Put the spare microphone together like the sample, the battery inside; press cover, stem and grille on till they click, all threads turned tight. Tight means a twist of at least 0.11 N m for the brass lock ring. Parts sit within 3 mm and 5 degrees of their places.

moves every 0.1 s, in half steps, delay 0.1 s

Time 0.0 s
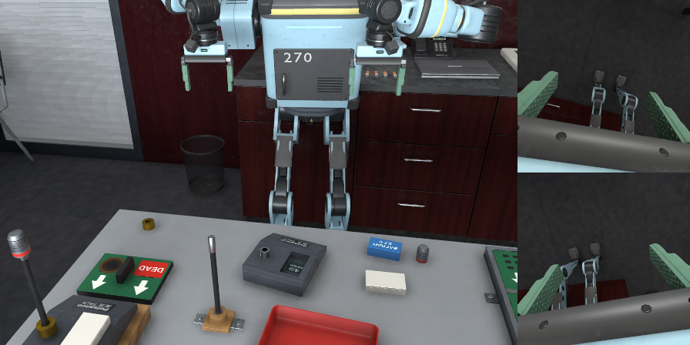C529 R461607575500600501401500512110e420527636 L573606554501600500401501511110e644567578

hold
R500492500 L500492500e498506499
R500474500498500499500e502476505 L500474500498500499500e494506499
R500456500497500501500e505458509 L500456500497500501500e490494502
R501448503e506450510 L499446502e488482505
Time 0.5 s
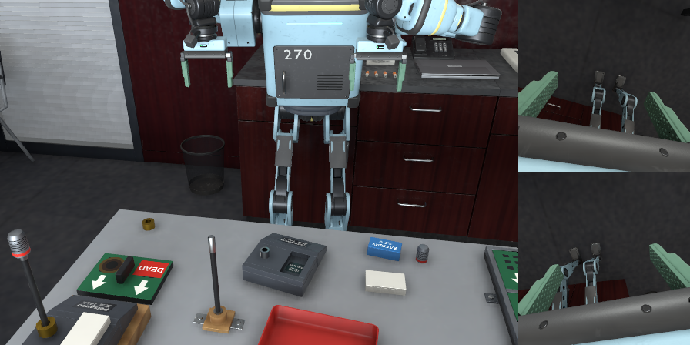C529 R461603575500600500401500512110e421524636 L573602553501600499401501511110e643568578

R501448503500500500500e507452508 L501448503e488476507
R500456500e508454506 L500458500e488476510
R498474499e510460498 L500476500e491480513
R499496497503500499500e507476490 L501496498503500499500e492492512
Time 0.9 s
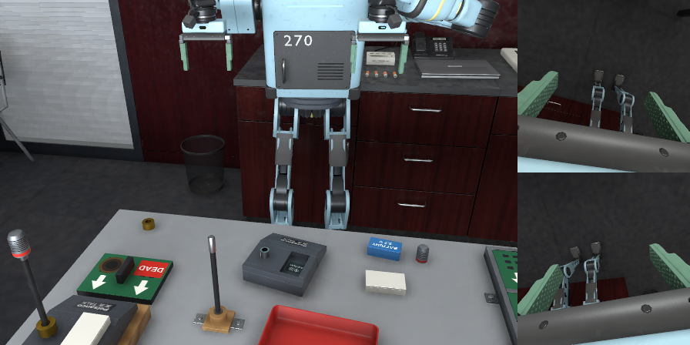C529 R461592576500600499401500512110e422514638 L573591554500600498401500511110e641563580

Re503494490 L501508498
R498508499
R500498500
hold
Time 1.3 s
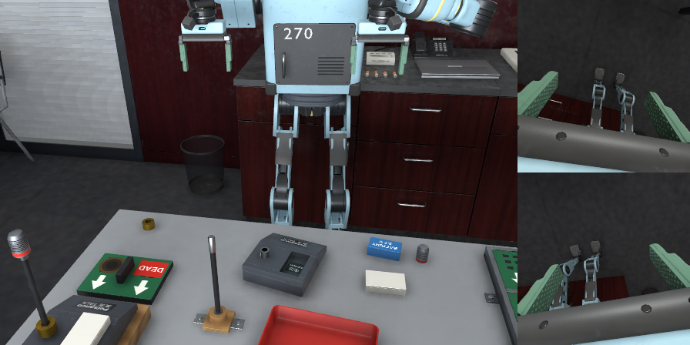C529 R461593575500600501401500512110e423511637 L573592553501600500401501511110e640562581

L500498500
B503500500
B510500499
B519501497
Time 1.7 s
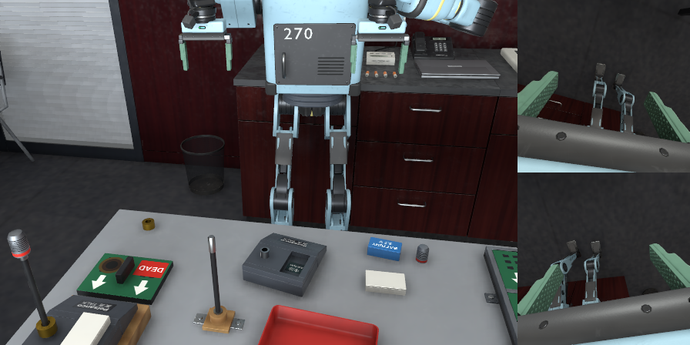C529 R461592575500600500401500512110e423511636 L573591553501600499401501511110e640562581

B528502496
R499502493502500501500 B536502496
B544502495
B550502494
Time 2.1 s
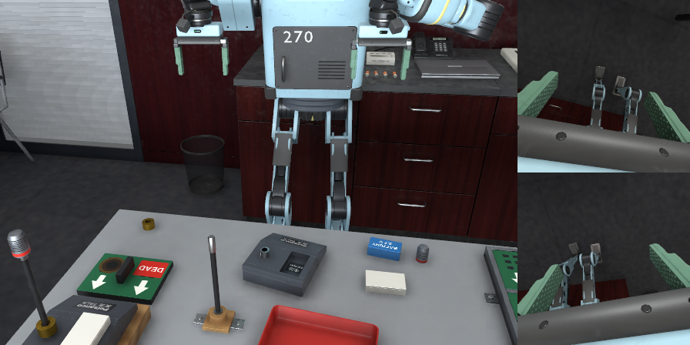C529 R459592562500600501401500513110e422511626 L571591539501600499401501512110e638562568

B556502493
B560502492
B564503491
B566503492
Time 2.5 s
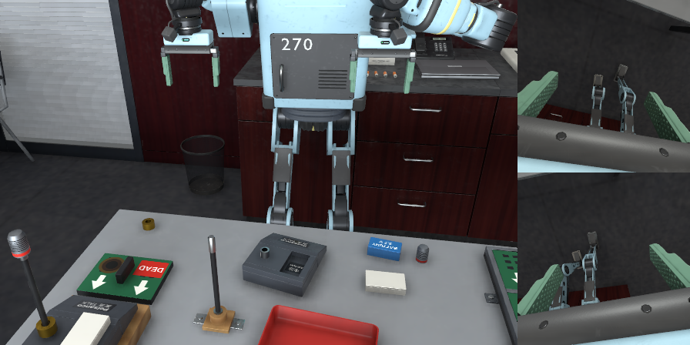C529 R455592539500600501401500515110e419511604 L565591513501600499401501515110e634562542

B567503492
B568502491
B566502491
B564503492
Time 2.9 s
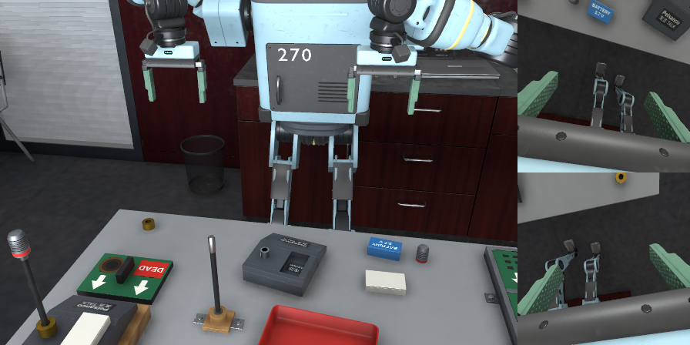C529 R449592511500600501402500518110e415511578 L559592482501600500401501517110e628562510

B560503493
B556502493
B550502494
B543502494
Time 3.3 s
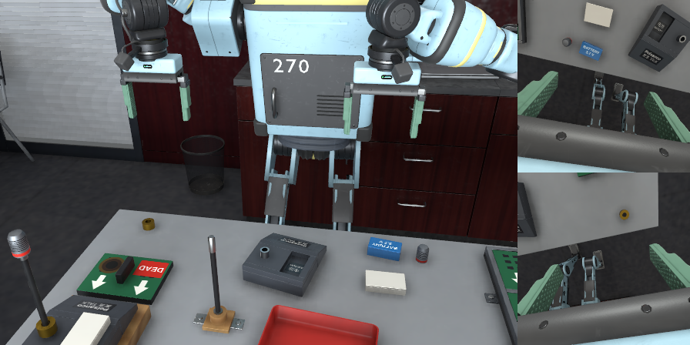C529 R443592486500600501402500520110e411511554 L553592455501600500402501519110e622562480

B535502495
B528501496
B519501498
B511501499
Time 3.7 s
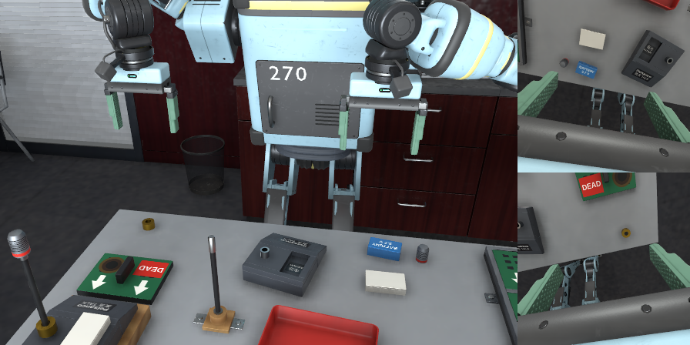C529 R440592473500600501402500521110e408511539 L549592440501600500402501521110e618562463

hold
hold
hold
hold
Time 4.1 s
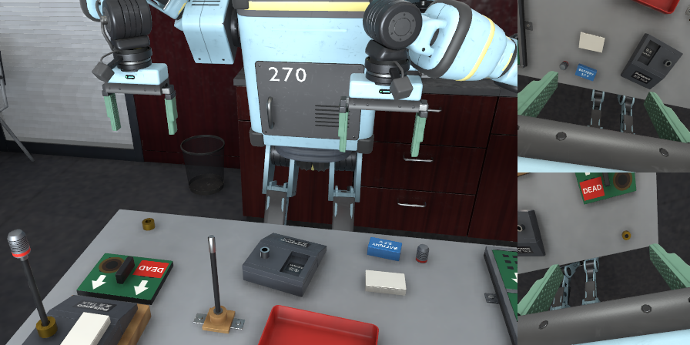C529 R440592472500600501402500521110e408511537 L548591439501600500402501521110e618562460

hold
hold
hold
hold
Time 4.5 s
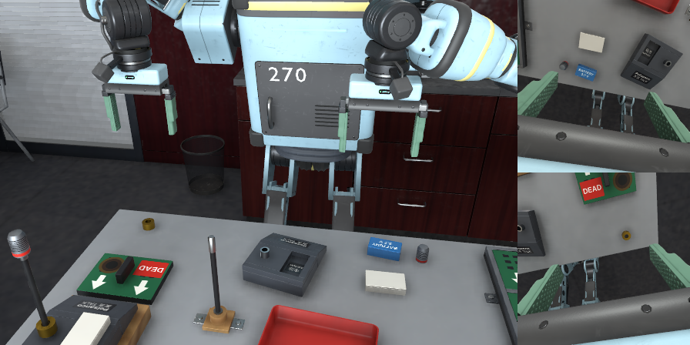C529 R439592472500600501402500521110e408511537 L548592439501600500402501521110e618562460

hold
R496500500
R489496499498502499500
R482492500496506500500
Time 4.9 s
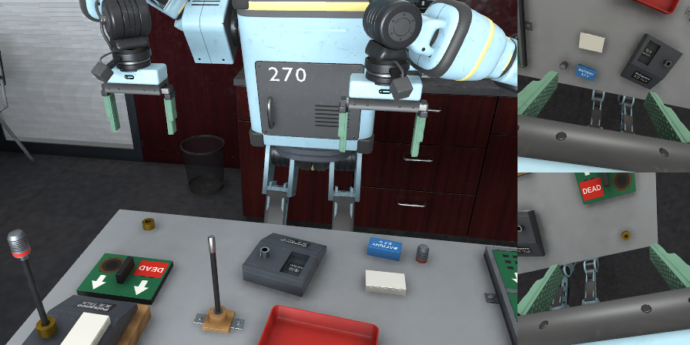C529 R439592472500600501402500522110e408511537 L548591439501600500402501521110e618562460

R475490501496508500500
R469488500494510499500
R462486501492512498500
R456484503492514498500e483504539
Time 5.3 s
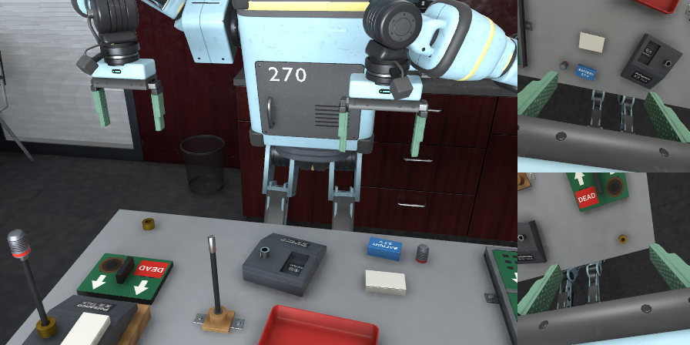C529 R433590472500600496404502528110e405512541 L548591439500600500402501521110e618562460

R451482505490514497500e484504541
R447484507490516497500
R444486510488518496500
R440488513487520494500
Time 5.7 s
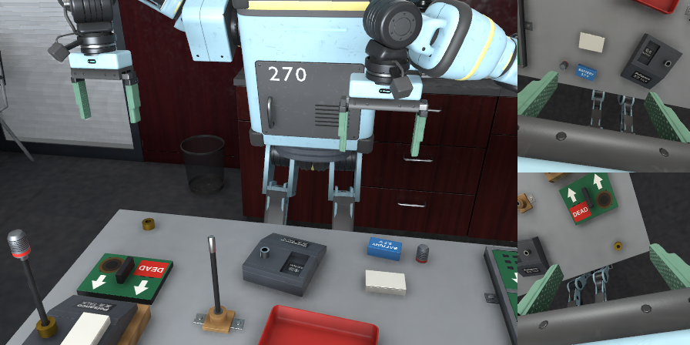C529 R422586473502599488408506539110e401513551 L548591439500600500402501521110e618562460

R439490515488520492500e476528557
R441494515487520491500e478532554
R445498515487520491500
R448504514486518488500
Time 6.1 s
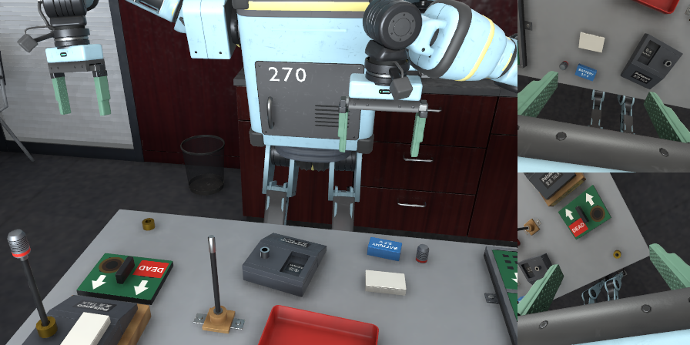C529 R409584476506597477416517552110e395521563 L548591439500600499402501521110e618562460

R453512514487518487500
R462518510487518485500e480562541
R471524505488516483500
R479530498488512483500
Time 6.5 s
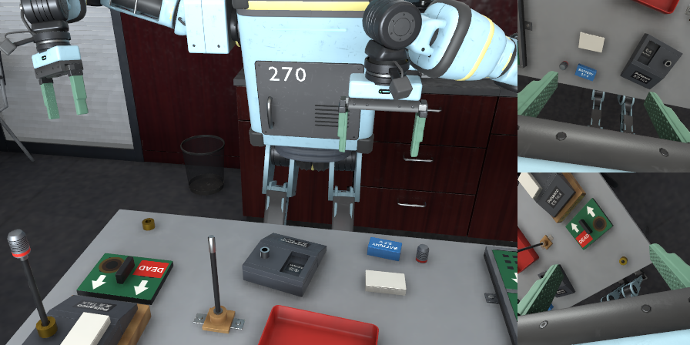C529 R399587479513593466427532560110e390534574 L548591439500600500402501521110e618562460

R492534489487508480500e484586514
R504536479487506480500e487590500
R517536470489504481500e493586492
R529534463489500481500e495584478 Le498500499
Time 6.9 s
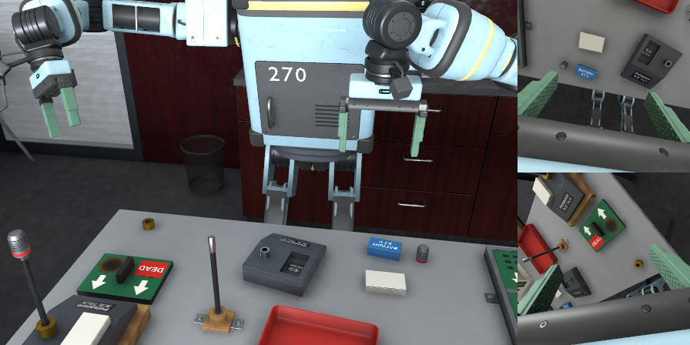C529 R398594476524587456436548560110e386552577 L548591439501600499402501521110e618562460

R545532453489496481500e499586466
R560524443488494483500e503576450
R570522439490490484500e507568441
R582512434491486487500e510560429
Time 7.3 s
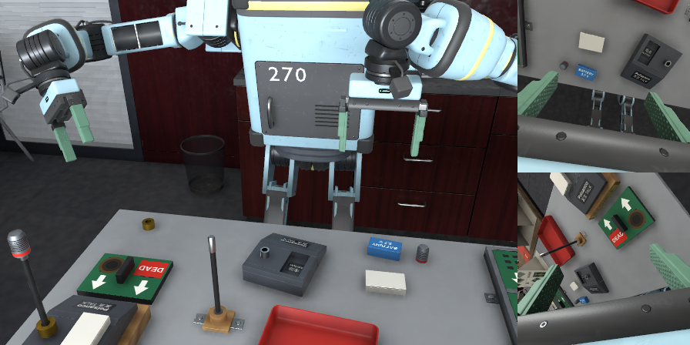C529 R409601465537579451442561554110e386571569 L548592439501600500402501521110e618562460

R590500431489484490500e517548421
R595502435493482492500e521538417
R590506444501480494500e522524415
R581518453508478497500e525512414
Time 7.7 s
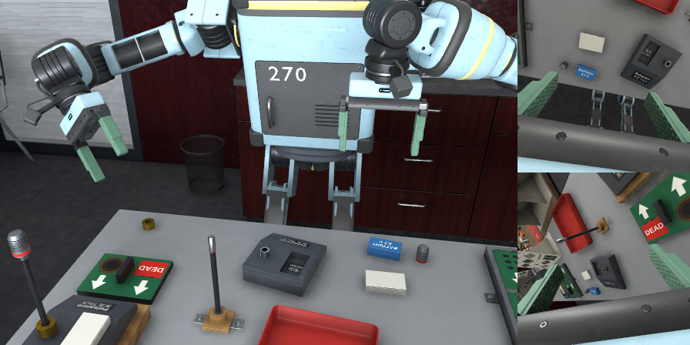C529 R429602450549573453440568542110e389582552 L548591439501600499402501521110e618562460

R577518458511476501500e527500415
R574512463511476505500e529488419
R574512468511478510500e530482421
R571504470510478512500e534474423
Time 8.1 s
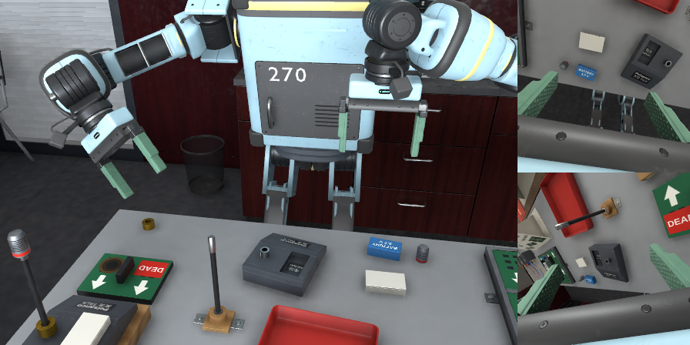C529 R446606441555577468432563536110e395583533 L548591439501600500402501521110e618562460

R563504476511478514500e536468427
R555500478511480519500e538460432
R549500482512482521500e541458435
R541494485511486523500e540456442
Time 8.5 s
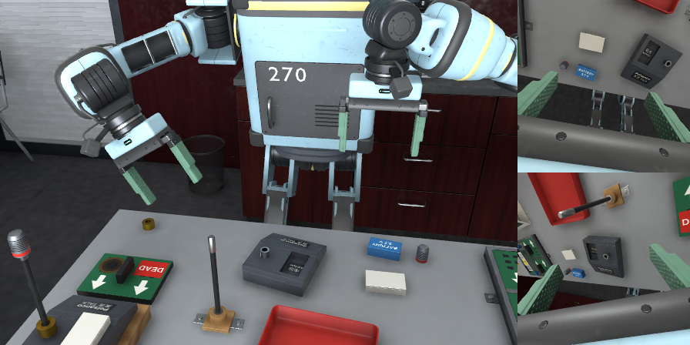C529 R459606436549586484419551529110e403575516 L548591439501600500402501521110e618562460

R533490487510488525500e542452447
R524488487509490527500e541452453
R520484487507490526500e542450461
R514484489505492525500e538454468
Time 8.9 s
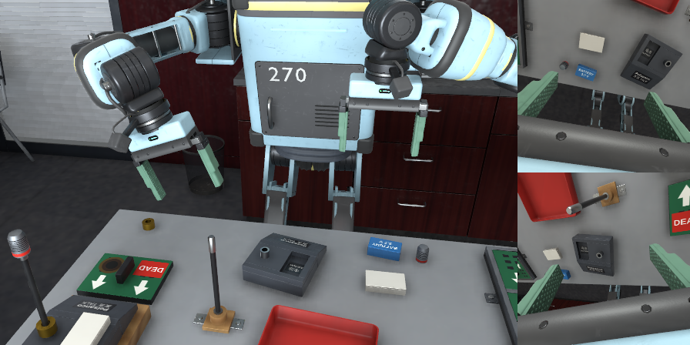C529 R466604432532595495409532525110e412565504 L548592439501600500402501521110e618562460

R510478489504494524500e536454473
R504484493504496524500e534460477
R502480492503498521500e532462480
R502478492502498519500e526464488
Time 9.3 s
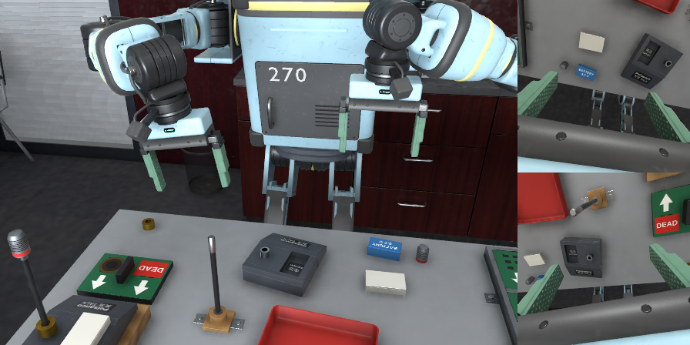C529 R467600430515599499403514521110e420555497 L548591439501600500402501521110e618562460

R498484495501498516500e523472489
R498484495500500513500e519476494
R498486495499500511500e516480495
R496492498501500507500e509488495
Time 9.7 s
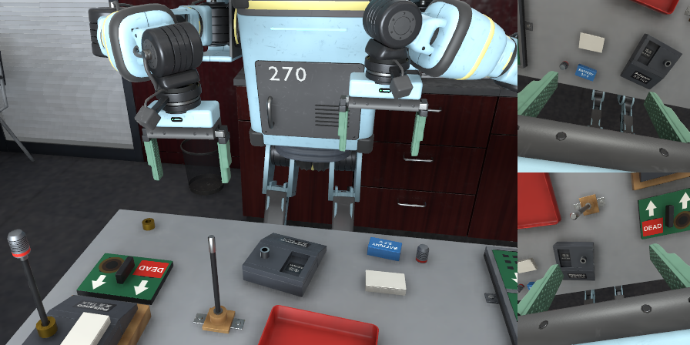C529 R467596429503600500402503521110e426548495 L548591439501600499402501521110e618562460

R498494499500500504500
hold
hold
hold
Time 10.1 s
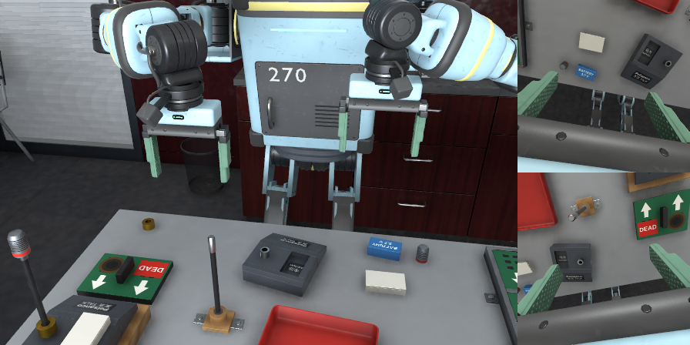C529 R467595429500600500402500521110e427547494 L548591439501600499402501521110e618562460

R520526468500500500460 L507524508500484500460e517494506
R539552439500500500460 L512546517500468500460e532486512
R544558439500500500460 L516554517500464500460e534492512
R535550448499498502460 L515552519500464500468e528508512
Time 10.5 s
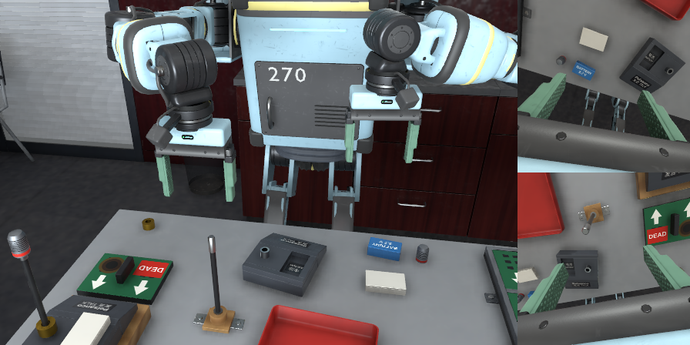C529 R472603421500600501402500521089e435550490 L550598441501600499400501506085e621561461

R518546469499498502460 L513552522502464501500e523520512
R507544486498500499471 L513554522502464501500
R503528495 L513554520500464500500
L513552520500464500500
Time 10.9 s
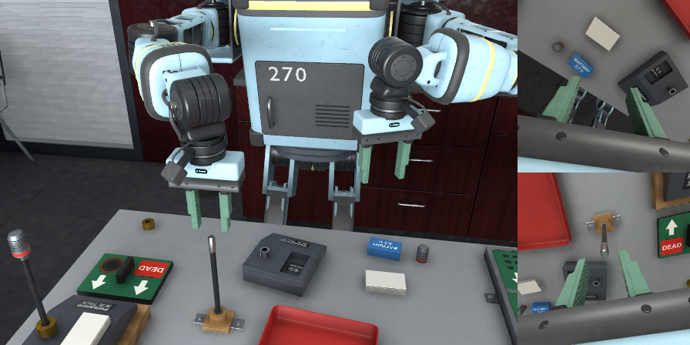C529 R476612415500600500402500521038e446556485 L553610446501600500403501478060e627564464

L515552519500464500500
R500500500 L515554519500464500500
L514554521500464500500
L514554521500464500500
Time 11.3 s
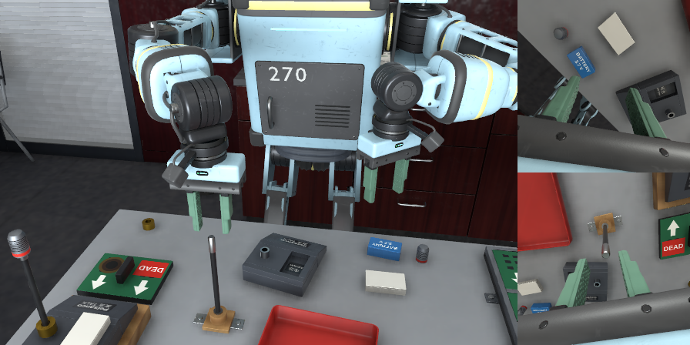C529 R476612414500600500402500520038e446556485 L557622450501600500413501452060e631570466

L514554521500464500500
L515552519500464500500
L514552521500464500500
L513554520499464502500
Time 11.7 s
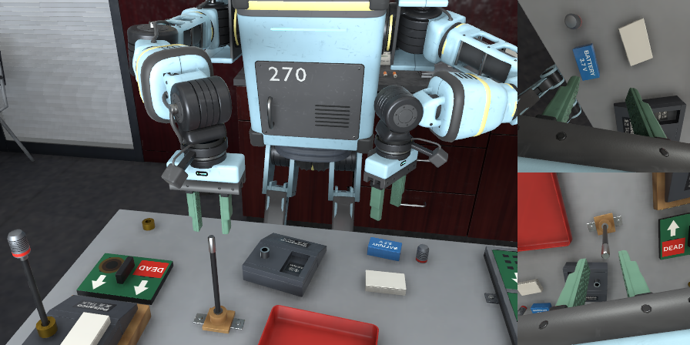C529 R476612414500600500402500520038e446556485 L560634455501600500429500429060e634576469

L515554519500464500500
L515554519500464500500
L513552518500464500500
L512550517500468500500
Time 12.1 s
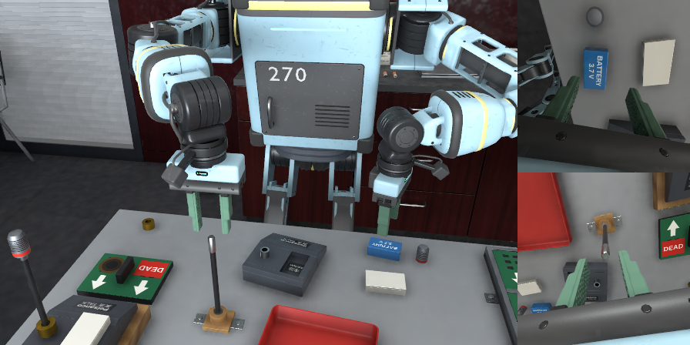C529 R476612414500600500402500520038e446556485 L563646459500600500452500412060e638582473

L508548511500480500500
L504544506
L501526503
L500508500
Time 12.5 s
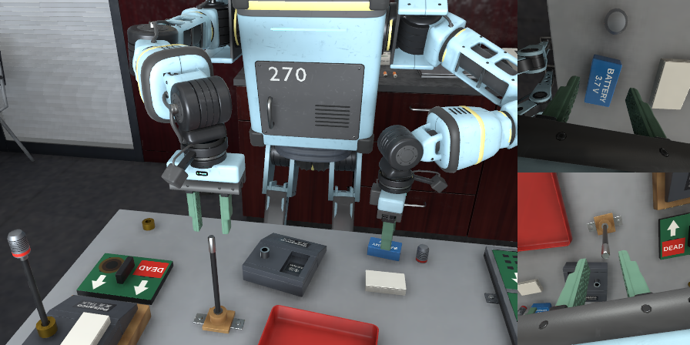C529 R476612414500600500402500520038e446556485 L564656461500600500463500407060e639587476

hold
hold
L496510503
L496520504
L496524503
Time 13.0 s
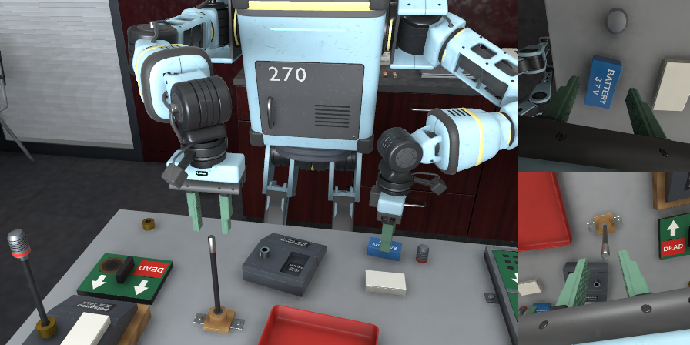C529 R476612414500600500402500520038e446556485 L564657462500600500463500407060e638588476

L497522501499500502500
L499514502
hold
hold
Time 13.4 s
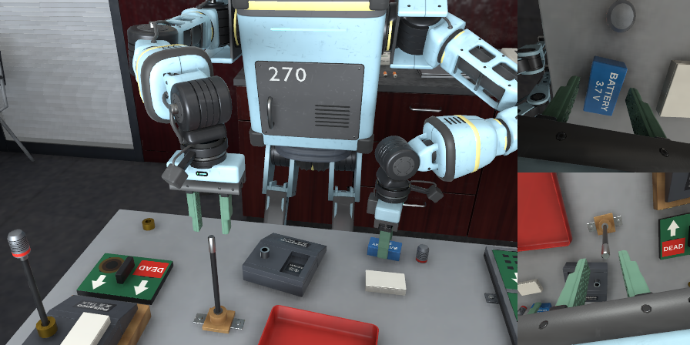C529 R476612414500600500402500520038e446556485 L564661462499600500463500407060e638590477

L500500500500500500460
L500500500500500500460
L500500500500500500460
L500500500500500500460
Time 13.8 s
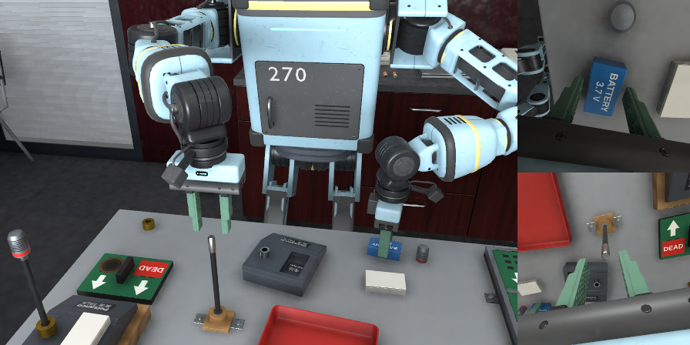C529 R476612414500600500402500520038e446556485 L564661462499600500463500407044e638590477

L500500500500500500490
L500500500500500500490
L500498500500500500490
L500486500
L498468499
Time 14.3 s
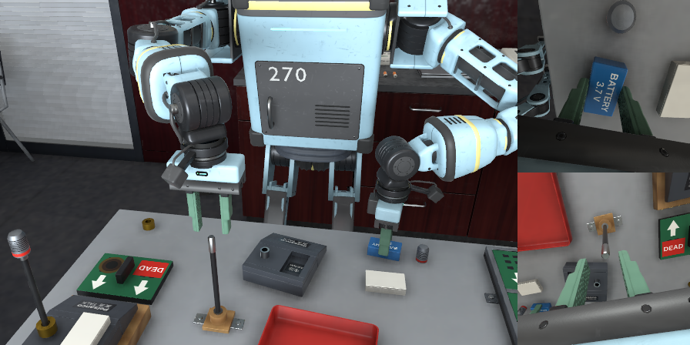C529 R476612414500600500402500520038e446556485 L564661462499600500463500407038e638590477

R500500500 L487442496
L474424489500504500500
L470444488501518498500
L474476489501530498500
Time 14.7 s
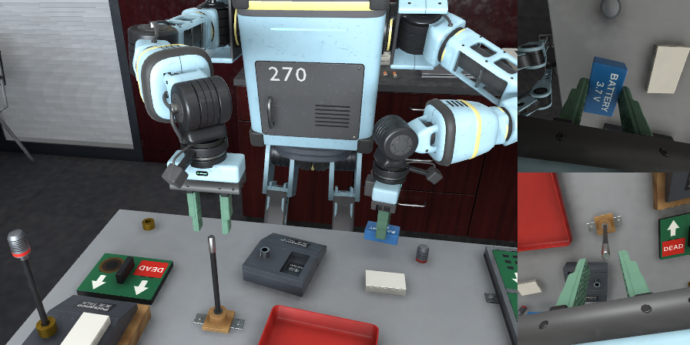C529 R476612414500600500402500520038e446556485 L560648460499600499460499408038e637586474

L474492489500536500500
L470492488499538502500
L468492488500538500500
L464492487500538500500
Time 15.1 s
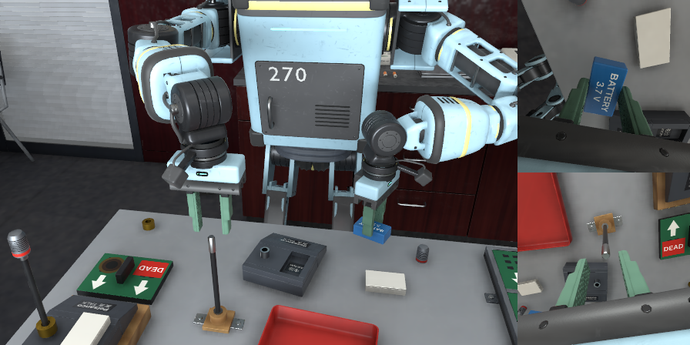C529 R476612414500600500402500520038e446556485 L554646458500600500437500423038e631585470

L461494485500536500500
L461494485500536500500
L461494483499538502500
L461494483499538502500
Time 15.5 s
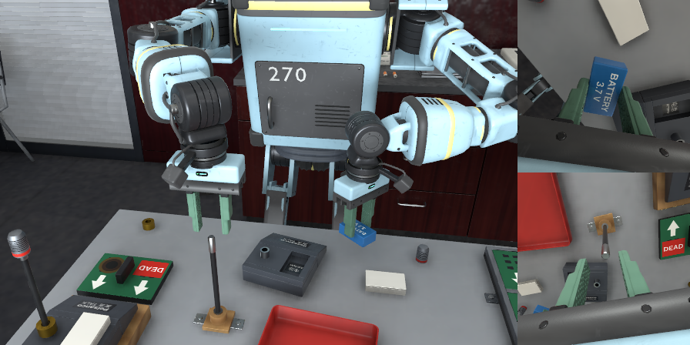C529 R476612414500600500402500520038e446556485 L545644455500600500417500444038e622584465

L461496485500536500500
L459496484498536499500
L459494484498536499500
L461494485499538502500
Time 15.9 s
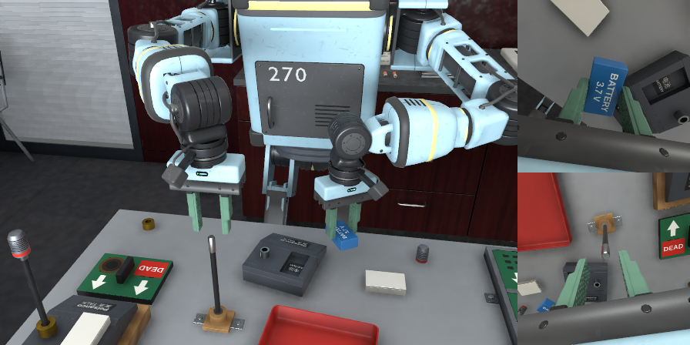C529 R476612414500600500402500520038e446556485 L536644451500600500405500470038e614583462

L461494485499538502500
L461494483500536500500
L460494482500536500500
L459494484500538500500
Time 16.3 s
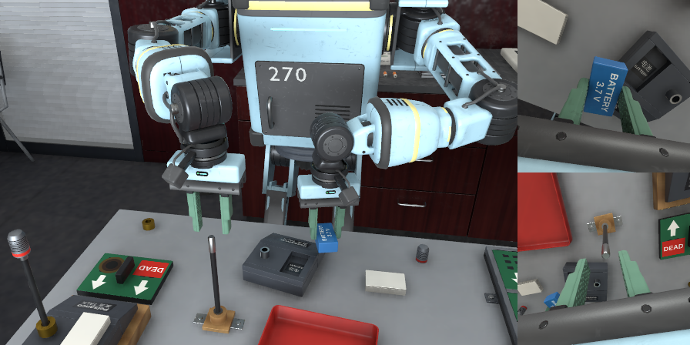C529 R476612414500600500402500520038e446556485 L528642448500600500400500498038e605582460

L461494485500538500500
L461494485497536501500
L462496486497536501500
L466500488500536500500
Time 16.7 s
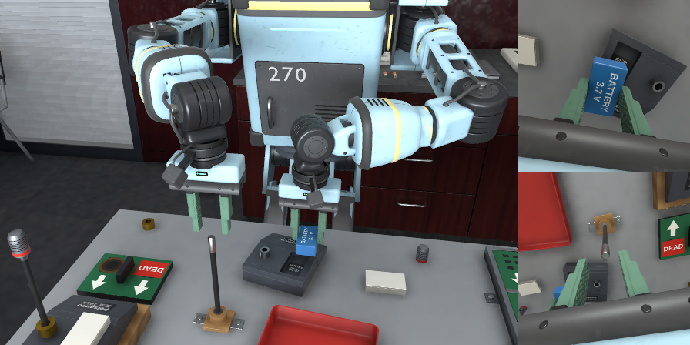C529 R476612414500600500402500520038e446556485 L519641444500600499404500527038e595580458

L474514489500524500500
L484526492500512500500
L493520496
hold
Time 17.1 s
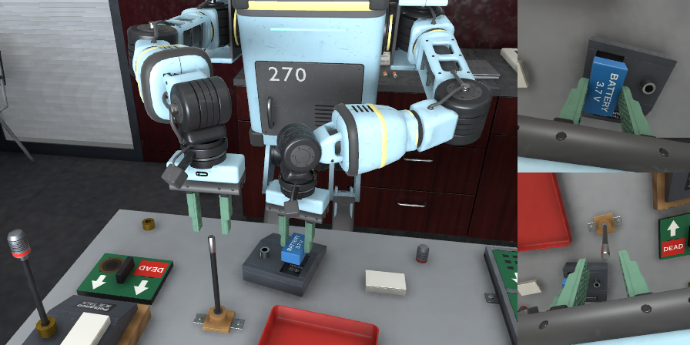C529 R476613414500600500402500520038e446556485 L514645442500600500409500542038e589581458

hold
hold
L499516502
L499530502
L499524502501502498500
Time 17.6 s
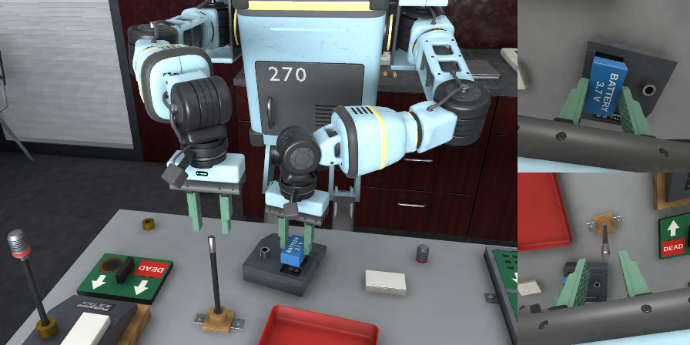C529 R476612414500600500402500520038e446556485 L514647442500600500409500542038e588582459

L498512499
L500508500500500500500
L502508501
L500510500
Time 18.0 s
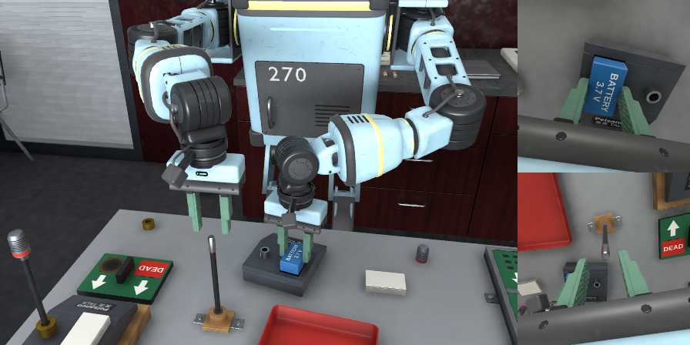C529 R476612414500600500402500520038e446556485 L513651442500600500410500543038e587584459

L500512500
L500512500
L500512500
hold
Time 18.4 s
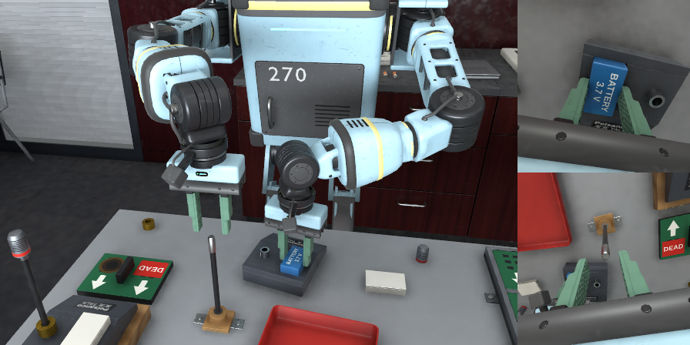C529 R476612414500600500402500520038e446556485 L513653442500600500409500542038e587585460

hold
hold
L500502500500500500512
hold
hold
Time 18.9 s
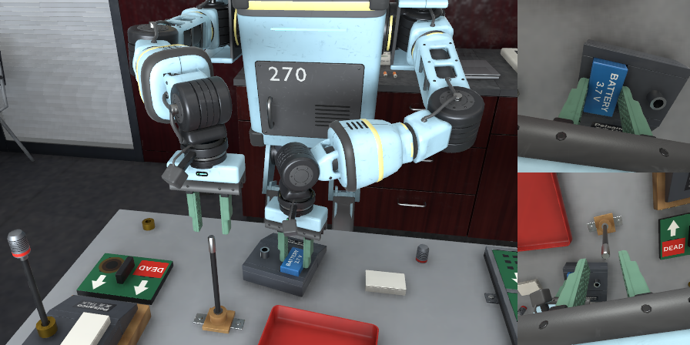C529 R476612414500600500402500520038e446556485 L513654442500600501409500543042e587585460

L500500500
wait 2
L500494500
L500480500
L507466499500496500500
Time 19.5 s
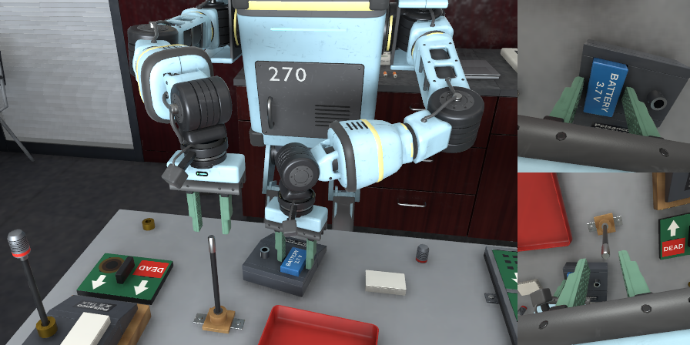C529 R476612414500600500402500520038e446556485 L513654442500600500409500543050e587585460

L517458497500488500500
L524464496500478500518
L524480496500470500500
L526494497500464500500
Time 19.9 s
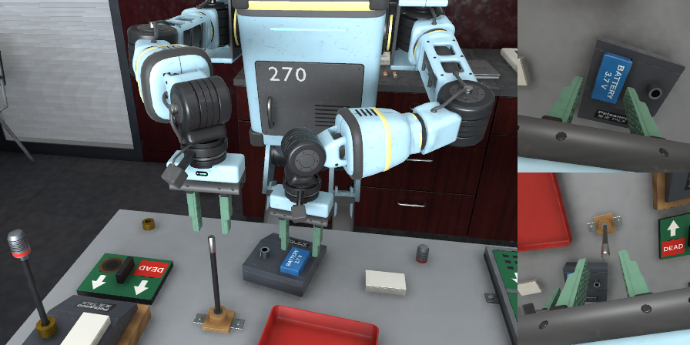C529 R476612414500600500402500520038e446556485 L517646442500600500406500534060e591581459

L529500496500464500500
L529500495500464500500
L531500495500464500500
L531502495500464500500
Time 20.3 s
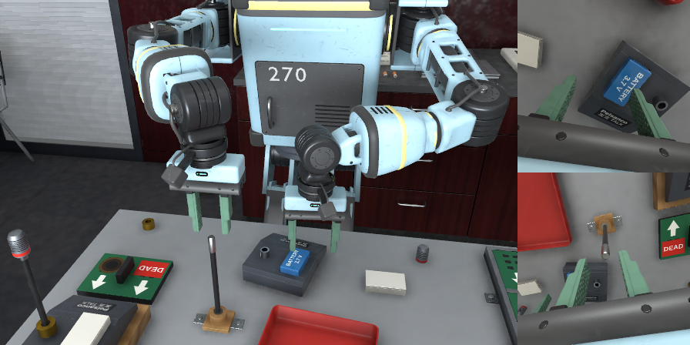C529 R476612414500600500402500520038e446556485 L523645441500600500400500507068e597582459

L533502496501462498500
L533500496503462499500
L531500495500464500500
L531502495500464500500
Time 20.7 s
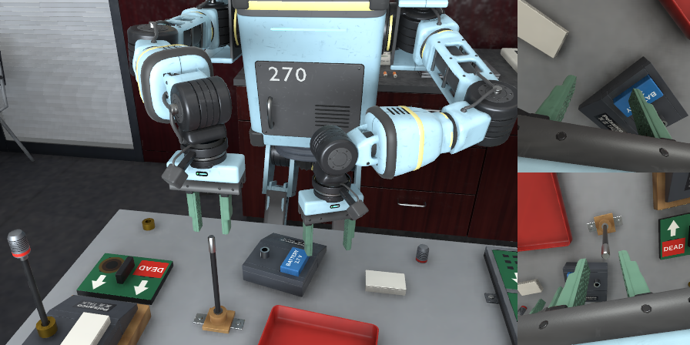C529 R476612414500600500402500520038e446556485 L530645440500600501402500478068e604583460

L531500495500464500500
L533500496500464500500
L534502495500464500500
L531502495500464500500
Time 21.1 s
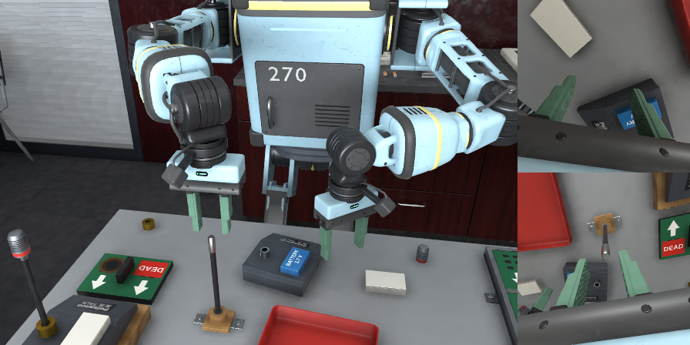C529 R476612414500600500402500520038e446556485 L537645439500600500413500451068e610583461

L531500495500462500500
L531500495500464500500
L531500495500464500500
L531502495500464500500
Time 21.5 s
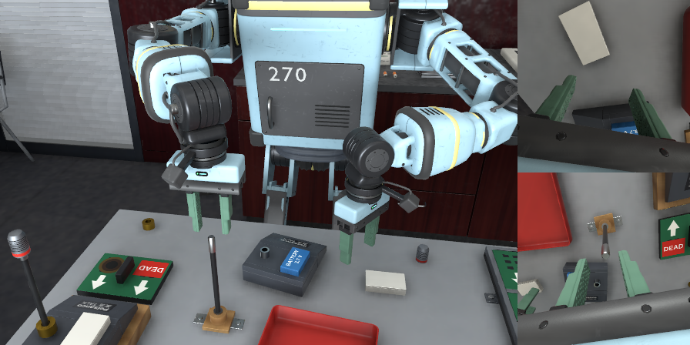C529 R476612414500600500402500520038e446556485 L544645438500600500430500429068e617584463

L529502496500464500500
L524502496500464500500
L524502496500462500500
L521504497500462500500
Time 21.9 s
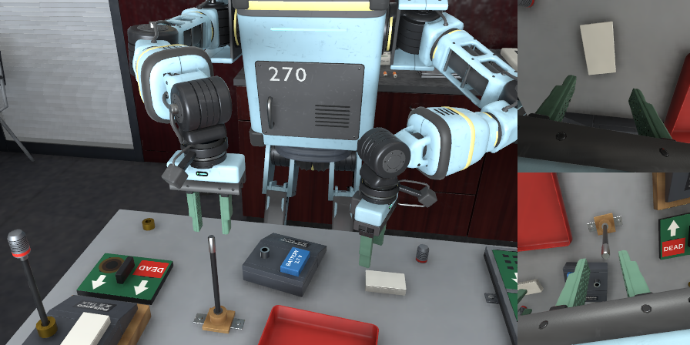C529 R476612414500600500402500520038e446556485 L550646437500600500452499412068e622584465

L519504498502464501500
L524514496502472501500
L529534495501484498500
L527548495501494498500
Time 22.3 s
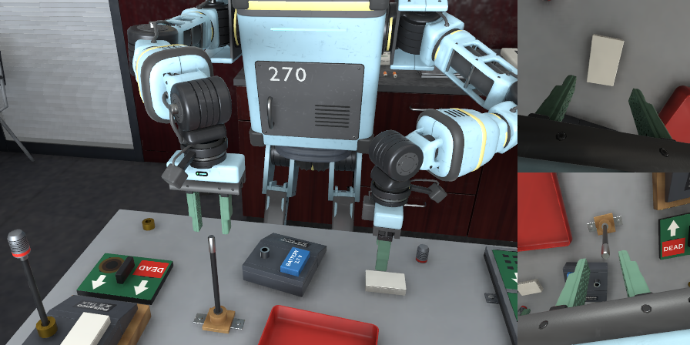C529 R476612414500600500402500520038e446556485 L555647436499600500477500403068e626585467

L514550498500498500500
L503536499
L497518501
hold
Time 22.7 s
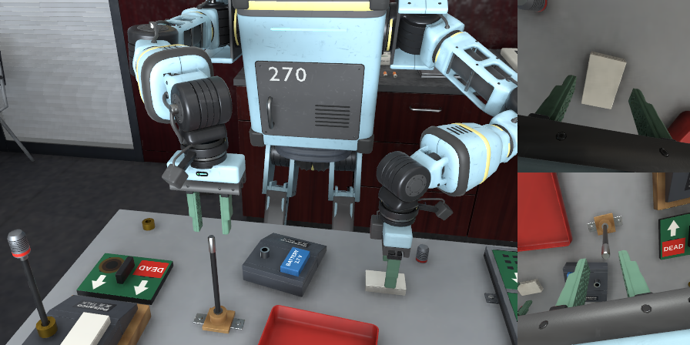C529 R476612414500600500402500520038e446556485 L559657436500600500481500402068e627589469

hold
hold
L497512501
L496524504
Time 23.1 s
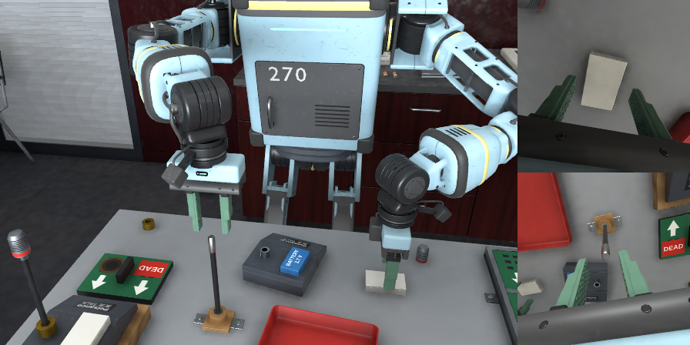C529 R476612414500600500402500520038e446556485 L559658436500600500480500402068e627589469

L496528504
L499526502
L500516500498500499500
hold
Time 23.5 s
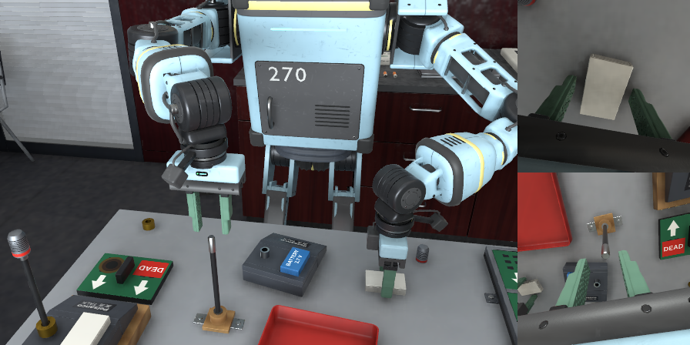C529 R476612414500600500402500520038e446556485 L558664437500600500480500402068e626592470

hold
L500500500499500502460
L500500500500500500460
L500500500500500500460
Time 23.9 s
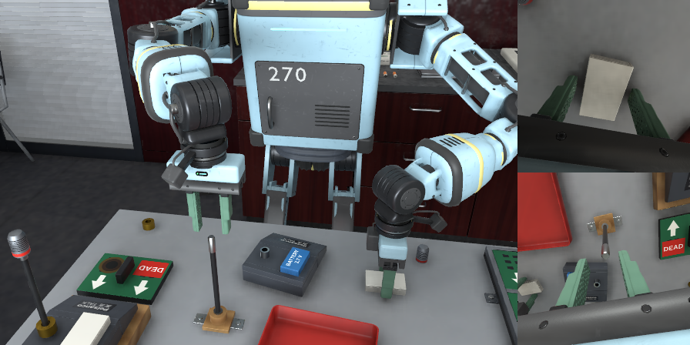C529 R476612414500600500402500520038e446556485 L558664436500600499480499402058e626592470

L500500500500500500460
L500500500500500500490
L500500500500500500490
L500498500500500500490
L500486500
L497470501e504482493
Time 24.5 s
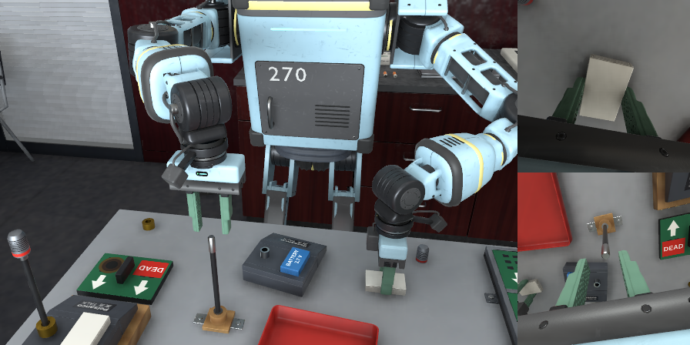C529 R476612414500600500402500520038e446556485 L558664436500600499480499402046e626592470

L487444503
L479428503500502500500
L474444503502514501500
L476476504503528499500
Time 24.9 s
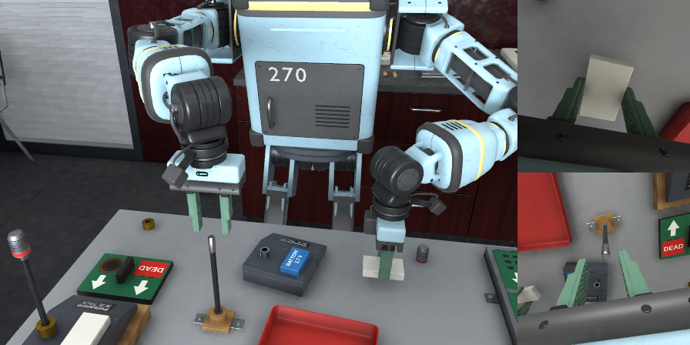C529 R476612414500600500402500520038e446556485 L556652437500600499480499402046e626587468

L479492503500534500500
L479494501500536500500
L479494503500536500500
L476494504500536500500
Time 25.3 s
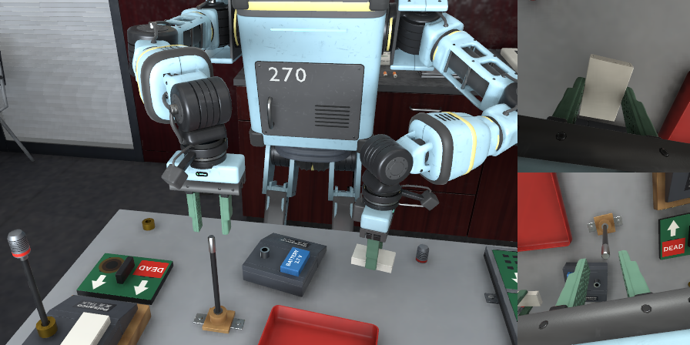C529 R476612414500600500402500520038e446556485 L551649437500600500457500410046e622586466

L474494503500536500500
L472494502500536500500
L471494504498534499500
L471496505500534500500
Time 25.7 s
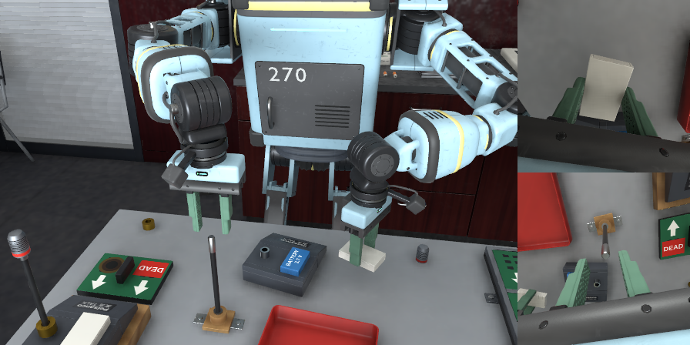C529 R476612414500600500402500520038e446556485 L545647438500600500434500425046e617585464

L471496505500536500500
L470494503499536502500
L470494503499534502500
L469496505500534500500
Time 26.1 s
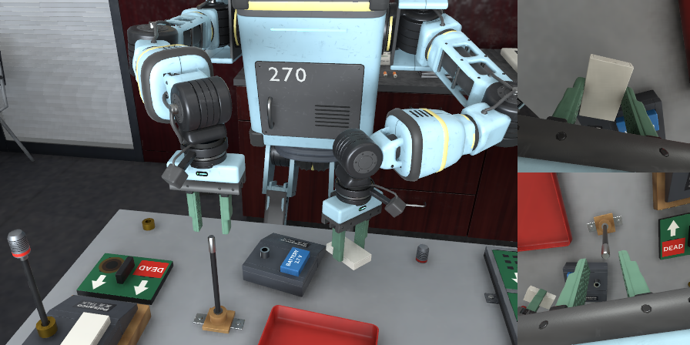C529 R476612414500600500402500520038e446556485 L538646439500600500416500446046e612584462

L469496505500536500500
L469496505500536500500
L470496503500536500500
L470494503498536499500
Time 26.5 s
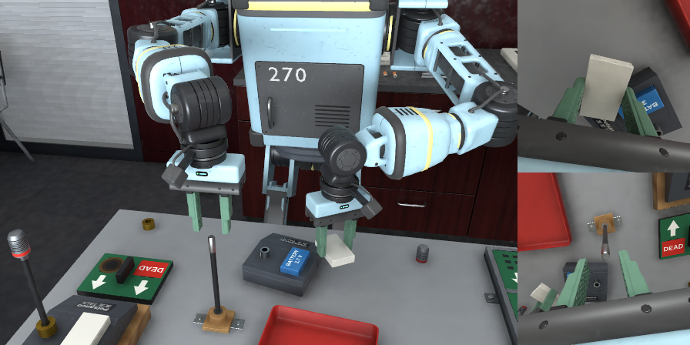C529 R476612414500600500402500520038e446556485 L531645440500600500404500471046e606583460

L470494503498534499500
L469496505500534500500
L469496505500534500500
L470496503500536500500
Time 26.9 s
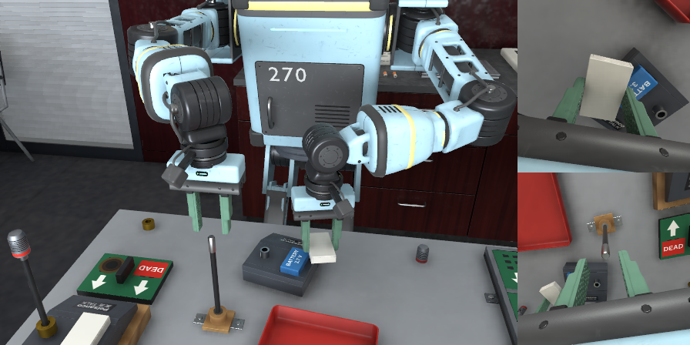C529 R476612414500600500402500520038e446556485 L525644441500600500400500498046e599582459

L471496504500536500500
L471496505499534502500
L471496504499534502500
L476500504500534500500
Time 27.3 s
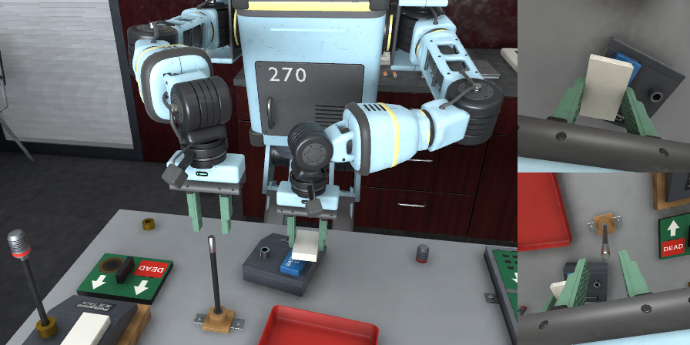C529 R476612414500600500402500520038e446556485 L518643442500600499403500525046e593581458

L481514502500524500500
L486526502500510500500
L493520501
hold
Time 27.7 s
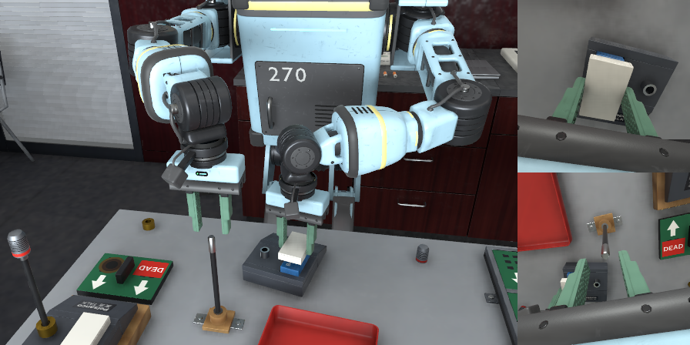C529 R476612414500600500402500520038e446556485 L513646442500600500409500542046e588582459

L500500500
hold
L501502498500502500500
L501506498
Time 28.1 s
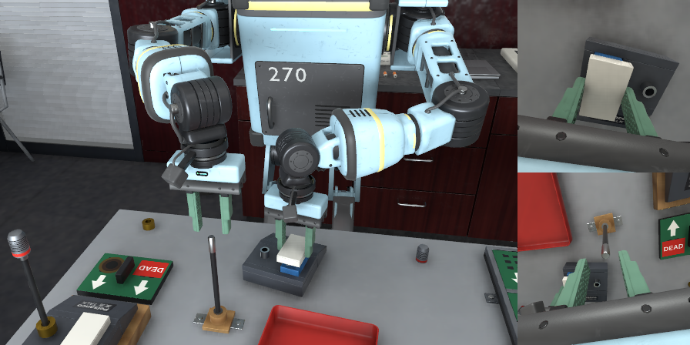C529 R476612414500600500402500520038e446556485 L513647442500600500409500542046e588582459

L503512499
L501512498
L500510500
L499510502
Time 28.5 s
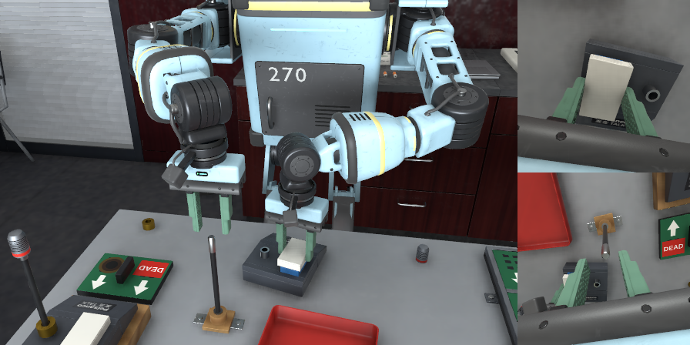C529 R476612414500600500402500520038e446556485 L513649442500600500410500543046e588583459

L500510500
L501510498
L500510500
L500512500
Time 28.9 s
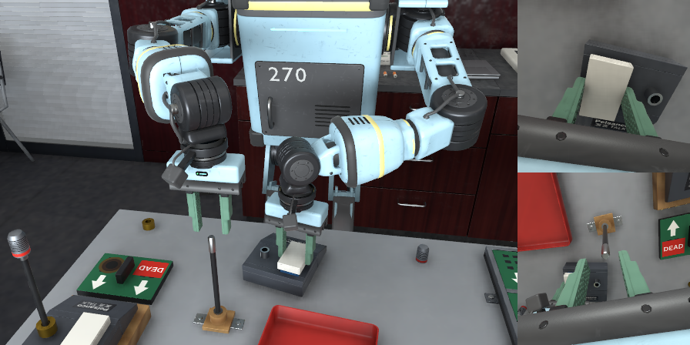C529 R476612414500600500402500520038e446556485 L513652442500600500410500543046e588584459

L500514500
L500514500
L500518500
L500522500
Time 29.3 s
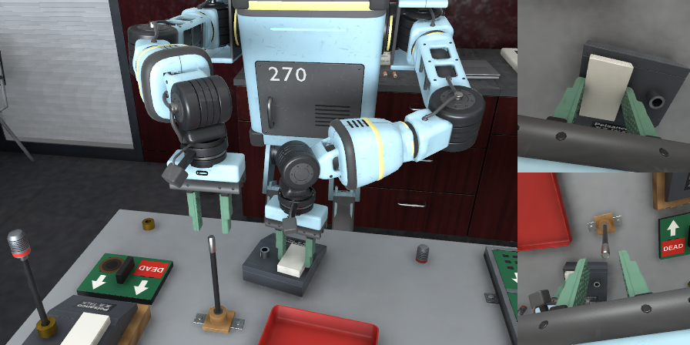C529 R476612415500600500402500520038e446556485 L513653442500600500410500543046e587585460

L501524498
hold
hold
L501516498
L503508499
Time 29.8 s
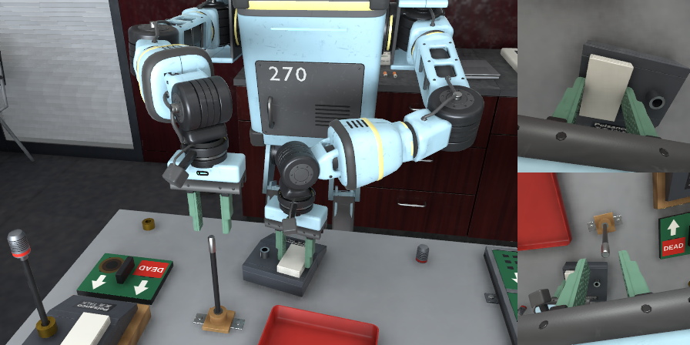C529 R476613415500600500402500520038e446556485 L513653442500600500410500543046e587585460

L501502498
L501498498
L501496498
hold
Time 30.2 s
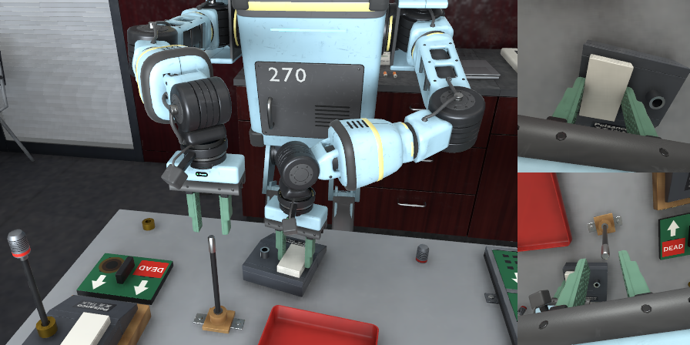C529 R476613414500600500402500520038e446556485 L513653442500600500410500543046e587585460

hold
R498514499501500503500 L501496498500500500512
R496526498
R498532499
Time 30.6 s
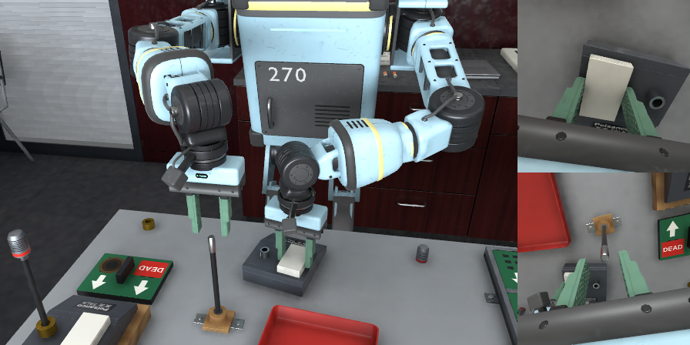C529 R476614414499600500402499520038e446557485 L513653442500600500410500543055e587585460

R497530501 L499498502
R497530501 L499488502
R500528500500500500462 L504472502
R502516501 L527458504500498500500
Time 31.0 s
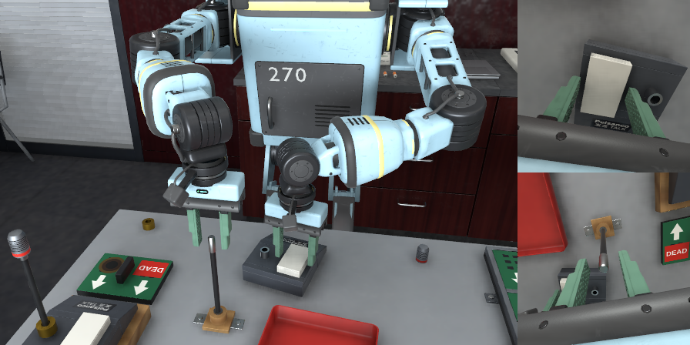C529 R475621414499600500402499521038e446560485 L513651442500600500410500543058e587584459

L551456510500496500490
R500500500 L573474514500492500500
L592496517500490500500
L598508518501492498500
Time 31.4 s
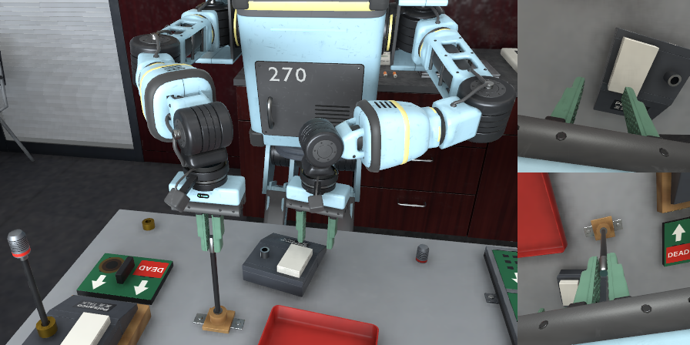C529 R475622414499600500402499520011e446561485 L526643444500600499408500539048e599580458

R500498500 L598508518503492499500
R500482500 L597506517503490499500
R503464504 L597506517500490500500
R513446522 L596506518500492500500
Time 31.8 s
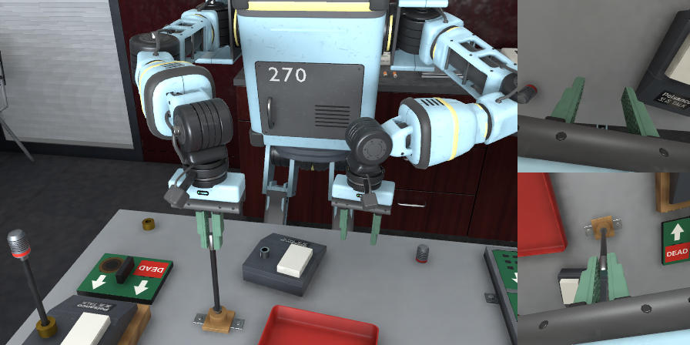C529 R475619414499600500402499520011e446561485 L548645448500600500405500532048e620580463

R528438543e468458511 L596508518501492498500
R541452565e458462517 L597506517501490498500
R551470581e461476516 L595506516500490500500
R555478587e465482516 L584508515500492500500
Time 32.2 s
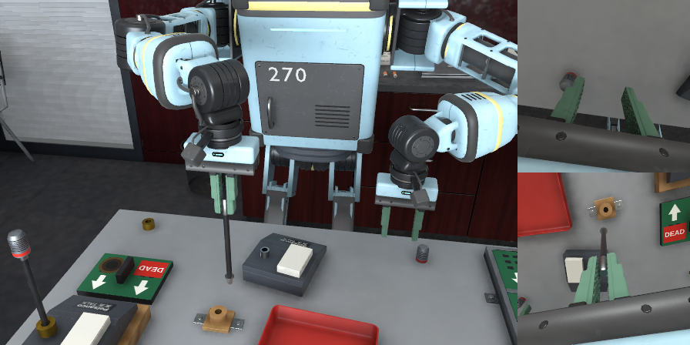C529 R483608425499600500402499520011e440553488 L570646452500600500403500525048e640578473

R555476587e476480513 L572510513501494498500
R550482583e484484510 L545524509503496499500
R543484571 L521532504
R530506548 L506524501
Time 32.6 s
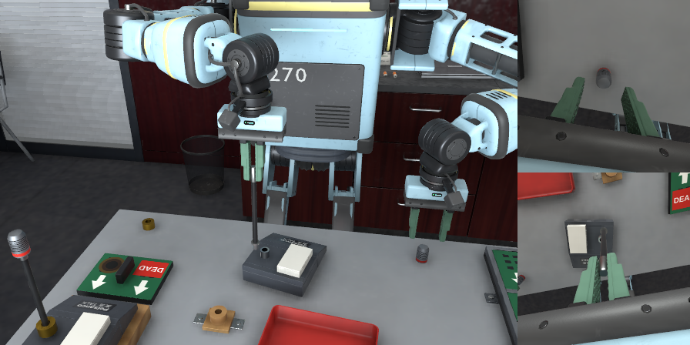C529 R494604444499600499402499520011e434549490 L583650454500600500402500521048e651576483

R518524527
R508520511501500498500
R503506504
hold
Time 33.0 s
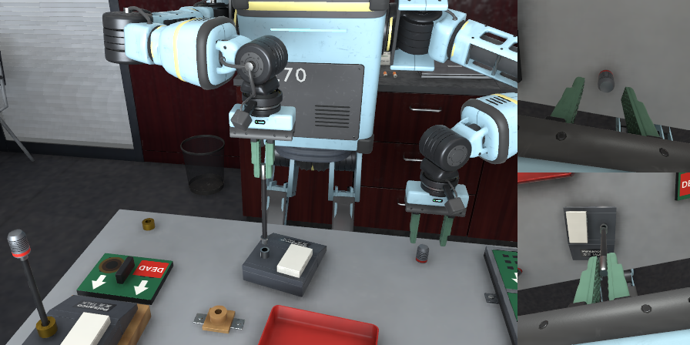C529 R498607449499600500402499521011e433550490 L583652454500600500402500521048e651577483

hold
R498506499
R498514499
R498514499
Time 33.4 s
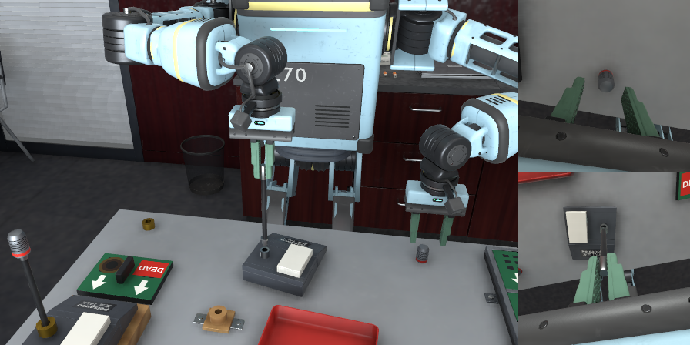C529 R497608449499600500402499520011e433550491 L583652454500600500402500521048e651577483

R500510500
R500508500
R500510500
R500512500
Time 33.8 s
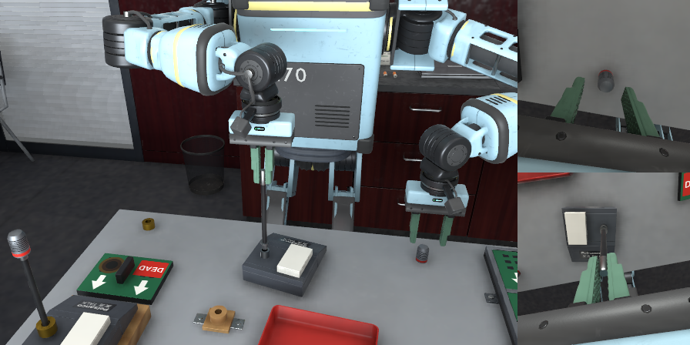C529 R497610449499600500402499520011e433552490 L583652454500600500402500521048e651577483

R500512500
R500514500
R500516500
R500516500
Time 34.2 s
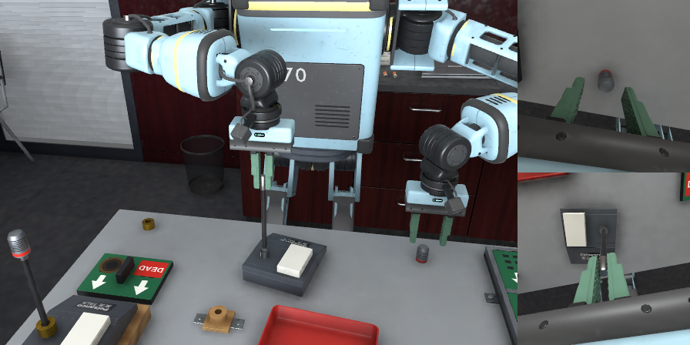C529 R497613449499600500402499520011e433553490 L583652454500600500402500521048e651577483

R500514500
R500518500
R500520500
hold
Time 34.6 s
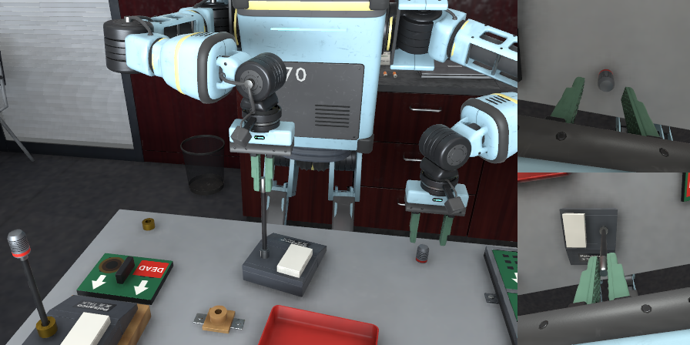C529 R497614449500600500402500521011e433554490 L583652455500600500402500521048e651577483

hold
R500510500
R500502500
R502498501
R502494501
R502492501e502488501
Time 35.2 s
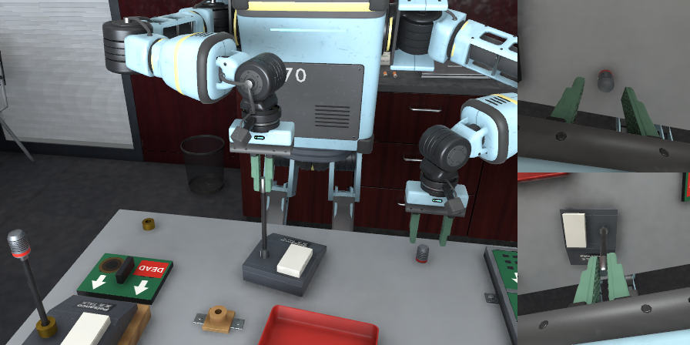C529 R497614449499600500402500521011e433555490 L583652454500600501402500521048e651577483

hold
hold
hold
R500494500500500500519
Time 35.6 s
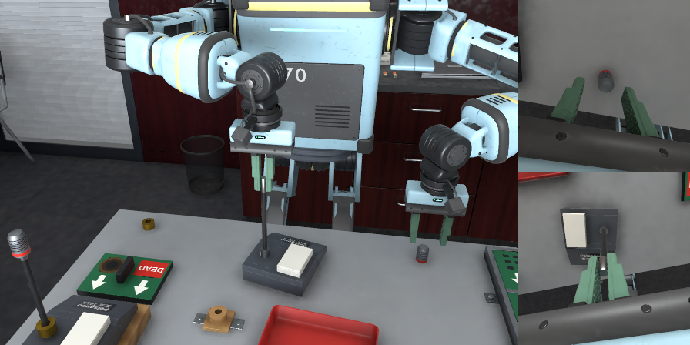C529 R497614449499600500402499521011e433553490 L583652454500600500402500521048e651577483

hold
hold
hold
hold
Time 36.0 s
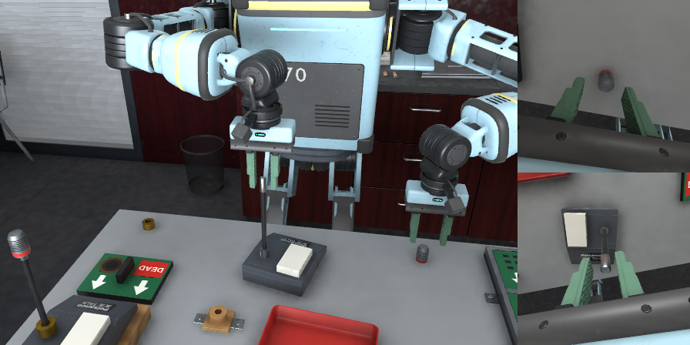C529 R498613449499600500402499521030e433553490 L583652454500600500402500521048e651577483

hold
R499496502
R499470502
R498444504
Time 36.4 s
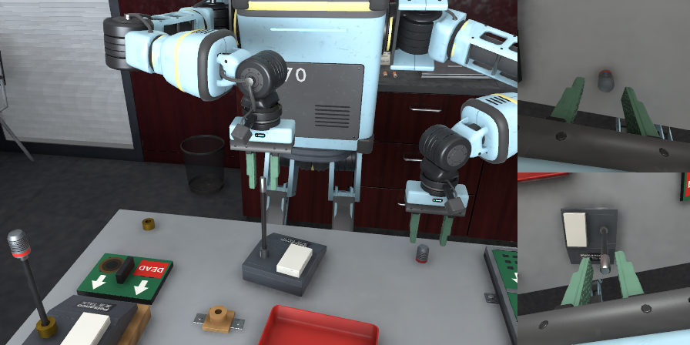C529 R497613449499600500402499521030e433553490 L583652454500600500402500521048e651577483

R488448516496496500500
R473474536491490500524
R459508551485484499500
R453536559482482500500
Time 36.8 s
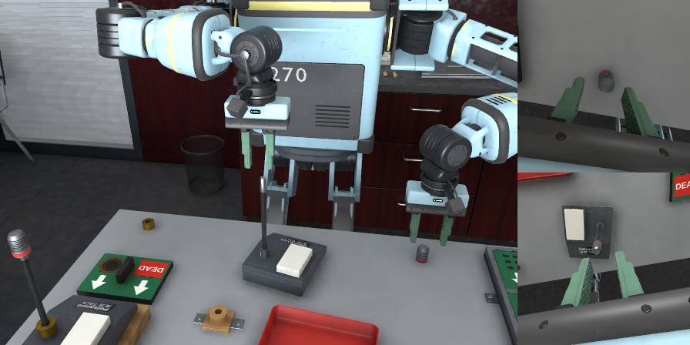C529 R495603453499600496401500517030e428548493 L583652454500600500402500521048e651577483

R452550565482482500500e429516549 L500500500
R452550565482482500500
R450548565482482500500
R447552563482480500500
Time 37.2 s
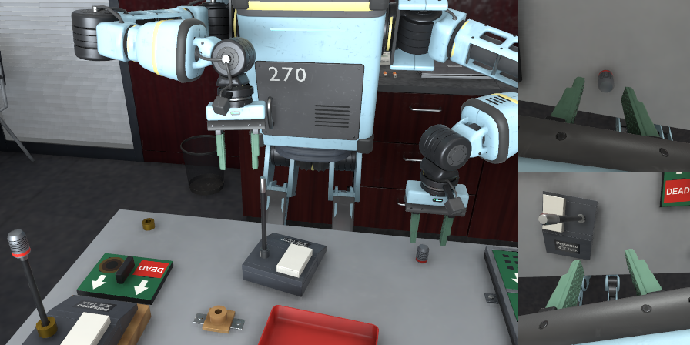C529 R484612467501598482400501503054e412552505 L583652454500600500402500521048e651577483

R441552556482480500500
R438552549482480500500
R434550543483480498500
R429552534482480496500
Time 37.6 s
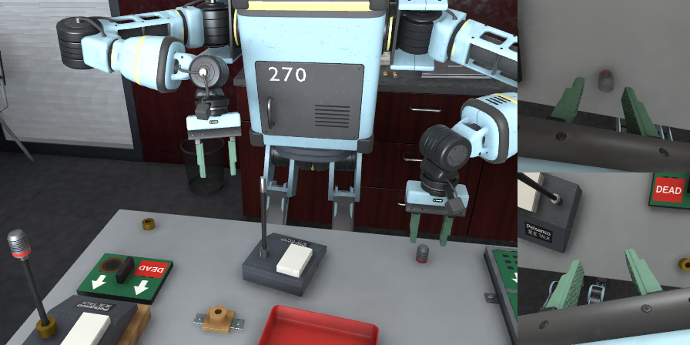C529 R471624480505595468401501487054e397560522 L583652454500600500402500521048e651577483

R422552526482482496500
R421548524482482496500
R420548518480482495500
R420548514483482494500
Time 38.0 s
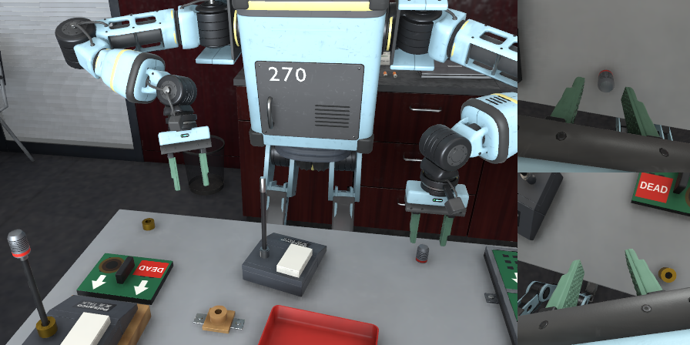C529 R455635487514589457404501473054e386566552 L583652454500600500402500521048e651577483

R418548513483480494500
R420546512483482494500
R432544511485484495500
R446538509487486496500
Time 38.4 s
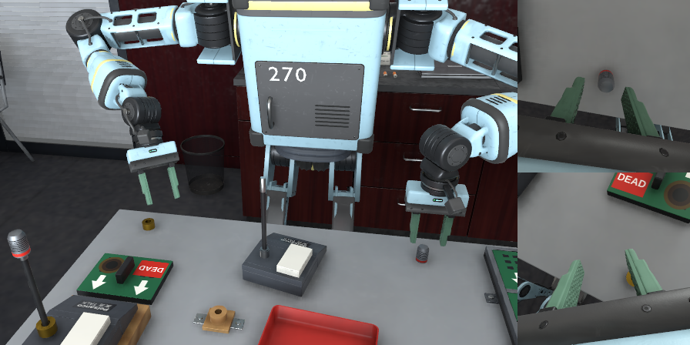C529 R437646490524582448409501459054e386565575 L583652454500600500402500521048e651577483

R466538505492492498500
R483538503
R496524500
hold
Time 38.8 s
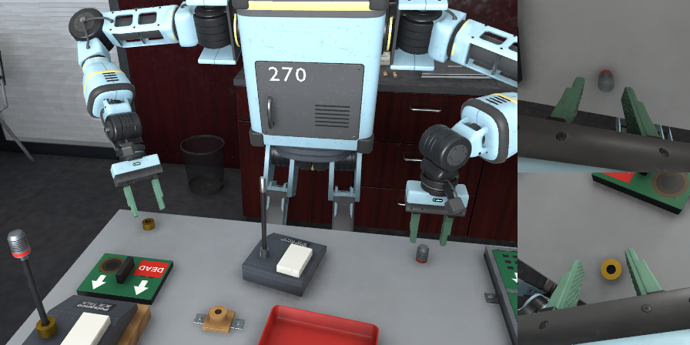C529 R429655491530578445412500453054e386565577 L583652454500600500402500521048e651577483

R500500500
hold
R498502499
R497512496500498500500
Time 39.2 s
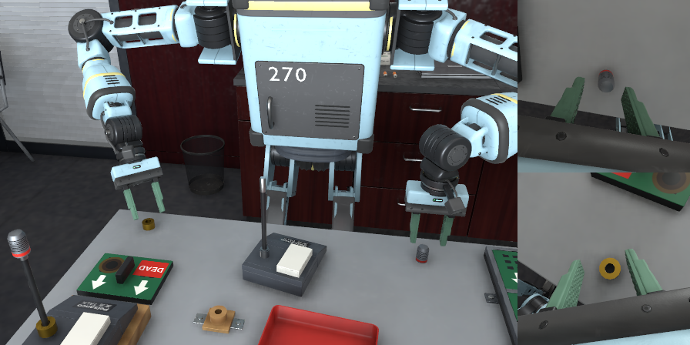C529 R429656491529578445412500453054e386566576 L583652454500600500402500521048e651577483

R496524496
R496530498
R498528499
R500518500
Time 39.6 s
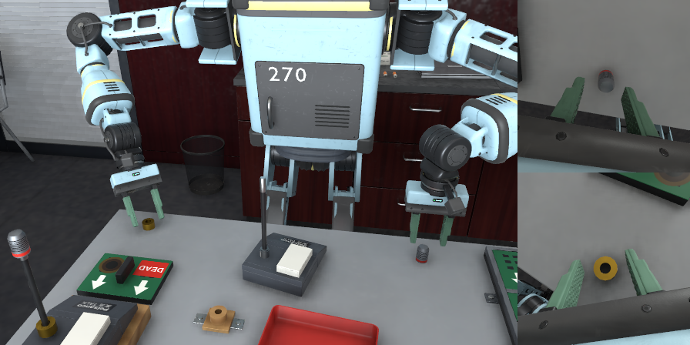C529 R428661491530578445412500453054e386567573 L583652454500600500402500521048e651577483

hold
hold
R500498500498500499460
R500500500498500499460
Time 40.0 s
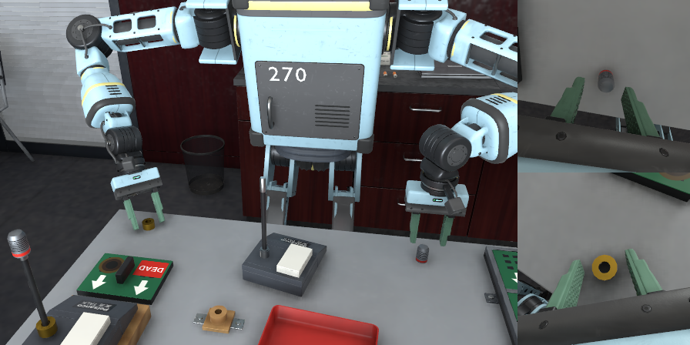C529 R428662490530578445412500452054e386568572 L583652454500600500402500521048e651577483

R500500500500500500460
R500500500500500500460
R500500500
hold
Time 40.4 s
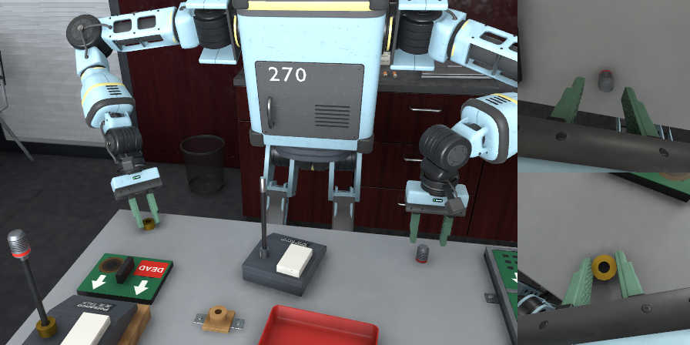C529 R428662491530577444412500453029e386568572 L583652454500600500402500521048e651577483

R500498500
R500486500
R498468499
R498438499499500502500
R504410497
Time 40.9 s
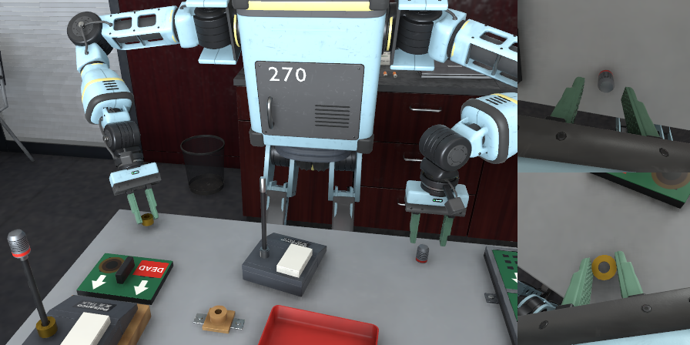C529 R428657490530577444412500453029e386567574 L583652454500600500402500521048e651577483

R521406488
R537414478500498500500
R539438475502486501500
R538458477500472500500
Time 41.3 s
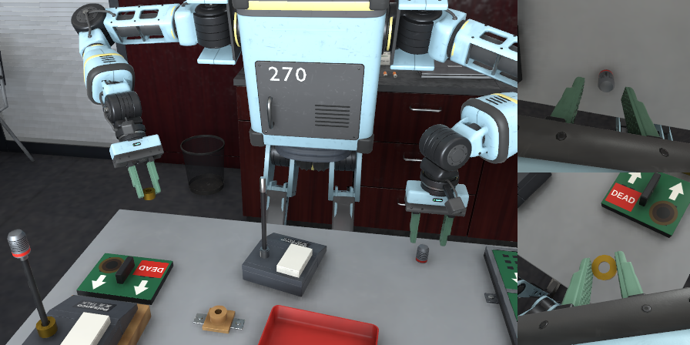C529 R433638487530578445413499451029e387563581 L583652454500600500402500521048e651577483

R542468478501464498500
R545468477500462500500
R548468475500464500500e493496447
R552468472500464500500
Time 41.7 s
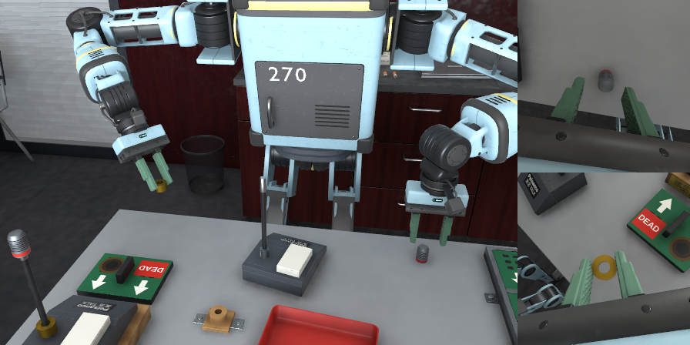C529 R443630482544578455429500429029e386564574 L583652454500600500402500521048e651577483

R556466468500464500500
R558468469500464500500
R558466469500464500500
R558466469500464500500
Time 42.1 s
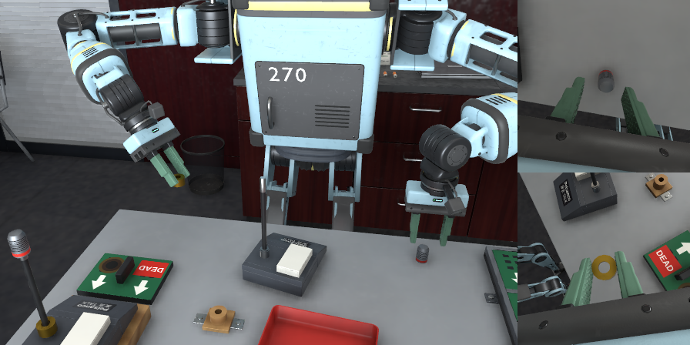C529 R455623475555578469452500413029e385562558 L583652454500600500402500521048e651577483

R558468469500464500500
R558468469500464500500e523486418
R558468469500466500500e527484419
R557468470500466500500e533488420
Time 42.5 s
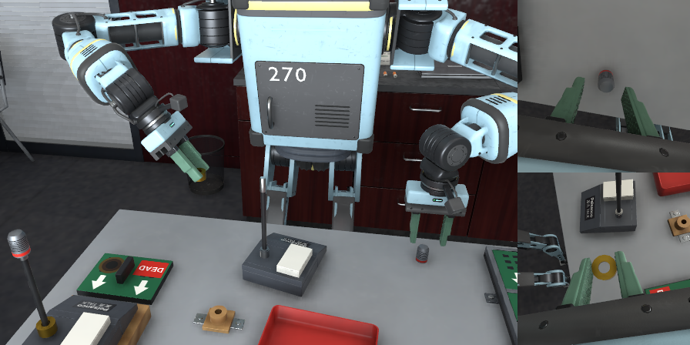C529 R468615468561578486478500403029e389560540 L583652454500600500402500521048e651577483

R555468469500464500500e536492422
R555466469498464499500e543490423
R555470469500464500500
R555466469500466500500
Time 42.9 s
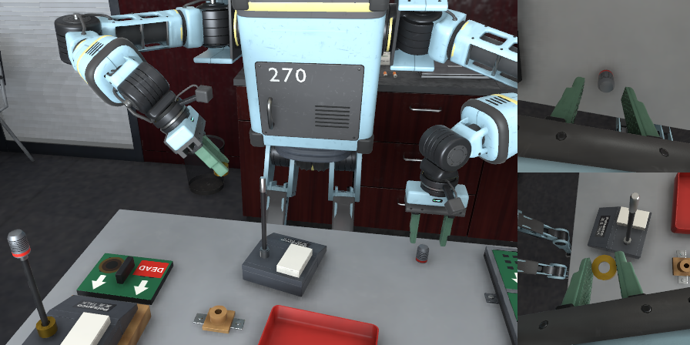C529 R480608462563578503506500400029e397557522 L583652454500600500402500521048e651577483

R555468469500466500500
R554468469500464500500
R553468470500464500500e573486434
R550474471500466500500
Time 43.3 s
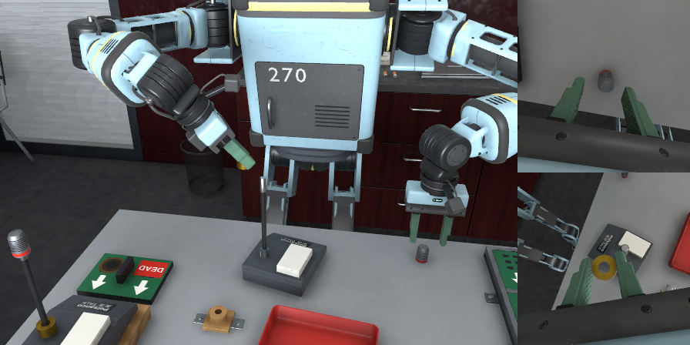C529 R492601454560578521533500406029e410556506 L583652454500600500402500521048e651577483

R535496479499476502500
R521520490500488500500
R507516495
hold
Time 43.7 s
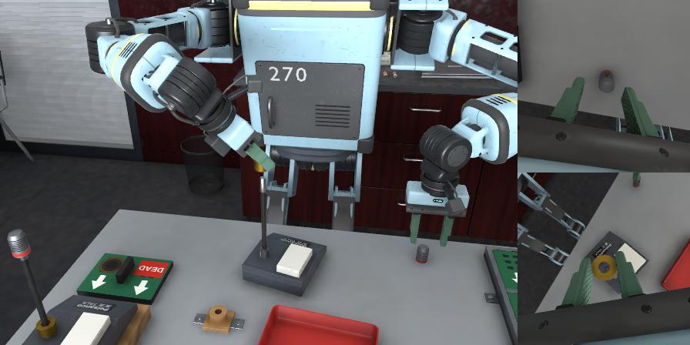C529 R499601450556578530547500412029e422556496 L583652454500600501402500521048e651577483

hold
hold
R501508498
R501514498
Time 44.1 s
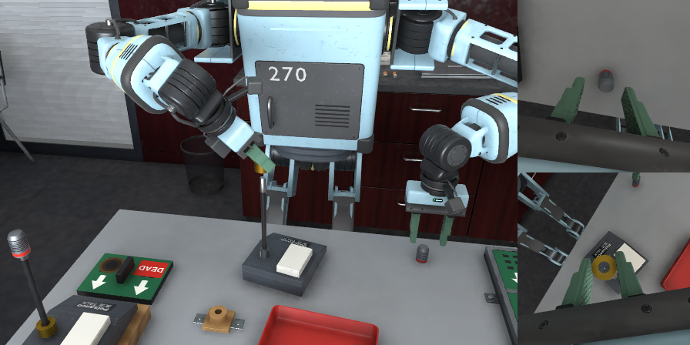C529 R499601450556578529547500412029e423556496 L583652454500600500402500521048e651577483

R500518500
R500518500
R500522500
R500524500
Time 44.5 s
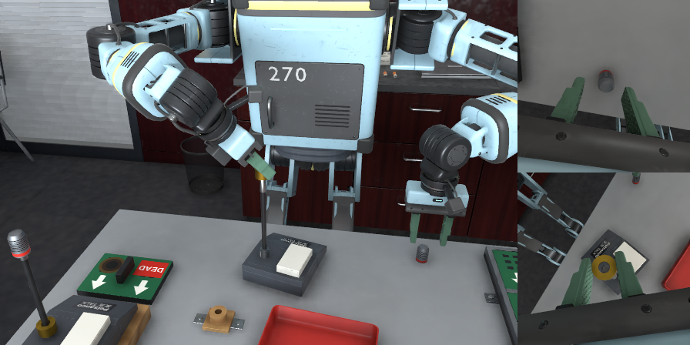C529 R499606450556578529547500412029e423559496 L583652454500600500402500521048e651577483

R500528500e501506498
R500534500
R500560500
R498586499
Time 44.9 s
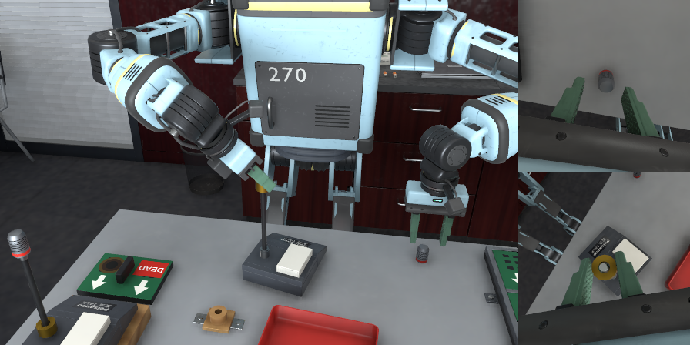C529 R499613450556578529547500412029e423561495 L583652454500600500402500521048e651577483

R498600499e510548498
R500596500e515544496
R500582500e515540496
R500566500499500502500
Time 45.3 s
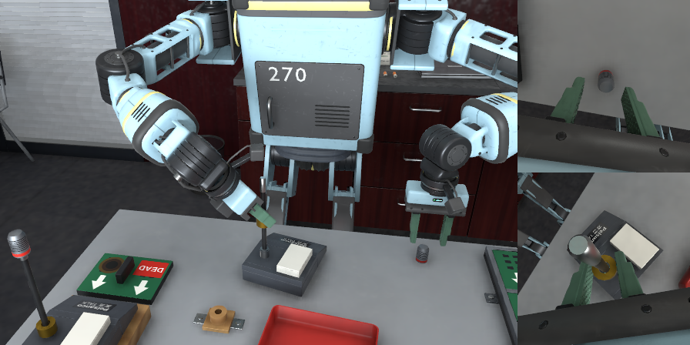C529 R499634450556577530547500412029e425572495 L583652454500600500402500521048e651577483

R500550500
R500538500
R498520499
hold
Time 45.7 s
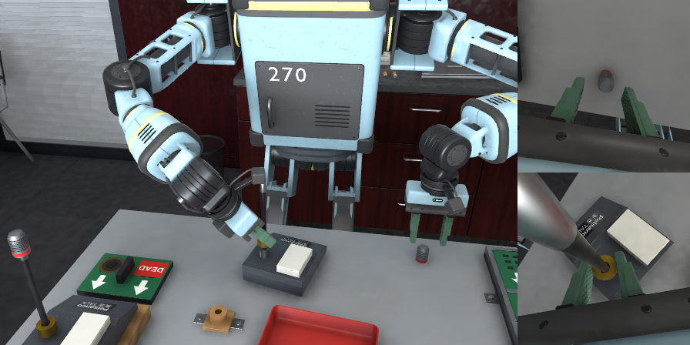C529 R499644450555578530547500412029e428578495 L583652454500600500402500521048e651577483

R500498500
hold
hold
Re498512504
Re498528508
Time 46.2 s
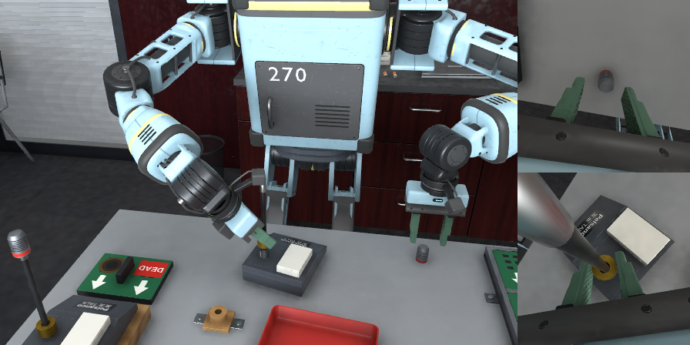C529 R499644450555578529547500412029e428578495 L583652454500600500402500521048e651577483

Re499534511
Re502534510
Re504534511
Re505530509
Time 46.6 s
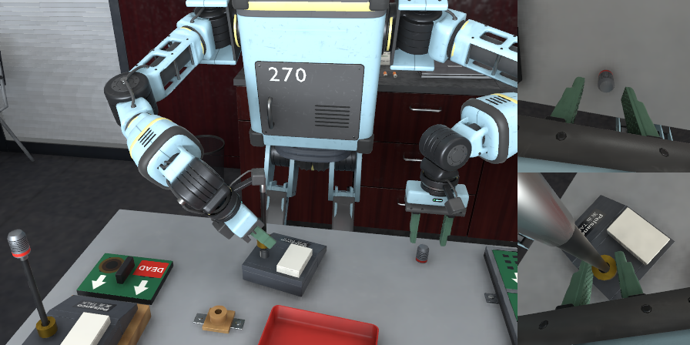C529 R499644450555578529547500412029e428585497 L583652454500600500402500521048e651577483

hold
hold
R500502500
R502508501
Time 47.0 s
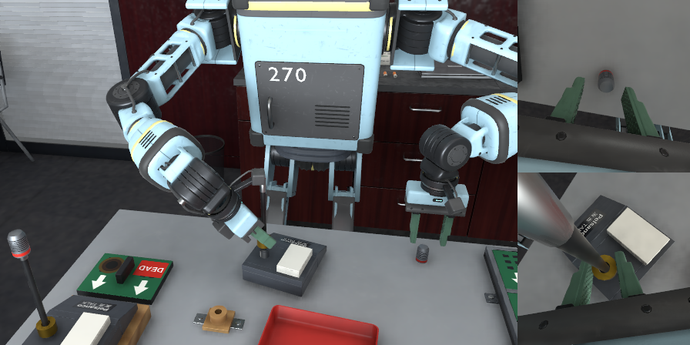C529 R499644450555578529547500412029e428589498 L583652454500600500402500521048e651577483

R502516501
R500516500
R500514500
R500510500
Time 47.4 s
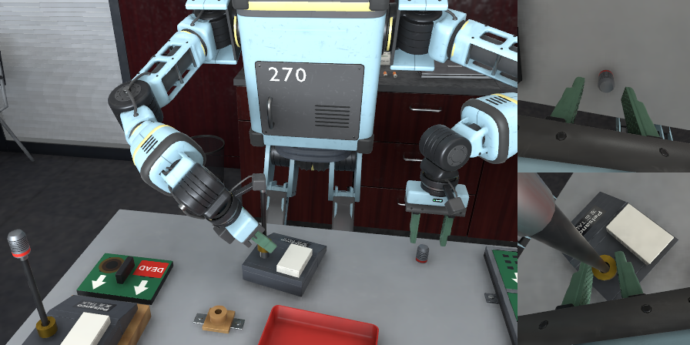C529 R499647450555578529547500412029e429590498 L583652454500600500402500521048e651577483

R500508500
R500506500
R500504500500502500500
R502502501500514500500
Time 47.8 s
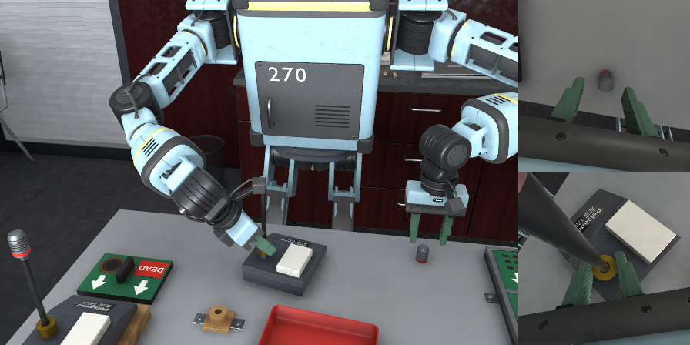C529 R499649450555578529547500412029e430591498 L583652454500600500402500521048e651577483

R501502498500530500500
R502502496500550500500
R502502496498564499500e443502543
R501504494498570499500
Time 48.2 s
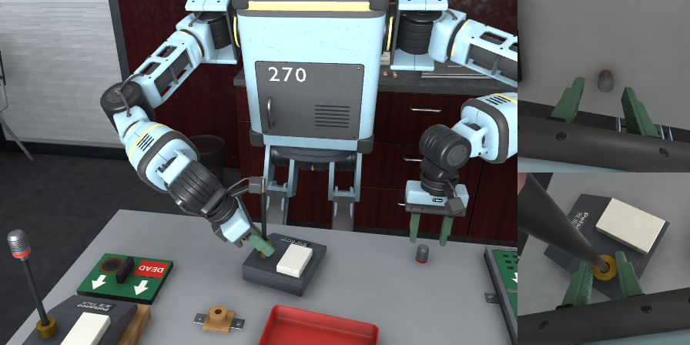C529 R499649450561578512519500402029e423592503 L583652454500600500402500521048e651577483

R501504494500570500500
R500504496501568498500
R500504496501562498500e475508528
R499504497501560498500e490536533
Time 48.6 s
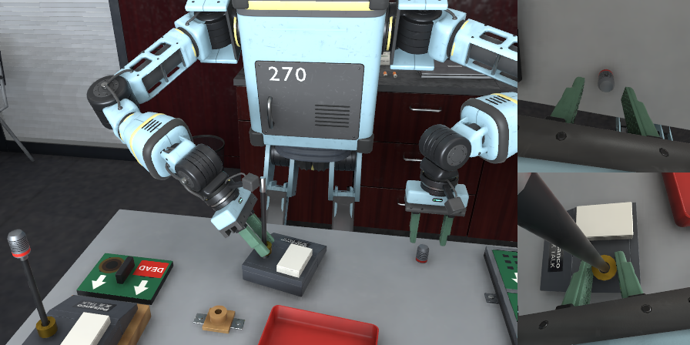C529 R499649449559578480468500405029e413591511 L583652454500600500402500521048e651577483

R499504497501562498500e505566540
R499504497501566498500e518572536
R497504496501570498500
R497502496501570498500
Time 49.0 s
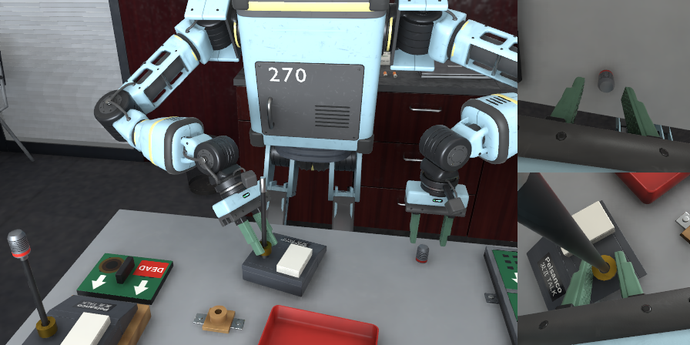C529 R499649448542578454427499432029e413602519 L583652454500600500402500521048e651577483

R497502496501570498500
R496502498501572498500
R496502498501572498500
R496502498501570498500
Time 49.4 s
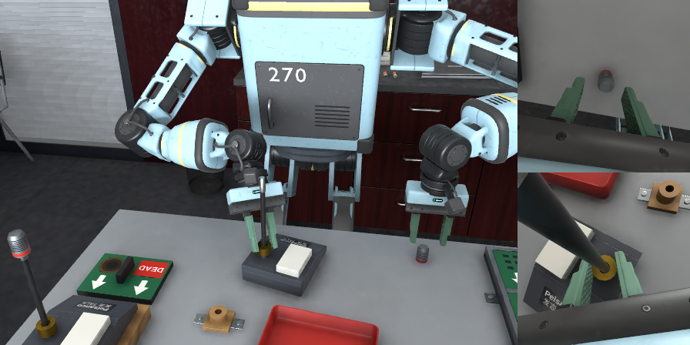C529 R497649447512578439402499480029e424614521 L583652454500600500402500521048e651577483

R497502501499572497500e576534486
R497502501499564497500
R499502502502548496500
R499502502502530496500
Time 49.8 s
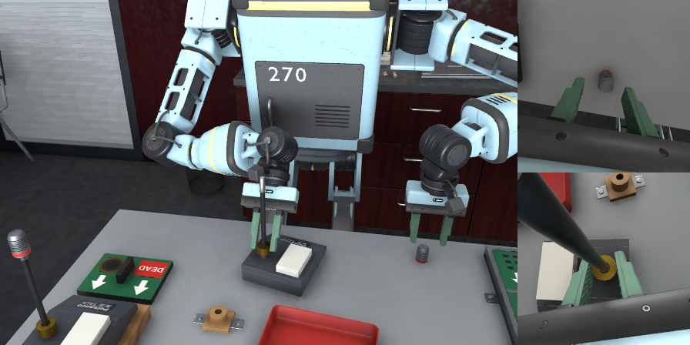C529 R496649447481578440404499529029e440622517 L583652454500600500402500521048e651577483

R502502501499514497500
hold
hold
R502502501501500498511
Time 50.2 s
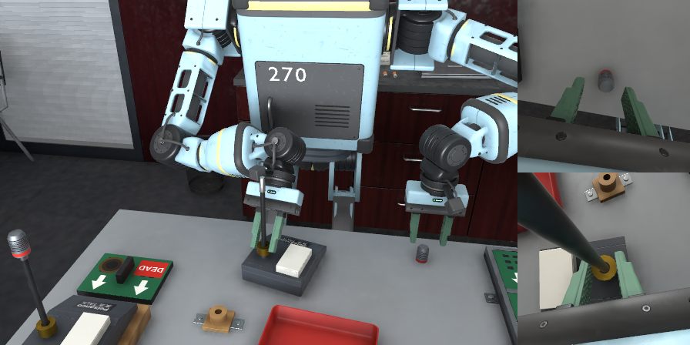C529 R496649447476578442407500538029e444623517 L583652454500600500402500521048e651577483

hold
hold
hold
R500500500500496500500
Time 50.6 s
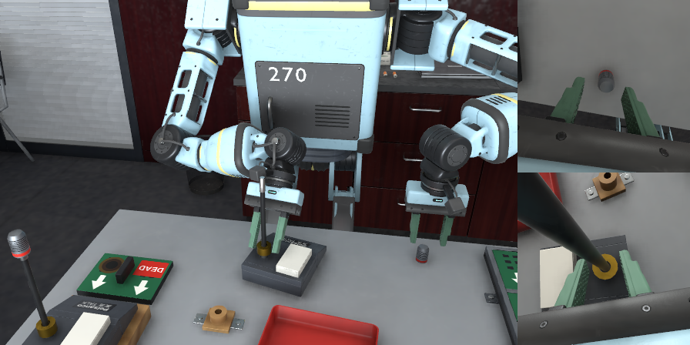C529 R497650447476578442407500538040e445623517 L583652454500600500402500521048e651577483

R501500498500476500500
R503500499500452500500
R503502499500426500500e412466516
R504502500500406500500
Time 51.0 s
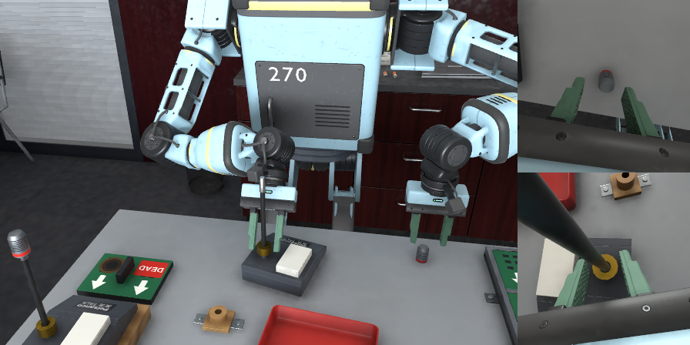C529 R497650447492578438401500512040e438622518 L583652454500600500402500521048e651577483

R506500501500400500500
R507500504500404500500
R505500503500416500500e437422487
R502500501501428498500
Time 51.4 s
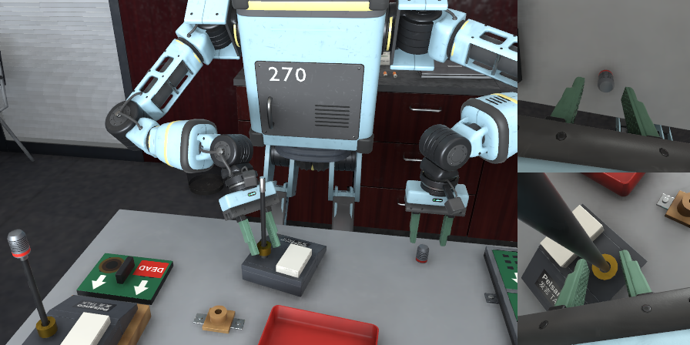C529 R498650448535578448418499443040e418610521 L583652454500600500402500521048e651577483

R499500502501436498500
R501500503500438500500
R501498503500438500500
R501500503500436500500
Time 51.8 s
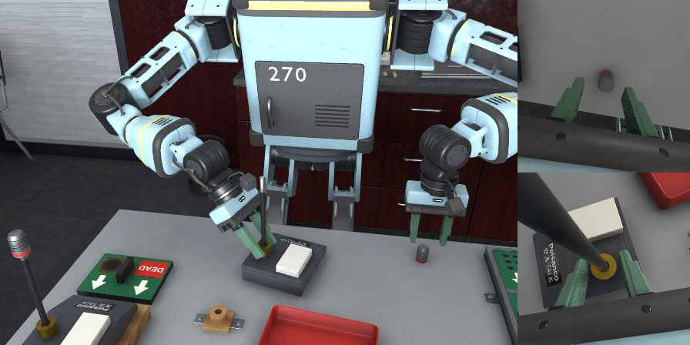C529 R499650448555578471454500411040e412597517 L583652454500600500402500521048e651577483

R501502503500436500500
R501500503500430500500
R502498505500422500500e558520460
R502498505500422500500
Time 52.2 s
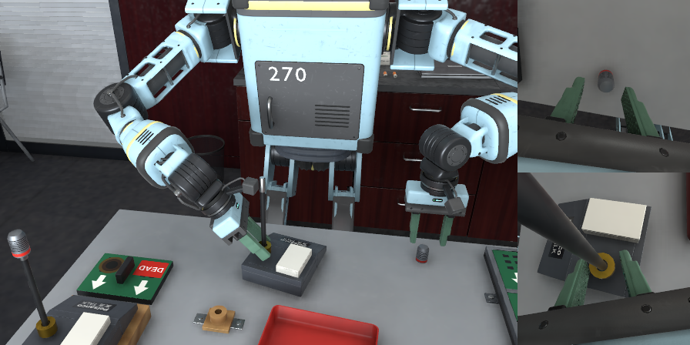C529 R498650449563578502504500400040e417595510 L583652454500600500402500521048e651577483

R501502507500432500500
R499498502500450500500
R498502504500476500500
hold
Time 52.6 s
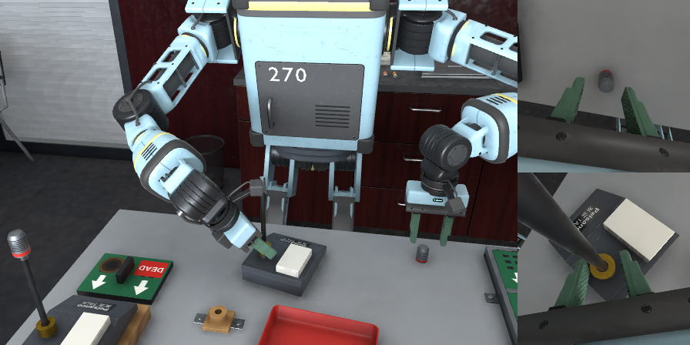C529 R499650450556577530547500412040e430596500 L583652454500600500402500521048e651577483

hold
hold
R500502500499500502460
hold
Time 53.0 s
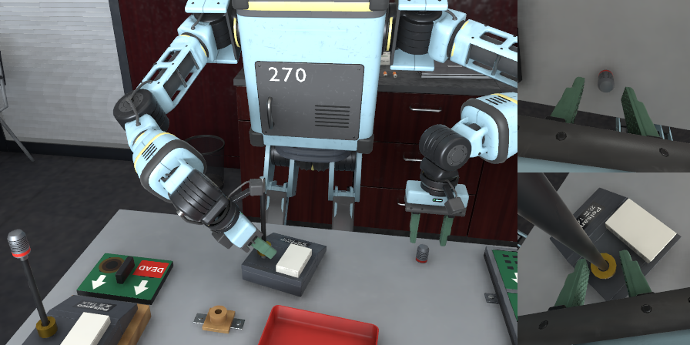C529 R498650450556577530547500412040e431596500 L583652454500600500402500521048e651577483

R500500500500500500500
hold
R501500498500508500500
R501500498500526500500
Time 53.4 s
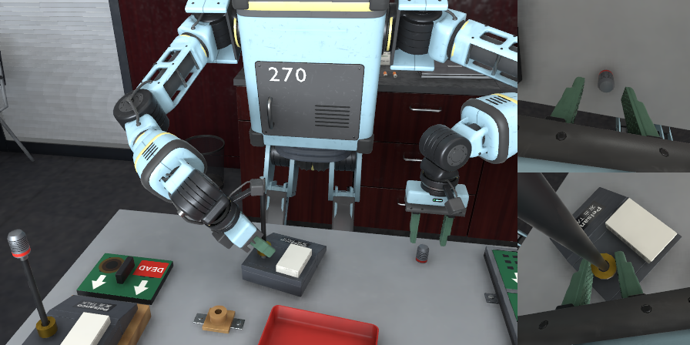C529 R498650450556578529547500412029e431596500 L583652454500600500402500521048e651577483

R500500496500546500500
R501500494500568500500
R499502493500580500500
R499502493498578499500
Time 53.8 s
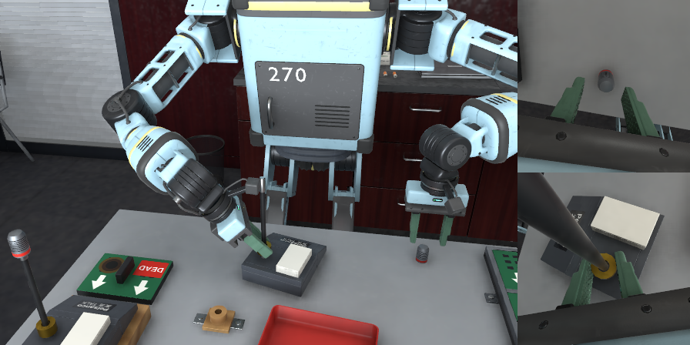C529 R499650449563578504507500400029e422598508 L583652454500600500402500521048e651577483

R498502495498574499500e465518548
R498502495498574499500e488544552
R498502495498574499500e510570556
R496502496498574499500e525572548
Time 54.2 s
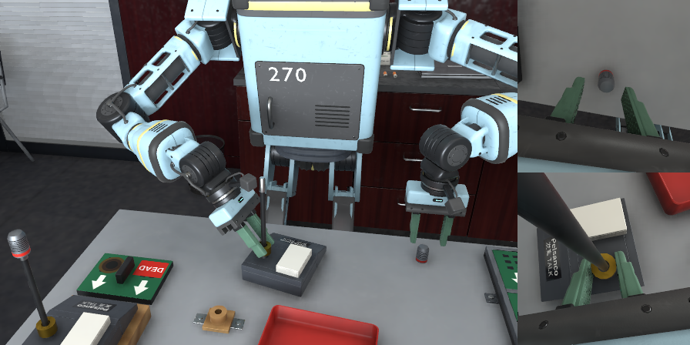C529 R498650448555578469452499413029e415604519 L583652454500600500402500521048e651577483

R496502496498578499500
R496502496500580500500
R496502496500584500500
R495502497498588499500
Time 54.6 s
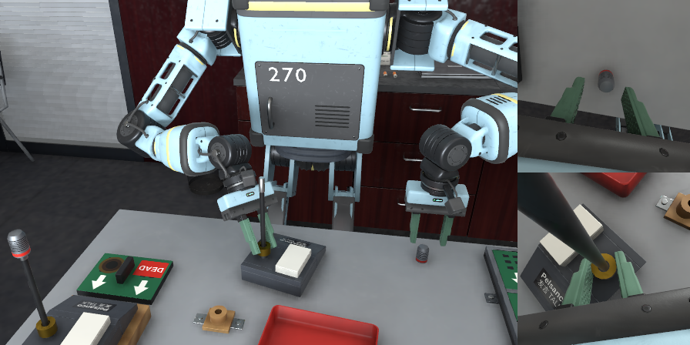C529 R497650448527578443410499456029e422618527 L583652454500600500402500521048e651577483

R496502498498590499500
R496502500500588500500
R497502501501572498500e588522485
R499502502501552498511
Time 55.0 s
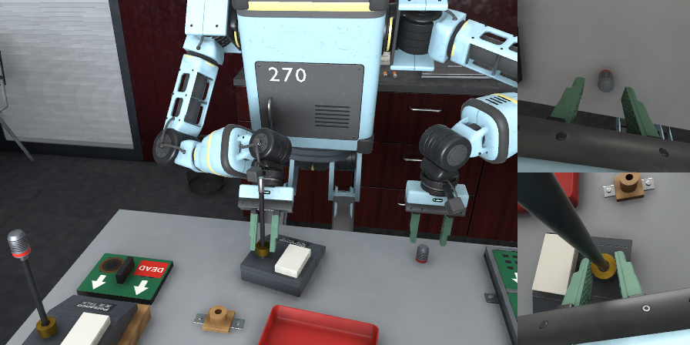C529 R496650447486577438402498520029e443630527 L583652454500600500402500521048e651577483

R502502501500526500500
R502502501500508500500
hold
R500500500500496500500
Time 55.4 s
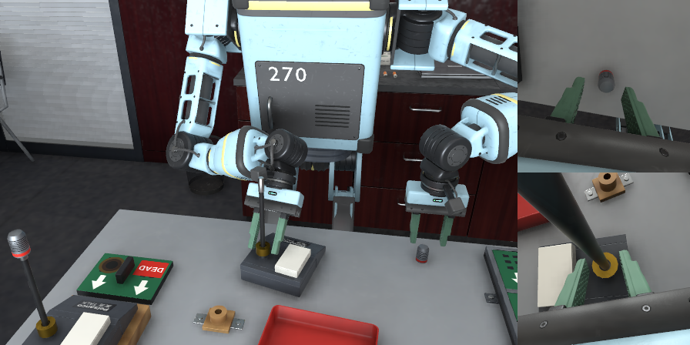C529 R496650447475577441407498537040e452631525 L583652454500600500402500521048e651577483

R500500500500478500500
R503500499500454500500
R504500497502426501500e407474512
R504500500502404501500
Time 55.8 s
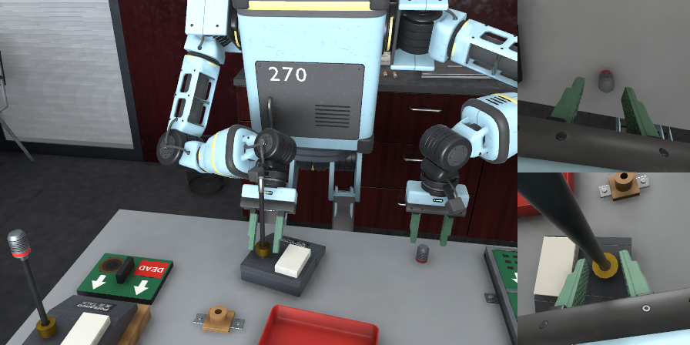C529 R497650447491577437401498513040e446630526 L583652454500600500402500521048e651577483

R504498500502400501500
R507500504503404499500
R505500503503412499500
R504498502501420498500
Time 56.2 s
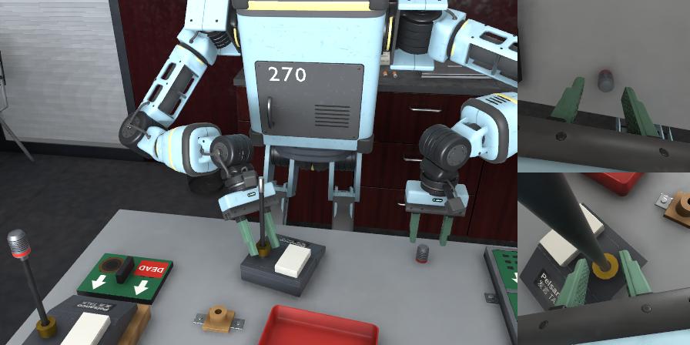C529 R498651448534578448418498443040e423619527 L583652454500600500402500521048e651577483

R503498504500426500500
R503500504502428501500e484450461
R501500503502426501500
R501498503502426501500
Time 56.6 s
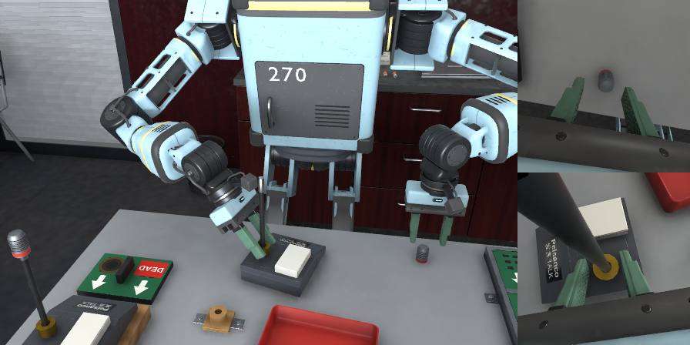C529 R498650449557578475462498408040e416607521 L583652454500600500402500521048e651577483

R503498504503420499500
R502498505503414499500
R502498505502420501500
R502500505500434500500
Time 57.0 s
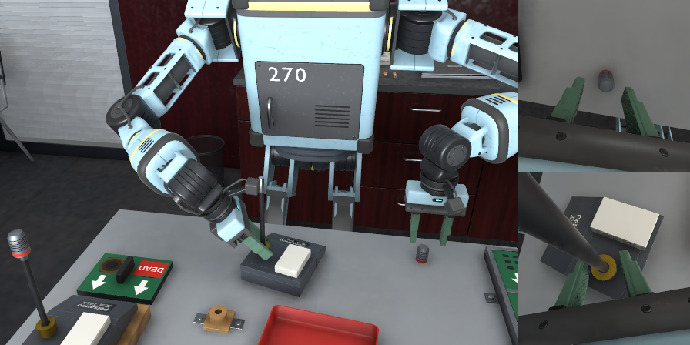C529 R498650449561578514522500402040e423602509 L583652454500600500402500521048e651577483

R500500504500456500500
R498500504499480502500
hold
hold
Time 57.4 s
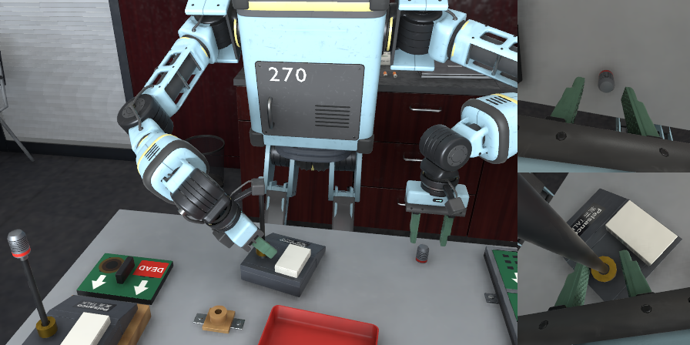C529 R499650450555578530548500412040e432599501 L583652454500600500402500521048e651577483

hold
R501500498500500500460
hold
hold
hold
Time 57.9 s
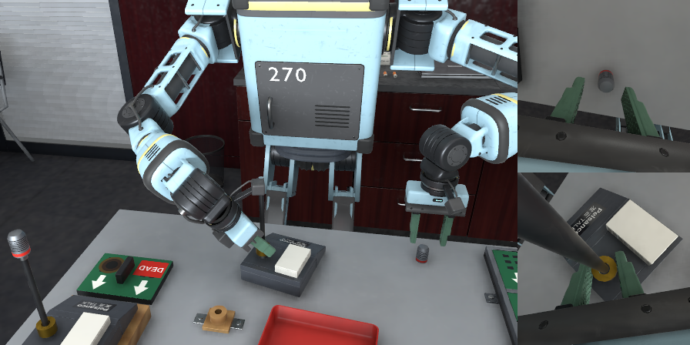C529 R498650450555578530548500412030e432599501 L583652454500600500402500521048e651577483

R501500498500512500500
R502500496500530500500
R503500495500552500500e453510537
R502502492500574500500
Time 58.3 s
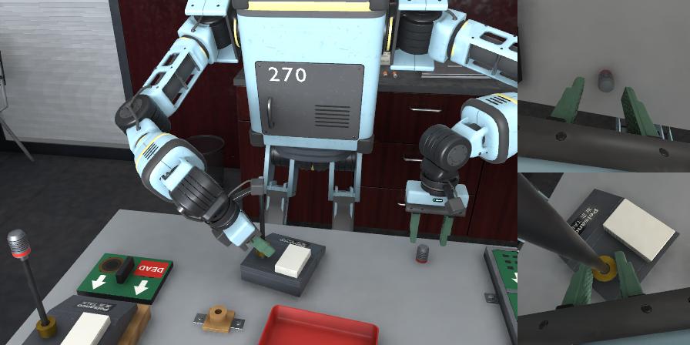C529 R499650450557578524538500407029e430601504 L583652454500600500402500521048e651577483

R502502492500584500500
R500502491500582500500
R501502494500580500500e480538555
R501502494498580499500e510570561
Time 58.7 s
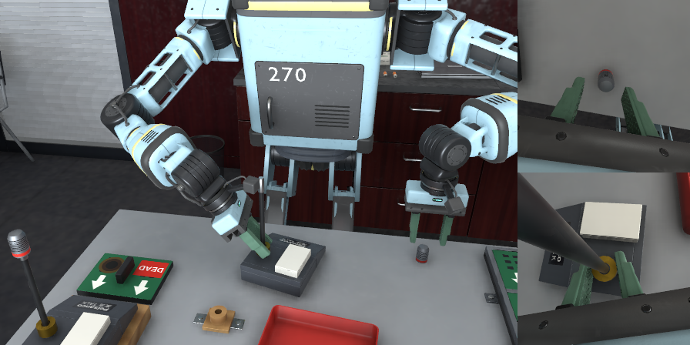C529 R499650449560579487479500402029e418603515 L583652454500600500402500521048e651577483

R499502493498582499500e530578557
R498502495499584497500
R498502495499584497500
R498502495501586498500
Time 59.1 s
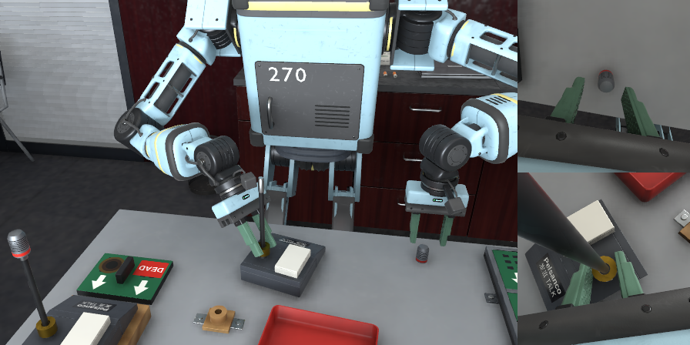C529 R498650447541579453425499434029e422618527 L583652454500600500402500521048e651577483

R497502496501590498500
R496502498499590497500
R498502499499588497500
R499502502501572498500
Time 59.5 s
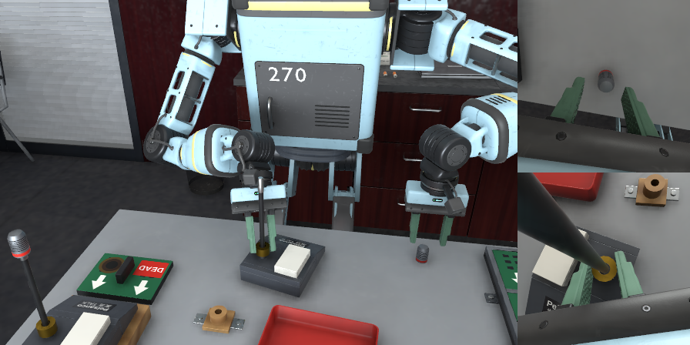C529 R496650446502578438400499496029e440629529 L583652454500600500402500521048e651577483

R502502501501552498511
R504502502501530498500
hold
hold
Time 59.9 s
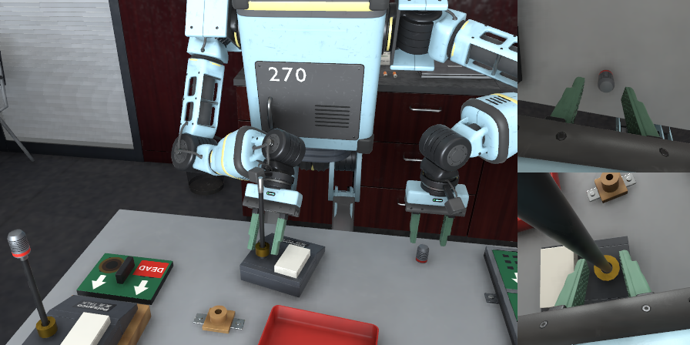C529 R496650446477578442407500537040e455633527 L583652454500600500402500521048e651577483

R500502500500496500500
R500500500500478500500
R503500499500456500500
R504500497500428500500e411478509
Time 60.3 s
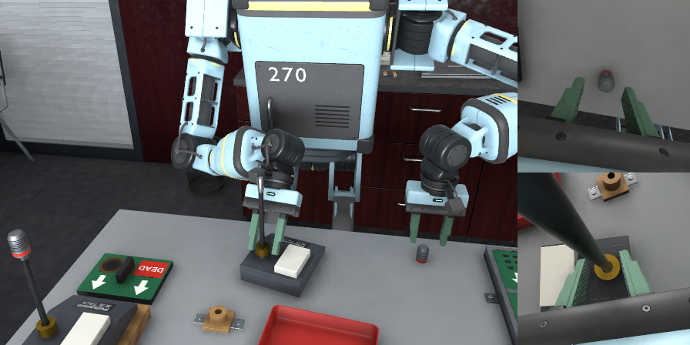C529 R496650447481578441405500531040e453633528 L583652454500600500402500521048e651577483

R505500498500406500500
R506500501501400498500
R507500504501402498500
R507498504500408500500
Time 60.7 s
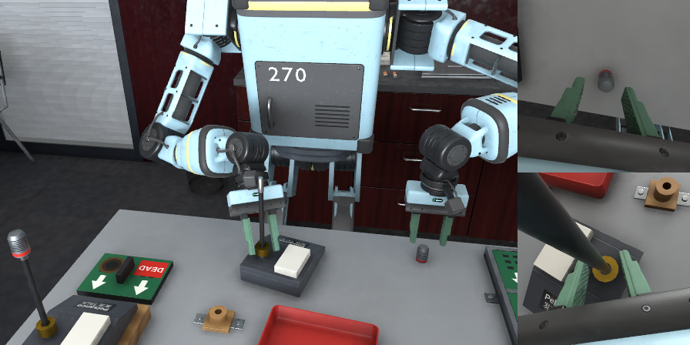C529 R497650447520578441405500467040e432626529 L583652454500600500402500521048e651577483

R503498504500414500500
R503500504503420499500
R502500505501420498500
R502498505500420500500e502458452
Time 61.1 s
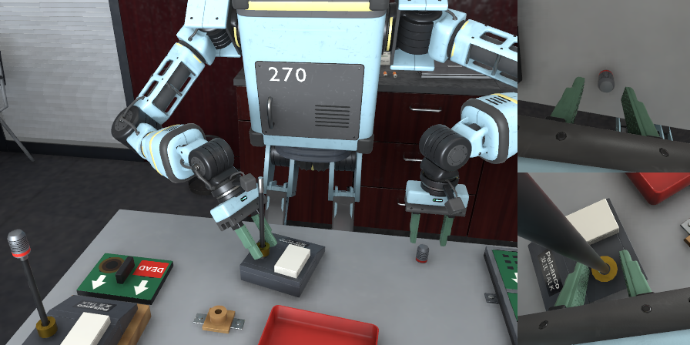C529 R498650448552579466445500416040e420613524 L583652454500600500402500521048e651577483

R502498505500420500500
R499498506500414500500
R498500508500410500500
R499498506500424500500
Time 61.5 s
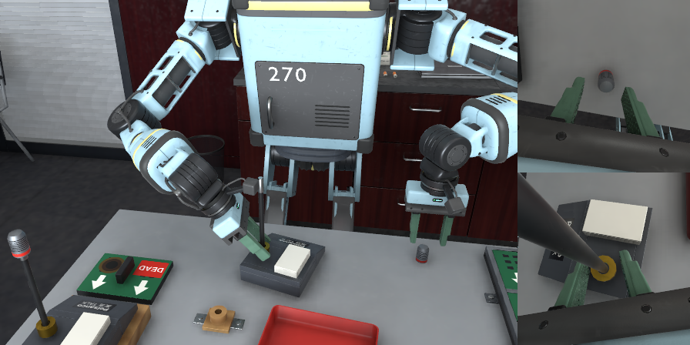C529 R498650449562578503505500400040e424606512 L583652454500600500402500521048e651577483

R499498506500442500500
R498500504500468500500
hold
R500500500
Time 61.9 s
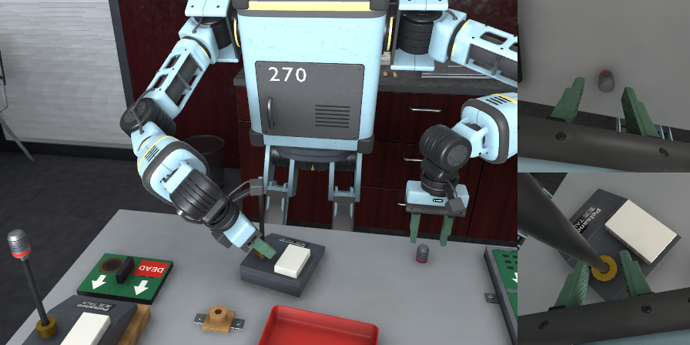C529 R498650450555578530547500412040e434602502 L583652454500600500402500521048e651577483

hold
R500500500500500500460
hold
hold
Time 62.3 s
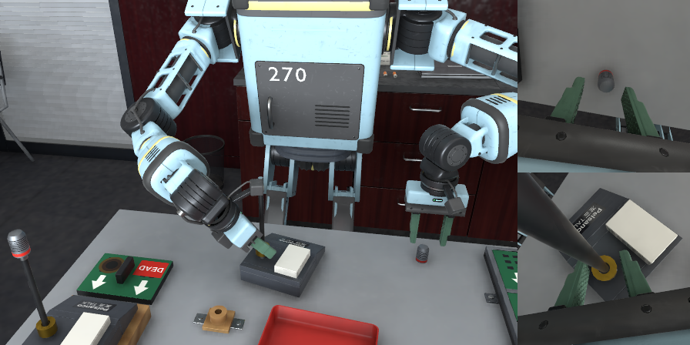C529 R498650450555578530548500412038e434602502 L583652454500600500402500521048e651577483

hold
R500500500500504500500
R501500498500520500500
R502500496500540500500
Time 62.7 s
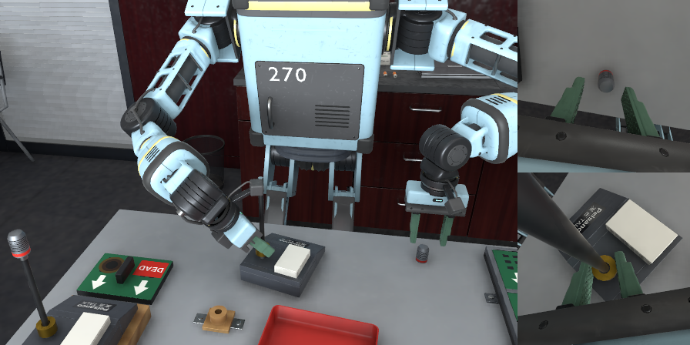C529 R498650450556578529547500412029e433602502 L583652454500600500402500521048e651577483

R503502495500564500500
R501502494500582500500
R501502494500586500500
R501502494500586500500e476544566
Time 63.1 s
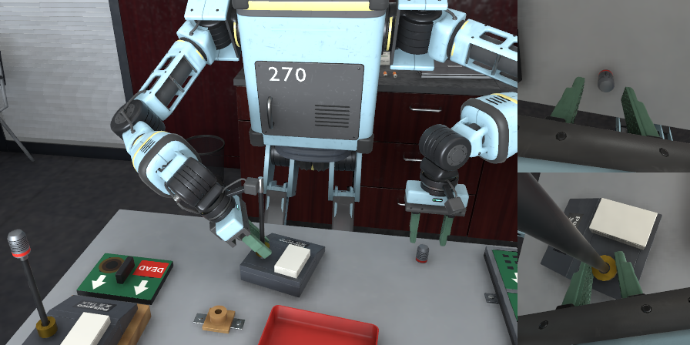C529 R498650449563578502502500400029e423607513 L583652454500600500402500521048e651577483

R501502494498586499500e511574572
R500502496498586499500e534578566
R500502496500586500500
R500502496501588498500
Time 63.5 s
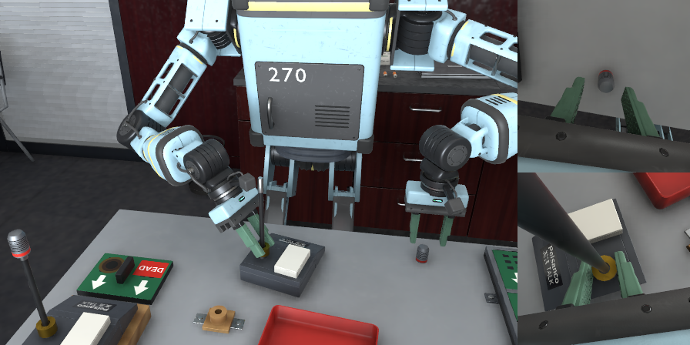C529 R498650448550578462440499420029e424620528 L583652454500600501402500521048e651577483

R499502497499590497500
R499502497498590499500
R498502499501590498500
R500502500501588498500
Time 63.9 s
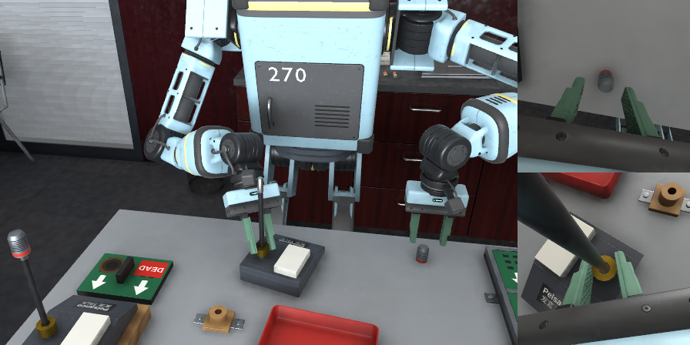C529 R497650447514578438403499477029e439631533 L583652454500600500402500521048e651577483

R501502503499576497500
R504502502499556497512
R505502503501530498500
R505502503501510498500
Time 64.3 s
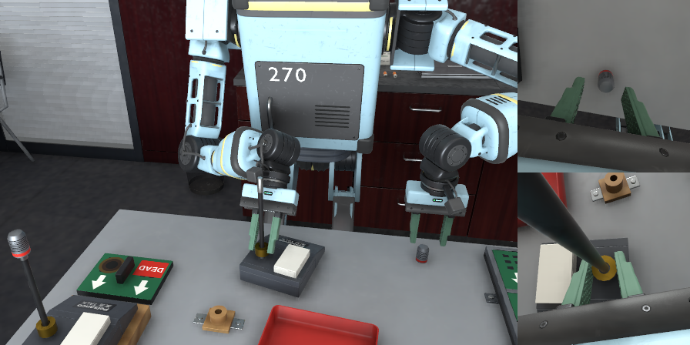C529 R495650447478577440406499533031e459636532 L583652454500600500402500521048e651577483

hold
R498502499500498500500
R501502498500480500500
R503500499500458500500
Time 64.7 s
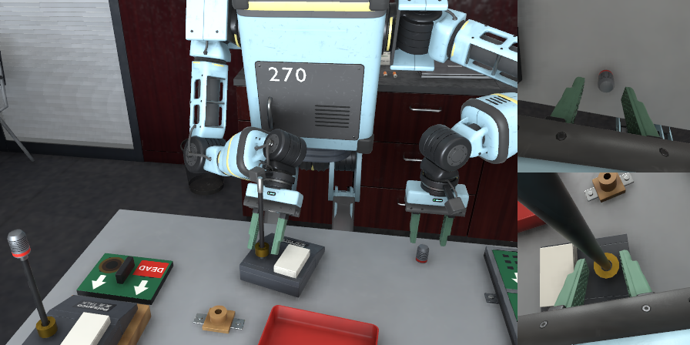C529 R496650447476577441407500537041e461636532 L583652454500600500402500521048e651577483

R504500497500432500500e415486509
R505500498502408501500
R506500501502400501500
R505498503500400500500
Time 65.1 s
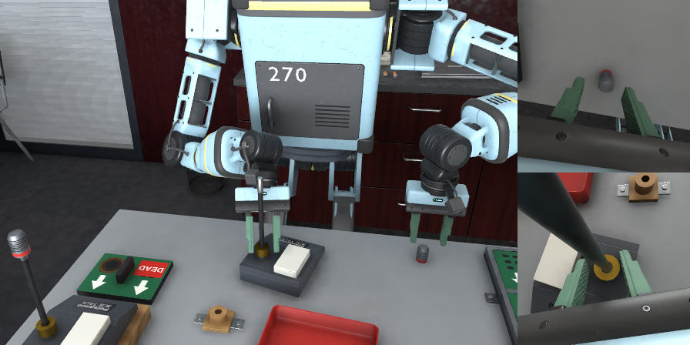C529 R497650447506578437401499489041e444633534 L583652454500600500402500521048e651577483

R505498503501404498500
R504498504501410498500
R503498504500414500500
R503500504500414500500
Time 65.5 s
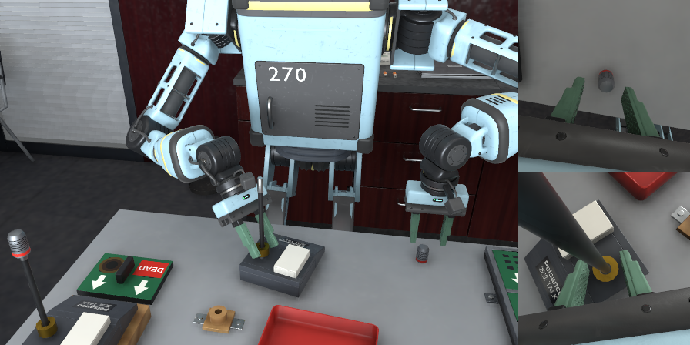C529 R498650448546578458433499426041e425621529 L583652454500600500402500521048e651577483

R500498504502414501500
R500498504502410501500
R499500506502406501500
R499498506500412500500
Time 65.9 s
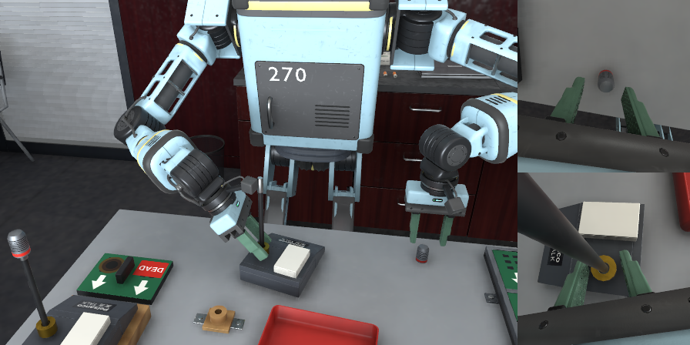C529 R498650449562578496493500400041e425612517 L583652454500600500402500521048e651577483

R499498506500428500500
R498500504500454500500
R499500502500478500500
hold
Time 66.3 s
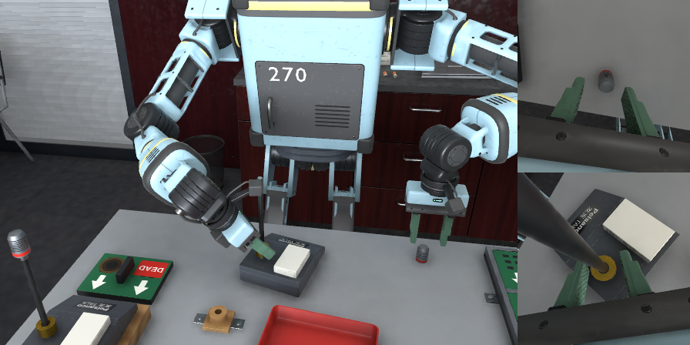C529 R498650450556578528545500411041e435605504 L583652454500600500402500521048e651577483

hold
hold
R500500500500502500460
hold
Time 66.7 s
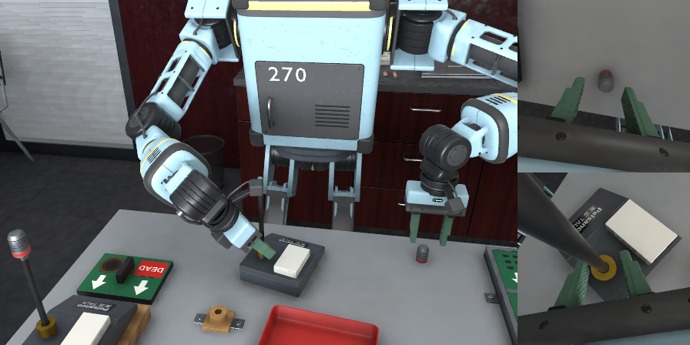C529 R498650450555578530548500412040e436605503 L583652454500600500402500521048e651577483

R500500500500500500500
hold
R501500498500508500500
R502500496500528500500
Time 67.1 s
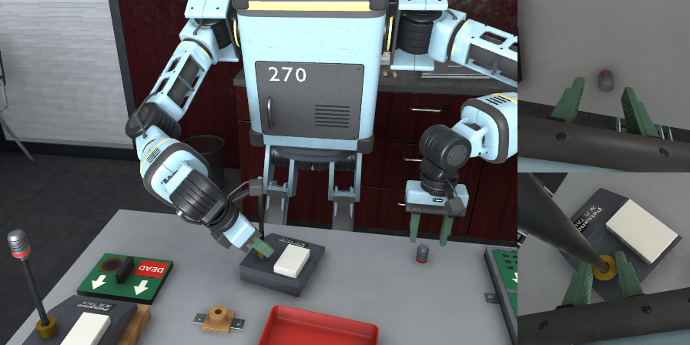C529 R498650450555578529547500412029e436605503 L583652454500600500402500521048e651577483

R503502495500550500500e455518540
R501502494498572499500
R502502492498586499500
R502502492500590500500e463536571
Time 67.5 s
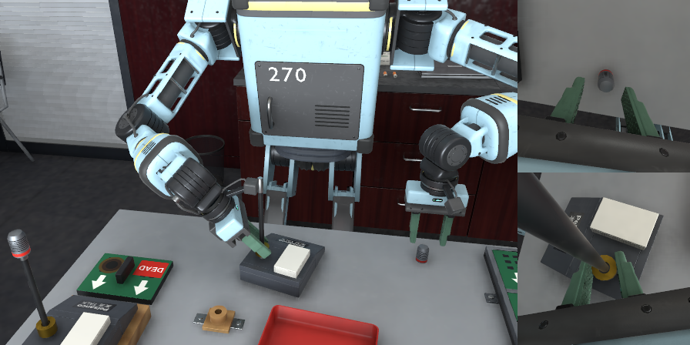C529 R498650449562578503504500400029e427609512 L583652454500600500402500521048e651577483

R501502494500590500500e497560574
R499502493498588499500e523570571
R498502495498588499500
R498502495499588497500
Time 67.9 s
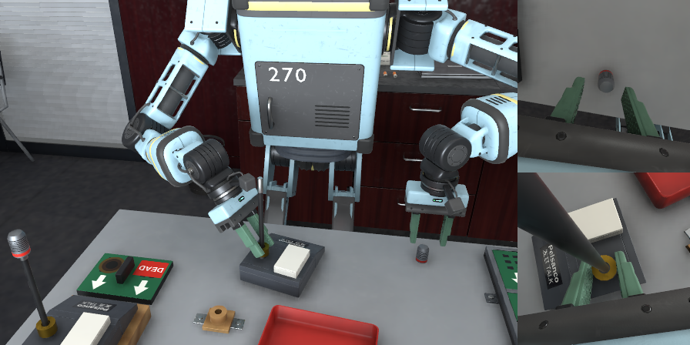C529 R498650448549578462440499420029e425620527 L583652454500600500402500521048e651577483

R497502496499590497500
R498502499499590497500
R498502499499590497500
R497502501501592498500
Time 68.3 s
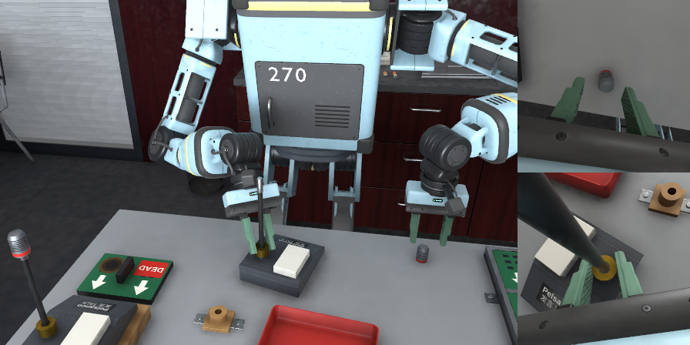C529 R496650447514578439403499476029e438631535 L583652454500600500402500521048e651577483

R499502502501584498500
R503502504499564497500
R504502504499542497511
R504502504501520498500
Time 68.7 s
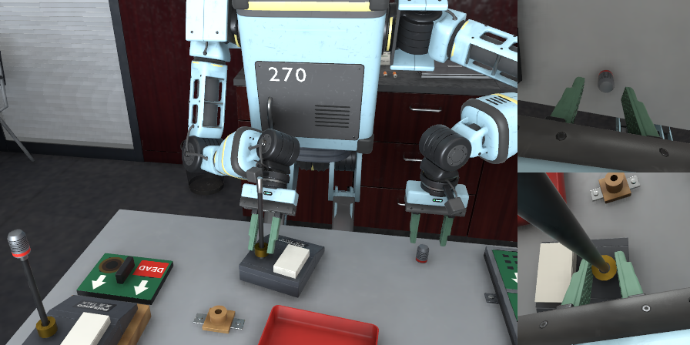C529 R495650447479577440405499532029e459637534 L583652454500600500402500521048e651577483

hold
hold
R500500500500492500500
R501502498500472500500
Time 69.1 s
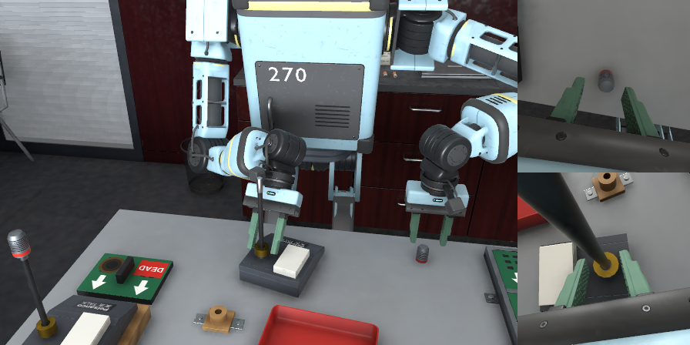C529 R496650447477577441407499536040e463637533 L583652454500600500402500521048e651577483

R504502497500446500500
R504502497500418500500
R504500500501402498500
R504498500503400499500
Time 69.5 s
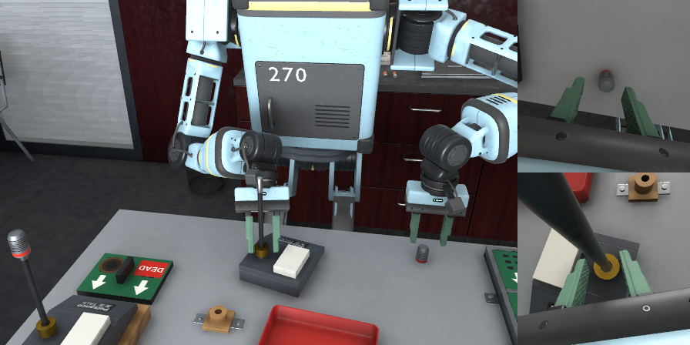C529 R497651447507578437401499488040e450636536 L583652454500600500402500521048e651577483

R504498500500402500500
R505498503500406500500
R503498504501410498500
R502498505501412498500
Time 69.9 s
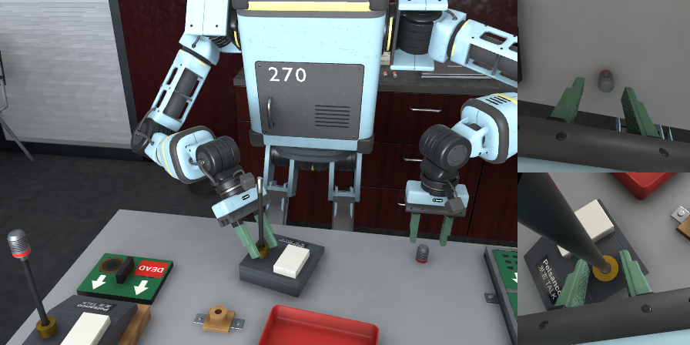C529 R498650448546578458434499425040e428625532 L583652454500600500402500521048e651577483

R502500505502410501500
R502500505502408501500
R500498504500406500500
R499498506500408500500
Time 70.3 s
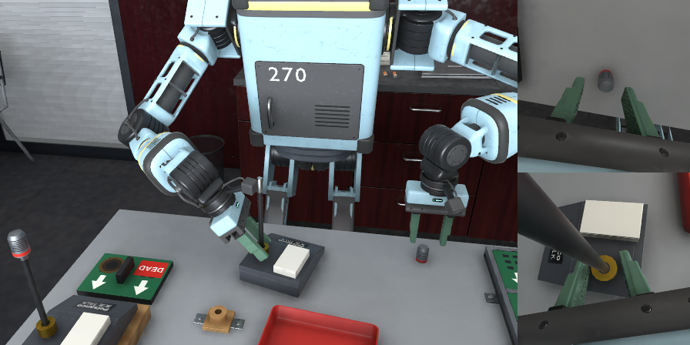C529 R498651449562578498497500400040e426615519 L583652454500600500402500521048e651577483

R499498506502424501500
R497498505502444501500
R498500504500470500500
hold
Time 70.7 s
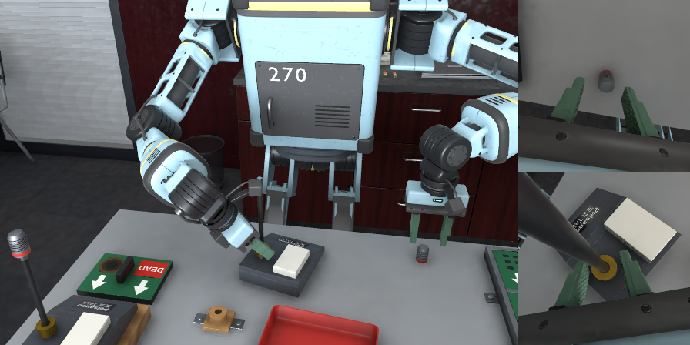C529 R498650450555578529546500411040e435607505 L583652454500600500402500521048e651577483

hold
hold
R499500497500500500460
hold
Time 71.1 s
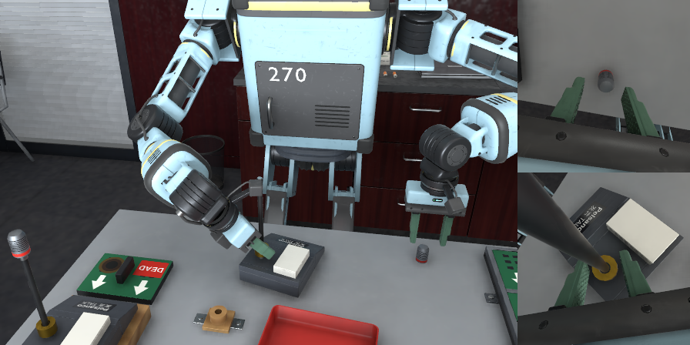C529 R498650450555578530547500412040e436606504 L583652454500600500402500521048e651577483

R500500500
hold
R500500500500504500500
R503500499500520500500
R504500497500538500500e467514531
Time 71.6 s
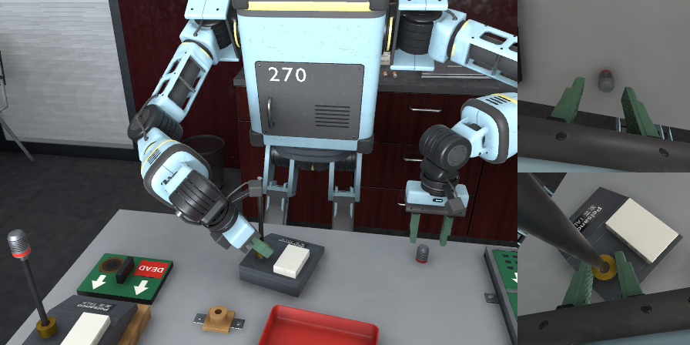C529 R497650450555578529546500411029e436607504 L583652454500600500402500521048e651577483

R504500496500558500500
R503500495500572500500
R503500495498578499500
R503500495498578499500
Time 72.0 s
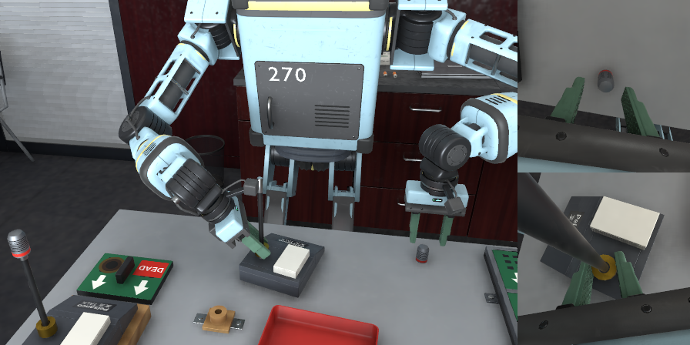C529 R498650449562578504506500400029e427611514 L583652454500600500402500521048e651577483

R503500495499578497500
R501500494499578497500
R501500494499578497500
R503500495499578497500
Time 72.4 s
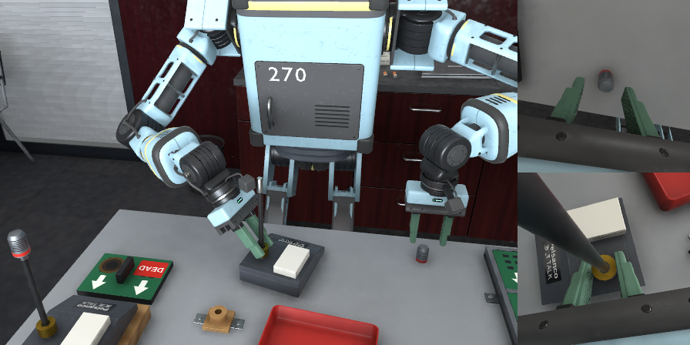C529 R498650448553578467447499415029e423618526 L583652454500600500402500521048e651577483

R503500495499578497500
R502500496499574497500
R502500496499562497500
R504500497501542498512
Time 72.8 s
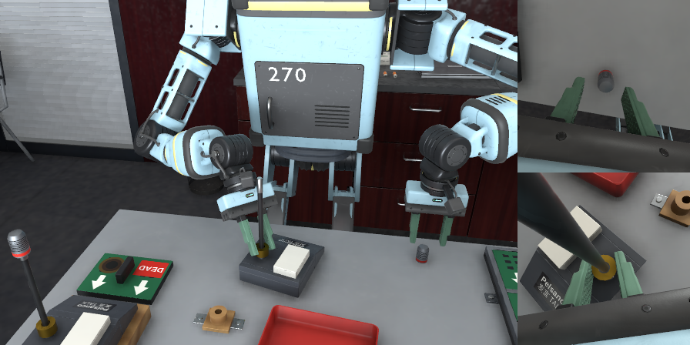C529 R497650447525578442409499459029e432628533 L583652454500600500402500521048e651577483

R505500498501520498500
hold
hold
R499502502500496500500
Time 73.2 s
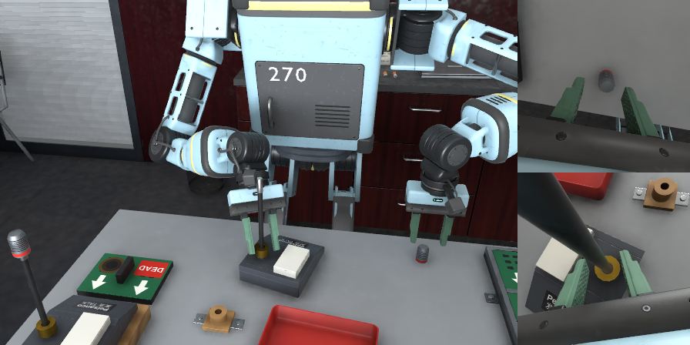C529 R497650446514578438402500478041e439631533 L583652454500600500402500521048e651577483

R500502500500478500500
R502502501500456500500
R502500501499432502500
R503500504502416501500
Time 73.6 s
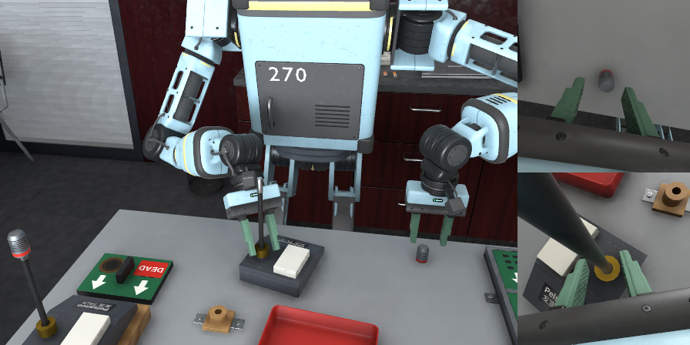C529 R498651447524578442408500462041e433628533 L583652454500600500402500521048e651577483

R503500504502412501500
R501498503500414500500
R500498504500416500500
R499498506500416500500
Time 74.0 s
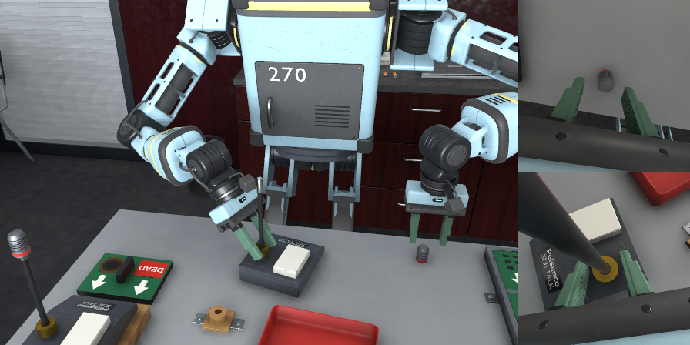C529 R498651448553578468449499414041e422617525 L583652454500600500402500521048e651577483

R499500506502414501500
R499500506502408501500
R499498506500412500500
R497498505500432500500
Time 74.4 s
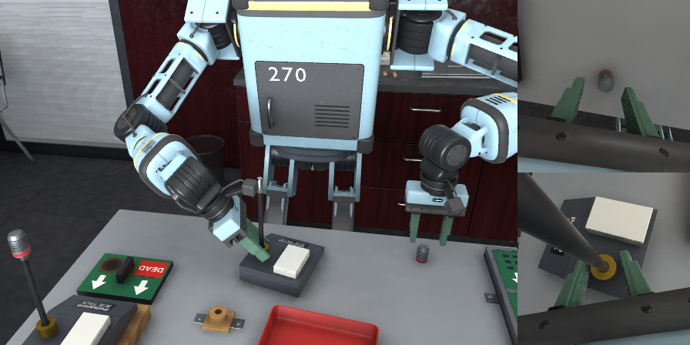C529 R498650449562578508513500401041e427609512 L583652454500600500402500521048e651577483

R498498504500456500500
R499500502
R499500502499496502500
hold
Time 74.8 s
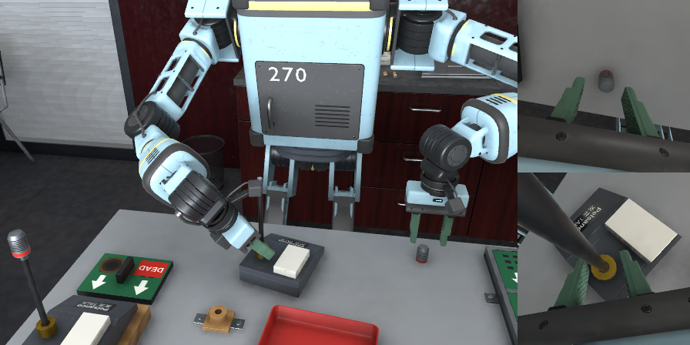C529 R497650449556578530547500412041e435604503 L583652454500600500402500521048e651577483

hold
R501502498500500500460
hold
R500500500
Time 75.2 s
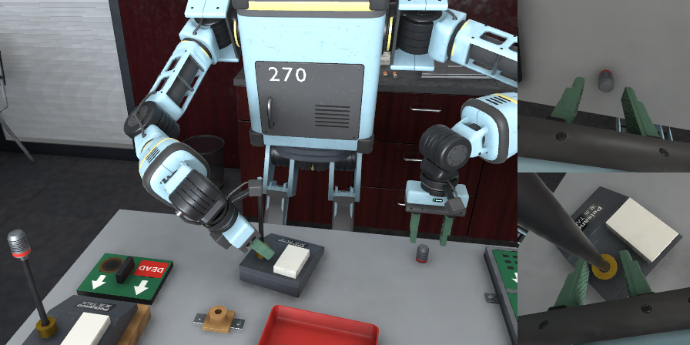C529 R497650450555578530548500412041e435604503 L583652454500600500402500521048e651577483

hold
R500498500500510500500
R501500498500528500500
R502500496500548500500
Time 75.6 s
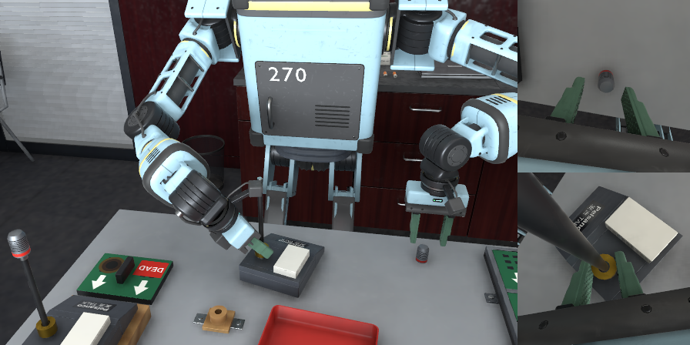C529 R497650449556578528545500411029e434605504 L583652454500600500402500521048e651577483

R502500496500570500500e445524557
R501500494498582499500
R501500494498584499500
R502500496499582497500e483544565
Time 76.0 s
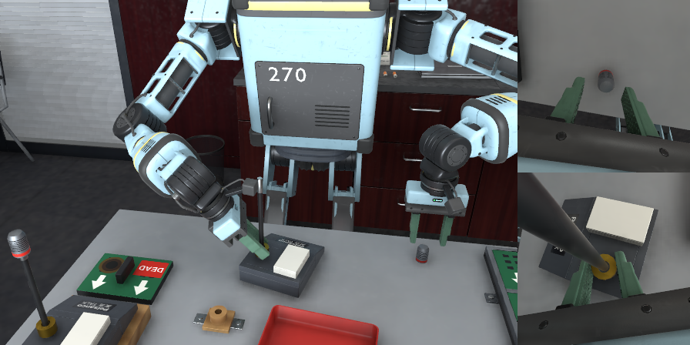C529 R498650449562578498496500400029e424610516 L583652454500600500402500521048e651577483

R502500496499584497500e517568569
R502500496499584497500e535568560
R502500496499586497500
R501500498501588498500
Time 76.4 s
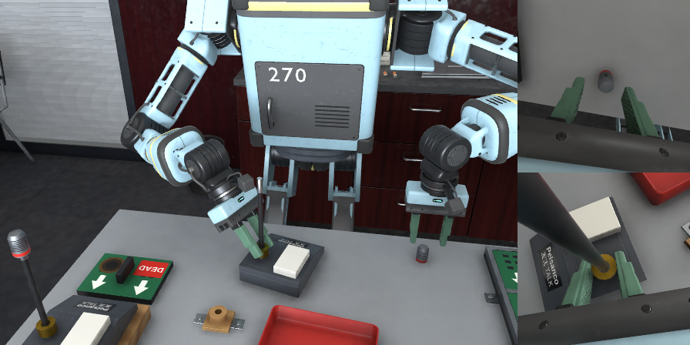C529 R497650447548578460437499422029e425622529 L583652454500600500402500521048e651577483

R501500498501586498500
R501500498501588498500
R503500499501588498500
R502502501499588497500
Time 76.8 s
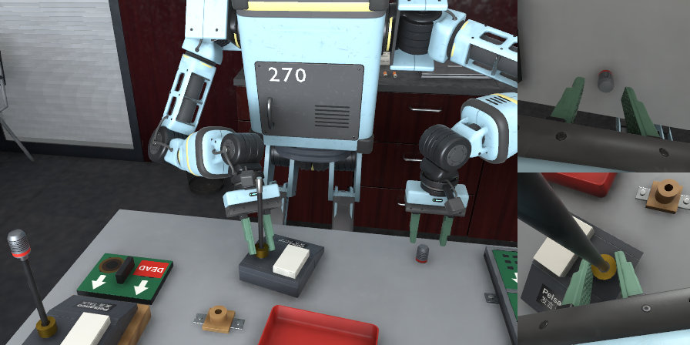C529 R496651447512578439402499480029e441633535 L583652454500600500402500521048e651577483

R504502502499588497500
R504502504501582498500
R505502503501564498500
R507502504501544498511
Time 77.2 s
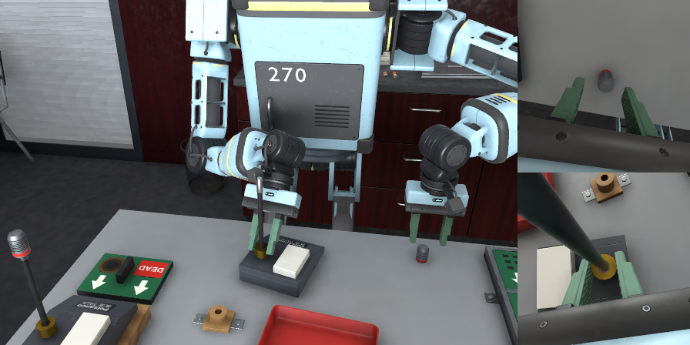C529 R495651447471577443411499545029e465637532 L583652454500600500402500521048e651577483

R509502504501520498500
R508500502501506498500
hold
R500500500501492498500
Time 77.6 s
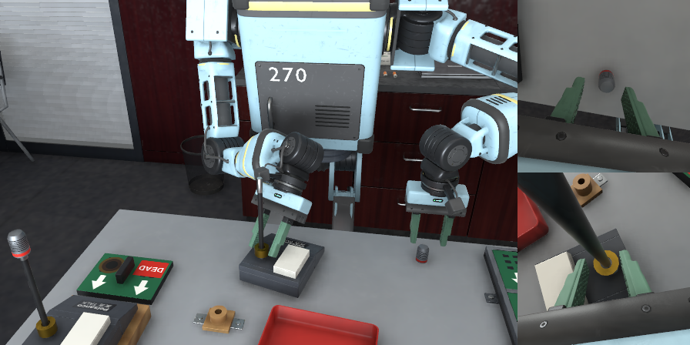C529 R496651447461577450422500562040e473636530 L583652454500600500402500521048e651577483

R500502500500472500500e462504508
R501502498500450500500
R502502496502426501500
R504500497502406501500e384492518
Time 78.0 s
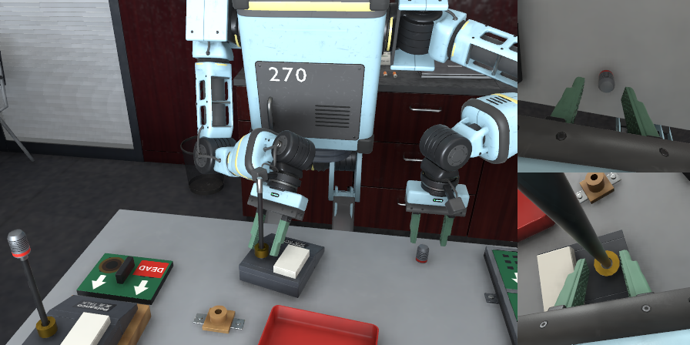C529 R496651447472577443411500545040e465637532 L583652454500600500402500521048e651577483

R505500498500398500500
R504500500500398500500
R504500502500402500500
R504498502501406498500
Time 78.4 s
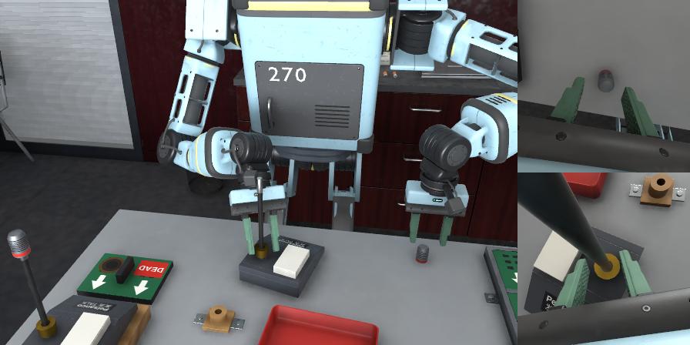C529 R497651447516578440404499473040e440632535 L583652454500600500402500521048e651577483

R504498502501410498500
R501498503501412498500
R501500503500414500500
R501500503500414500500
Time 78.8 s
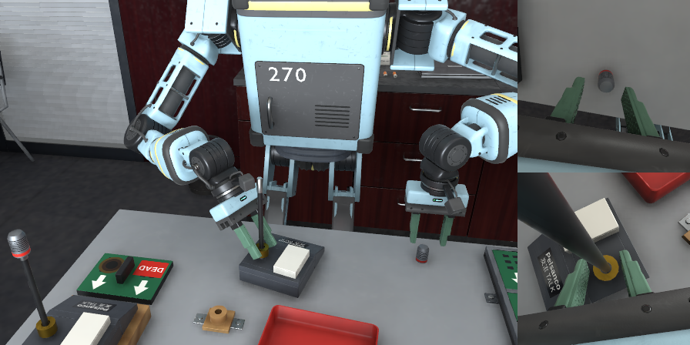C529 R498651448551578464443500418040e424620528 L583652454500600500402500521048e651577483

R500500504502414501500
R500498504502408501500
R497498505500408500500
R497498505500424500500
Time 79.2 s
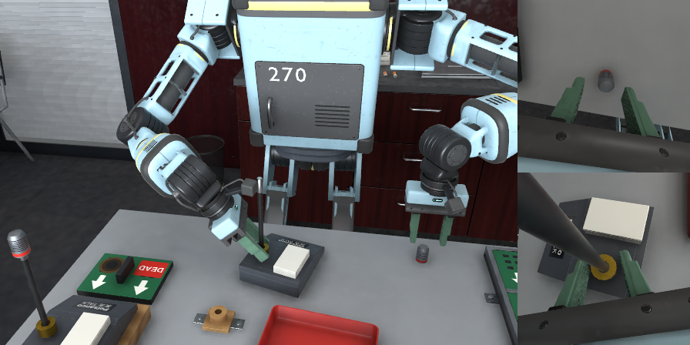C529 R498651449562578504507500400040e427611514 L583652454500600500402500521048e651577483

R498500504500446500500
R499500502500472500500
hold
hold
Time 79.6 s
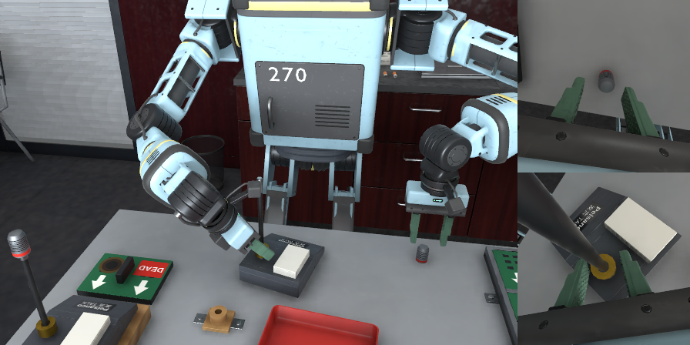C529 R497650449556577530547500412040e436606504 L583652454500600500402500521048e651577483

hold
R500500500500500500460
hold
hold
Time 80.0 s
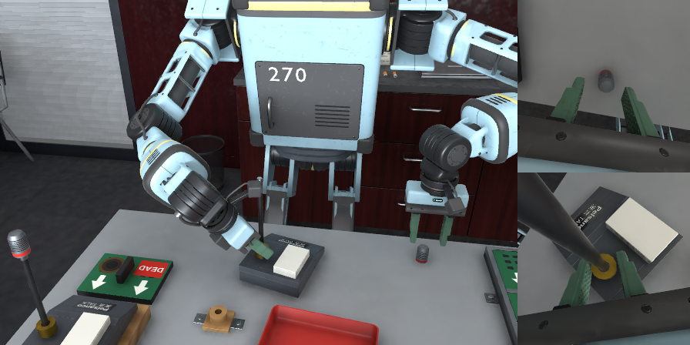C529 R497650449555578530548500412030e436606504 L583652454500600500402500521048e651577483

hold
R501500498500504500500
R501500498500520500500
R502502496499540502500
R503502495500560500500e450524551
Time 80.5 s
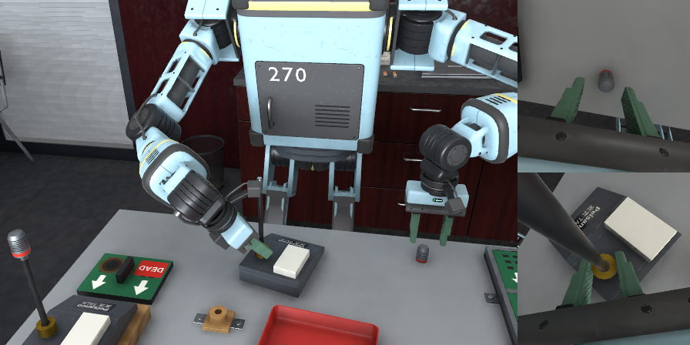C529 R497650449557578526542500409029e435607505 L583652454500600500402500521048e651577483

R503502495498576499500
R503502495498582499500
R501502494498582499500
R501502494498582499500
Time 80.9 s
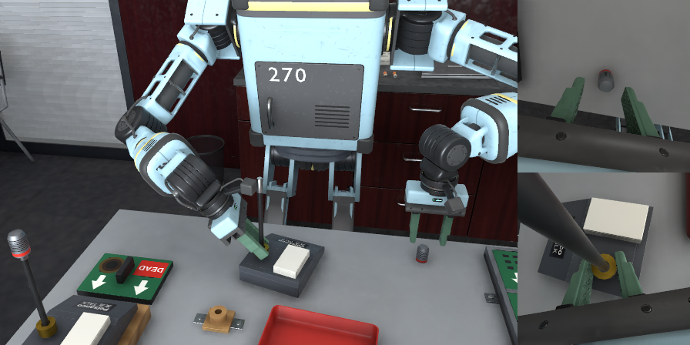C529 R497650449562578493489500401029e424613518 L583652454500600500402500521048e651577483

R500502496498582499500
R502502496499582497500
R502502496499582497500
R501502498499582497500
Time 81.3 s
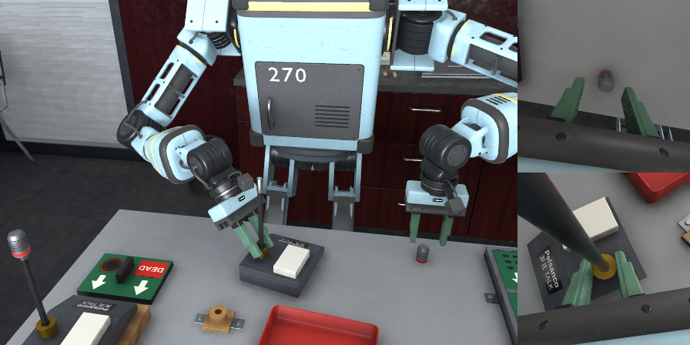C529 R497651447546578457432499427029e423620529 L583652454500600500402500521048e651577483

R501502498501582498500
R502502501501582498500
R502502501499578497500
R504502502499558497500
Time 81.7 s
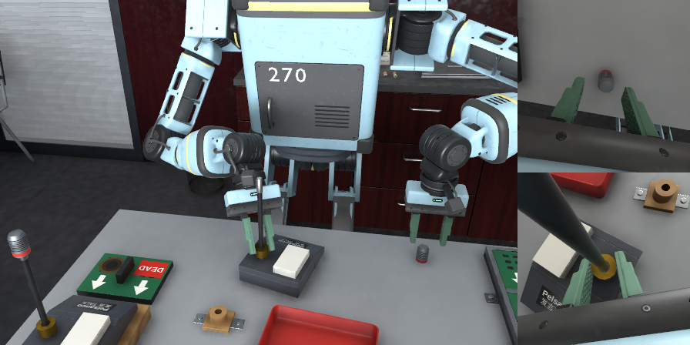C529 R496651447511577437402499482029e438631533 L583652454500600500402500521048e651577483

R505502503501542498500
R505502503501534498500
R505502503501532498500
R505502503501534498500
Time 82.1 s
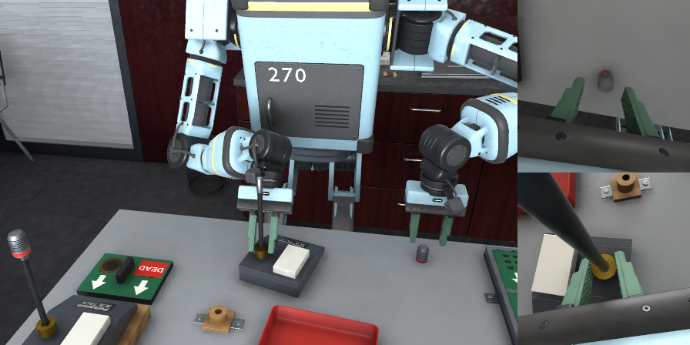C529 R495651447487577437402499518029e451635532 L583652454500600500402500521048e651577483

R507502504499534497500
R505502503499534497500
R505502503501534498500
R506502505503534499500
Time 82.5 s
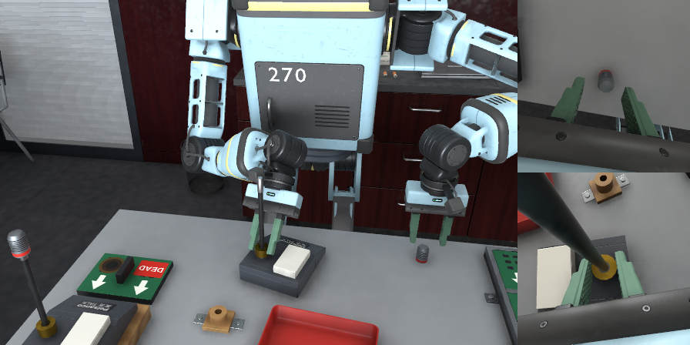C529 R495651447472576442409500542030e461636531 L583652454500600500402500521048e651577483

R506502505501530498500
R508502506501516498500
hold
R508502502503500499500
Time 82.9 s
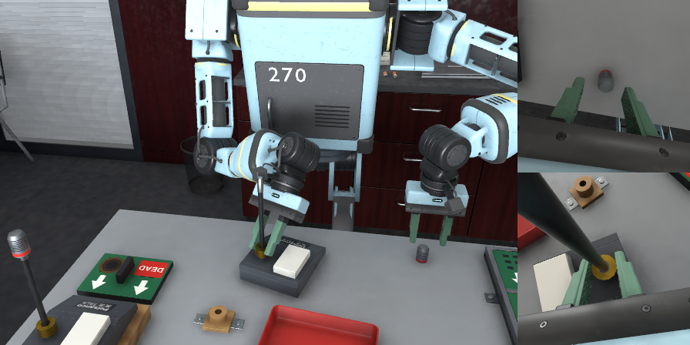C529 R495651447461576448420500560029e468636529 L583652454500600500402500521048e651577483

hold
hold
R507502504503500499512
hold
hold
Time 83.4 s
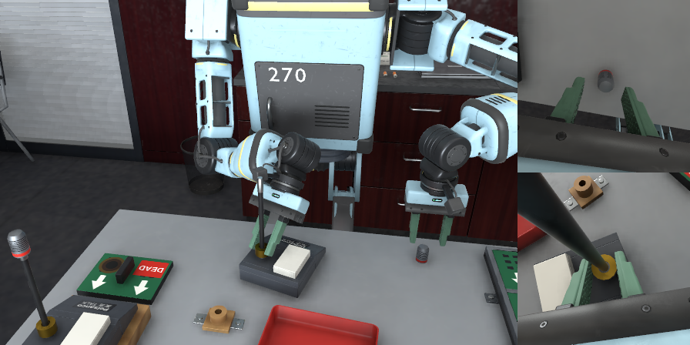C529 R495651448462577449420500560036e468636529 L583652454500600500402500521048e651577483

R500500500500500500500
R498500499500496500500
R501500498500476500500
R501500498500452500500e439502515
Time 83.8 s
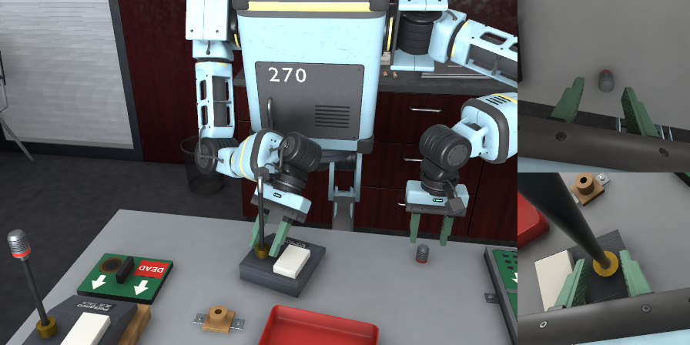C529 R496651448462577448419500559041e468636529 L583652454500600500402500521048e651577483

R501502498500428500500
R502502501502408501500
R504502502502400501500e371472512
R504498502500398500500
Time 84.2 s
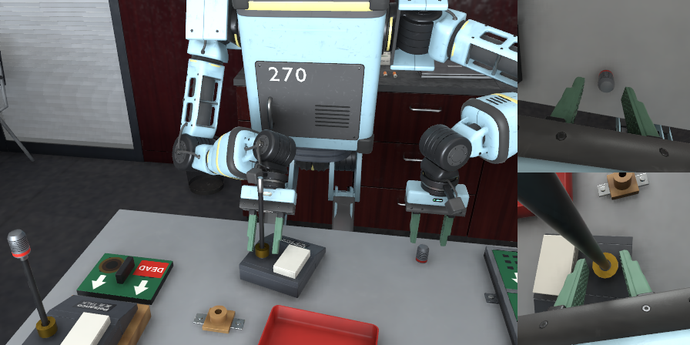C529 R496651448492577437401499511041e450635534 L583652454500600500402500521048e651577483

R504498502500402500500
R502498501500406500500
R501500503502412501500
R499498502503416499500
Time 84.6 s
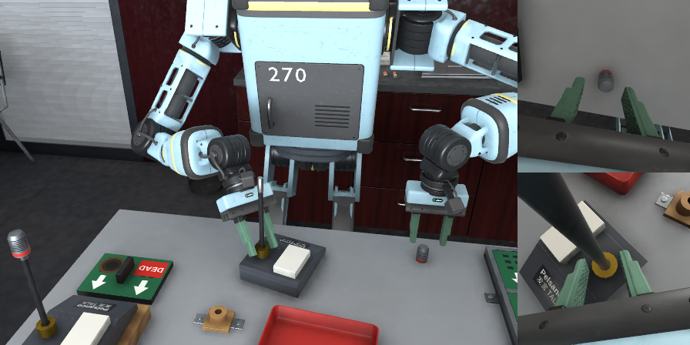C529 R497651448536578448419498441041e426624532 L583652454500600500402500521048e651577483

R499500502501418498500
R499500502500420500500
R499500502502418501500
R499498502502412501500
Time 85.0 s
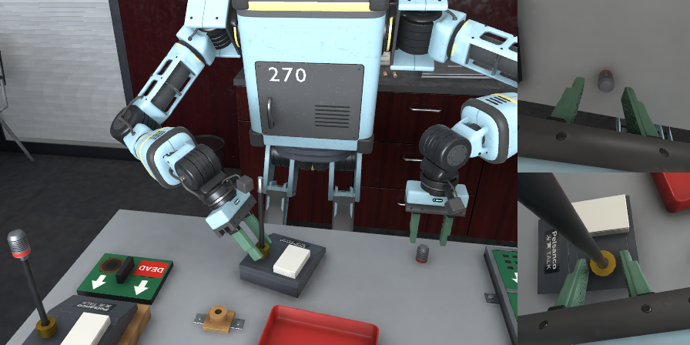C529 R497651449559578480469499405041e420613523 L583652454500600500402500521048e651577483

R499498502502408501500
R499498502500420500500
R499498502500440500500
R499500502499464502500
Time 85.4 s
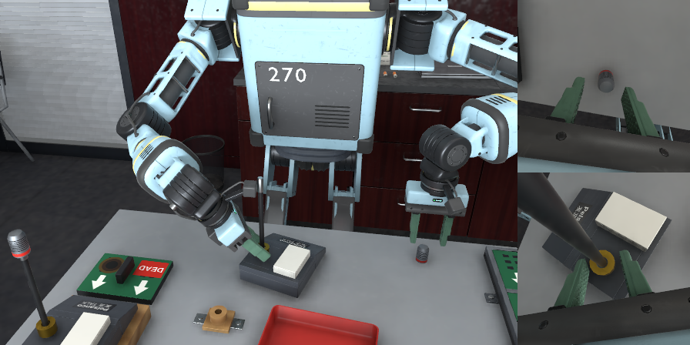C529 R497650449559578520533500405041e430606507 L583652454500600500402500521048e651577483

hold
hold
hold
hold
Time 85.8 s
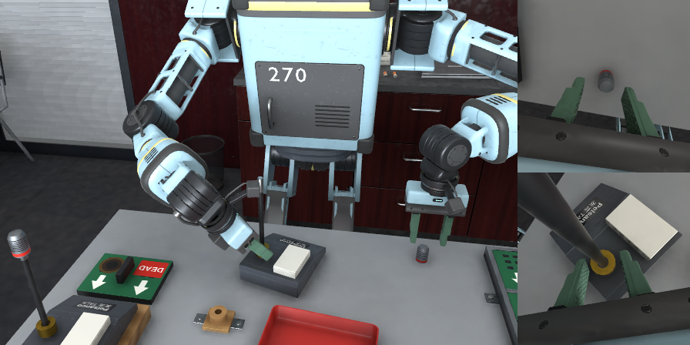C529 R496650449555578529547500412041e434604503 L583652454500600500402500521048e651577483

R504502504
R508502506500500500460
hold
R502500501
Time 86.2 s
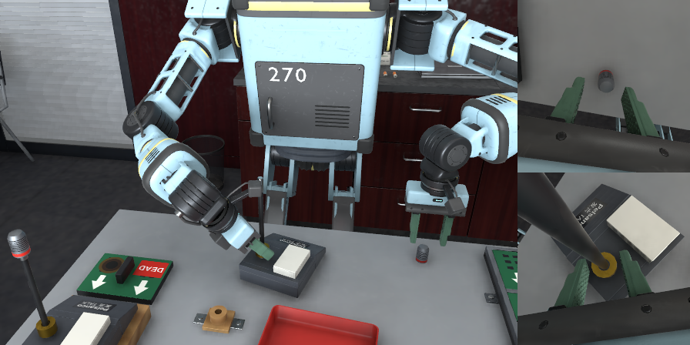C529 R497651450555578529547500412034e434604503 L583652454500600500402500521048e651577483

hold
R502500501500502500500
R502500501500514500500
R503500499501528498500
R503500499501534498500e469510527
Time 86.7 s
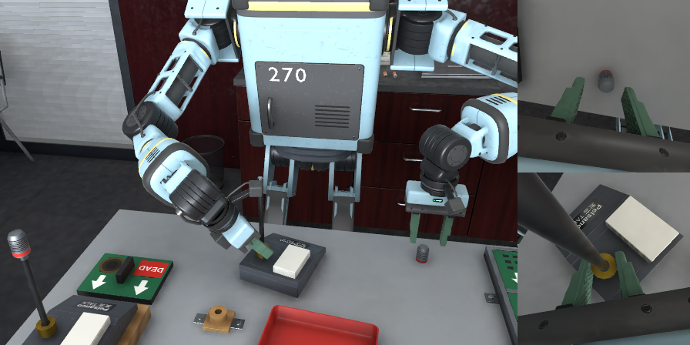C529 R497651450556579527544500410030e433605504 L583652454500600500402500521048e651577483

R504500500501532498500
R503500499500532500500
R501500498500534500500
R501500498501534498500
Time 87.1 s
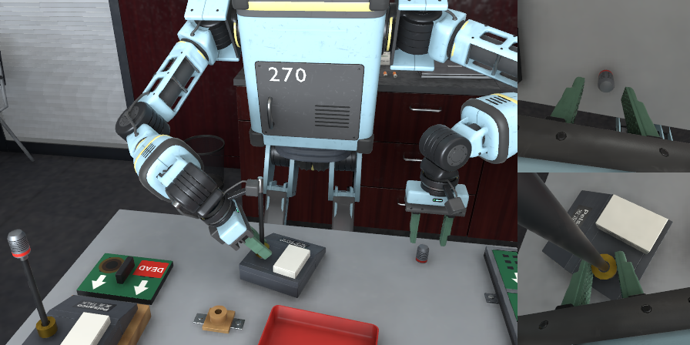C529 R498651450561578513522500402030e428607510 L583652454500600500402500521048e651577483

R499500497501536498500
R497500496500534500500
R499500497500534500500
R496500498500534500500
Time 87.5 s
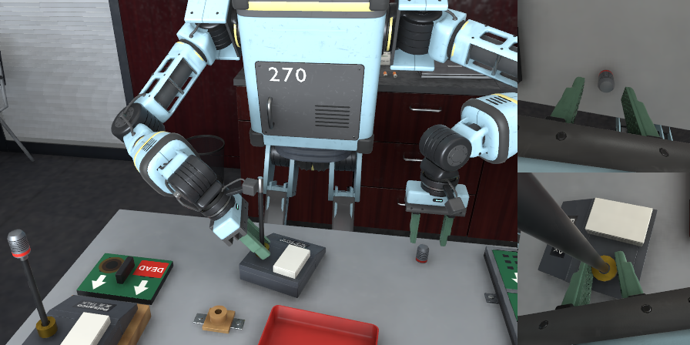C529 R498651449563578497496500400029e423610516 L583652454500600500402500521048e651577483

R498500499500530500500
R498500499500520500500
R498500499
hold
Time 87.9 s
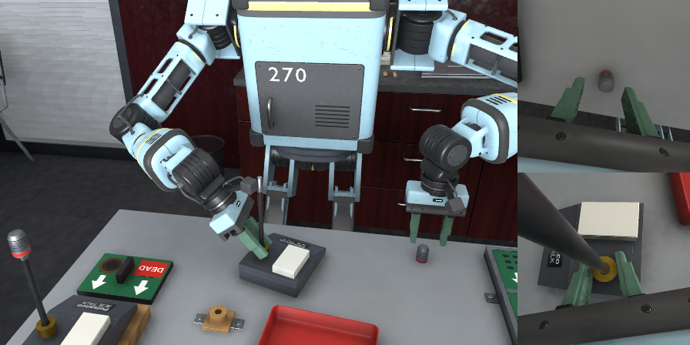C529 R498651449561578486477500403029e421611520 L583652454500600500402500521048e651577483

hold
R498500499500504500513 L497504505497498501500
L496508509
L496516507
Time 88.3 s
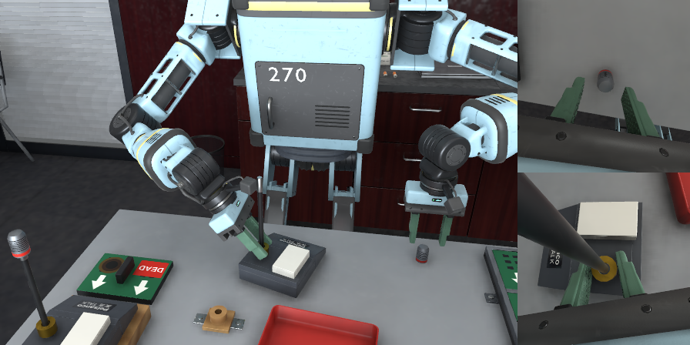C529 R498651449560578485475500403039e421611520 L583653455500600499402500521048e652577483

R497496501 L496522503
R482476505 L499526502
R464456509 L499526502
R456454516501504503500 L499526502
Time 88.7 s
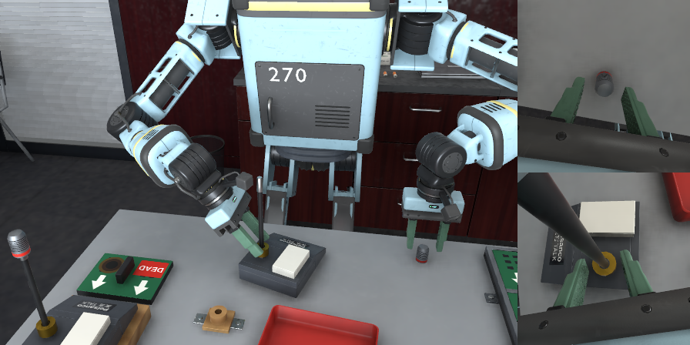C529 R495647449560578484475500403042e419611521 L582657456500600499402500520048e651579483

R456464521503512504500 L500526500500500500460e494504495
R468480520506520505500 L501516498500500500460
R479496516509528509500 L500504500500500500460
R482502513508532511500 L500500500500500500467
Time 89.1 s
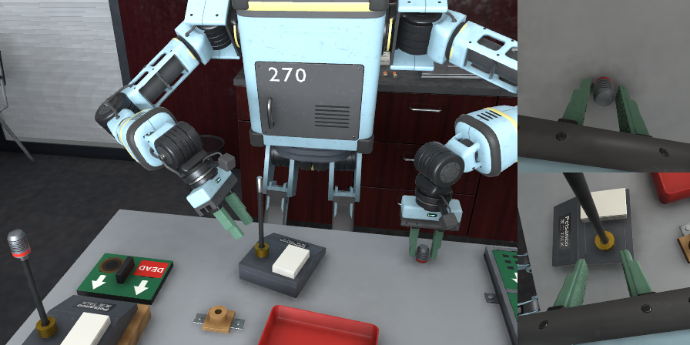C529 R487641454555581480463502407042e412606525 L582662456500600499402500521026e650580482

R482504513509532509500e488492512
R480506517509532509500 L500498500
R479506519508532511500
R481506520510532512500 L500488500
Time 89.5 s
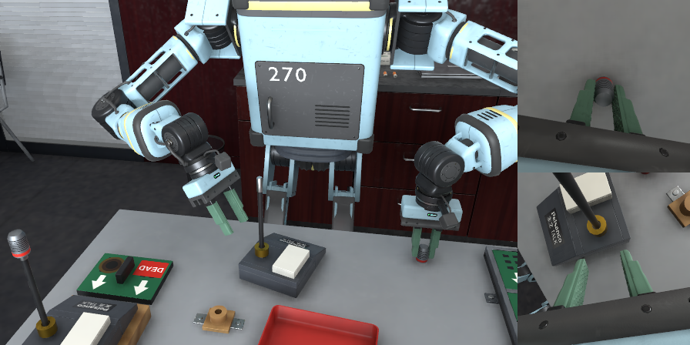C529 R483642457543586473441504419042e409605528 L582661456500600499402500521023e650580482

R479506519511532510500 L496470500
R479506521509530509500 L477446497
R480506522508530511500 L451430496
R480506522510532512500 L429428494
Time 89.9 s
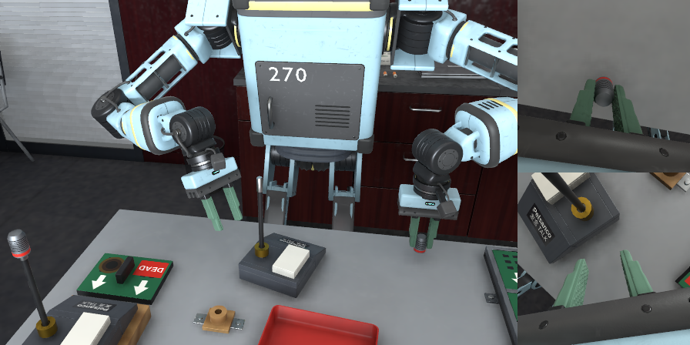C529 R478643462529591471423504436042e408605530 L579653455500600499402500520023e649578482

R480506522511532510500 L418436490
R480506522509532509500 L411440490
R481504520509530509500 L411442490
R489502513505518507500 L413442490
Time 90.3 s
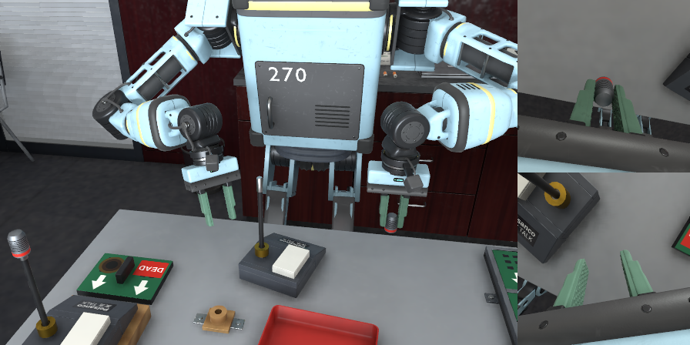C529 R474644467514595472410501457042e408606531 L560639453500600499402500520023e637576471

R496502504 L413440490e419476456
L411440491e418472459
L411442491e417472465
L413442490
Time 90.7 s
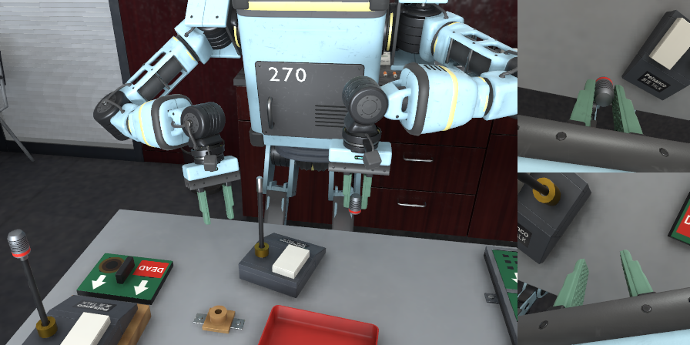C529 R473644468511596473407500462042e409607531 L541625451500600499402500520023e620571461

L413440490
L412440492
L413442490
L411442490
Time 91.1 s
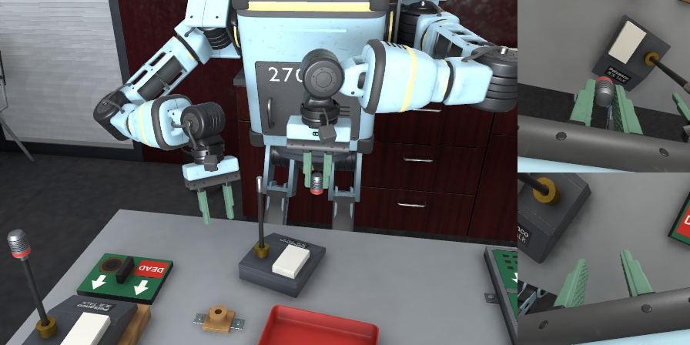C529 R473644468511596473408500462042e409607531 L521612449500600499402500520023e600565456

L413442490
L419446491
L426454492
L447482494
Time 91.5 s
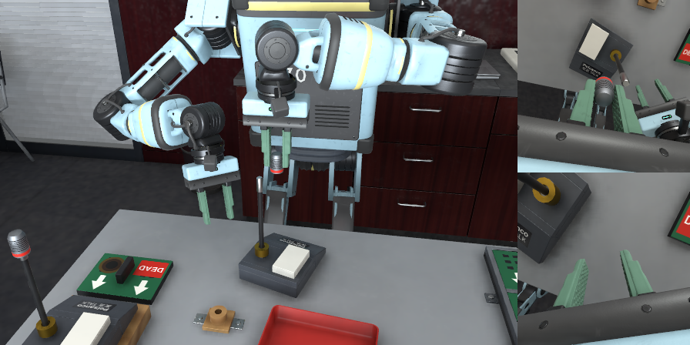C529 R473644468511596473408500462042e409607531 L503600447500600499402500520023e580557457

L470508497
L487514498
hold
L500500500502500501500
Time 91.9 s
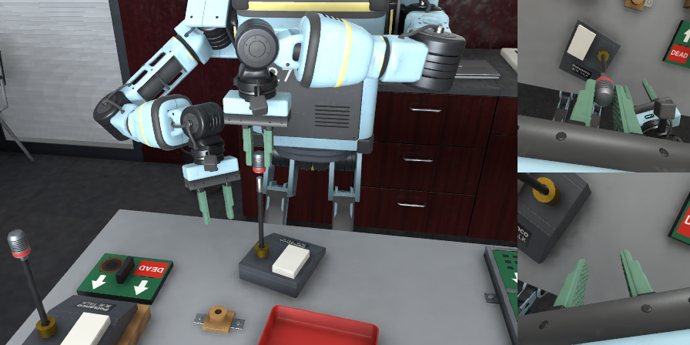C529 R473644468511596473408500462042e409607531 L496600447500600499402500520023e572556458

hold
hold
L500506504
L500512509
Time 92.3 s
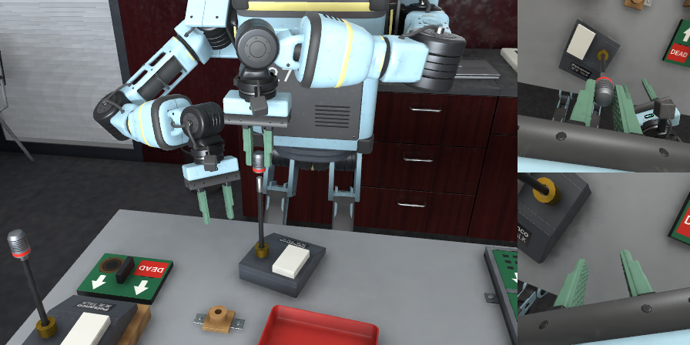C529 R473644468511596473408500462042e409607531 L496600447500600500402500520023e572556458

L500516509
L501516507
L501514503
L500510500
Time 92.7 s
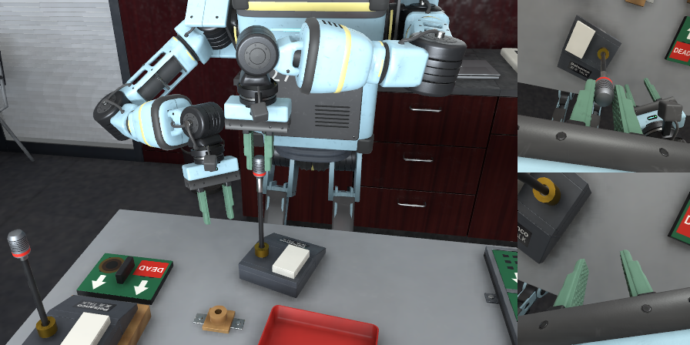C529 R473644468511596473408500462042e409607531 L497603449500600500402500520023e572558458

L500508500
L500510500
L500512500
L500514500
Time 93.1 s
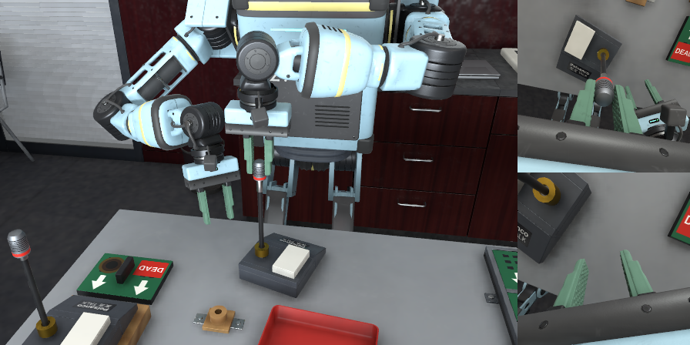C529 R473644468511596473408500462042e409607531 L497606449500600500402500520023e573559458

L500514500
L500514500
L500514500
L500516500
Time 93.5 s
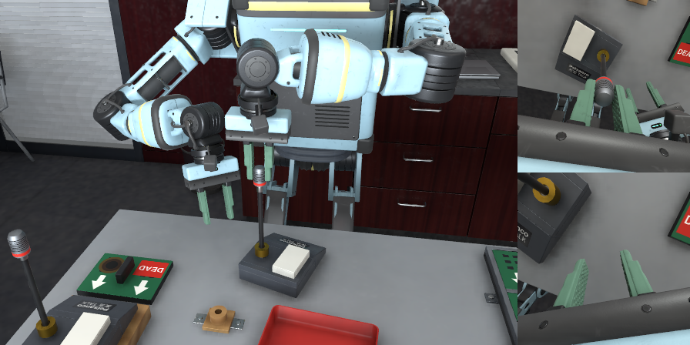C529 R473644468511596473408500462042e409607531 L497609449500600500402500520023e573561458

L500516500
L501518498
L501524498
L501526498
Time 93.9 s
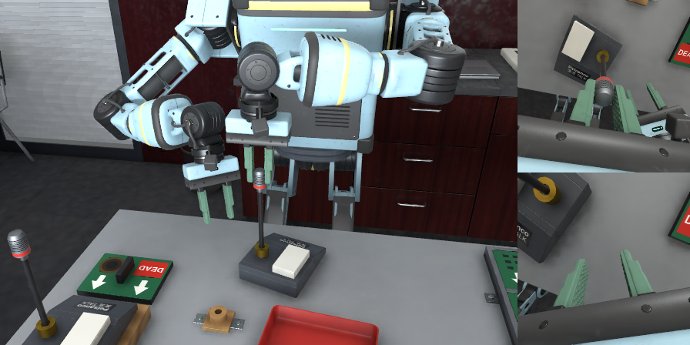C529 R473644468511596473408500462042e409607531 L496610449499600499402499520023e573562458

L501526498
hold
hold
R499498497
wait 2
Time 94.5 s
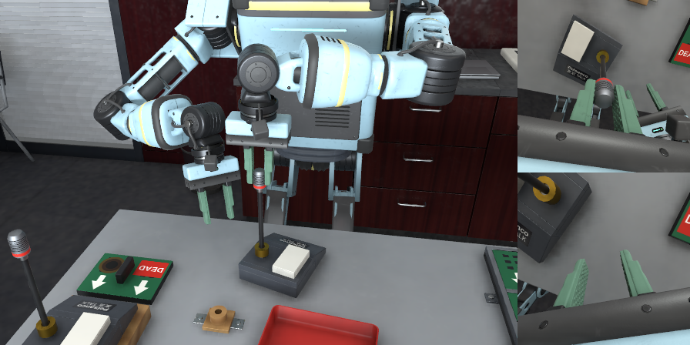C529 R473644468511596473408500462042e409607531 L496611449499600499402499520023e573562458

L501512498
L501504498
L501500498
L501498498
hold
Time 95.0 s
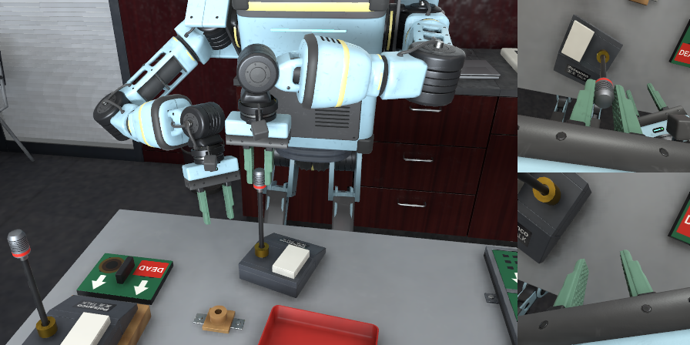C529 R473644468511596473408500462042e409607531 L496611449500600500402500520023e573562458

hold
hold
L501498498500500500517
hold
L500498500
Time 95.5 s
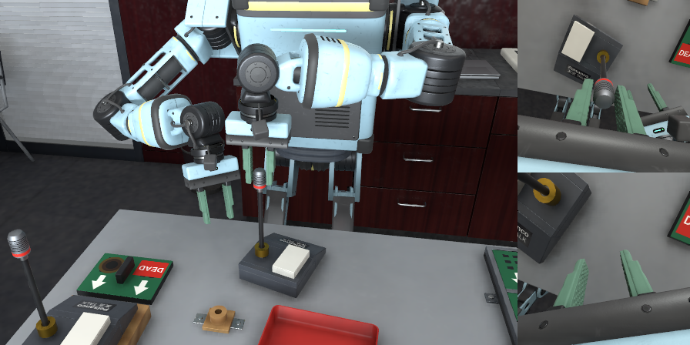C529 R473644468511596473408500462042e409607531 L497610448499600499402500520035e573562458

hold
L499494502
L503460504
L509426509
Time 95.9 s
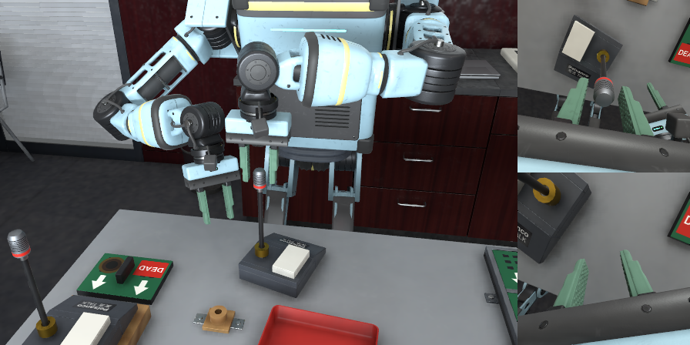C529 R473644468511596473408500462042e409607531 L497609449500600500402500520040e573562458

L532434529
L555460552
L568480561
L566488560e564472496
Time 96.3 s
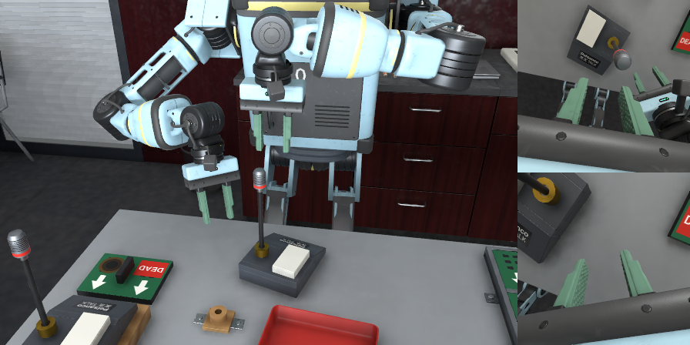C529 R473644468511596473408500462042e409607531 L505596457499600499402499520040e579555457

L541498538501500498500e540470500
L513500513
hold
hold
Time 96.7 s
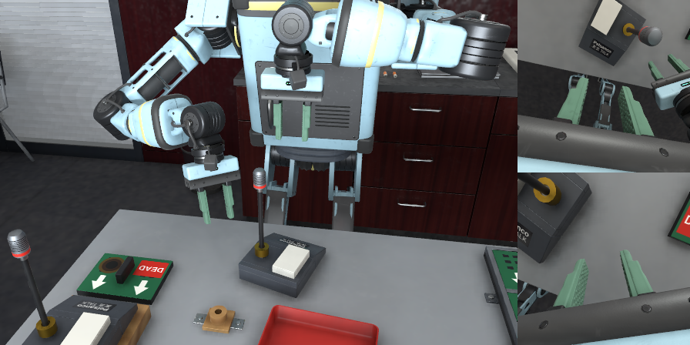C529 R473644468511596473408500462042e409607531 L513595463500600499402500520040e588551456

hold
hold
hold
hold
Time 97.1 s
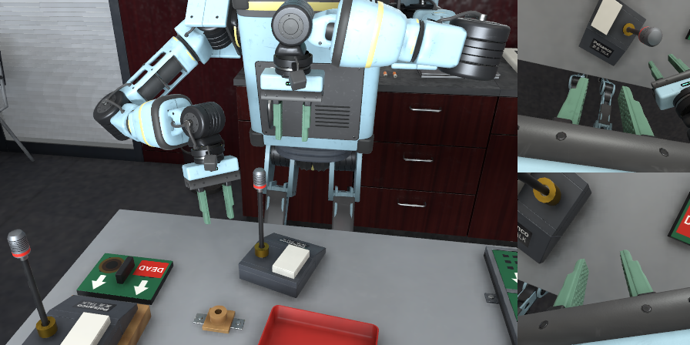C529 R473644468511596473408500462042e409607531 L513595463500600499402500520040e588551456

hold
hold
hold
hold
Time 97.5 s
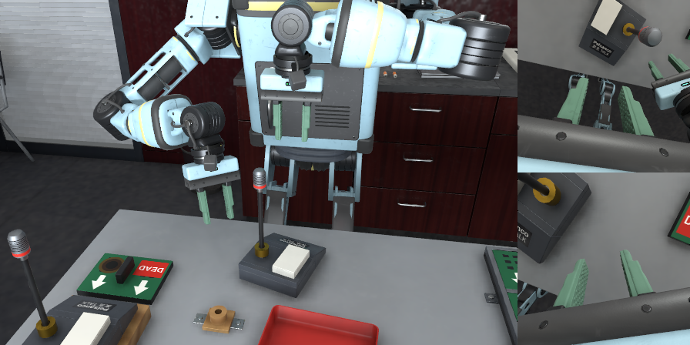C529 R473644468511596473408500462042e409607531 L513595463500600499402500520040e588551456

hold
hold
hold
hold
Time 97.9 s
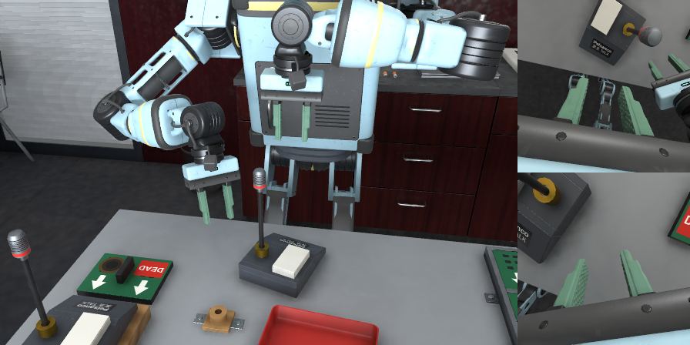C529 R473644468511596473408500462042e409607531 L513595463500600499402500520040e588551456

done
